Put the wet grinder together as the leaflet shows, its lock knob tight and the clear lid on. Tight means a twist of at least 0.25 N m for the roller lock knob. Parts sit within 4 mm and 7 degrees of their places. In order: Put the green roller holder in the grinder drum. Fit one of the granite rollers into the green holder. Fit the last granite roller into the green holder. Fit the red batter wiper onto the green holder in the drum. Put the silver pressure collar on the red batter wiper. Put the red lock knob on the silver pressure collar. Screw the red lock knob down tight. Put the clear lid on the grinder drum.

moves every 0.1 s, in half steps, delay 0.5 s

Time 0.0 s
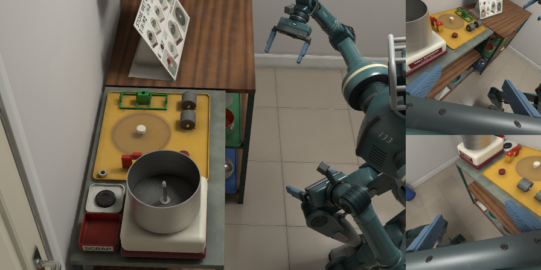C548 R579844651461559430414503551110e646868708 L583836511460556573587497550110e646864449

hold
R500496500 L500496500
R500486500e500486500 L500488500e500486500
R500474500e500472500 L500474500e500474500
R500462500e500462500 L500460500e500462500
R500452500e496454499 L500452500e496454502
R500444500e494448500 L500444500e496448502
R500450500e497452500 L500450500e497452500
R500456500e500456500 L500456500e500458500
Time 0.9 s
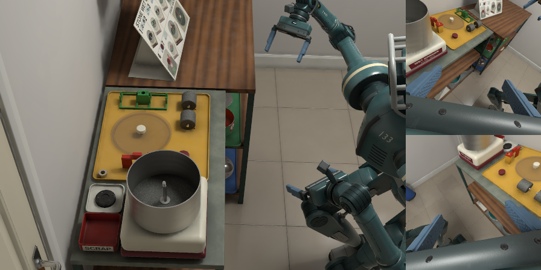C548 R579841651461559430414503551110e646865708 L583833511460556573587497550110e646862449

R500458500e500458500 L500458500e500458500
R500460500e501460499 L500460500e503458500
R500458500e500458500 L500458500e501456499
R500460500e500458500 L500460500e500460500
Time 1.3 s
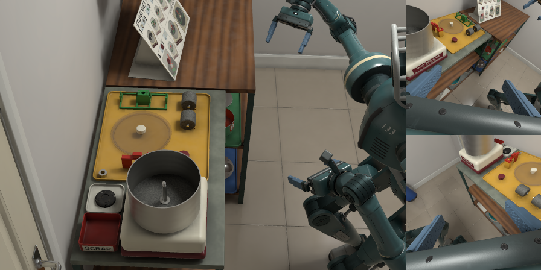C548 R579830651461559430414503551110e645855708 L583823511460556573587497550110e645852449

R500460500e500460500 L500460500e500462500
R500462500e501460499 L500462500e500460500
R500456500e500456500 L500456500e500456500
R500458500e500456500 L500458500e500456500
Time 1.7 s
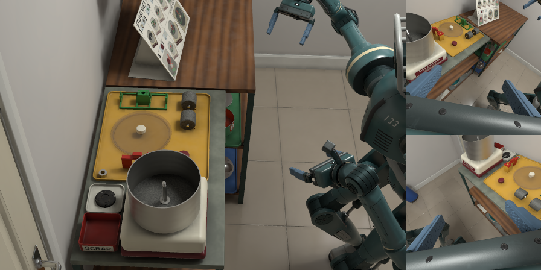C548 R579822651461559430414503551110e645847708 L583814511460556573587497550110e645843449

R500458500e500458500 L500458500e500458500
R500464500e503462500 L500464500e504462498
R500474500e508470500 L500474500e507468498
hold
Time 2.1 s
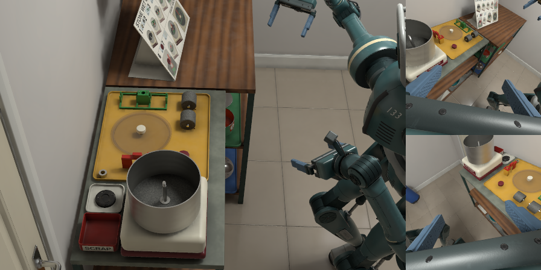C548 R579813651461559430414503551110e645838708 L583805511460556573587497550110e645834449

hold
R500500500
hold
L500498500
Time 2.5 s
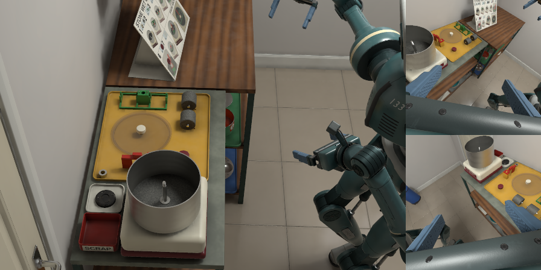C548 R579806651461559430414503551110e646830708 L583798511460556573587497550110e646826449

hold
B505502501
B516506504
B529510507
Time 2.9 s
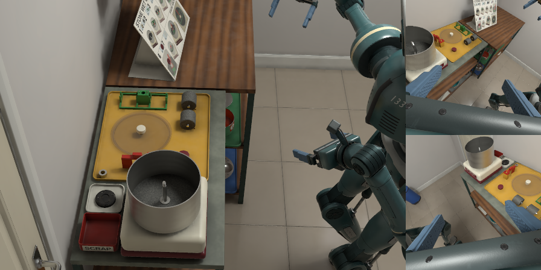C548 R579806651461559430414503551110e646830708 L583798511460556573587497550110e646826449

B540514509
B549518511
B556521513
B561522514
B563523515
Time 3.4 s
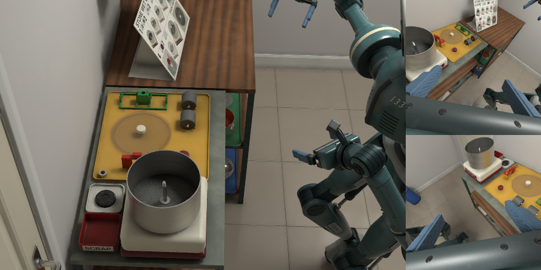C548 R576805649461559430414503550110e639830705 L580797509460556572586497551110e642826446

B562523515
B558521514
B553519512
B545516510
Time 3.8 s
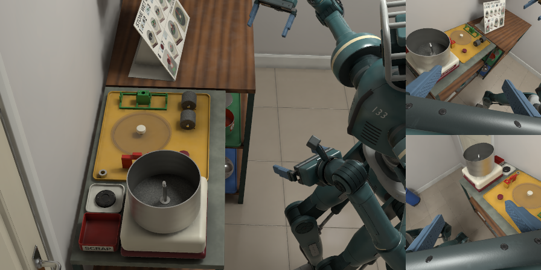C548 R554805633463559428412503547110e615830690 L564798493457556571584497553110e627826432

B535513508
B523508506
B511504503
hold
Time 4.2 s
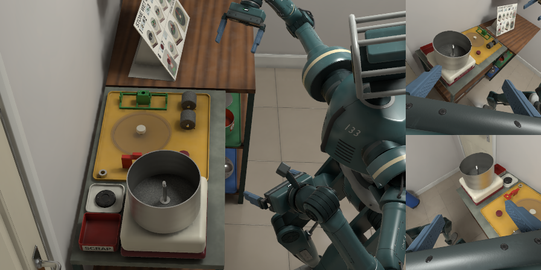C548 R529805613467560427410503544110e588830674 L544798474454556569582496557110e611826416

hold
hold
hold
hold
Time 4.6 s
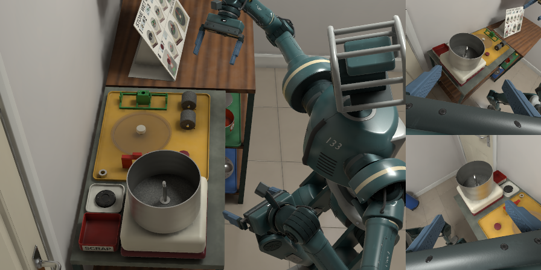C548 R516805602468560426409503542110e577830666 L534798463453556569581496559110e604826408

hold
hold
hold
R497500500
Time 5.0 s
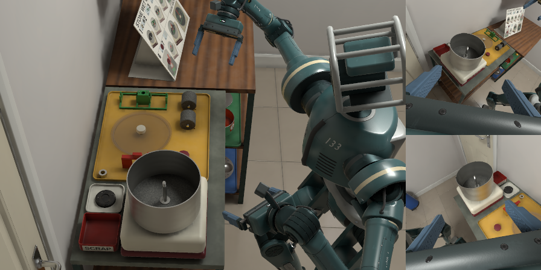C548 R517805602468559426409503542110e577830666 L535798464453556568581497559110e604826408

R494502500499500499500
R490504499497502497500
R486504501496502496500
R483504501494504495500e491508498
R479506500491504495500e490510496
R474508499491504495500e490508496
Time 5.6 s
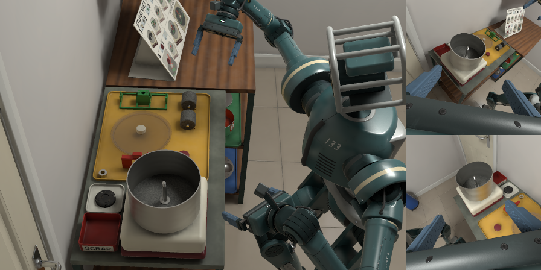C548 R516806602468559426409503542110e577830666 L535798463453556568581497559110e604826408

R470510500493504493500e491504498
R469512499491506492500e490506496
R466514499490506491500e490508496
R462518501490508491500e484508494
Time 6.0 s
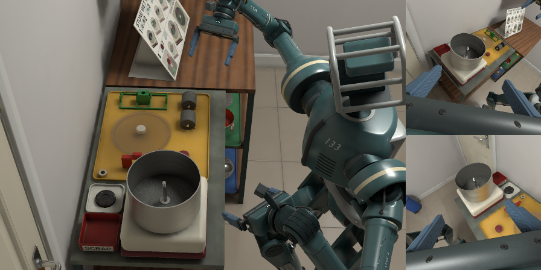C548 R513807602468557424410508543110e576831666 L535798463453556568581497559110e604826408

R457522500491508489500e486506495
R455524500491508489500e486506495
R453526498489508488500e486506495
R450530499491510486500e481506494
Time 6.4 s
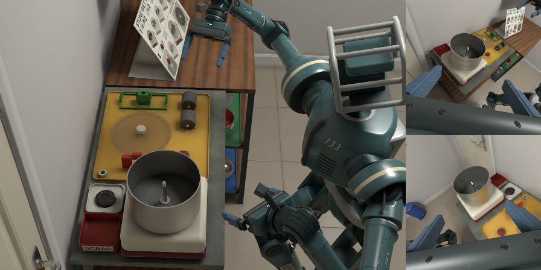C548 R506809602469554422413516546110e574832665 L535798463453556568581497559110e604826408

R450534499494512486500e480506493
R448538499494512486500e484506494
R448544499494512486500e483506492
R446548500494514486500e483506492
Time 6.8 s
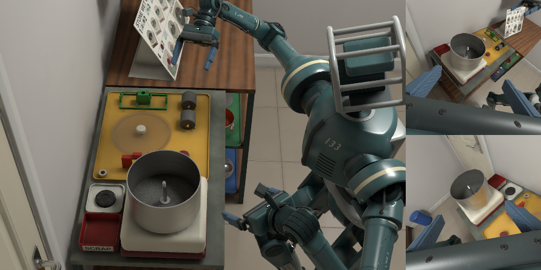C548 R497814602469551420417526549110e570833664 L535798463453556568581497559110e604826408

R446552500495514485500e483504492
R445556502498514485500e478502491
R446558503499514486500e478500491
R449562506501516487500e478500491
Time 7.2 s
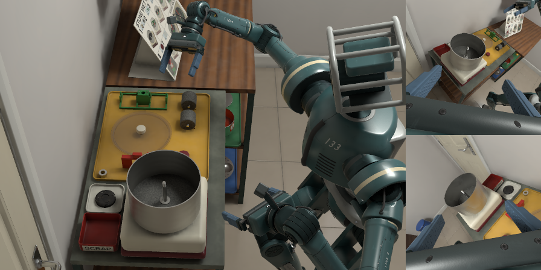C548 R486822602467550420425537554110e566833662 L535798463453556568581497559110e604826408

R451566510502518486500e483500492
R452570511505518486500e483498492
R454570515506516487500e480492493
R457570521508516488500e484492494
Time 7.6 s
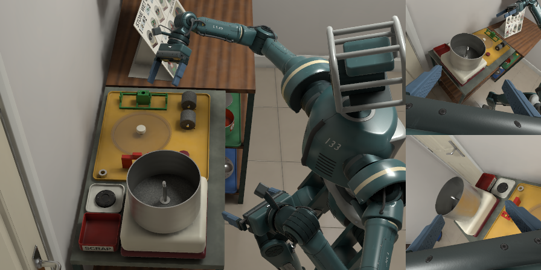C548 R475834602465552422435546560110e562834661 L535798463453556568581497559110e604826408

R460572526509518490500e484492494
R463574529511520488500e484492494
R467572534512518489500e484490494
R470568540514518491500e486488495
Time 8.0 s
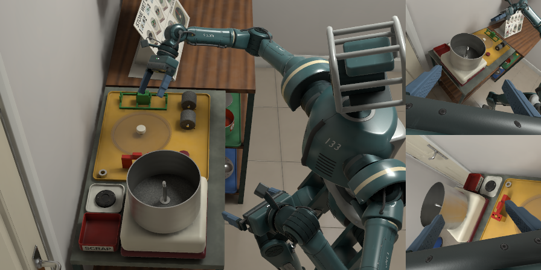C548 R465848604462558428447550568110e558833659 L535798463453556568581497559110e604826408

R474564544515518492500e490488496
R477564549517518493500e490490496
R480560555517518493500e490488496
R482556559518516495500e490488496
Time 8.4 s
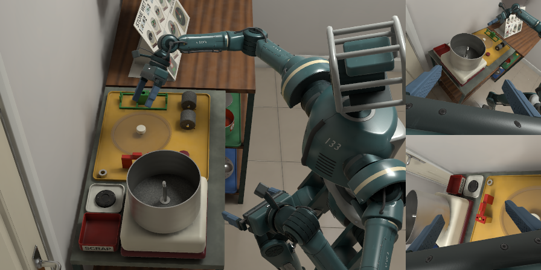C548 R458863610458566438460549578110e554832657 L535798463453556568581497559110e604826408

R486550560518516495500e494488497
R489546563518516495500e497490497
R492542566518516498500e493486499
R494538567518514498500e499488499
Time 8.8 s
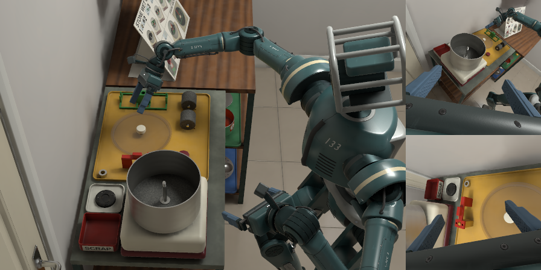C548 R453877620455575451473541587110e552830656 L535798463453556568581497559110e604826408

R497532567518512498500e499490499
R498526565517512499500e493490499
R499522564517512499500e500490500
R501518562515512498500e499492499
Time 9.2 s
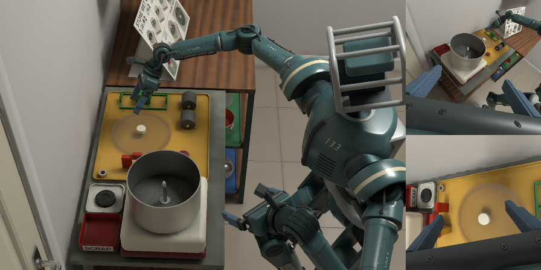C548 R450886633453581466484530594110e550827656 L535798463453556568581497559110e604826408

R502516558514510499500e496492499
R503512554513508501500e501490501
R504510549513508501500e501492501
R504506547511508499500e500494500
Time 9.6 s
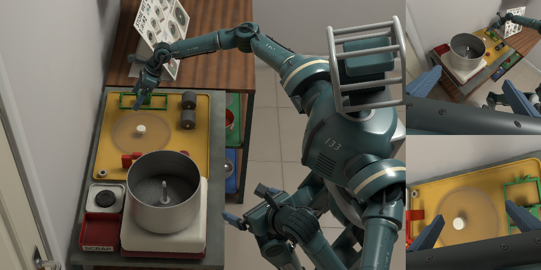C548 R450892647451585481493518598110e549825656 L535798463453556568581497559110e604826408

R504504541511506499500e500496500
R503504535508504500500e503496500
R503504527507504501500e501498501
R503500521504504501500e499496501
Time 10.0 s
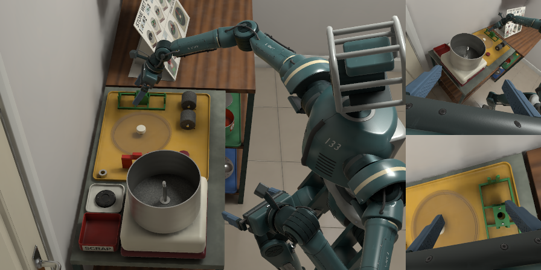C548 R450895659450586492499508600110e549824656 L535798463453556568581497559110e604826408

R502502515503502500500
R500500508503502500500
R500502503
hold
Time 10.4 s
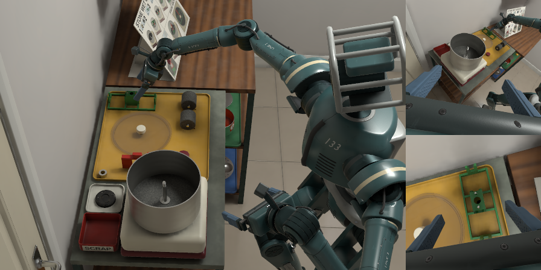C548 R451895666450587500503502600110e549823656 L535798463453556568581497559110e604826408

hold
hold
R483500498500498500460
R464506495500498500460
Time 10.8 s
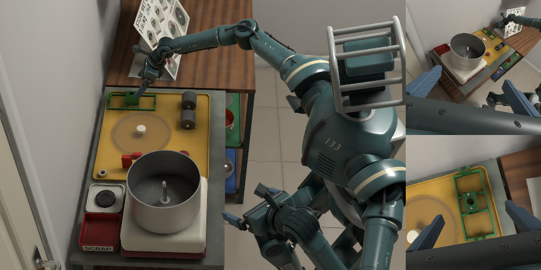C548 R451895668450587502504500600110e549823656 L535798463453556568581497559110e604826408

R450524493500498500460
R449542494500498500460
R467554498500498500460
R487554499500498500464
R499544501
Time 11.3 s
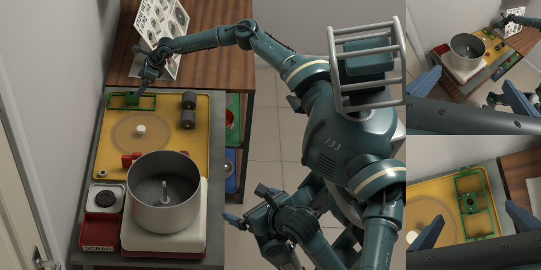C548 R449895668450587502504500600105e545824653 L535798463453556568581497559110e604826408

R500534500
R500520500
hold
hold
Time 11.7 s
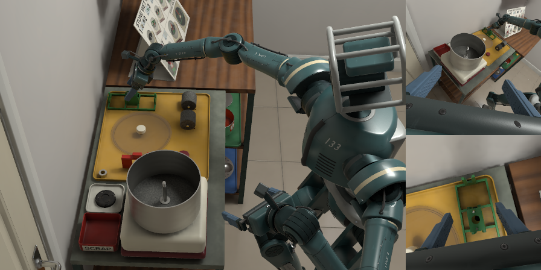C548 R441904667450587501502500600069e535833642 L534798463453556568581497559110e604826408

R500498500500502500460
R500500500500500500460
R500500500500500500460
R500500500500500500465
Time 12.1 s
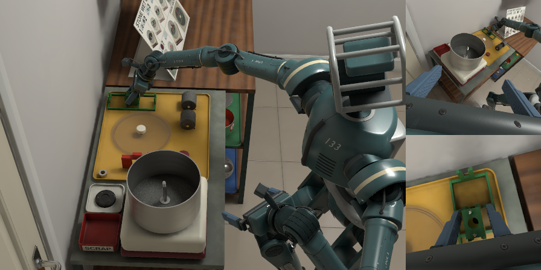C548 R441911667450587501502500600047e533836639 L535798463453556568581497559110e604826408

hold
hold
hold
hold
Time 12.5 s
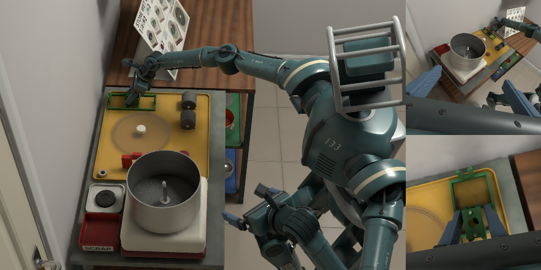C548 R441910667450587501502500600031e533836639 L535798463453556568581497559110e604826408

R500480500
R501458496500498500500
R507432477500492500500
R514420451500484500500
R521422428500476500500
R525430412500472500500
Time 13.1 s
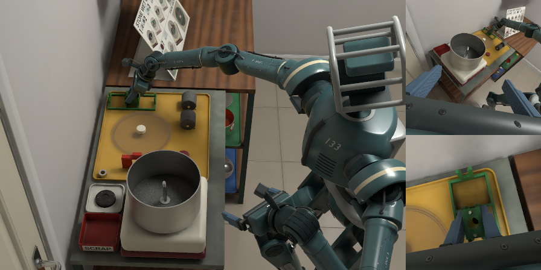C548 R441910667450587501502500600028e534835640 L535798463453556568581497559110e604826408

R524436404499470501500
R524436404499468501500
R524436404500466500500
R524436404500466500500
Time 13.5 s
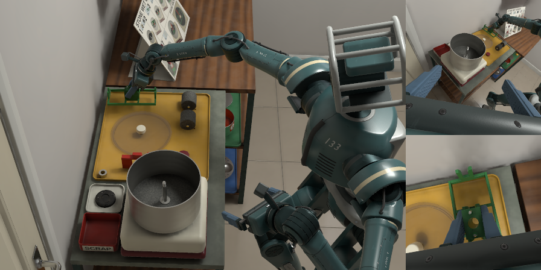C548 R443896661450587498495500600028e542824650 L535798463453556568581497559110e604826408

R524436404499468499500
R526436405499468499500
R526436405500468500500e494484497
R526436405500468500500e491482495 Le505496497
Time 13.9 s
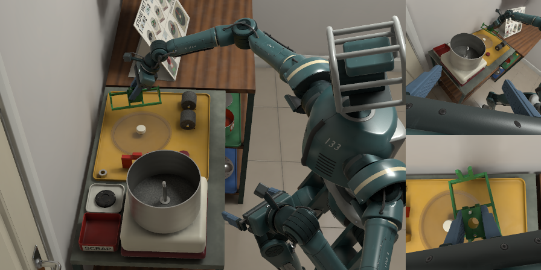C548 R448883641451586487473500596028e549820656 L535798463453556568581497559110e604826408

R526436405500468500500
R526438405500468500500
R526438405500470500500
R529442402500470500500
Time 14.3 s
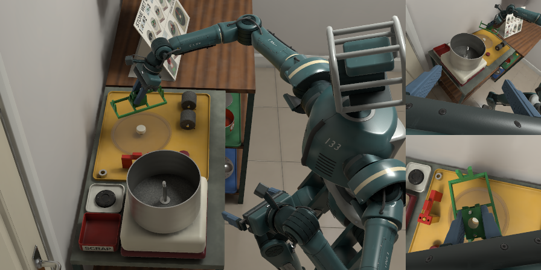C548 R453870622456587476452500588028e549817656 L535798463453556568581497559110e604826408

R528448399499468501500
R530458398500466500500
R530466395500466500500
R529472392500468500500
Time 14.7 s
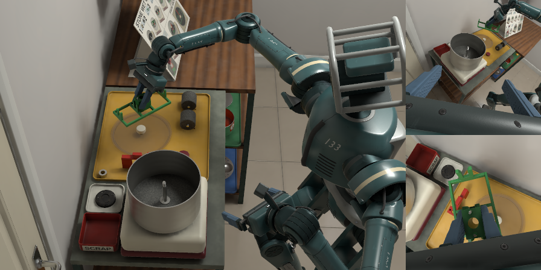C548 R458857602462586467433500575028e545814653 L535798463453556568581497559110e605825408

R531482391500468500500e459482456
R531492391500468500500
R532498389500470500500
R531500391500470500500
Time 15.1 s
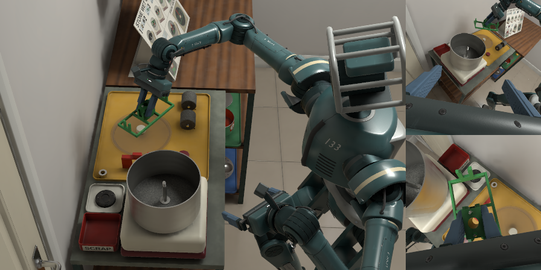C548 R464847581471586459418500557028e538812647 L535798463453556568581497559110e605825408

R531500391497468500500
R532502392497470500500
R530504401500472500500
R525502412500476500500
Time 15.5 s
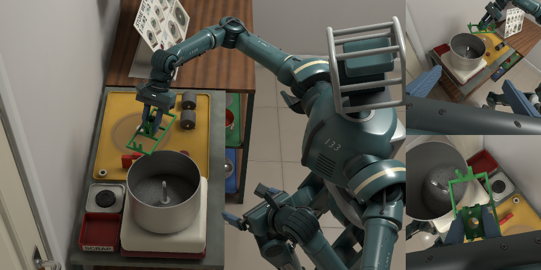C548 R471844558481586453407500537028e529809637 L535798463453556568581497559110e605825408

R518506438500482500500
R512512462499488501500
R506510484
hold
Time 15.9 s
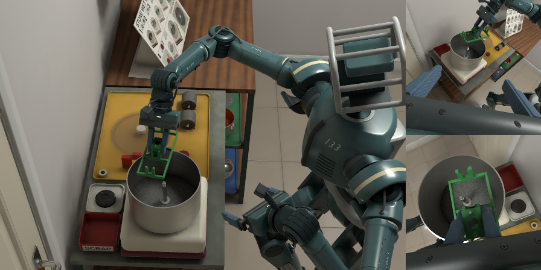C548 R478844535492586450401500516028e521809623 L535798463453556568581497559110e605825408

R500498500
hold
hold
hold
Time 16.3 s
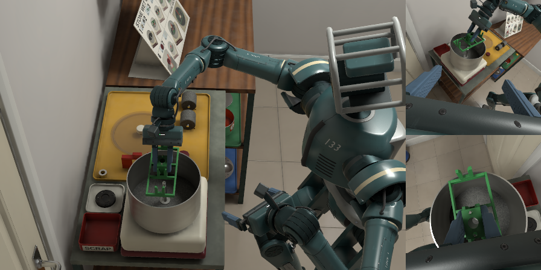C548 R481846523498586449400500504028e518810616 L535798463453556568581497559110e605825408

R500520500
R500538500e502510507
R500550500
R500546500
R500546500
R500546500
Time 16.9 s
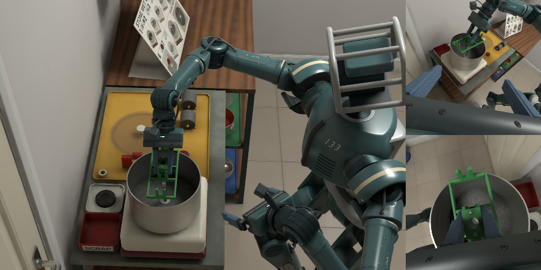C548 R481846523497586449400499504028e518810616 L535798463453556568581497559110e605825408

R500556500
R499566501
R499566501
R500560500
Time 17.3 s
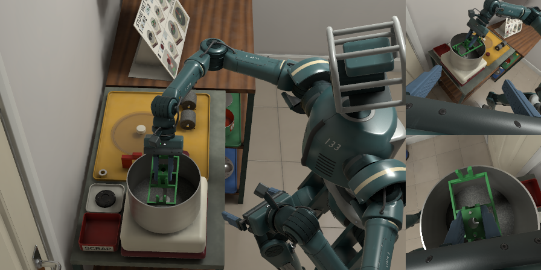C548 R481856523497586449400499504028e518814617 L535798463453556568581497559110e605825408

R500546500
R500532500
R500514500
hold
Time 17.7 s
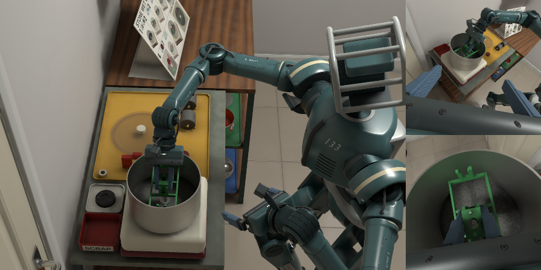C548 R481869523498586449400500504028e518820617 L535798463453556568581497559110e605825408

hold
R500500500500500500512
hold
hold
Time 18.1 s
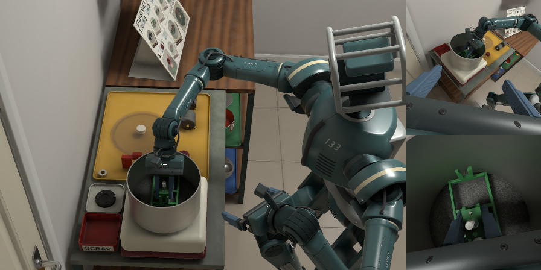C548 R481877523497586449400499504028e518823617 L535798463453556568581497559110e605825408

R500500500
R500496500
R500480500
R500458500
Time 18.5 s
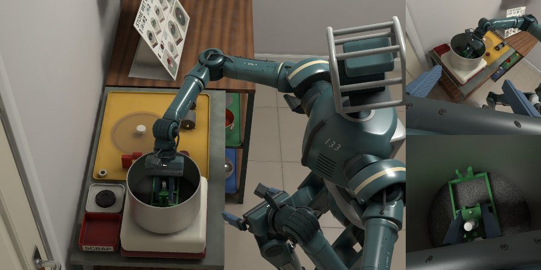C548 R481878523497586449400499504038e518823617 L535798463453556568581497559110e605825408

R500428500e499464501
R501406501e499454504 Le496502502
R500392506e500450500
R498396514501500501531
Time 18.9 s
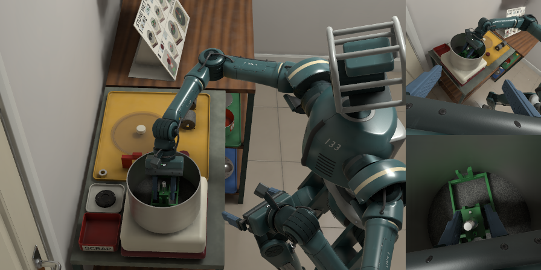C548 R481876523498586449400499504040e518822617 L535798463453556568581497559110e605825408

R493420547503502508500
R492454581507504517500
R490482607508504521500
R491496612508502521500
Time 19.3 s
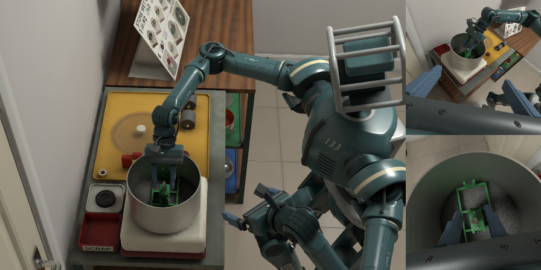C548 R481858523497586449400499504040e518814618 L535798463453556568581497559110e604826408

R492508614511502518500
R496514612511502518500
R502520612511504515500
R509526610512504513500
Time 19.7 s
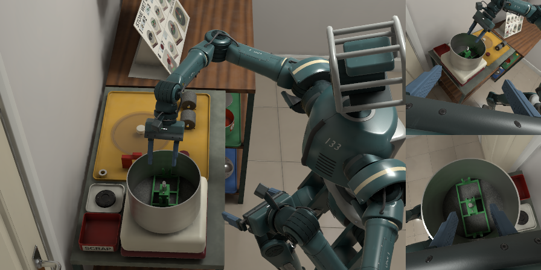C548 R479846538488587452401489506068e524809628 L535798463453556568581497559110e604826408

R512532607512502511500
R516538605512502508500
R518546602510504507500
R524550599512504505500
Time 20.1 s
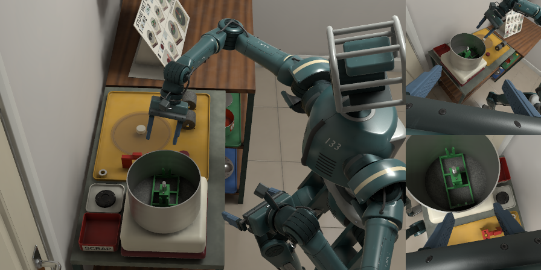C548 R479849561475588459403476506071e536812645 L535798463453556568581497559110e604826408

R527554596513502504500
R528556595511502502500
R526556593511504502500
R528556595511504502500e568506523
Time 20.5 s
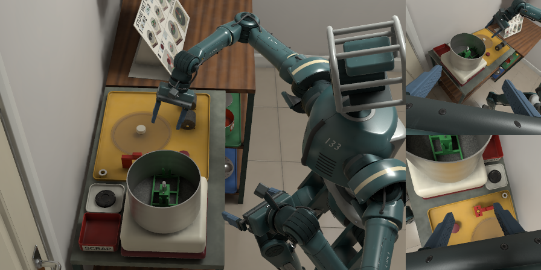C548 R482856584468589467405469506071e550815657 L535798463453556568581497559110e604826408

R528556595513504501500e566508519 Le499502501
R529556593513502501500
R528556592511502502500
R529562590511504502500
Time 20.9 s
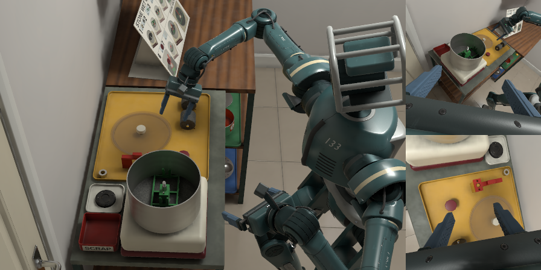C548 R487868604466590475406466505071e566816664 L535798463453556568581497559110e604826408

R523564577510504504500
R516564560509502502500
R509554535507502501500
R504538517504502501500
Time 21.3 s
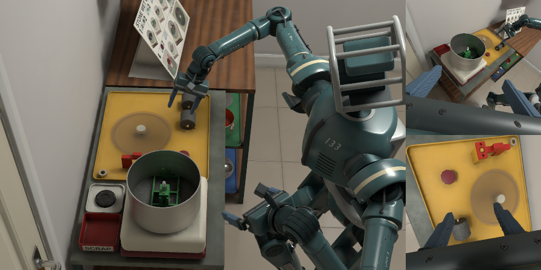C548 R494879623464592483407464504071e579817667 L535798463453556568581497559110e604826408

R500520503
hold
R500500500
hold
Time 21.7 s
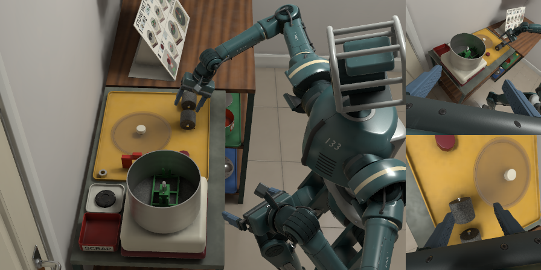C548 R497892636462592490407462503071e584816668 L535798463453556568581497559110e604826408

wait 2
R499514501
R500528503500498500500
R502542504e487506499
R502546504500498500500e484506499
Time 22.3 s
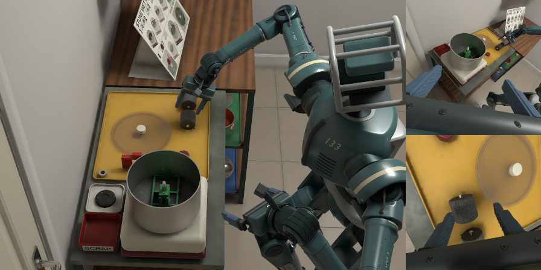C548 R498895637462592491408462503071e583816668 L535798463453556568581497559110e604826408

R500548503e480504498
R500544500e477502498
R500538500e480502495
R497528500e483502495
R500516500e491500498
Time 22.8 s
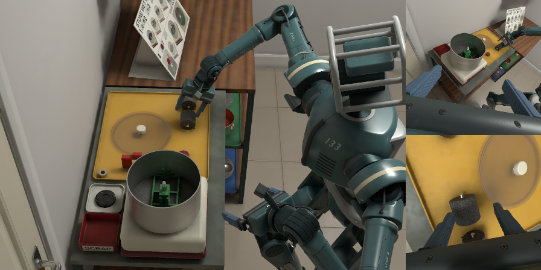C548 R498901638462592490408462502071e581817668 L535798463453556568581497559110e604826408

R500506500e499500499
Re501500499
R500500500500500500460
R500500500500500500460
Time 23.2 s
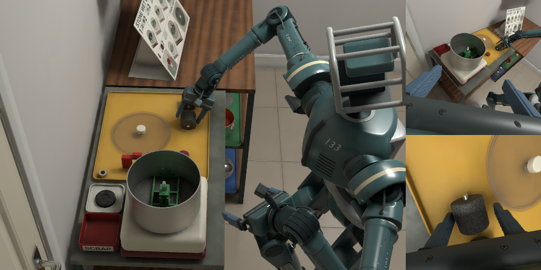C548 R498909638462592490408462502071e576817667 L535798463453556568581497559110e604826408

R500500500500500500460
R500498500500500500460
R500498500500500500490
R500498500500500500490
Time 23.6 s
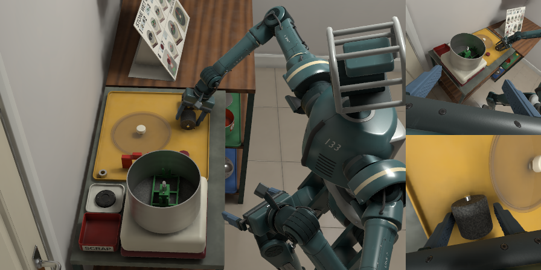C548 R498911638462592490408462502070e576818667 L535798463453556568581497559110e604826408

R500498500501500501490
hold
hold
hold
hold
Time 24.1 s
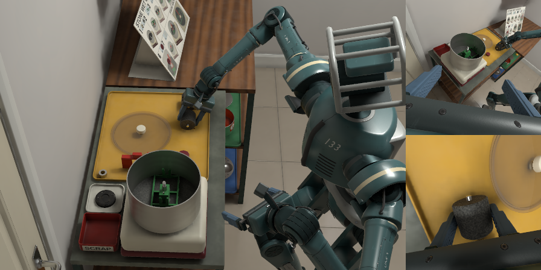C548 R498911638462592490407462502058e576818667 L535798463453556568581497559110e604826408

hold
hold
R499498501
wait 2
R500478500
R500456497499500501500
R495432479
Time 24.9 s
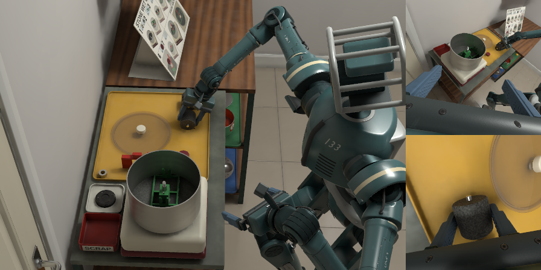C548 R498911638462592491408462502058e576817667 L535798463453556568581497559110e604826408

R489416458496498502500
R479414436496498502500
R474422424496500504500
R473430417496500504500
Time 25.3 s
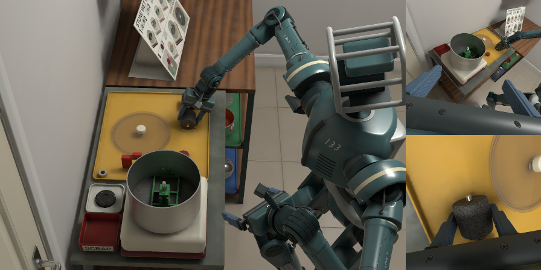C548 R498908638462592491408462502058e578817667 L534798464453556568581497559110e604826408

R474430415495498503500
R474430415495498503500
R474430415493500505500
R473430417495500506500
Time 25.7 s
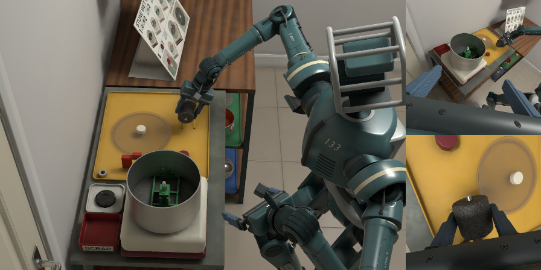C548 R495893628461591488408461502058e578817667 L535798463453556568581497559110e604826408

R473428417496498504500
R473428417495498503500e432490471
R474430415495500503500e432482468 Le505496497
R474432415495500503500
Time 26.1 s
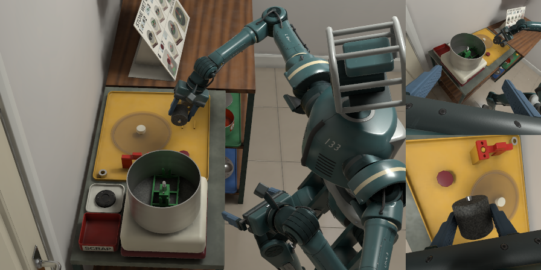C548 R489879611459590485409459503058e569817665 L535798464453556568581497559110e604826408

R474432415496498504500
R478436411495498503500
R482444406495500503500
R487454400494500500500
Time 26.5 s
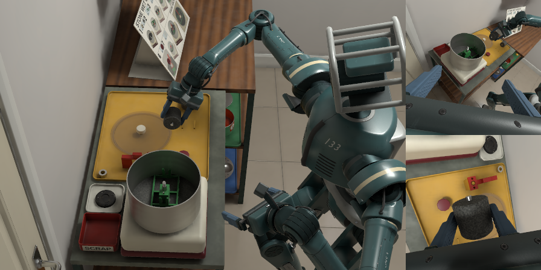C548 R483864593457588481410457505058e555816659 L534798463453556568581497559110e604826408

R491462396494498497500
R497472393496498496500e439472424
R502482392497500495500e445470421
R507492391497500492500
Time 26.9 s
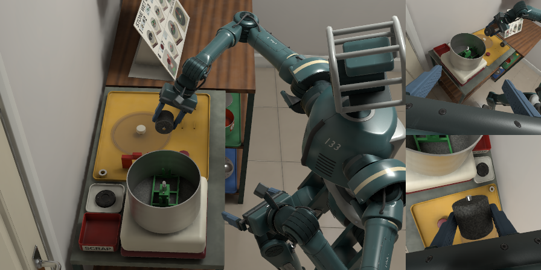C548 R478851575455587478411455505058e540811649 L534798463453556568581497559110e604826408

R509496390497498492500
R511500389497498492500
R511500392497500492500
R510500402495500493500
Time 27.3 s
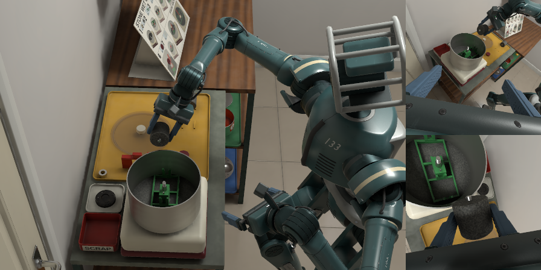C548 R477845553457587475410458506058e527806633 L534798464453556568581497559110e604826408

R509500414497498495500
R506506439498498496500
R504510463497500497500
R501508484
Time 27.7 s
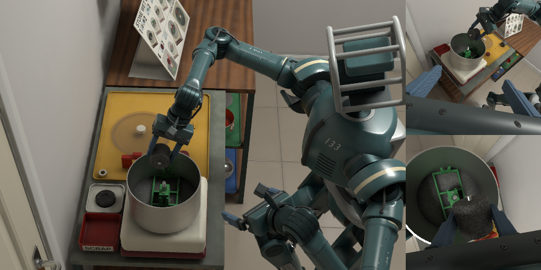C548 R478845530463589473407464506058e518804614 L534798463453556568581497559110e605826408

hold
R501498501500500500500
hold
hold
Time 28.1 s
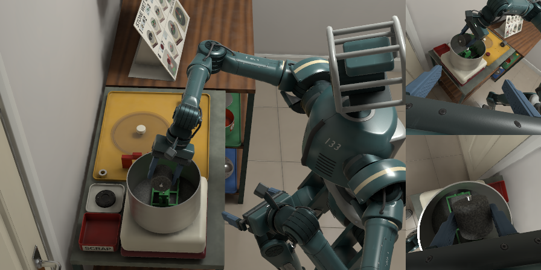C548 R480846513467590472405468507058e515804602 L535798463453556568581497559110e605826408

hold
R500506500504500496500
R500520500507500490500
R500538500512500481500
R501552501516500474500
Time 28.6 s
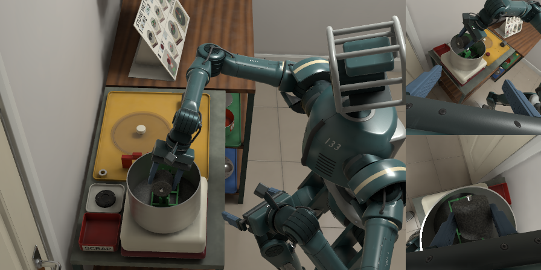C548 R480847512468590471405468507058e515805601 L535798463453556568581497559110e605826408

R503558500517500469500
R503558500518500471500
R501552501516500476500
R501546501512500481500
R501546501
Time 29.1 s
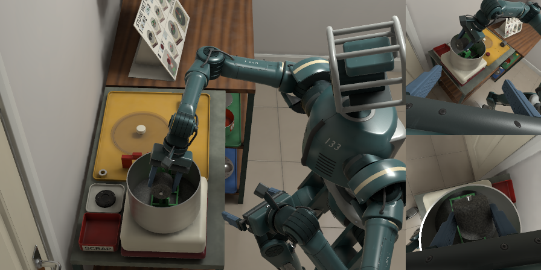C548 R480853512477595477403478505058e514807596 L535798463453556568581497559110e605826408

R500548500
R500546500500500500500
R500540500
R500530500
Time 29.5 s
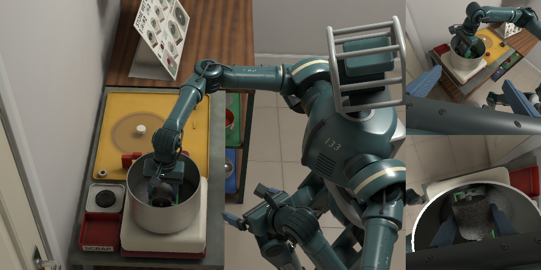C548 R481865513496599488400497504058e514812587 L534798463453556568581497559110e605826408

R500522500
R500510500
hold
hold
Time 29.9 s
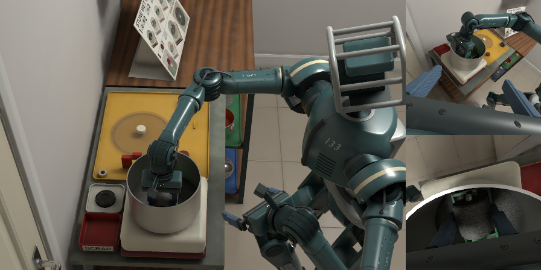C548 R481875513499600490400500504058e514817586 L535798463453556568581497559110e605826408

R500498500500500500519
hold
hold
hold
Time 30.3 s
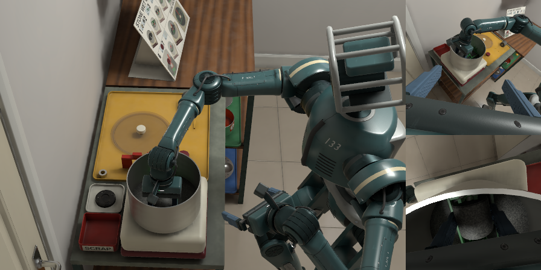C548 R481880513499600490400500504058e514819586 L534798463453556568581497559110e605826408

R501498501
R501482501
R500458500
R499428499496500504500
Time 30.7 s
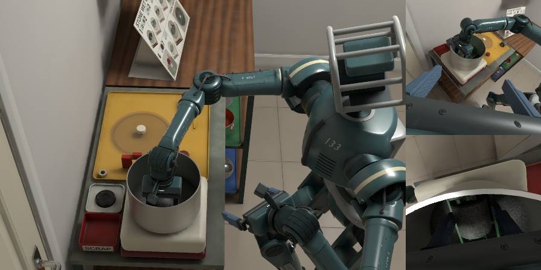C548 R481879513499599490400500504075e514819586 L535798463453556568581497559110e605826408

R499406499493500510500e501448517
R497400497485500519500
R494406500482500527495
R491420525482500529500
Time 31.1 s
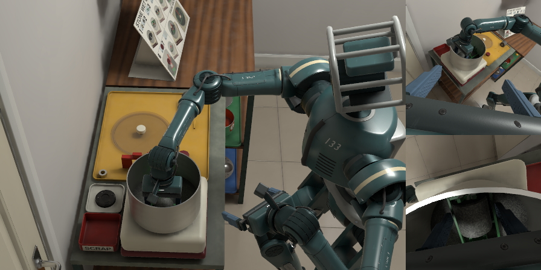C548 R481877513499600490400500504077e514817586 L535798463453556568581497559110e605826408

R489436554487500529500
R491462586494502524500
R490484604500502518500
R491498612504502514500
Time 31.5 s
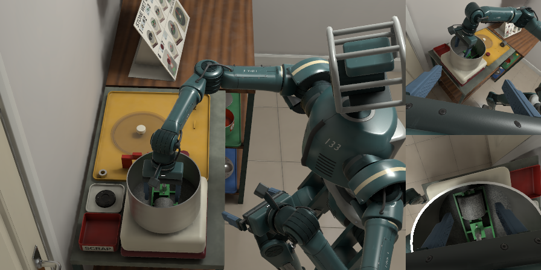C548 R480858512490598483401490504077e514807593 L535798463453556568581497559110e604826408

R491498615505502512500
R494500615505502512500
R496504615505502512500e550506591
R501510613506502511500
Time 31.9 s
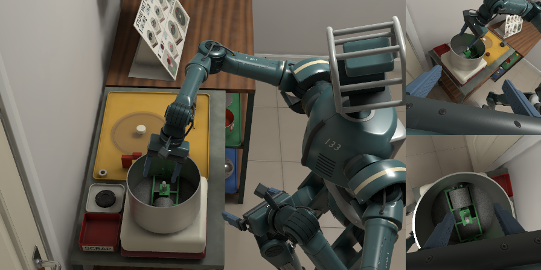C548 R478847525471592476404471506072e518804612 L535798463453556568581497559110e604826408

R505516612506502508500
R508522611506502505500
R510526611507502504500
R513530608506502503500
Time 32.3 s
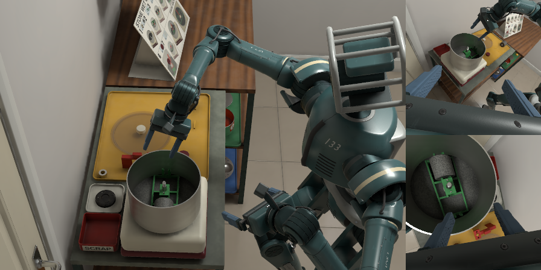C548 R476846549461590479408462506072e527806632 L535798463453556568581497559110e604826408

R517536607506502500500
R521540605507504498500
R524544602507504498500
R525546601508502497500
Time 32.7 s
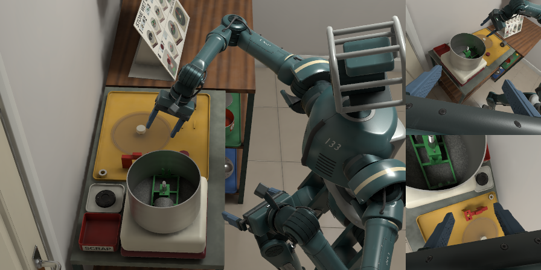C548 R477850572456588483410456506072e540811649 L535798463453556568581497559110e604826408

R527548602507502495500
R527548602507502495500
R526546603507502495500
R524544602507502495500e567510515
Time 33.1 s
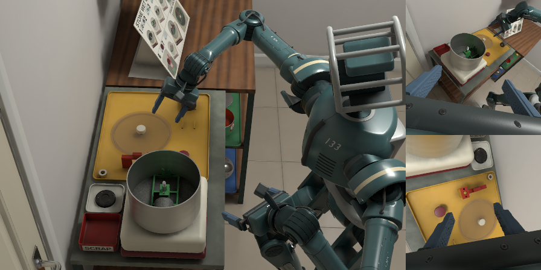C548 R481857595455588488411455506072e556815660 L535798463453556568581497559110e604826408

R525546601507502495500e561512509
R525548601508502497500
R525546601507502498500
R525550601507502495500
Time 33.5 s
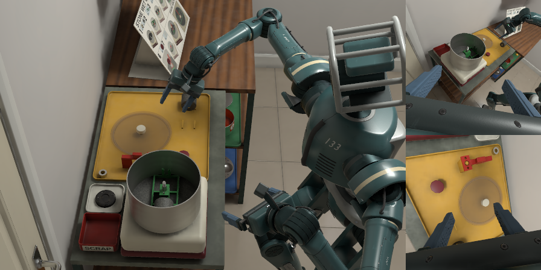C548 R487867616457590493410458504072e572817666 L535798463453556568581497559110e604826408

R524550599507502495500
R520556585507502498500e524502500
R516558566506504500500e514504499
R509550538e499506499
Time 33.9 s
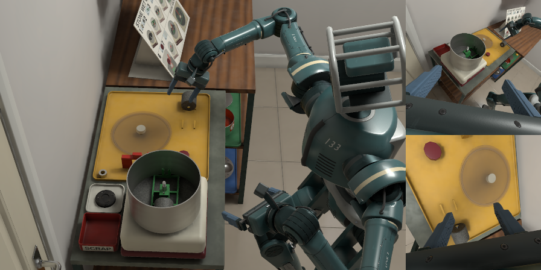C548 R492877637460591498409460503072e585819668 L535798463453556568581497559110e604826408

R502538518503500500500
R500522506503500500500
hold
hold
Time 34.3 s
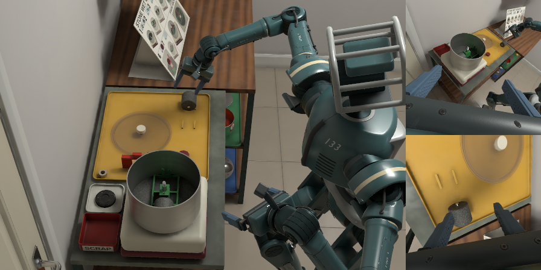C548 R497888656462592503408461503072e590819668 L535798463453556568581497559110e604826408

hold
R501512501
R502528504500498500500
R500542506
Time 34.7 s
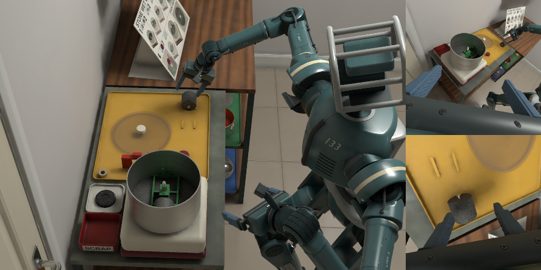C548 R498895660462592505408462503072e589819668 L535798463453556568581497559110e605826408

R502548504500498500500
R501548501
R500544500
R500536500
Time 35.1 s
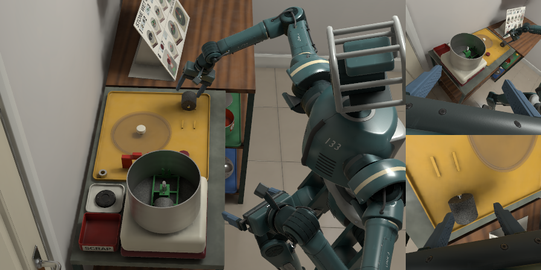C548 R498897661462592505408462502072e588819668 L535798463453556568581497559110e605826408

R500528500
R500516500
hold
hold
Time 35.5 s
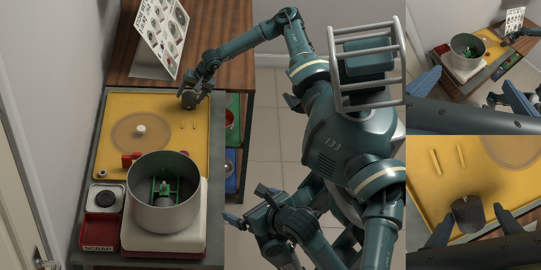C548 R498907661462592504408462502072e584818668 L535798463453556568581497559110e605826408

R500498500500500500460
R500500500500500500460
R500500500500500500460
R500500500500500500460
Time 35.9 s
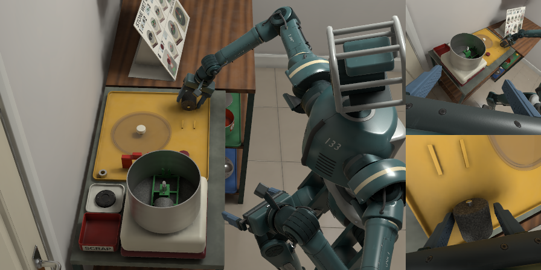C548 R498911661462592504408462502072e581818668 L535798463453556568581497559110e605826408

R500498500500500500490
R500498500500500500490
R500498500500500500490
hold
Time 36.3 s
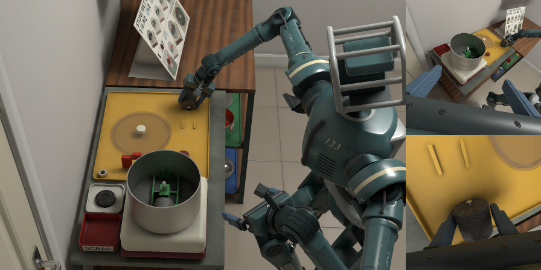C548 R499911661462592504408462502057e582818668 L535798463453556568581497559110e605826408

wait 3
R499478499e520506502
R498456496
R493432475497500503500
R489420450497498503500
R482422425496498504500
R478432411495498503500
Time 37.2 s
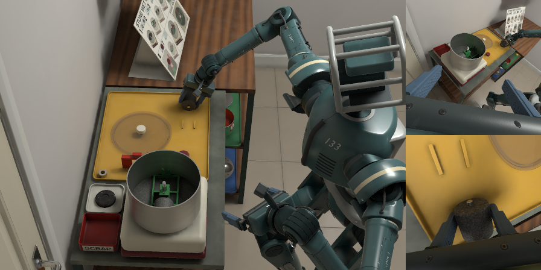C548 R499911661462593504407462502057e583819668 L535798463453556568581497559110e605826408

R476438406493498505500
R475438405493500505500
R476438404493500505500
R476438404493498505500
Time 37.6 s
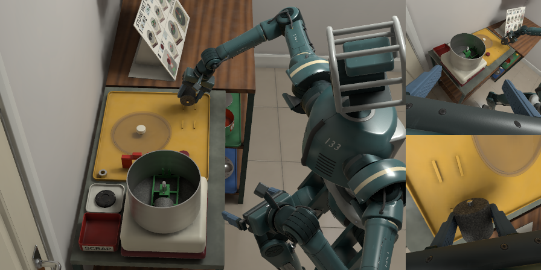C548 R497897654461592503408461502057e586819668 L535798464453556568581497559110e604826408

R476438404495498506500
R476438404496498504500
R476438404495498503500
R475438405493498505500
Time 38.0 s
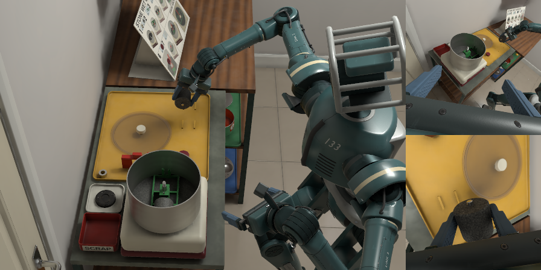C548 R492884635458591498409458503057e580818668 L535798464453556568581497559110e604826408

R476438406493500505500
R478438405493500505500e429482466
R476438404493498505500e427474462 Le496504502
R476440404495498506500
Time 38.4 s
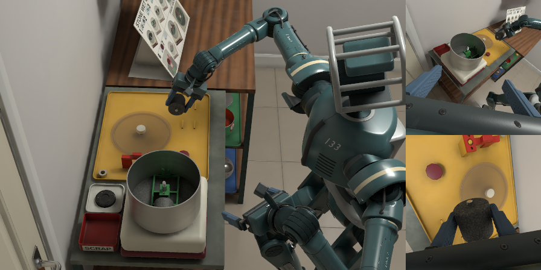C548 R487872615456590494410456504057e567817665 L535798464453556568581497559110e604826408

R479442403495498503500
R486448399494500500500
R491456396494500500500
R498464391494498497500e435466429
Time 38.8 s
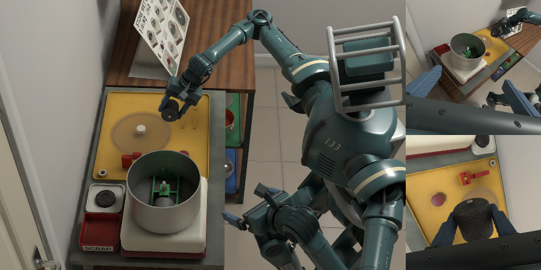C548 R482859595453588490412454506057e552814658 L535798463453556568581497559110e604826408

R505472389495498493500
R509482390497498492500
R514494397498498490500
R518500411497500489500
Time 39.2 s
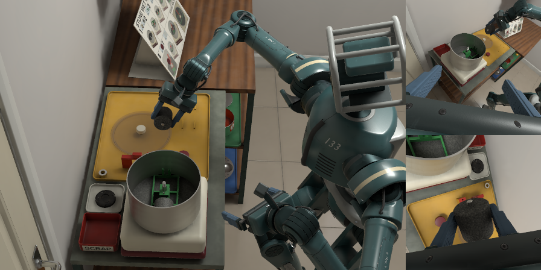C548 R478849574452587486412453507057e537808646 L535798464453556568581497559110e604826408

R515506435497500492500
R511512461
R505510483
hold
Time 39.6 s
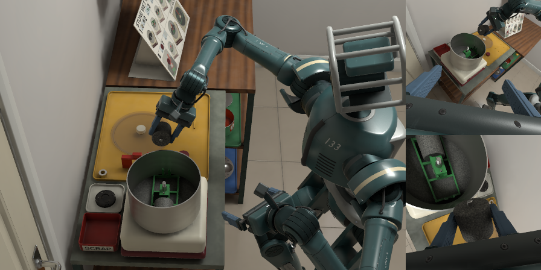C548 R479844551457589483410458507057e525803629 L535798463453556568581497559110e604826408

hold
hold
R500506500503500494500
R501520501508500485500
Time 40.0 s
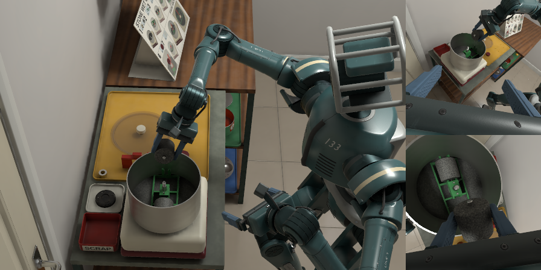C548 R481846539462591482408463508057e521803621 L535798463453556568581497559110e604826408

R501538501514500478500
R501548501517500472500
R501554501518498468500
R501552501519498466500
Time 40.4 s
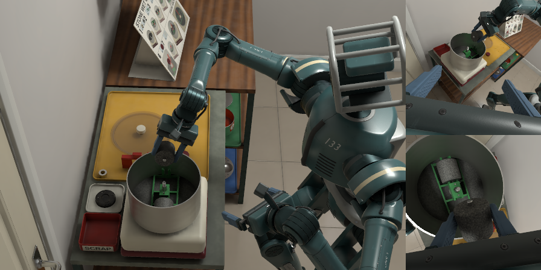C548 R481847539463591482407464508057e521803621 L535798463453556568581497559110e604826408

R501550501520500469500e484512448
R503546500517500475500e488514454
R501546501511500485500e493514472
R501550501
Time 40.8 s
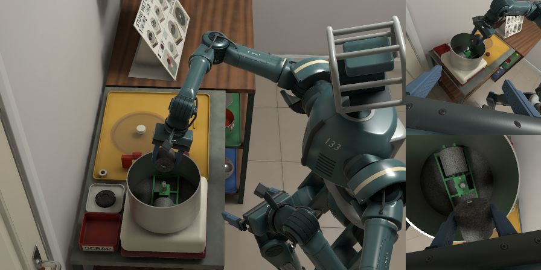C548 R481857539481598492402482504057e518806614 L535798463453556568581497559110e604826408

R500550500
R500546500
R500536500
R500524500
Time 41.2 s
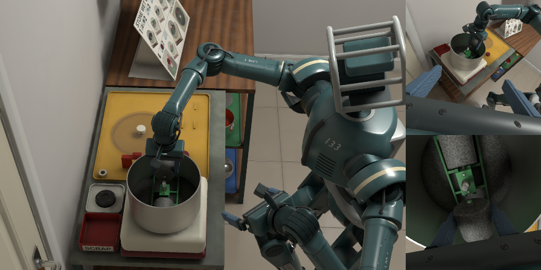C548 R482867539500600504400500503057e515809605 L535798463453556568581497559110e604826408

R500510500
hold
hold
R500500500499500499519
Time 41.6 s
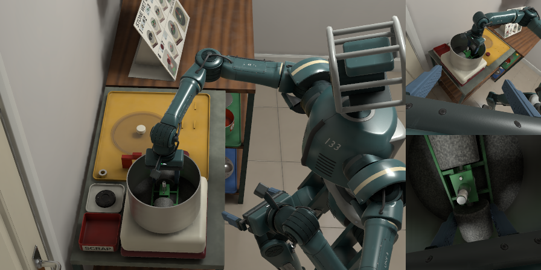C548 R482878539500600504400500503057e515813604 L534798463453556568581497559110e604826408

hold
hold
R500500500
R500496500
R500480500
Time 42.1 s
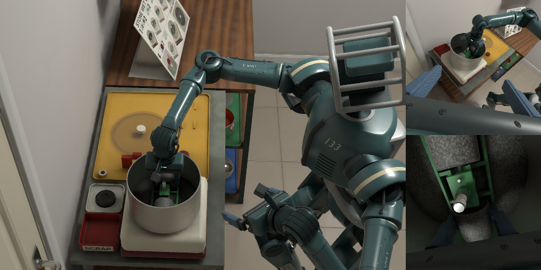C548 R482879539500600504400500503057e515814604 L535798463453556568581497559110e604826408

R500458500
R500430500497500506500
R499414499494500513500
R496414499490500523500
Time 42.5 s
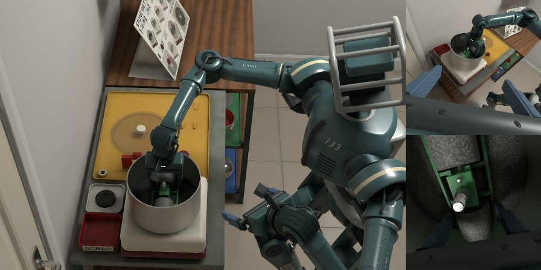C548 R482879539500600503400500503076e515814604 L535798463453556568581497559110e604826408

R493426496486500531500
R491434498483500534500
R489436501483504534460
R481450515483514528500
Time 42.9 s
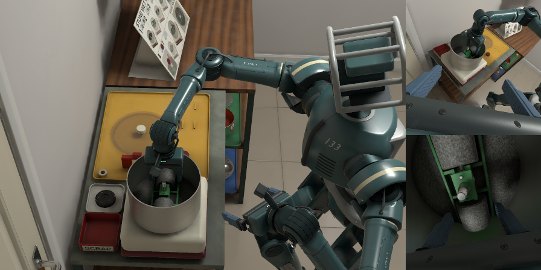C548 R482869539497600502400497503076e516809607 L535798463453556568581497559110e604826408

R472470531481522521500
R466486544480528514500
R463496550479532508500
R465502552482534505500e519508541
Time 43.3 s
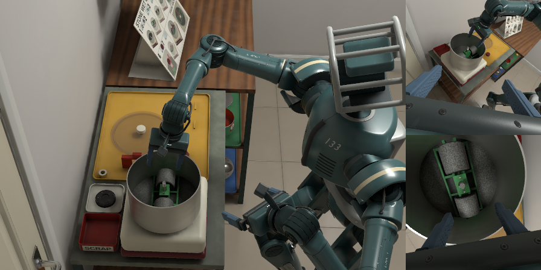C548 R480853538476597492403476505076e519803615 L535798463453556568581497559110e604826408

R466506550482536505500e519508539
R470510548482536505500e519512536
R470516548483534504500e517516532
R473522545485534502500
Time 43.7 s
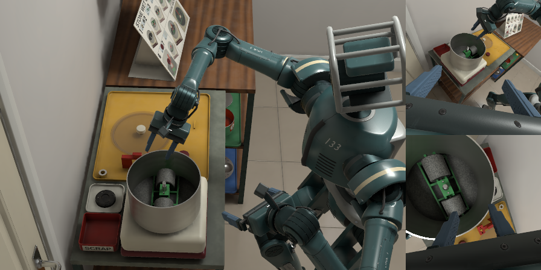C548 R474847545461591485410465524044e523804625 L535798463453556568581497559110e604826408

R474528544483536501500
R477532544485536502500
R478536542485536502500
R481540539483536501500
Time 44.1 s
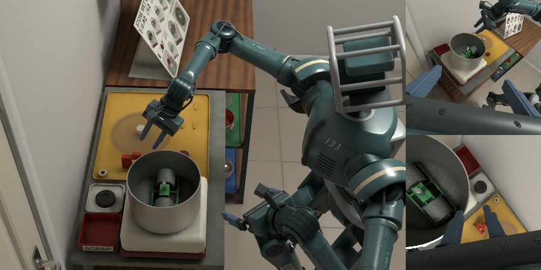C548 R467849556453587484421467551036e527807633 L535798463453556568581497559110e604826408

R482546538483536501500
R484548536484536499500
R486550536484536499500
R486550536484536499500
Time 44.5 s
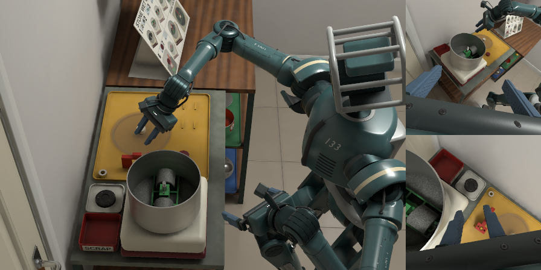C548 R462854565448585487437473573036e529811637 L535798463453556568581497559110e604826408

R485550538486536498500
R484552536486536498500
R485554535486536501500
R489558530487534502500e501514501
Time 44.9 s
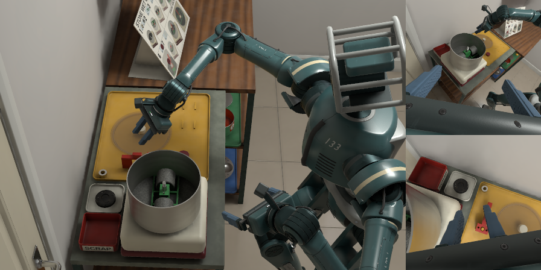C548 R458864573446583491458483589036e531815640 L535798463453556568581497559110e604826408

R491558525489530501500
R494552513493522502500
R496540507496514502500
R499522501
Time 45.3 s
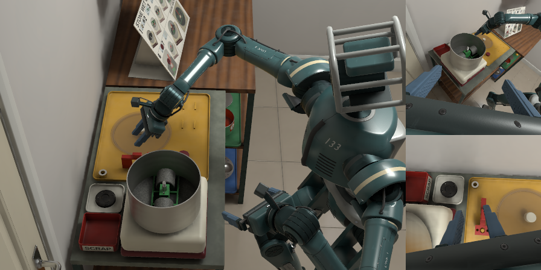C548 R455875581445583496483493598036e532819641 L535798463453556568581497559110e604826408

R500506500499502501500
hold
R500500500
hold
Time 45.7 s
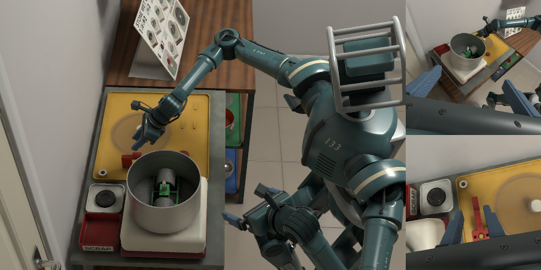C548 R454886585443582502502499600036e532823640 L535798463453556568581497559110e604826408

hold
hold
R500502500
hold
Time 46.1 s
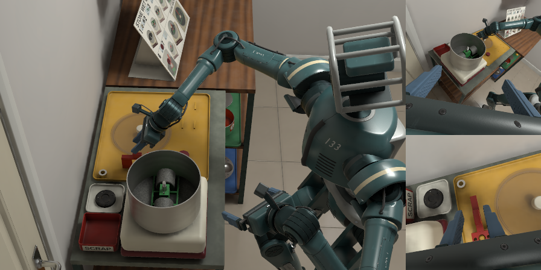C548 R454888585443582502504500600036e532823640 L535798463453556568581497559110e604826408

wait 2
R503516500500498500500
R503534500500496500500
R501550501
R500552500
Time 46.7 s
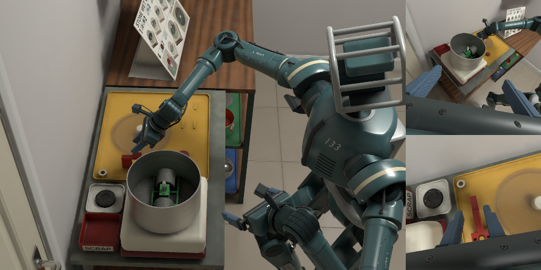C548 R454888585443582502504500600036e532823640 L535798463453556568581497559110e604826408

R500546500
R500536500
R500522500
R500508500
hold
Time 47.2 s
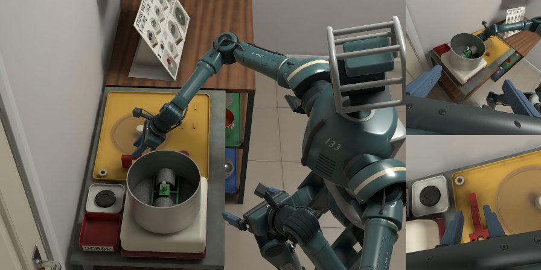C548 R454896585443582501502500600036e531826639 L535798463453556568581497559110e604826408

R501498499500498500464
hold
R500500500500500500500
hold
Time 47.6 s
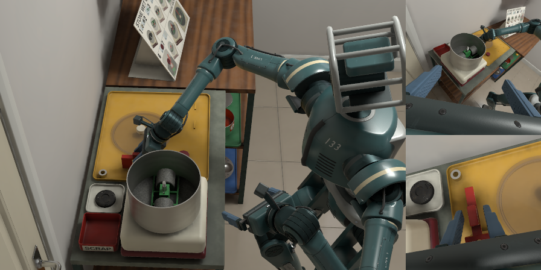C548 R454902585443582501502500600036e531829638 L535798463453556568581497559110e604826408

hold
hold
hold
hold
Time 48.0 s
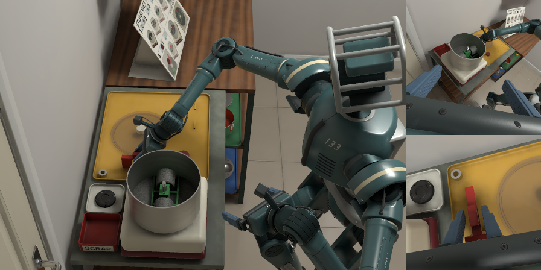C548 R454902585443582501501500600021e531828638 L535798463453556568581497559110e604826408

R500486500
R500466500
R500440500e505470512
R501420499
R504402493500496500500
R505392486500492500500
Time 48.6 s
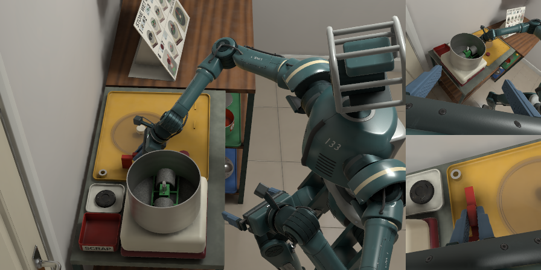C548 R454902585443582501502500600015e531828638 L535798463453556568581497559110e604826408

R508388483500488500500
R509388478500486500500
R510386477501486501500e503464503
R510388474501486501500e497460495
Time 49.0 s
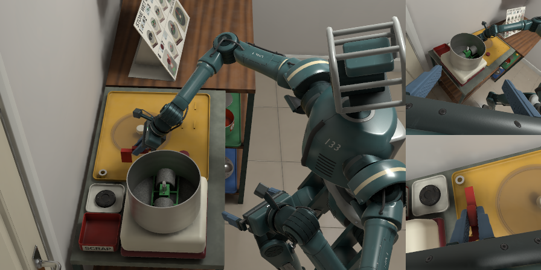C548 R454889585443582501502500600015e532822641 L535798463453556568581496559110e603826408

R512392465500486500500
R517402451500486500500
R522418431500484500500
R525434412500484500500
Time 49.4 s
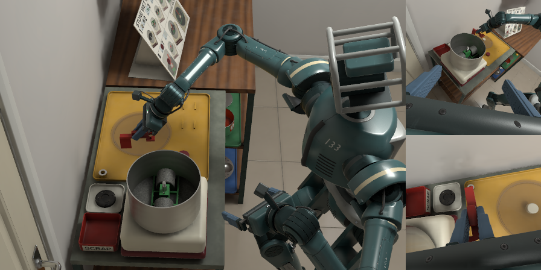C548 R456865581443582495493501600015e534815643 L535798463453556568581497559110e604826408

R528458399500484500500
R531478393500486500500e465474440
R532494389500486500500
R532500389500486500500
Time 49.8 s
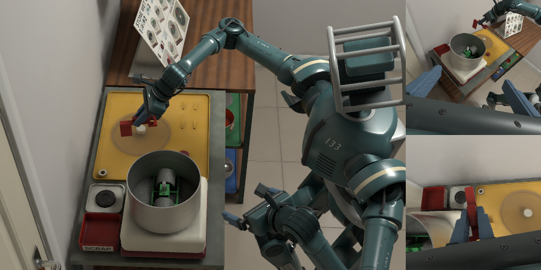C548 R459844572443582490483500598015e531808639 L535798463453556568581497559110e604826408

R532504389500488500500
R529506392499490501500
R521522417499504501500
R510542450499522501500
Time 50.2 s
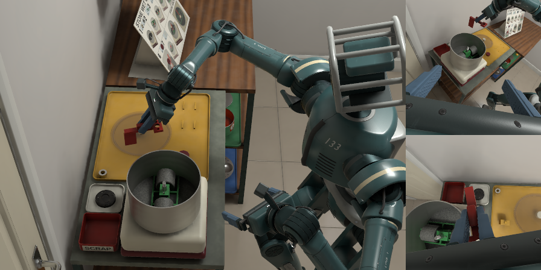C548 R465836551445582484472500596015e524803626 L535798463453556568581497559110e604826408

R499554483500534500500
R495556503500536500500
R492552512500536500500
R492546512500532500500
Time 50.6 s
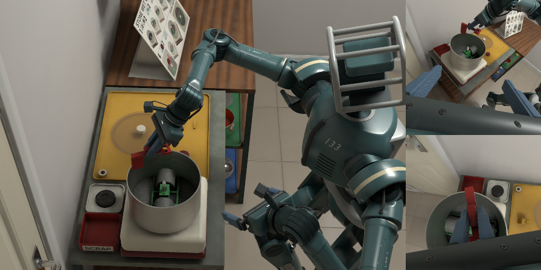C548 R471837529446581480465500594015e518803611 L535798463453556568581497559110e604826408

R495534509500524500500
R497524506500516500500
hold
R500504500
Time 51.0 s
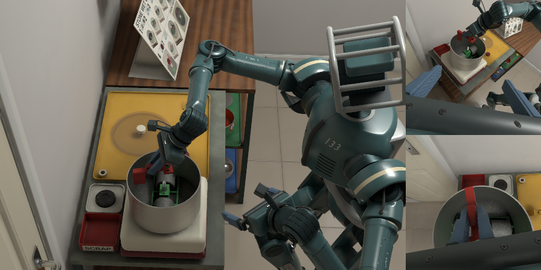C548 R471848525443582493487500599015e515806603 L535798463453556568581497559110e604826408

R500500500500500500500
hold
R499500501
R493510502e500498500
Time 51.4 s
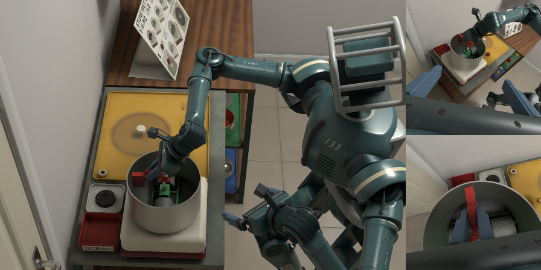C548 R470854527442581502503500600015e515808600 L535798463453556568581497559110e604826408

R487520502
R489530501
R494534500
R500536500499500501500
R501536499
R500534500
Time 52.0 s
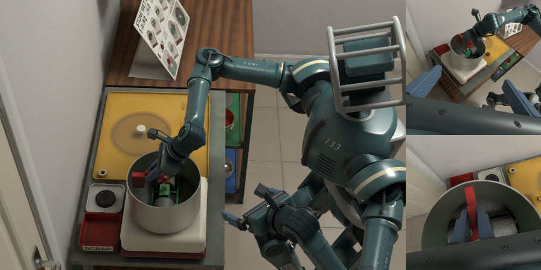C548 R469856527442582502503500600015e515809600 L535798463453556568581497559110e604826408

R500530500
R500524500
R500518500
R500512500
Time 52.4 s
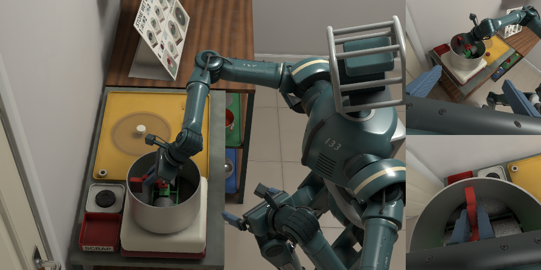C548 R469863527442581502503500600015e514812600 L535798463453556568581497559110e604826408

hold
hold
R500502500500500500513
hold
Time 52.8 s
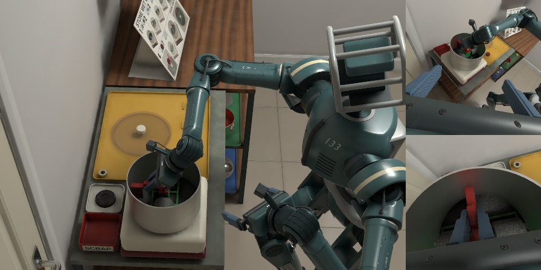C548 R468869527442581502503500600015e514815600 L535798463453556568581497559110e604826408

hold
hold
R500488500
R500472500
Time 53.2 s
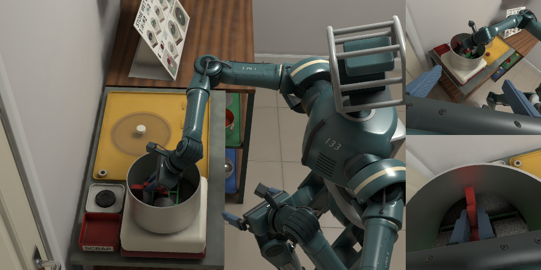C548 R469870527442581502503500600015e514815600 L535798463453556568581497559110e604826408

R500446500
R501418501
R493406510500496500507
R480414528500488500500e511458536
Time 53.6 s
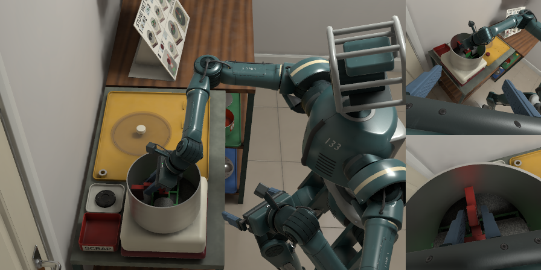C548 R469870527442581502504500600028e514815600 L535798463453556568581497559110e604826408

R463442550501478501500
R453476565500468503500
R447502574499464501500
R443512575499464501500
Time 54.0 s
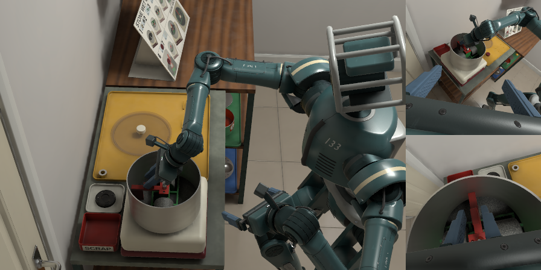C548 R469857527442581501503501600028e515809601 L535798463453556568581497559110e604826408

R443518573500462503500
R441522568500462503500
R443526567499462501500
R443530564499462501500
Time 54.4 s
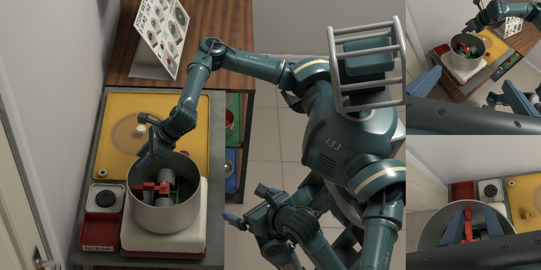C548 R461847538441581491486500599035e519807616 L535798463453556568581497559110e604826408

R444536563500462503500
R443540561500462503500
R442546558499462504500
R442548556499462504500
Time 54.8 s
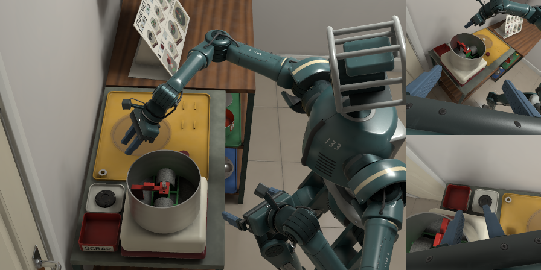C548 R449851553445580475460501592035e523812628 L535798463453556568581497559110e604826408

R449554551500464503500
R458558541500468503500
R473556527500476503500
R485544516500484503500
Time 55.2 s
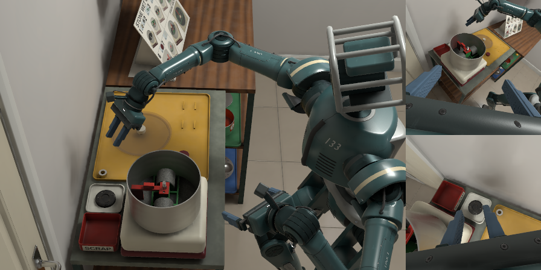C548 R437859566453579461437501578035e524818630 L535798463453556568581497559110e604826408

R493528507
hold
R499502499500500500500
R500500500
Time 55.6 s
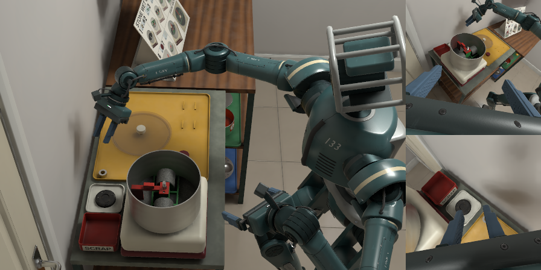C548 R427870576462578450421501561035e520825621 L535798463453556568581497559110e604826408

hold
R500504500 L500504500
R500514500e500510500 L500516500e501514499
R500530500e500526500 L500532500e501530499
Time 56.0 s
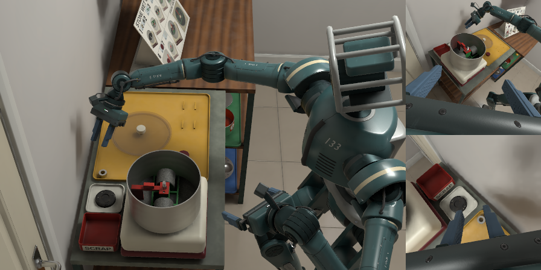C548 R426876577464578448418500557035e520827619 L535798463453556568581497559110e604826408

R499546501e500540500 L500546500e503542500
R500554500e500548497 L500552500e504548498
R500546500e499544499 L500544500e503544500
R500540500e500542500 L500540500e500540500
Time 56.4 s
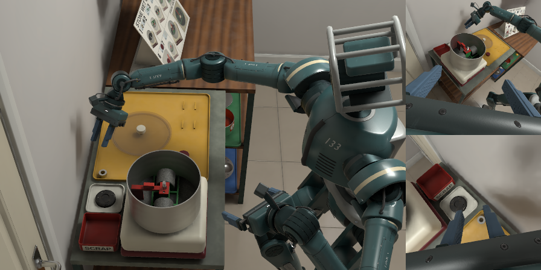C548 R426876577464578448418500557035e519828618 L535798463453556568581497559110e604827408

R500538500e500540500 L500540500e500540500
R500538500e500538500 L500538500e500536500
R500538500e500536500 L500538500e500538500
R500536500e500536500 L500536500e500538500
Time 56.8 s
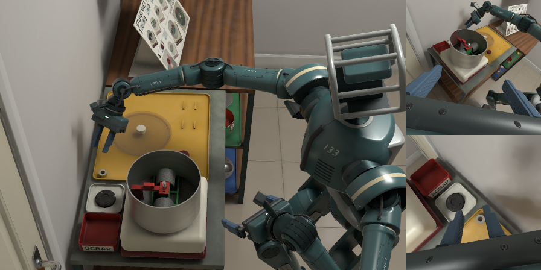C548 R426886577464578448418500557035e519837618 L535808463453556568581496559110e605836408

R500534500e500536500 L500534500e497534500
R500528500e499534501 L500526500e494532500
R500516500e500524503 L500516500e492522500
hold
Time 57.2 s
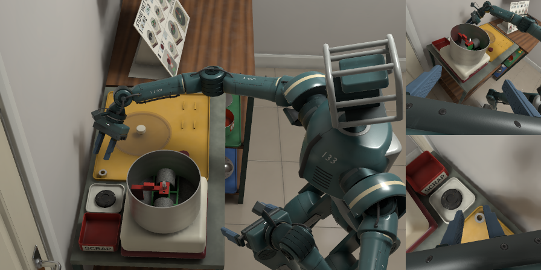C548 R426894577464578448418500557035e519845618 L535816463453556568581497559110e605844408

hold
hold
hold
R497520500500498500500 L500502500
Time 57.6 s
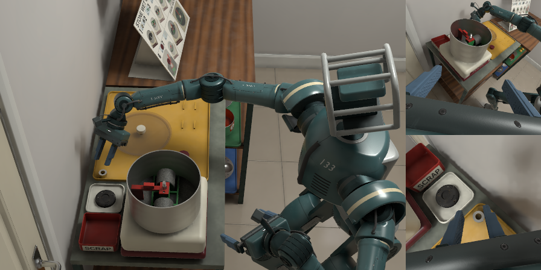C548 R426900577464578448418500557035e519851619 L535823463453556568581497559110e604851408

R495538503
R496552502
R497552500
R497548500
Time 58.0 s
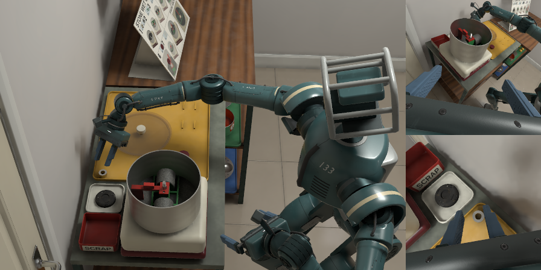C548 R426900577464578448418500557035e519851619 L535823463453556568581497559110e604851408

R499538499
R500522500
hold
hold
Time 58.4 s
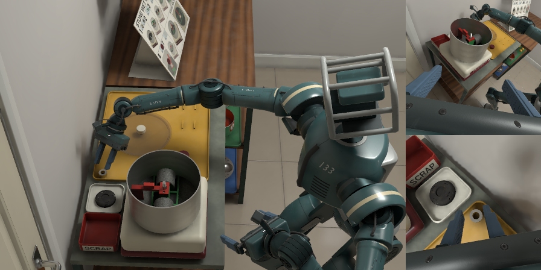C548 R425908578465578448417500556035e519856614 L535823463453556568581497559110e604851408

R500500500500500500465
hold
hold
hold
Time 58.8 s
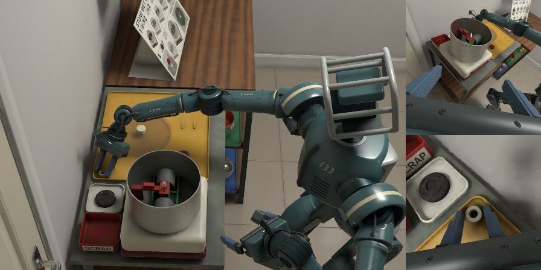C548 R425915578465578448417500556035e518858612 L535823463453556568581497559110e604851408

hold
hold
R500480500
R501454499
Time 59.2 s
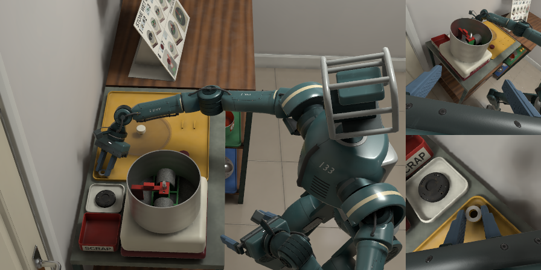C548 R425915578465578448417500556028e518858612 L535823463453556568581497559110e604851408

R511424491501504501500
R523406477500510500500
R535398467500516500500
R540400461499518499500
R544402456499520499500
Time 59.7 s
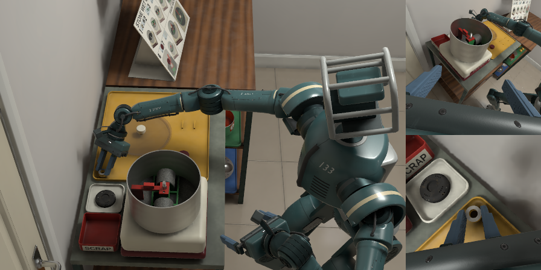C548 R425910578465578448417500556027e519856614 L535823463453556568581497559110e604851408

R544402456499520499500
R544402456501520499500
R544404456501520499500
R547406453500522500500
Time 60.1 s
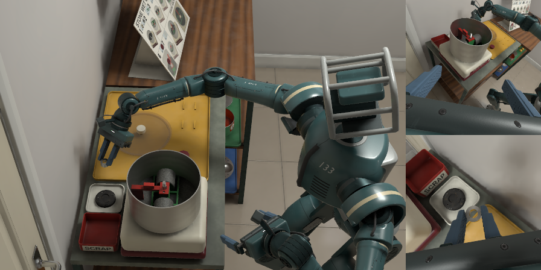C548 R431890572459578452423499564027e523847627 L535823463453556568581497559110e604851408

R551410452499522499500e501452493
R558420444499522499500e498452485
R565434440500522500500e498456482
R576452433500522500500
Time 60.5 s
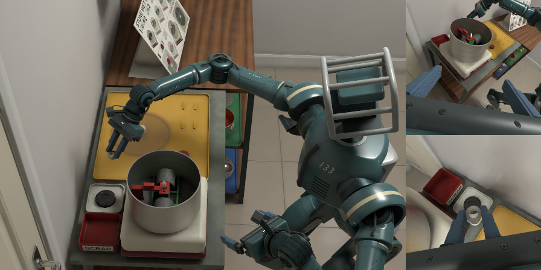C548 R440870563453578459433499575027e525837631 L535823463453556568581497559110e604851408

R580466432500524500500
R584484427500522500500
R584496427499520499500
R581504433499520499500
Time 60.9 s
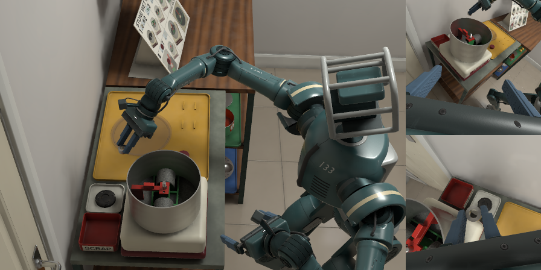C548 R452853551447578466446499584027e525828628 L535823463453556568581497559110e604851408

R570506442499518499500
R551510457500512500500
R532514473500508500500e496488472
R513510488
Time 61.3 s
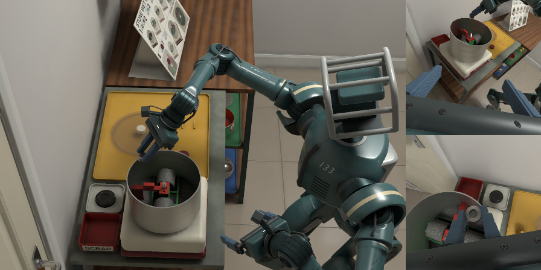C548 R469848537442577475460499591027e523821621 L535823463453556568581497559110e604851408

hold
R500502500
hold
R500502500
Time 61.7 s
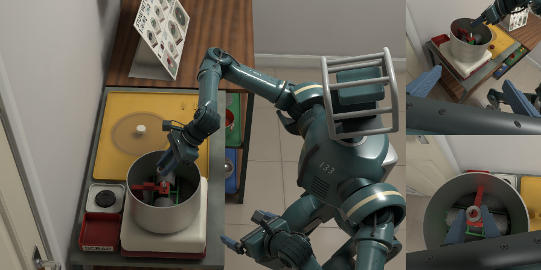C548 R480850527440577481469499595027e520818612 L535823463453556568581497559110e604851408

R500514500
R499528499
R499536499
R499534499
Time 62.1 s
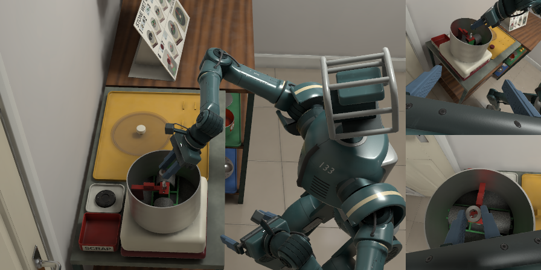C548 R481851527440577481469500595027e520818612 L535823463453556568581497559110e604851408

R500532500
R500530500
R500528500
R500528500
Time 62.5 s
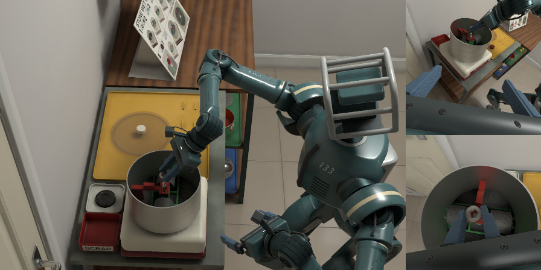C548 R481855526440577481469500595027e520820612 L535823463453556568581497559110e604851408

R500524500
R500522500
R500514500
hold
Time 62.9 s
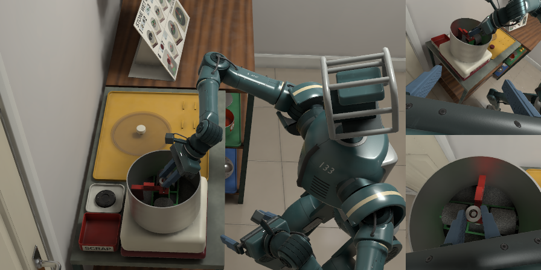C548 R481862526440578481469500595027e519823612 L535823463453556568581497559110e604851408

hold
R500500500500500500500
hold
hold
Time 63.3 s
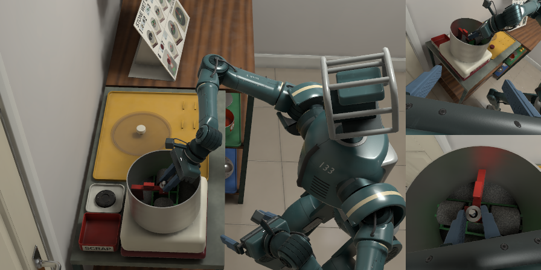C548 R481866526439577481469500595027e519825612 L535823463453556568581497559110e604851408

hold
R500500500500500500511
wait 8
R500486500501500499500
R500468500
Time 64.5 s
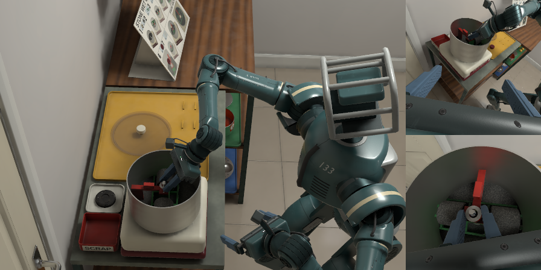C548 R481866526439577480469500595037e519825612 L535823463453556568581497559110e604851408

R501438501
R499414507500500497520
R495416536500502497500
R490440569500502497500
R486468597501502496500
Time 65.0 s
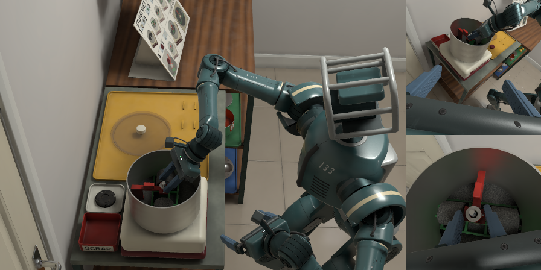C548 R481863526440577481469500595038e519824612 L535823463453556568581497559110e604851408

R485486607501502496500e536510583
R486500608501504496500e540516581
R491508610503504494500e543522578
R496520609503504494500
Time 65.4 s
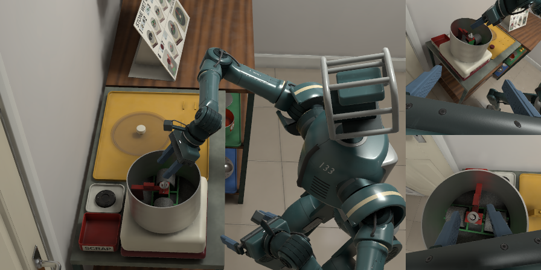C548 R480847533441578481470500595057e522819617 L535823463453556568581497559110e604851408

R503534605503504494500
R512550597503504494500
R520562588503504494500
R527574575503504494500
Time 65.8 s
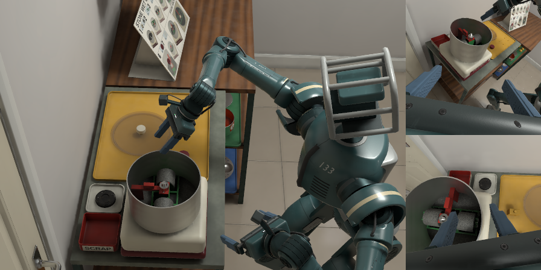C548 R477846556443581483472500596058e530822634 L535823463453556568581497559110e604851408

R532582566501504493500
R537590555501504493500
R541594547501504496500
R539596540501504496500
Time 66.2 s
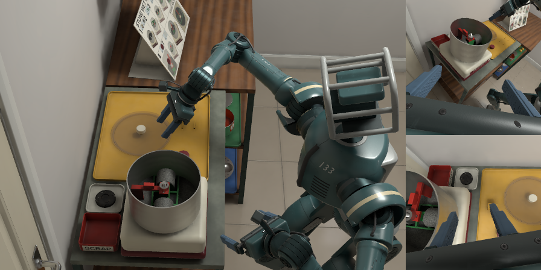C548 R479856576446583486474500597058e541831649 L535823463453556568581497559110e604851408

R535598536501504496500
R526594525501502496500
R518588516501502496500
R510568509
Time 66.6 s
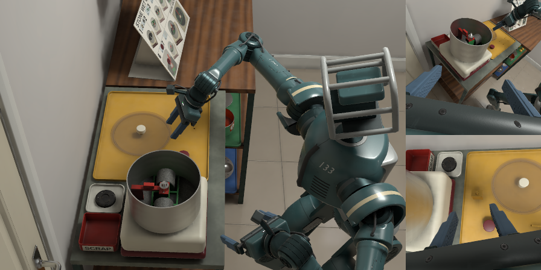C548 R487874589449585488477500597058e554839659 L535823463453556568581497559110e604851408

R504548504
R501524501
hold
R499500501
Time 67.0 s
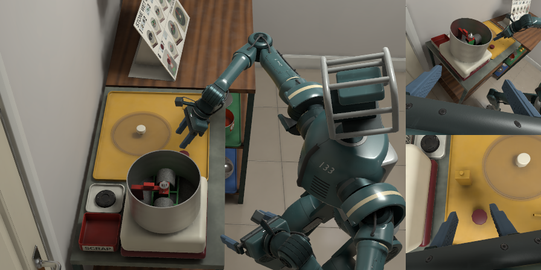C548 R492893595451587490479500598058e561842662 L535823463453556568581497559110e604851408

hold
hold
hold
R500516500
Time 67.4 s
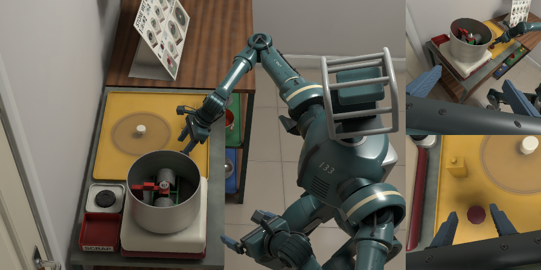C548 R493900595452587490479500598058e562843663 L535823463453556568581497559110e604851408

R500534500
R501550501
R501552501
R500546500
R500536497
R500520500
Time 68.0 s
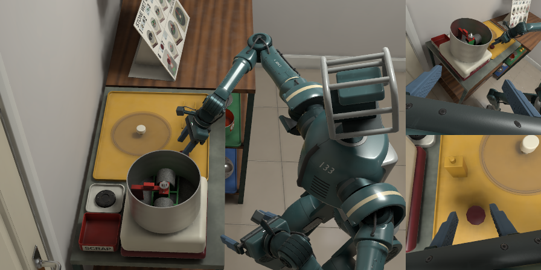C548 R493903595452587490479500598058e561843662 L535823463453556568581497559110e604851408

R500506500
hold
R500500500500500500460
R500500500500500500460
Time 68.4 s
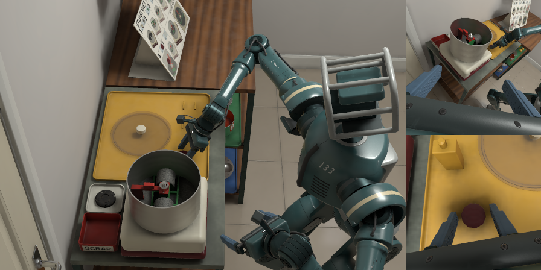C548 R493913595452587490479500598058e559844661 L535823463453556568581497559110e604851408

R500500500500500500460
R500500500500502500460
R500500500500500500490
R500500500500500500490
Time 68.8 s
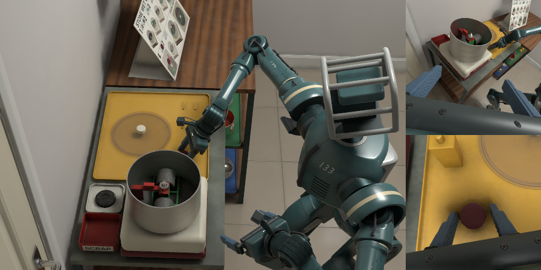C548 R493913595452587490479500598057e559844661 L535823463453556568581497559110e604851408

R500500500500500500490
hold
hold
hold
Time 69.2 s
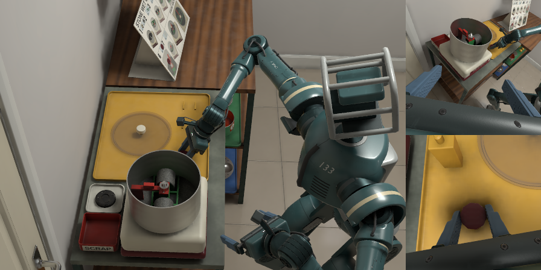C548 R493913595451587490480500598043e559844661 L535823463453556568581497559110e604851408

hold
R500482500
R500458497
R494428489499496501500
R487410478499492501500
R480402463500488500500
R475404450501486501500e456480480 Le499500499
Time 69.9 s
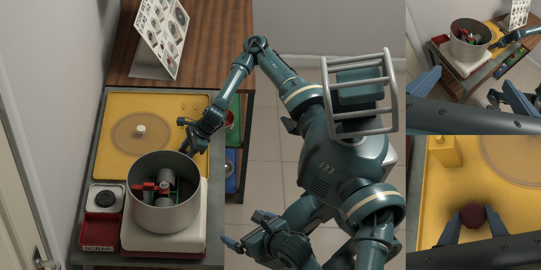C548 R493912595451587490480500598043e559844661 L535823463453556568581497559110e604851408

R470404446501484501500
R470404449500484503500
R472406448499484501500
R472406448499484501500
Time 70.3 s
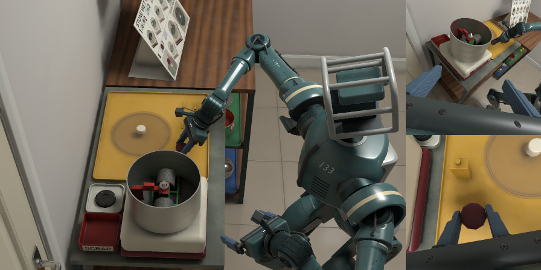C548 R491895591451587487475500597043e558842661 L535823463453556568581497559110e604851408

R471406445500484503500
R473408441500484503500
R478416429500482500500
R483426420500482500500e451456440
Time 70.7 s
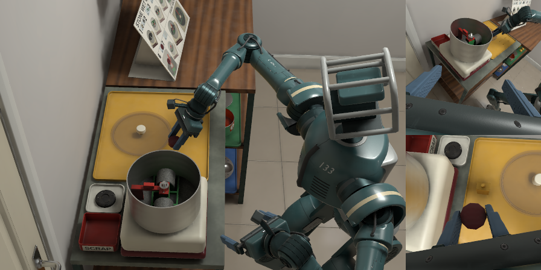C548 R485875580452586482464500593043e548837655 L535823463453556568581497559110e604851408

R489442407500482500500e452456433
R496458397500480500500e453462426
R504478391501480499500e456472423
R508490392500482500500e460478421
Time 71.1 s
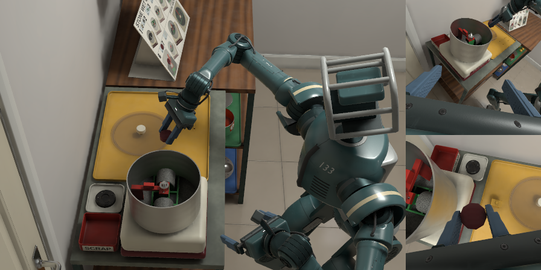C548 R479857567454586476453500588043e537829645 L535823463453556568581497559110e604851408

R510498399500484500500e466484427
R509502412500486497500e474488436
R508510437500488497500
R505514461
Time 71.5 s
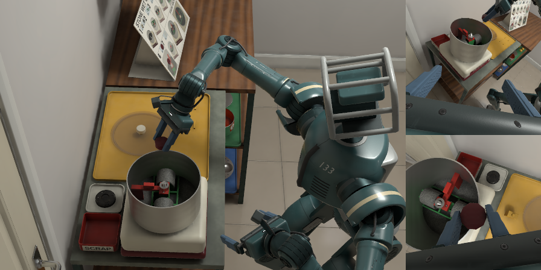C548 R478848546459586471441499581043e527821630 L535823463453556568581497559110e604851408

R502510483
hold
hold
R500500503500498500500
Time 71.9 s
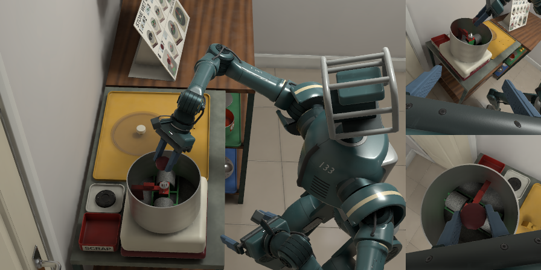C548 R480848528464587467433500574043e522819616 L535823463453556568581497559110e604851408

hold
R500500500
hold
hold
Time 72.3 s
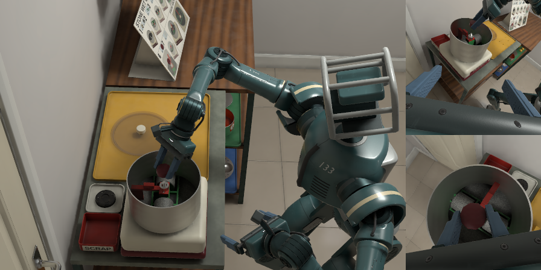C548 R480849526464587466432500574043e521819614 L535823463453556568581497559110e604851408

R500518500
R499534499
R499540499
R499536499
R500530500
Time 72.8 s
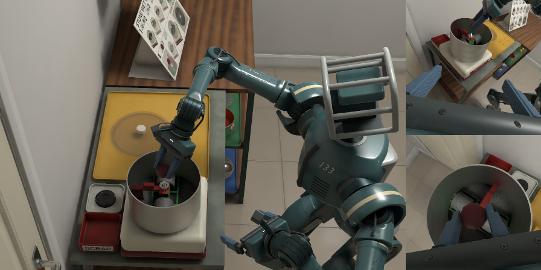C548 R480849526464587466432500573043e521819615 L535823463453556568581497559110e604851408

R500524500500502500500
R500516500500506500500
R500510500500510500500
R500506500500518500500
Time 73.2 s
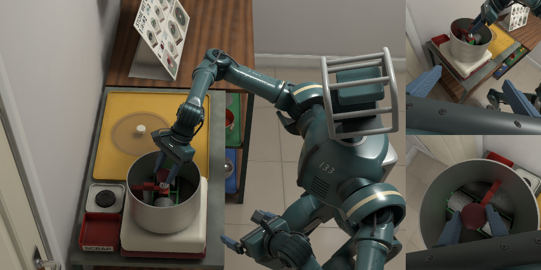C548 R480856526464587466432500573043e520822615 L535823463453556568581497559110e604851408

R499502501500528500500
R499500501500536500500
R499500501500538500500
R499500501500540500500
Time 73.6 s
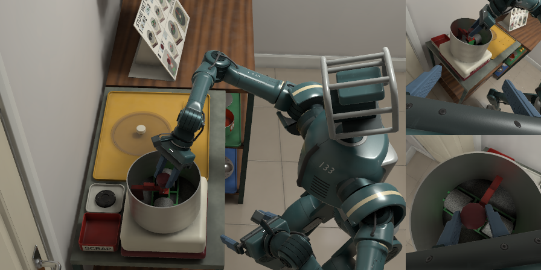C548 R480860526463587467435500576043e520824615 L535823463453556568581497559110e604851408

R499500501500540500500
R499500501500538500500
R499500501500538500500e500482473
R499500501499538501500
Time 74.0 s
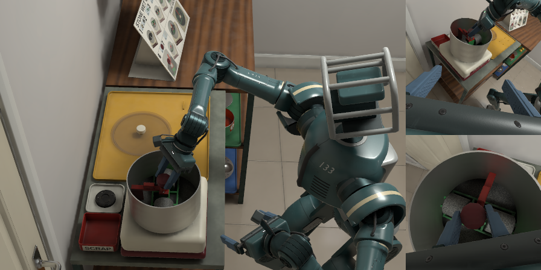C548 R480861526456587477454500589043e519822612 L535823463453556568581497559110e604851408

R500500503499538501500
R500500503500536500500
R499500501500532500500
R499500501499524501500
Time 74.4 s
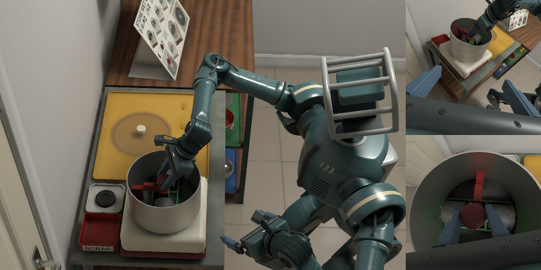C548 R480861526452587490480500598043e519819606 L535823463453556568581497559110e604851408

R499500501500514500500
R500500500500506500500
hold
hold
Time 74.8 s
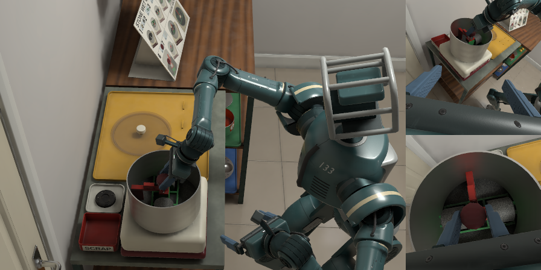C548 R480861527451587503506500600043e518817599 L535823463453556568581497559110e604851408

R500500500500500500510
hold
hold
hold
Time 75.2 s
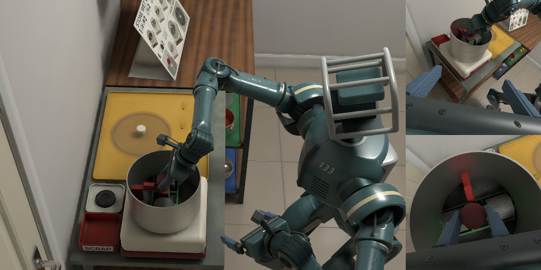C548 R480861527451587506512500599043e518816598 L535823463453556568581497559110e604851408

R500500500499500499500
R500502500498500493500
R500504500498500485500
R503504500497500473500
R503504500497500465500
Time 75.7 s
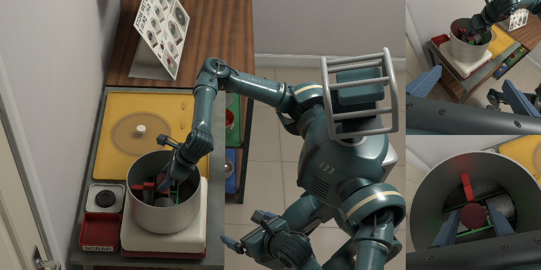C548 R480861527451587506512500599053e518816598 L535823463453556568581497559110e604851408

R503504500495500461500
R504504498495500461500
R504502498495500463500
R504502498495500469500
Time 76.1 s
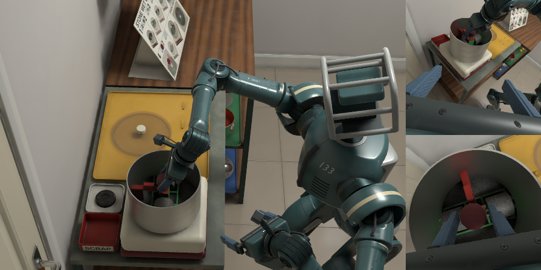C548 R480861527460592505513500599053e518817597 L535823463453556568581497559110e604851408

R503502500496500475500
R503500500498500485500
R500500500500500492500
hold
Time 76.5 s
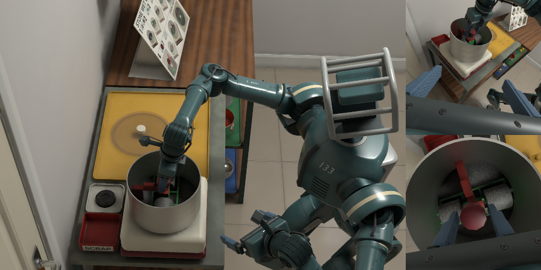C548 R481862527487599502513500599053e517820594 L535823463453556568581497559110e604851408

R500500500
hold
R500500500499494501500
R500500500500466500500
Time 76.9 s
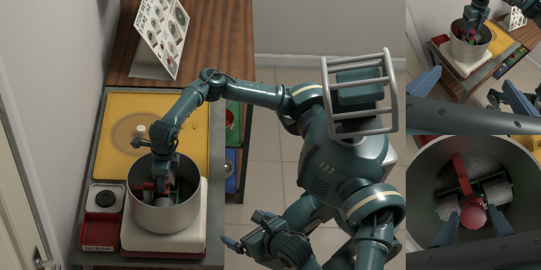C548 R481862527500600500513500599053e516822592 L535823463453556568581497559110e604851408

R499500501501436501500
R500500500501410501500
R500500500500394500500
R500500500500388500500
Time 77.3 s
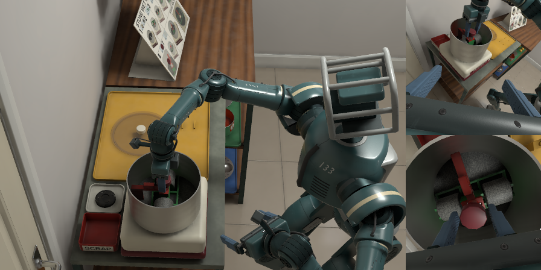C548 R481862526500600500511500599053e516822592 L535823463453556568581497559110e604851408

R500500500501386501500
R500500500501388501500
R500500500501388499500
R500500500501388499500
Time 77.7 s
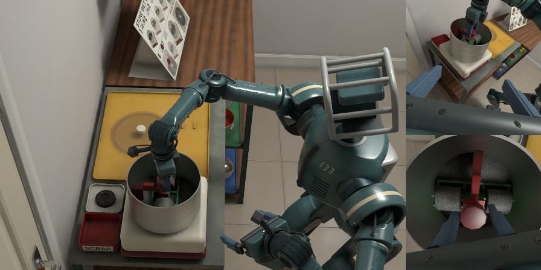C548 R481862527500600500455500589053e516823592 L535823463453556568581497559110e604851408

R500500500500386500500
R500500500501386501500
R500500500501386501500
R500500500500386500500
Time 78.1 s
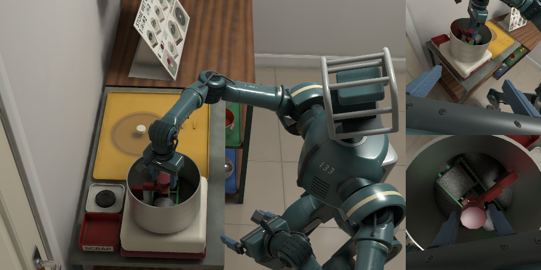C548 R481862527500600500404500529053e516824591 L535823463453556568581497559110e604851408

R500500500501386499500
R499500501503388500500e501496499
R500500500501388501500
R500500500500388500500
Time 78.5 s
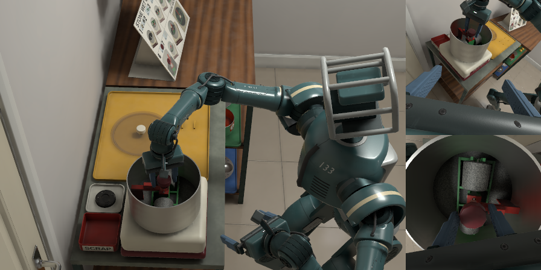C548 R481862527499600500413500451053e515825591 L535823463453556568581497559110e604851408

R500502500500388500500
R500500500500398500500
R500500500500420500460
R500500500501482499460e504482501
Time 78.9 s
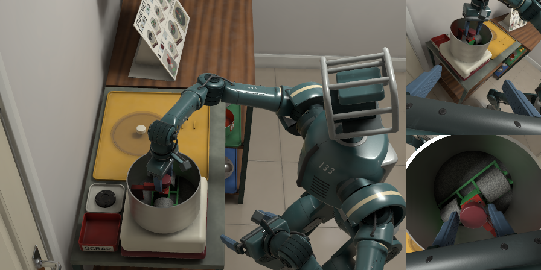C548 R481862527499600500476500403053e515825591 L535823463453556568581497559110e604851408

R500500500500546500460
R499500501500590500460
R499500501500608500490
R499500501500614500490
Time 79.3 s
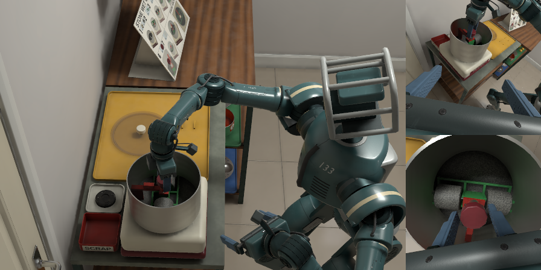C548 R481862527500600499545500410050e515826591 L535823463453556568581497559110e604851408

R499500501500616500490
R499500501500616500500e503488500
R499500501499616501500
R499500501499616501500
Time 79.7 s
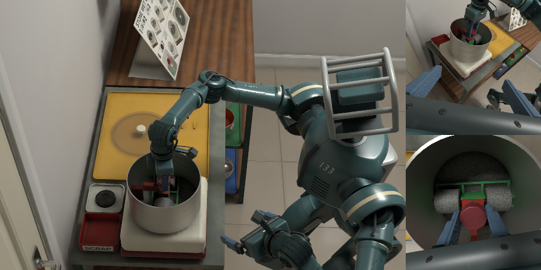C548 R481862527500600500496500400043e516824592 L535823463453556568581497559110e604851408

R499500501499616501500
R499500501499616501500
R499500501499616501500
R499500501499616501500
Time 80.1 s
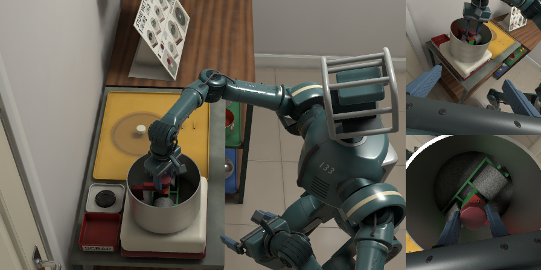C548 R481862527500600500424500435043e516822592 L535823463453556568581497559110e604851408

R499500501499614501500
R499500501499614501500e503486500
R499500501499616501500
R500500500500616500500
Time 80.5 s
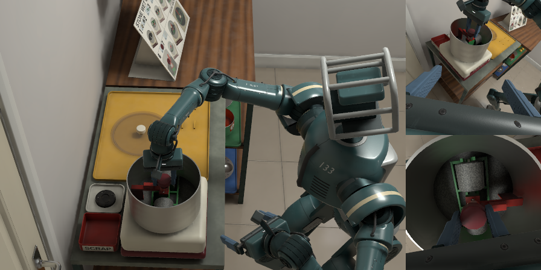C548 R481862526500600500401500512043e517821592 L535823463453556568581497559110e604851408

R500500500500616500500
R500500500500616500500
R500500500500616500500
R500500500499616501500
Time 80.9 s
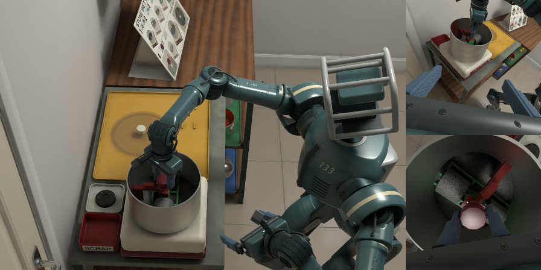C548 R481862527500600500441500581043e517819592 L535823463453556568581497559110e604851408

R500500500499616501500
R500500500499616501500
R500500500497612500500e506484503
R500500500497602500500
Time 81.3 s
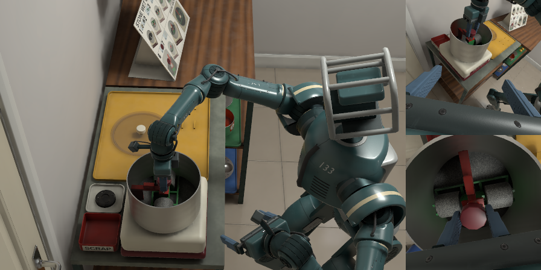C548 R481862527500600500519500598043e518817592 L535823463453556568581497559110e604851408

R500500500499586501500
R500500500499552501500
R500500500499520501500
hold
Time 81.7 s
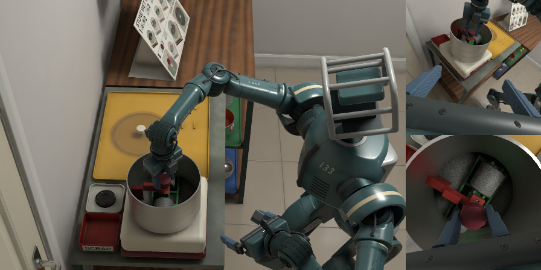C548 R481862527500600500585500553043e519815591 L535823463453556568581497559110e604851408

hold
R500500500500468503510
R500500500500432503500
R500500500501404501500
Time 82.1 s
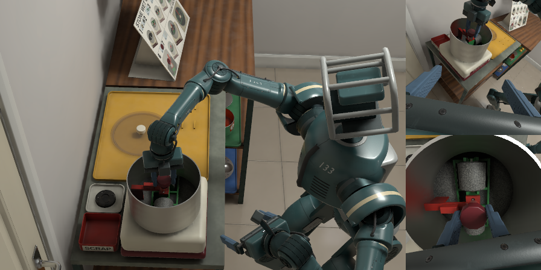C548 R481862527500600500599500515043e519813592 L535823463453556568581497559110e604851408

R499500501500394500500
R500500500500388500500
R500500500500386500500
R499500499501384501500
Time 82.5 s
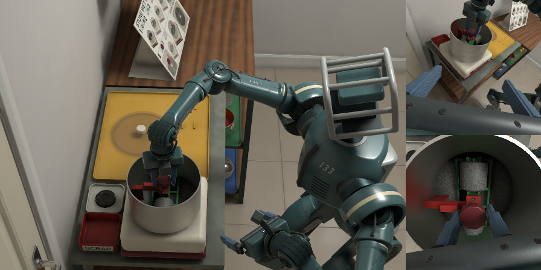C548 R481862527500600500593500537053e519814592 L535823463453556568581497559110e604851408

R499500499501386501500
R500500500501386501500
R500500500500386500500
R500500500501384499500e500502500
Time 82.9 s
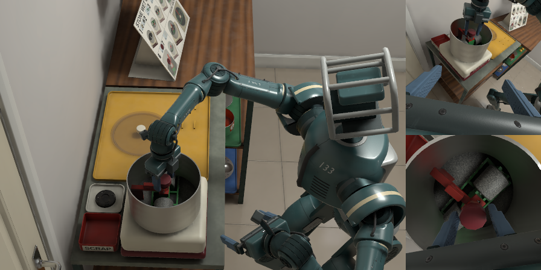C548 R481863527500600500540500592053e518817592 L535823463453556568581497559110e604851408

R500500500503386500500
R500498500501386501500
R500500500500386500500
R499500501501386499500
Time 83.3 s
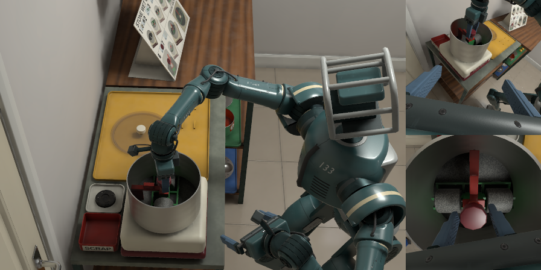C548 R481862527499600500460500592053e517819592 L535823463453556568581497559110e604851408

R500500500501386499500
R501500499500386500500
R500500500501386501500
R499500501501386501500
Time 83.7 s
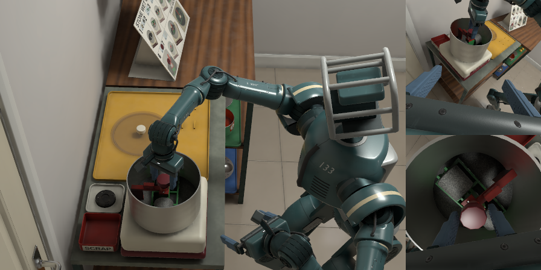C548 R481862527500600500406500534053e517820592 L535823463453556568581497559110e604851408

R500500500500384500500
R500500500501384499500
R500500500503386500500
R501500499501386501500
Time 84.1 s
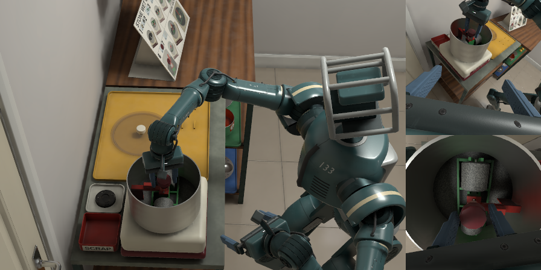C548 R481862527500600500411500455053e516822592 L535823463453556568581497559110e604851408

R500500500500386500500
R499500501500398500500e500498500
R500500500501422499460
R500500500500482500460
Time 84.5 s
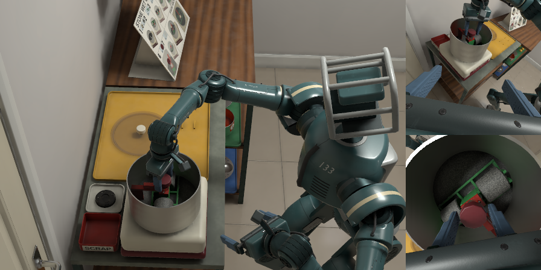C548 R481862527500600500472500404053e516823591 L535823463453556568581497559110e604851408

R500500500500544500460
R500502500500590500460
R500502500500608500490
R500502500500614500490
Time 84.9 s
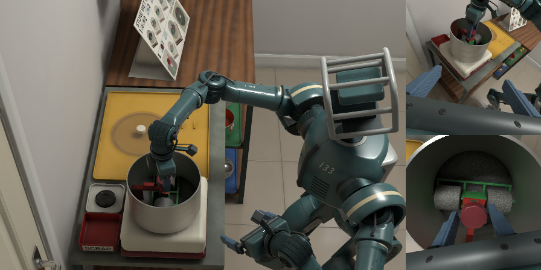C548 R481862527500600500542500409053e516824592 L535823463453556568581497559110e604851408

R500502500500616500490
R500502500499616501500
R500502500499616501500
R500502500497616500500
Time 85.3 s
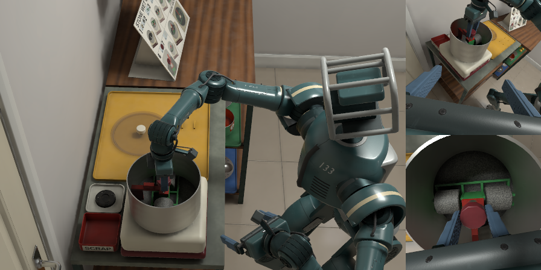C548 R481862527500600500493500400043e516823591 L535823463453556568581497559110e604851408

R500502500497616500500
R500502500499616501500e503488505
R500502500499616501500
R500502500499616501500
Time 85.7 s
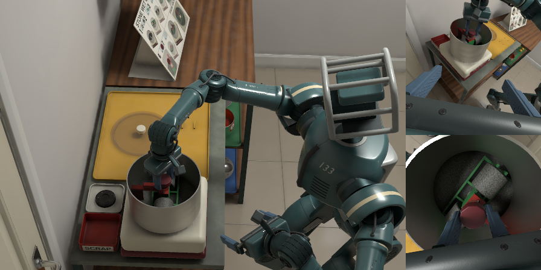C548 R481862527500600501422500438043e516822591 L535823463453556568581497559110e604851408

R499502499499616501500
R499502499499614501500
R497502500499614501500
R499502501499616501500
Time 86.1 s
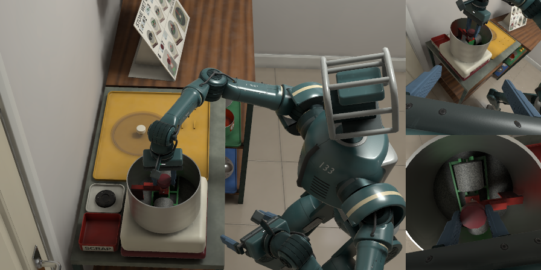C548 R481862527500600500401500515043e517820592 L535823463453556568581497559110e604851408

R499502501499618501500
R499502501499616501500e504486501
R499502501499616501500
R499502501499616501500
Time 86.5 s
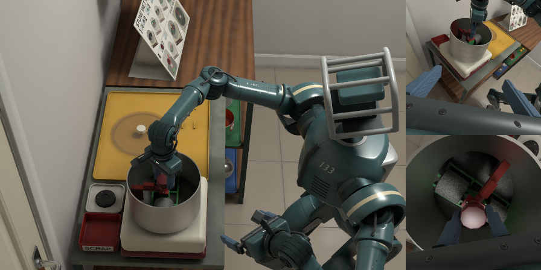C548 R481862527500600500444500583043e517819592 L535823463453556568581497559110e604851408

R499502501499616501500
R499502501499616501500
R499502501499614501500
R499502501499602501500
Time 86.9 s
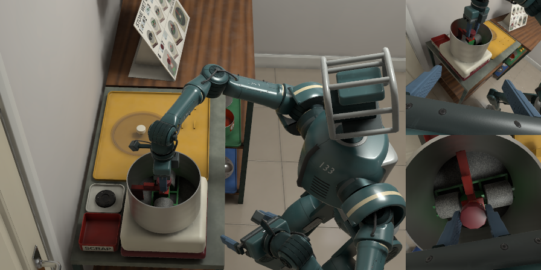C548 R481863527500600500523500597043e518817592 L535823463453556568581497559110e604851408

R499502501499586501500
R499502501499552501500
R499502501499520501500
hold
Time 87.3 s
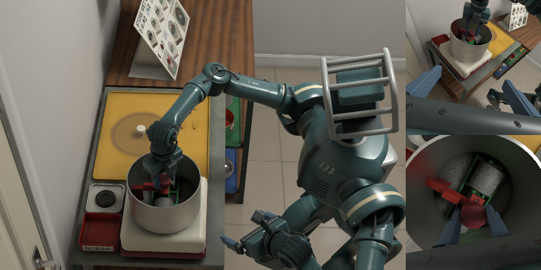C548 R481863526500600501587500549043e518815591 L535823463453556568581497559110e604851408

hold
R500500500500500500500
hold
hold
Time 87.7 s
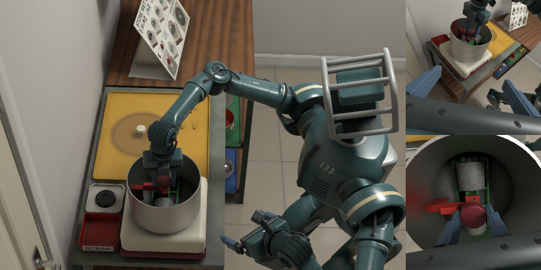C548 R481863526500600500599500511043e519814591 L535823463453556568581497559110e604851408

hold
R499500501500466503510
R499502501500430503500
R500502500501404501500
R500500500500392500500
R500500500500386500500
R500500500501386501500
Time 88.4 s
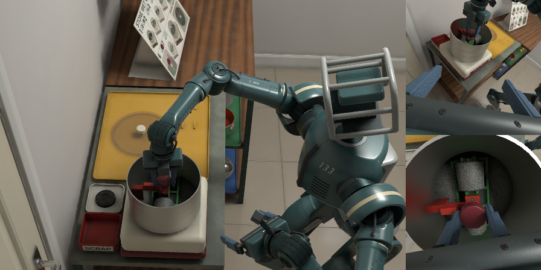C548 R481863527500600500598500519045e519814592 L535823463453556568581497559110e604851408

R500500500501386501500
R500500500503384500500
R500500500503384500500
R499500499500384500500
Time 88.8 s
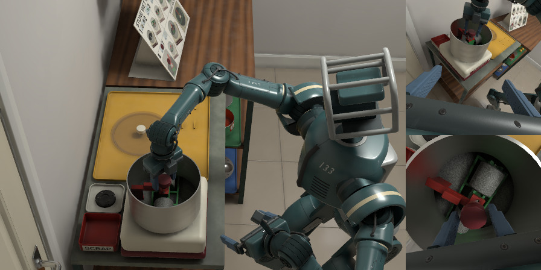C548 R481863527500600500560501580053e518817592 L535823463453556568581497559110e604851408

R500500500501384499500
R500500500503384500500
R501500499501384501500e500500500
R500500500500384500500
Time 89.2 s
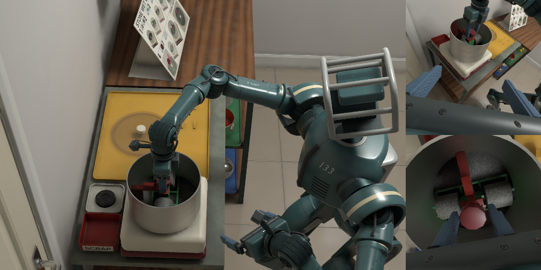C548 R481863527499600500482500598053e517819592 L535823463453556568581497559110e604851408

R499500501500386500500
R500500500501386499500
R500500500503384500500
R500500500501384501500
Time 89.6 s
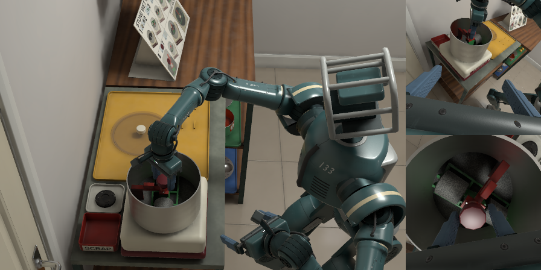C548 R481863526499600500416499554053e517821592 L535823463453556568581497559110e604851408

R500500500500384500500
R500500500501384499500
R500500500503384500500
R500500500501384501500
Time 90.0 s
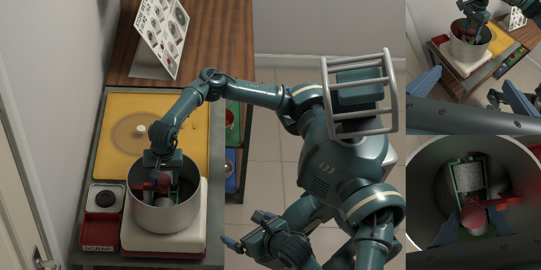C548 R481863527500600500403500475053e516822592 L535823463453556568581497559110e604851408

R500500500500384500500
R500500500501388499500
R500500500503398500500
R500500500501420501460e500496500
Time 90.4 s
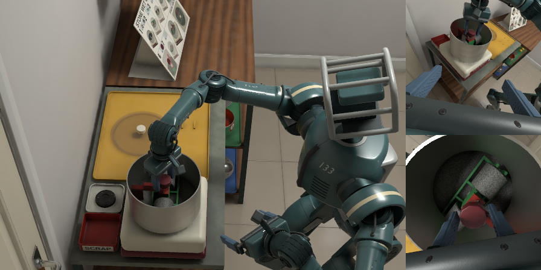C548 R481863527500600500453500412053e516824591 L535823463453556568581497559110e604851408

R500500500500482500460
R500500500500546500460
R500502500500588500460
R500502500497608500490
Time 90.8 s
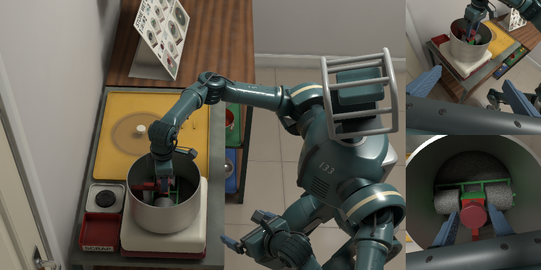C548 R481863527500600500530500405053e516825591 L535823463453556568581497559110e604851408

R500502500497614500490
R500502500499616501490
R500500500497616500500
R500500500497616500500
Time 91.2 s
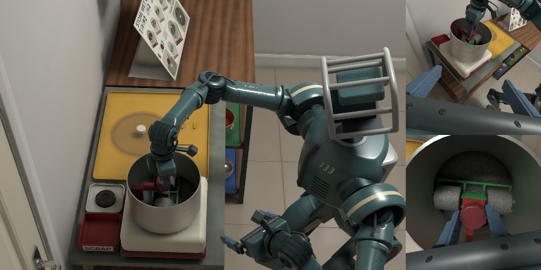C548 R481863527500600500513500401043e516824591 L535823463453556568581497559110e604851408

R499502499497616500500
R499502499499616501500e503488500
R499502499499616501500
R499502501499616501500
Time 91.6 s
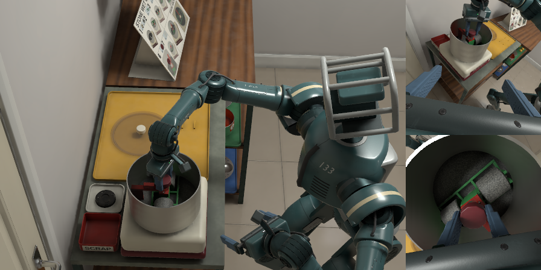C548 R481863527500600501436500423043e516823591 L535823463453556568581497559110e604851408

R499502501499616501500
R499502501499616501500
R499502499499614501500
R499502499499614501500
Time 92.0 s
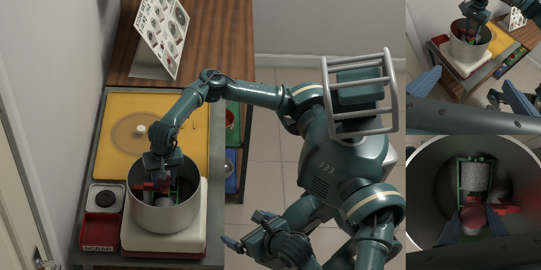C548 R481863527500600500400500494043e516821591 L535823463453556568581497559110e604851408

R500502500499616501500
R499502501499616501500
R499502501500616500500
R500502500500616500500e506486500
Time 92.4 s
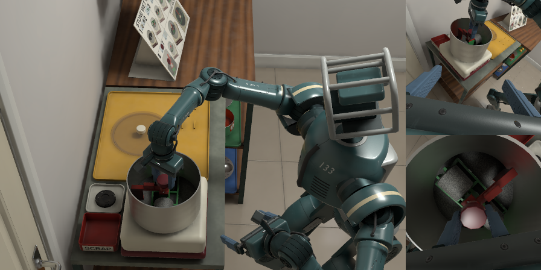C548 R481863527500600500428500569043e517820592 L535823463453556568581497559110e604851408

R500502500499616501500
R500502500497616500500
R500502500497616500500
R500502500497614500500
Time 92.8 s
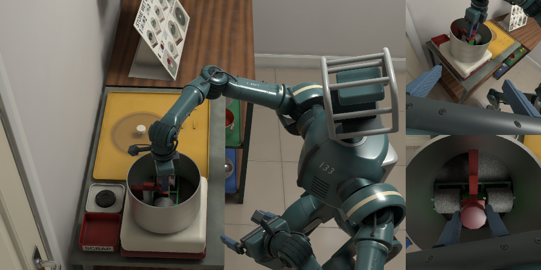C548 R481863527500600500502500600043e517819592 L535823463453556568581497559110e604851408

R500502500499602501500
R500502500499586501500
R500502500499552501500
hold
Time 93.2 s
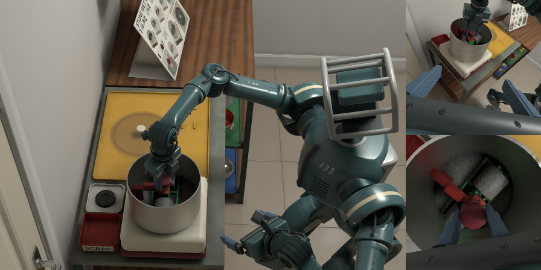C548 R481863527500600501575500566043e518816592 L535823463453556568581497559110e604851408

hold
hold
R499502501500466503511
R500502500500432503500
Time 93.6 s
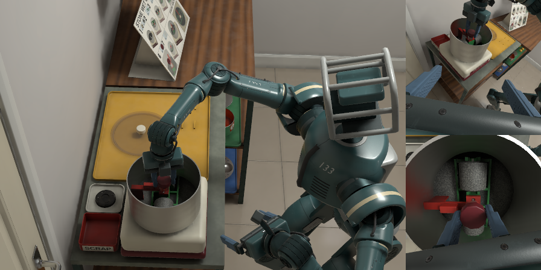C548 R481863527500600500599500513043e518815592 L535823463453556568581497559110e604851408

R500500500500404503500
R499498499500390500500
R499500499500386500500
R500500500501384501500
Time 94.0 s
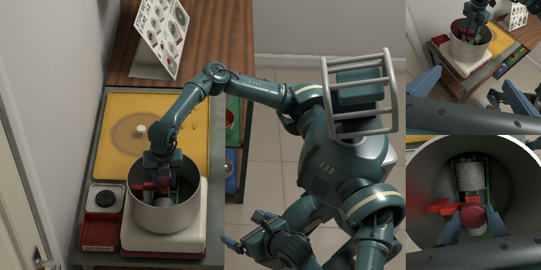C548 R481863527500600500598500519043e518815592 L535823463453556568581497559110e604851408

R501500501501384501500e499502501
R500498500501384501500
R499500499501386501500
R500500500503384500500
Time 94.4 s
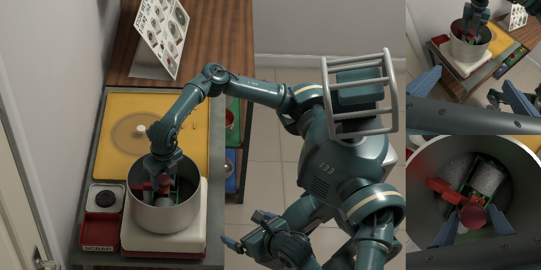C548 R481863526500600500560500580054e518818592 L535823463453556568581497559110e604851408

R500500500501384499500
R500500500501384499500
R499502501500386500500
R500500500501384501500
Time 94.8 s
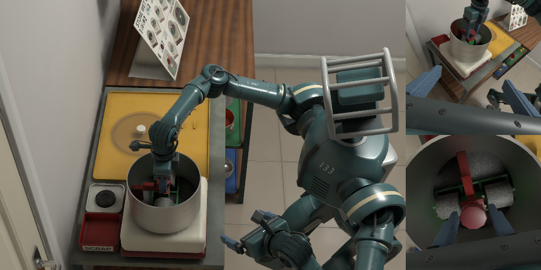C548 R481863527499600500482500598054e517819592 L535823463453556568581497559110e604851408

R500500500501384501500
R500500500501384501500
R500500500501384499500
R500500500501384499500
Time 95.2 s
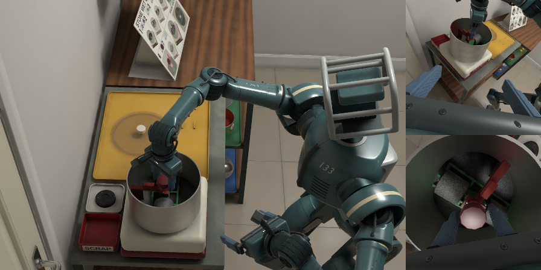C548 R481863527500600500416500553054e517821592 L535823463453556568581497559110e604851408

R500500500501386501500
R500500500501386501500e500500500
R500500500503384500500
R500500500503384500500
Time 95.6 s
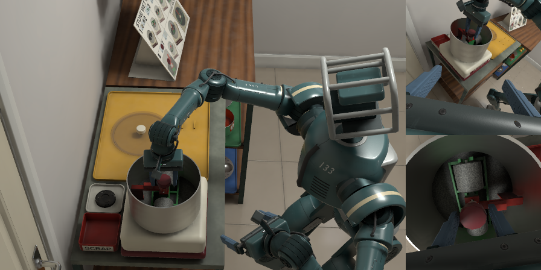C548 R481863527499600500404499474054e516823592 L535823463453556568581497559110e604851408

R500500500501384499500
R500500500501386499500
R500500500501398501500
R500500500501422501460
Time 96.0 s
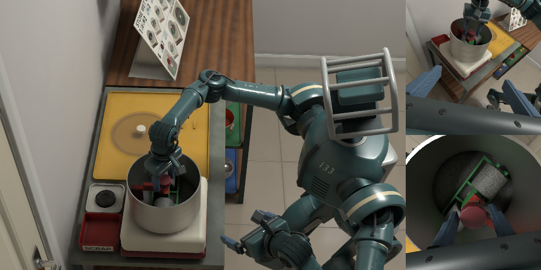C548 R481863527499600500454500411054e516823592 L535823463453556568581497559110e604851408

R500500500500482500460
R500500500499544499460
R500500500500590500460
R500500500497608500490
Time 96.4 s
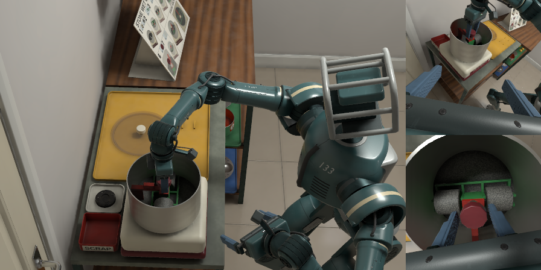C548 R481863527499600500531500405054e516825592 L535823463453556568581497559110e604851408

R500500500497614500490e501488501
R500500500497616500490
R500500500497616500500
R500500500497616500500
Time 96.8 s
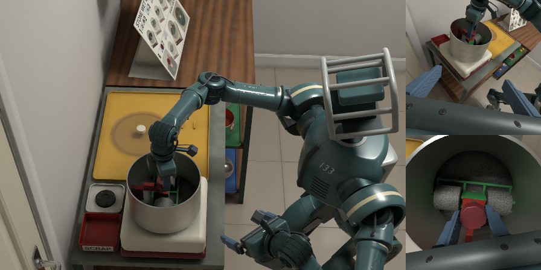C548 R481863527499600500514500401043e516825591 L535823463453556568581497559110e604851408

R500500500497616500500
R499500499497616500500
R500500500499616501500
R499500501499616501500
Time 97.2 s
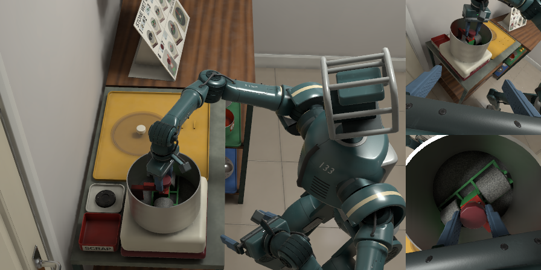C548 R481863527500600500437500422043e516823592 L535823463453556568581497559110e604851408

R499500501499616501500
R499500501499616501500
R500500500499614501500
R500500500499616501500e504486504
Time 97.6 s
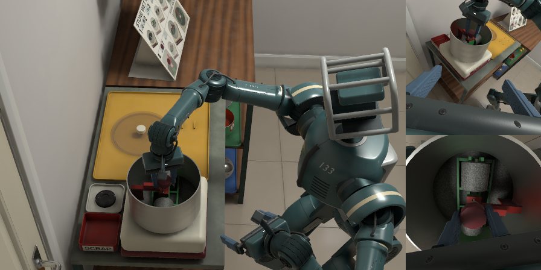C548 R481863527500600500400500494043e516822592 L535823463453556568581497559110e604851408

R500500500499616501500
R500500500499616501500
R500500500499616501500
R500500500497616500500
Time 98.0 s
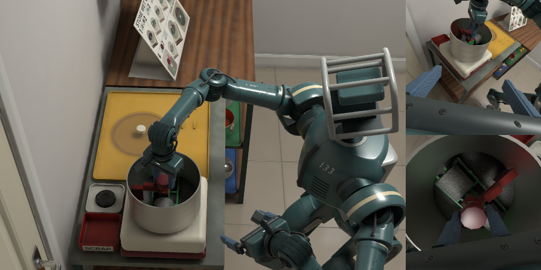C548 R481863527500600500427500569043e516821592 L535823463453556568581497559110e604851408

R500500500497614500500
R500500500497616500500
R500500500497616500500
R500500500497614500500
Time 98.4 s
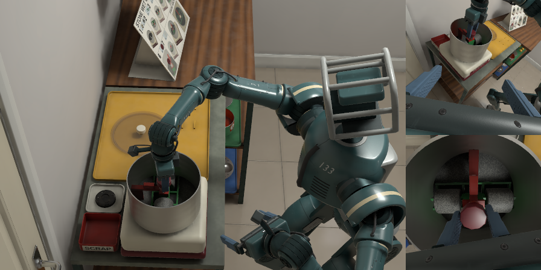C548 R481863527499600500502500600043e517819592 L535823463453556568581497559110e604851408

R500500500496602502500
R500500500497586503500
R500500500499552501500
hold
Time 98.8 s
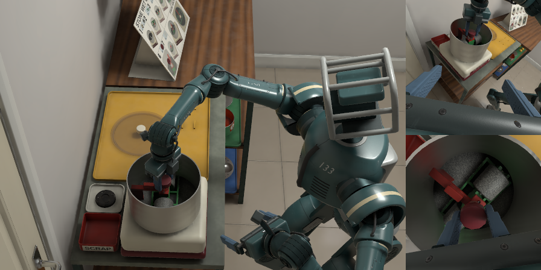C548 R481863527500600501574500567043e518817592 L535823463453556568581497559110e604851408

hold
hold
R500500500500468503510e501496501
R500500500500432503500
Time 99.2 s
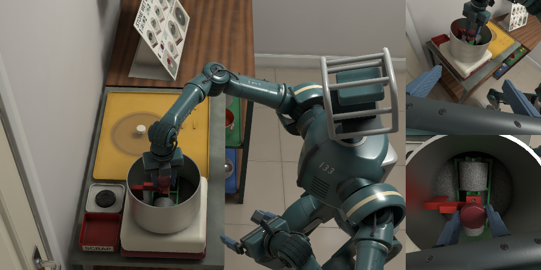C548 R481863527500600500599500514043e518816592 L535823463453556568581497559110e604851408

R500500500500408500500
R499502501501396499500
R497500500501392501500
R499500499501390501500
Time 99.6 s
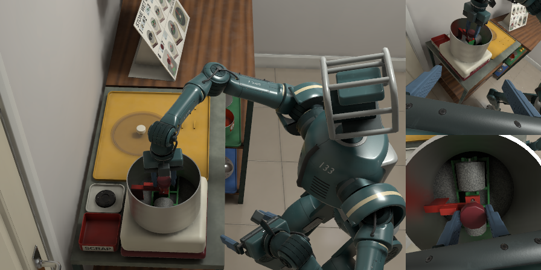C548 R481863527500600500598500520047e518816592 L535823463453556568581497559110e604851408

R500500500501388501500
R500500500501388499500
R500500500500390500500
R500500500500390500500
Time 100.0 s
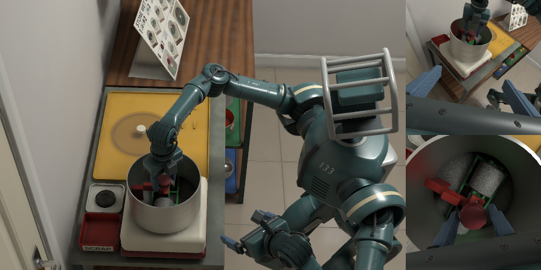C548 R481863527499600500561500579053e518817592 L535823463453556568581497559110e604851408

R501500501501390501500
R500500500501390501500e499500499
R500500500501390501500
R500500500503390500500
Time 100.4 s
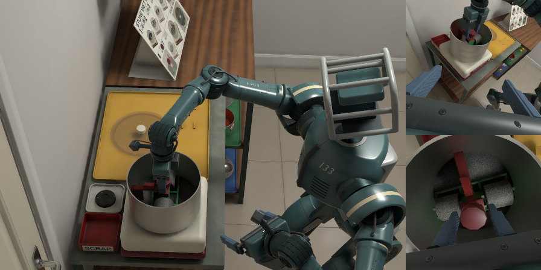C548 R481863526500600500487500599053e517820592 L535823463453556568581497559110e604851408

R500500500503390500500
R499500499501388499500
R500500500500388500500
R500500500500390500500
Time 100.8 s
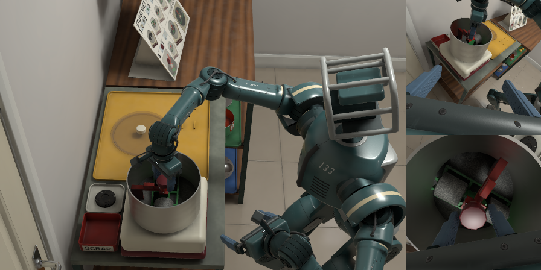C548 R481863527499600500420499561053e517821592 L535823463453556568581497559110e604851408

R500500500501390501500
R500500500503390500500
R500500500503390500500
R500500500500390500500
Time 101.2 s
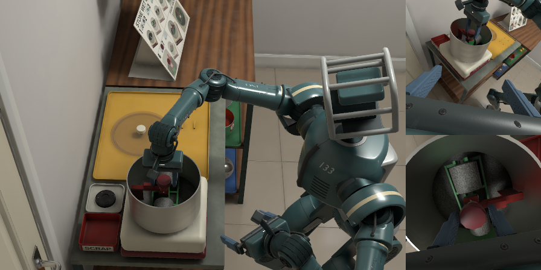C548 R481863527499600500401499486053e516822592 L535823463453556568581497559110e604851408

R500500500500388500500
R500500500501390501500
R500500500503390500500e501498499
R500500500503392500500
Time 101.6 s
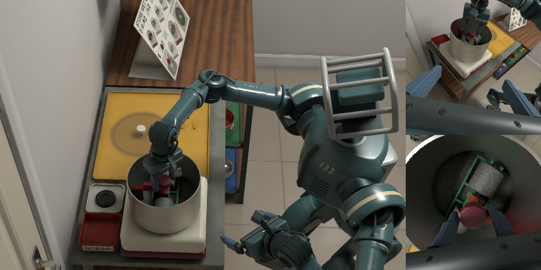C548 R481863527499600500440500420053e516824592 L535823463453556568581497559110e604851408

R500500500501400501500
R500500500500420500460
R500500500500482500460
R500500500500546500460
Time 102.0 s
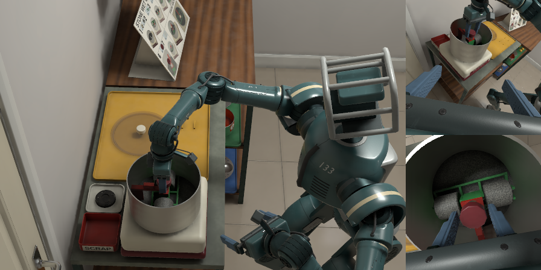C548 R481863527499600500515500401053e516825592 L535823463453556568581497559110e604851408

R499500501500588500490
R499500501500606500490
R500500500497612500490
R500500500497614500500
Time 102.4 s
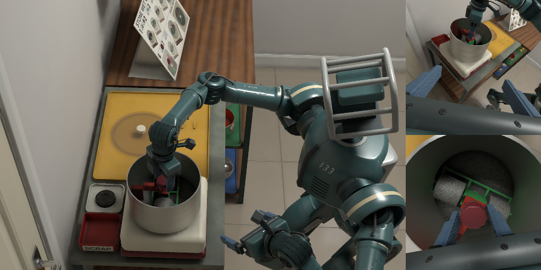C548 R481863526499600500560500420044e515825592 L535823463453556568581497559110e604851408

R500500500497614500500
R500500500497614500500
R500500500496614502500e502488504
R500500500496614502500
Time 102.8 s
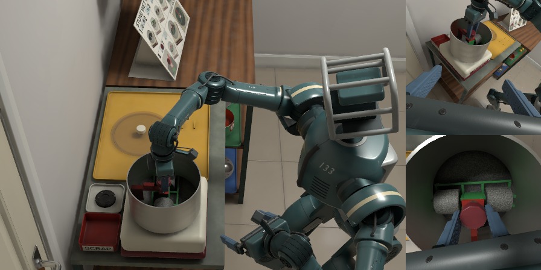C548 R481863527499600500495500400043e516825592 L535823463453556568581497559110e604851408

R499500499496614502500
R499500499497612503500
R499500499497612503500
R499500501497614503500
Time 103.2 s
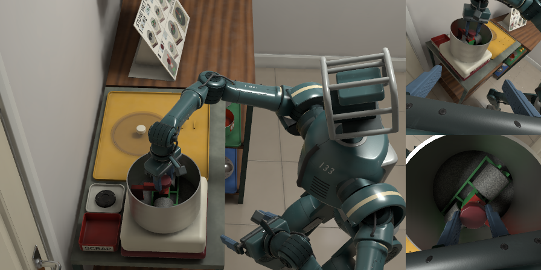C548 R481863527500600501424501435043e516823591 L535823463453556568581497559110e604851408

R499500501497614503500
R499500501500612503500
R499500501501612501500
R499500501500614500500
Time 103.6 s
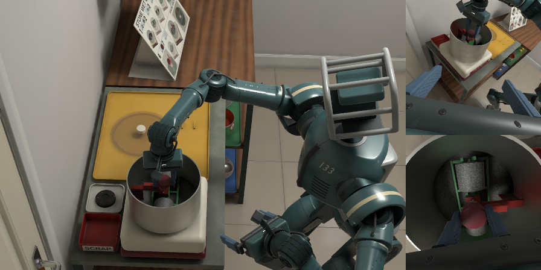C548 R481863527501600500400501510043e516822592 L535823463453556568581497559110e604851408

R499500501500614500500
R499500501500614500500e504486498
R500500500499614501500
R500502500499612501500
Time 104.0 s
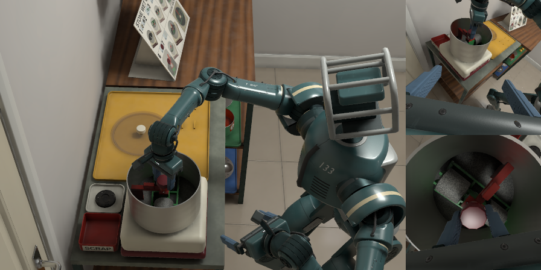C548 R481863527500600499438500578043e517821592 L535823463453556568581497559110e604851408

R500502500497604500500
R500502500497594500500
R500502500497578500500
R499502501497566500500
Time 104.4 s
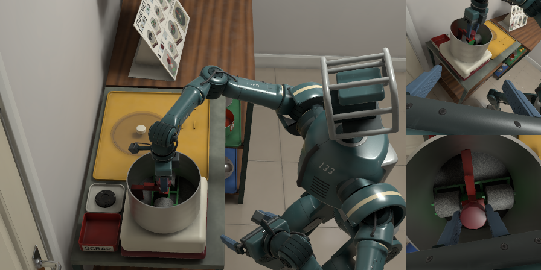C548 R481863527499600500514500599043e517819592 L535823463453556568581497559110e604851408

R499500501497556500500
R499500501500550500500
R500500500500542500500
R500500500500536500500
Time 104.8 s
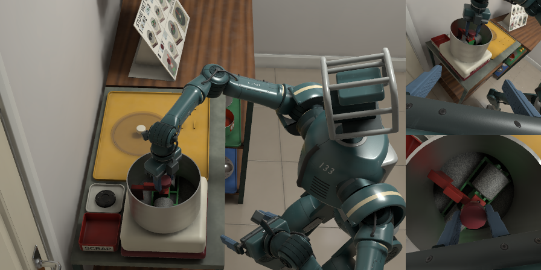C548 R481864527499600500572500570043e518817592 L535823463453556568581497559110e604851408

R500500500500522500500
hold
hold
R500500500500504500510
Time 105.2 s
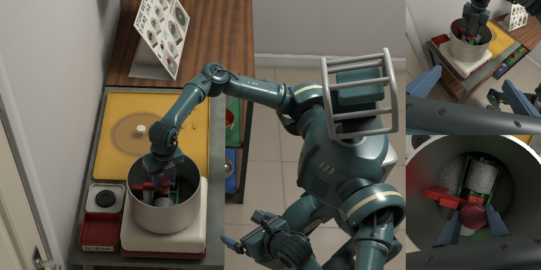C548 R481864527499600500591501542044e518817592 L535823463453556568581497559110e604851408

R500500500500504500509
hold
hold
R500498500
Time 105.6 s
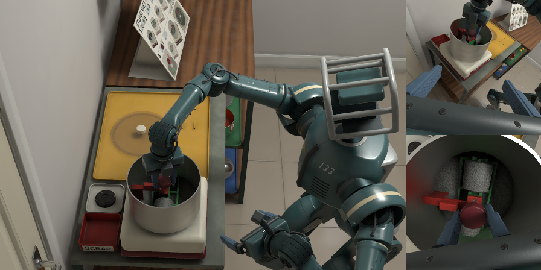C548 R481864527499600500594500534043e518816592 L535823463453556568581497559110e604851408

R500482500
R499460501499498501500
R498432509500496506503
R494420524503494508500
R487440547505488518500
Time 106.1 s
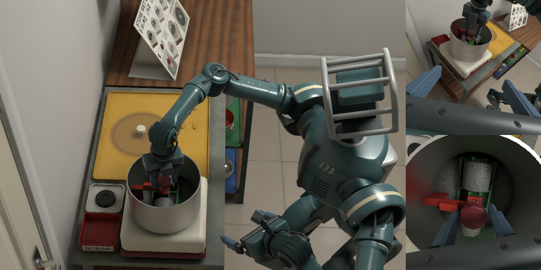C548 R481864527499600500595500533052e518816592 L535823463453556568581497559110e604851408

R478474566507484525500
R473494578509480529500e516486578
R475498579510480531500
R476502581510478531500
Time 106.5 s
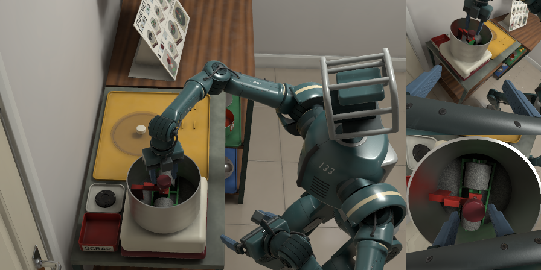C548 R481854528497600500594503534055e520811592 L535823463453556568581497559110e604851408

R474510584510476528500
R471518589513474525500
R472522591513474522500
R474530595512472519500
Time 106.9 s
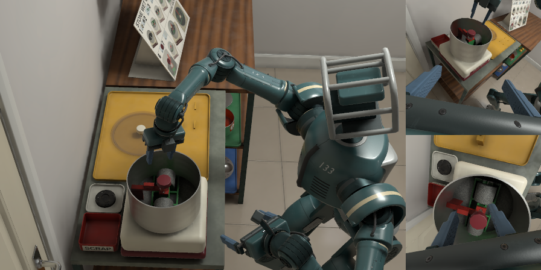C548 R476848542479598504587517546055e523808607 L535823463453556568581496559110e604851408

R474540598514470515500
R476548596516470512500e540540576
R477552592517470508500
R477556589516470503500
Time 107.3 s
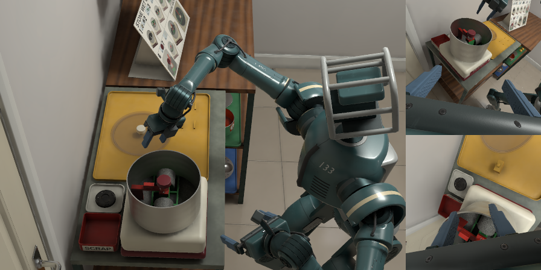C548 R471850559459591506573529562055e528812625 L535823463453556568581497559110e604851408

R477560589516472501500
R478562588517472502500
R479562589518472500500
R479562589518472500500
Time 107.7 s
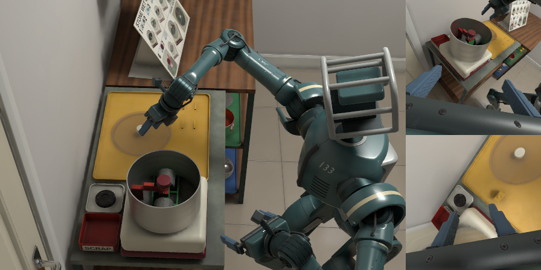C548 R466859579449586505555528579055e536821641 L535823463453556568581497559110e604851408

R478562588516470501500
R479564586516470501500
R480566582517472502500
R483566568514474502500
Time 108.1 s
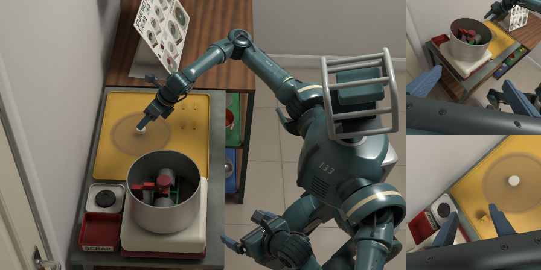C548 R461871598447584504536519591055e543830651 L535823463453556568581497559110e604851408

R486564552511478502500
R492552530507484504500
R496538513504490504500
R499520501500494503500
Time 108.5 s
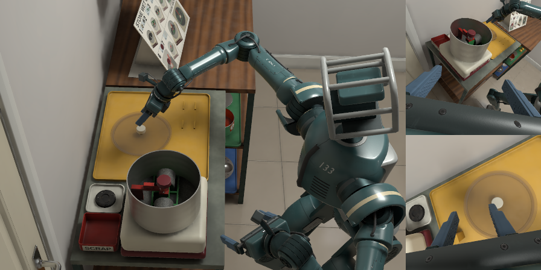C548 R457884616446584503516507598055e550837656 L535823463453556568581497559110e604851408

R500506500
hold
R500498500
hold
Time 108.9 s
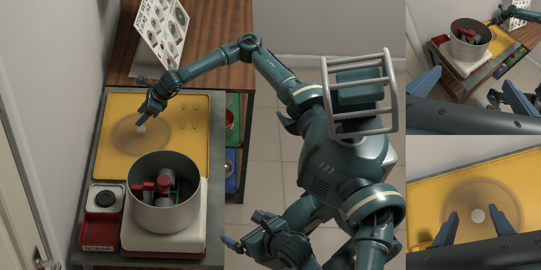C548 R454897626444583501502500600055e552840658 L535823463453556568581497559110e604851408

hold
R500516500
R500534500e493498493
R500550500501500499500e488496492
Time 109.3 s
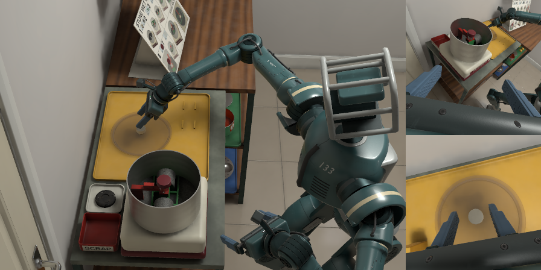C548 R454898626443582500500500600055e552840658 L535823463453556568581497559110e604851408

R499550499
R500546500
R500536500
R500520500
R500508500
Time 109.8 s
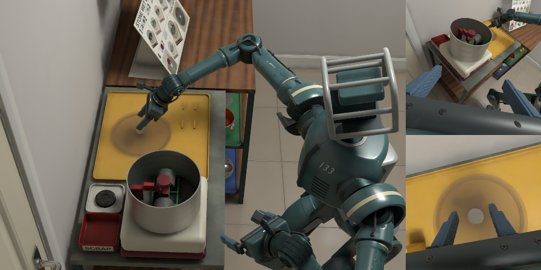C548 R454903626444583500500500600055e551839657 L535823463453556568581497559110e604851408

hold
R500500500500500500460
R500500500500500500460
R500500500500500500460
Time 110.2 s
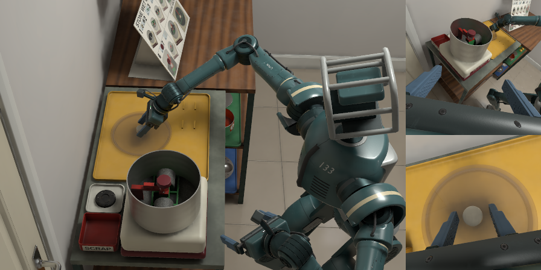C548 R454911626444583500500500600055e549840656 L535823463453556568581497559110e604851408

R500500500500500500460
R500500500500500500464
hold
hold
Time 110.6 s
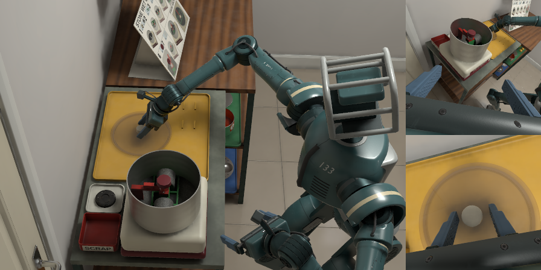C548 R454912626444583500500500600049e549840656 L535823463453556568581497559110e604851408

hold
R501480499
R501456496
R503424484500498500500
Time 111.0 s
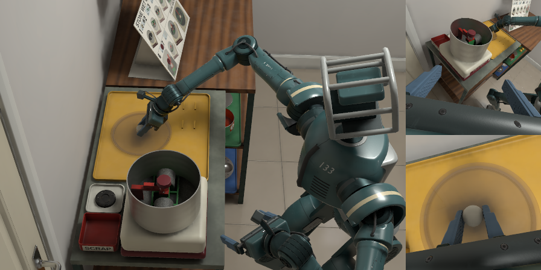C548 R454912626444583500500500600033e549840656 L535823463453556568581497559110e604851408

R508404467500496500500
R511396451499492501500
R514400443499492501500
R515402438500490500500
R515404435500490500500e485468487
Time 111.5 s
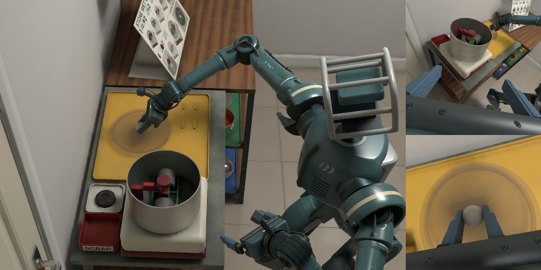C548 R455904625444583500500500600033e551839657 L535823463453556568581497559110e604851408

R515404435500490500500e484464485
R515404435501492501500e479466481
R516406431500492500500
R516410428500490500500
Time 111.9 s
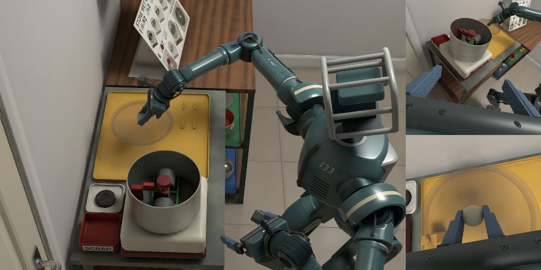C548 R457883614444583496494500600033e551837657 L535823463453556568581497559110e604851408

R518418422500490500500
R522430415500490500500
R526446402500490500500
R527460395499490501500e469456454
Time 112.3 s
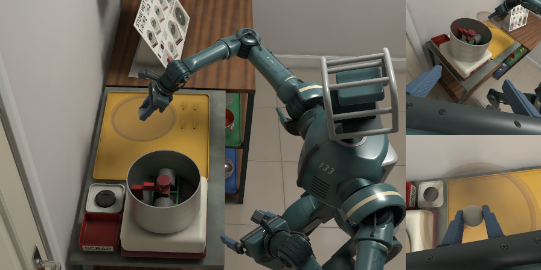C548 R460863600444583493488500599033e547829653 L535823464453556568581497559110e604851408

R528478391499490501500e469456448
R529490389500490500500
R531498388500490500500
R531500388500490500500
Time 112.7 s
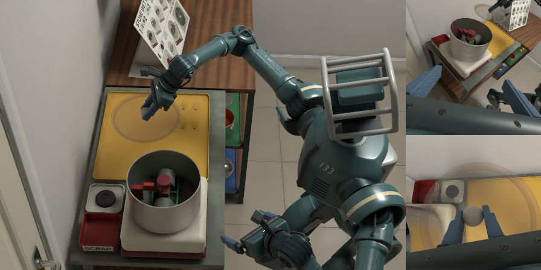C548 R465848582445583489481500598033e540821645 L535823463453556568581497559110e604851408

R531500388500490500500
R529500389499492501500e473470425
R528502396499492501500e479472428
R526504411500492500500
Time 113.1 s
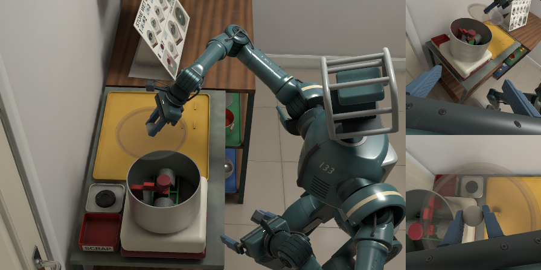C548 R471845559446583485474500597033e533813634 L535823463453556568581497559110e604851408

R518508435499494499500
R509512460
R505508483499498501500
hold
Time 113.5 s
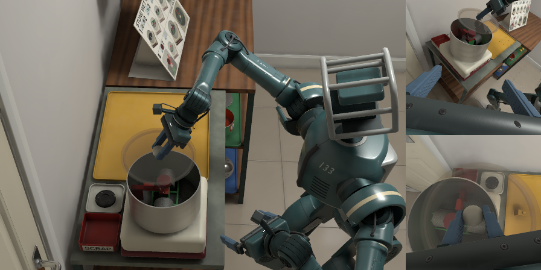C548 R477846536446582482468500595033e527807618 L535823463453556568581497559110e604851408

hold
hold
R499510501
R499518501
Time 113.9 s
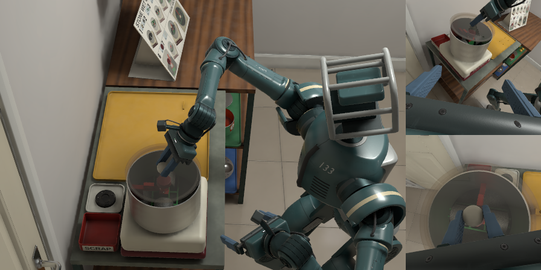C548 R480848526447582480465501594033e525807611 L535823463453556568581497559110e604851408

R500522500
R500516500
R501514501
R501510501
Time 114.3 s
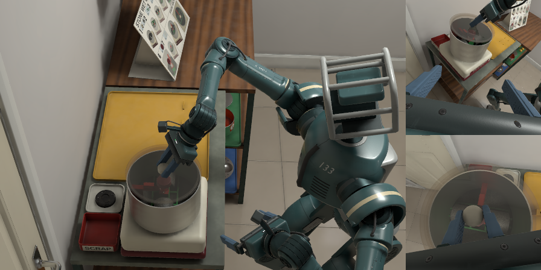C548 R480848526447582479465501594033e525807611 L535823463453556568581497559110e604851408

hold
hold
R500502500501500499517
hold
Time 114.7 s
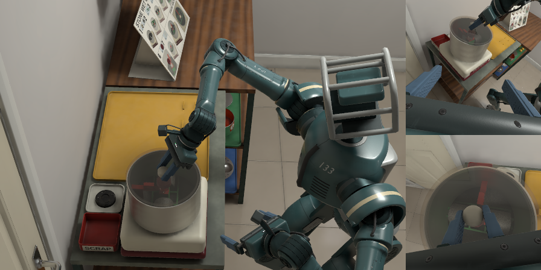C548 R480852526447582479465501594033e524808611 L535823463453556568581497559110e604851408

hold
hold
R500496500
R503484500
R504466501500500500538
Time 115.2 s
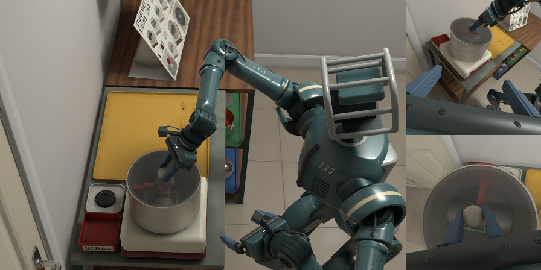C548 R480853526447583480465501594040e524809611 L535823463453556568581497559110e604851408

R516442506
R532426512
R555426520e528464523
R568440526e531466528
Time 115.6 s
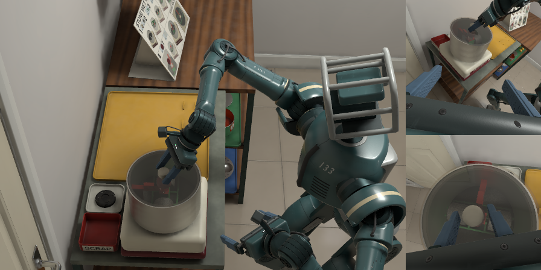C548 R480853526447583480465500594050e524808611 L535823463453556568581497559110e604851408

R570452527
R561462522
R545472516500500500500
R530482511
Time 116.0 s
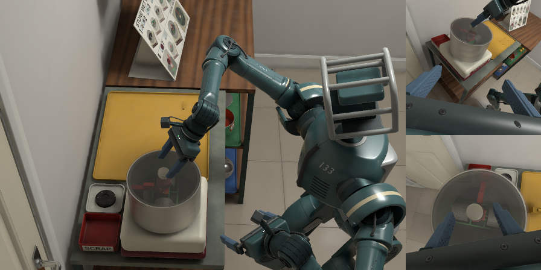C548 R484840528447583480465501594078e528803613 L535823463453556568581497559110e604851408

R516492506
hold
hold
hold
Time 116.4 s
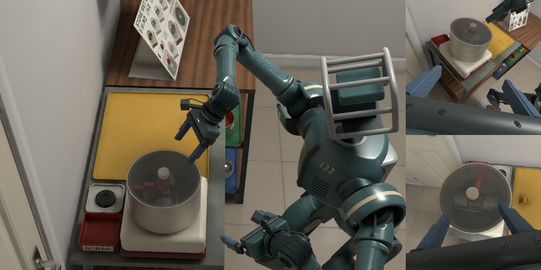C548 R498830533447582480465501594088e533798618 L535823463453556568581497559110e604851408

hold
hold
hold
hold
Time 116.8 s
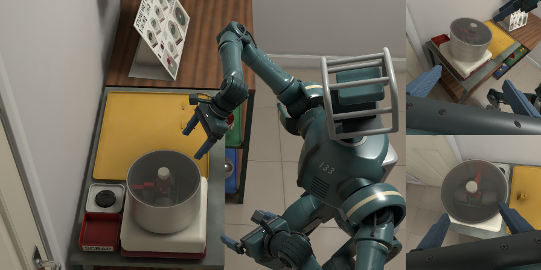C548 R501829534447582480465501594088e534798619 L535823463453556568581497559110e604851408

hold
hold
hold
hold
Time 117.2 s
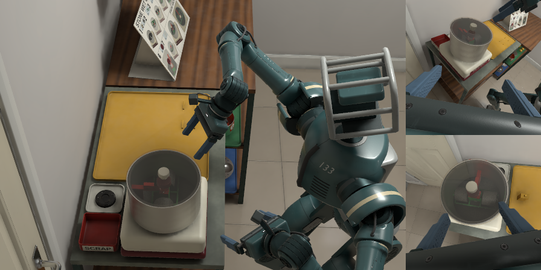C548 R501829534447582480465501594088e534798619 L535823463453556568581497559110e604851408

hold
hold
hold
hold
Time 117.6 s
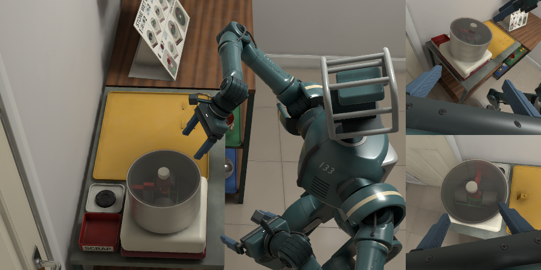C548 R501829534447582480465501594088e534798619 L535823463453556568581497559110e604851408

done
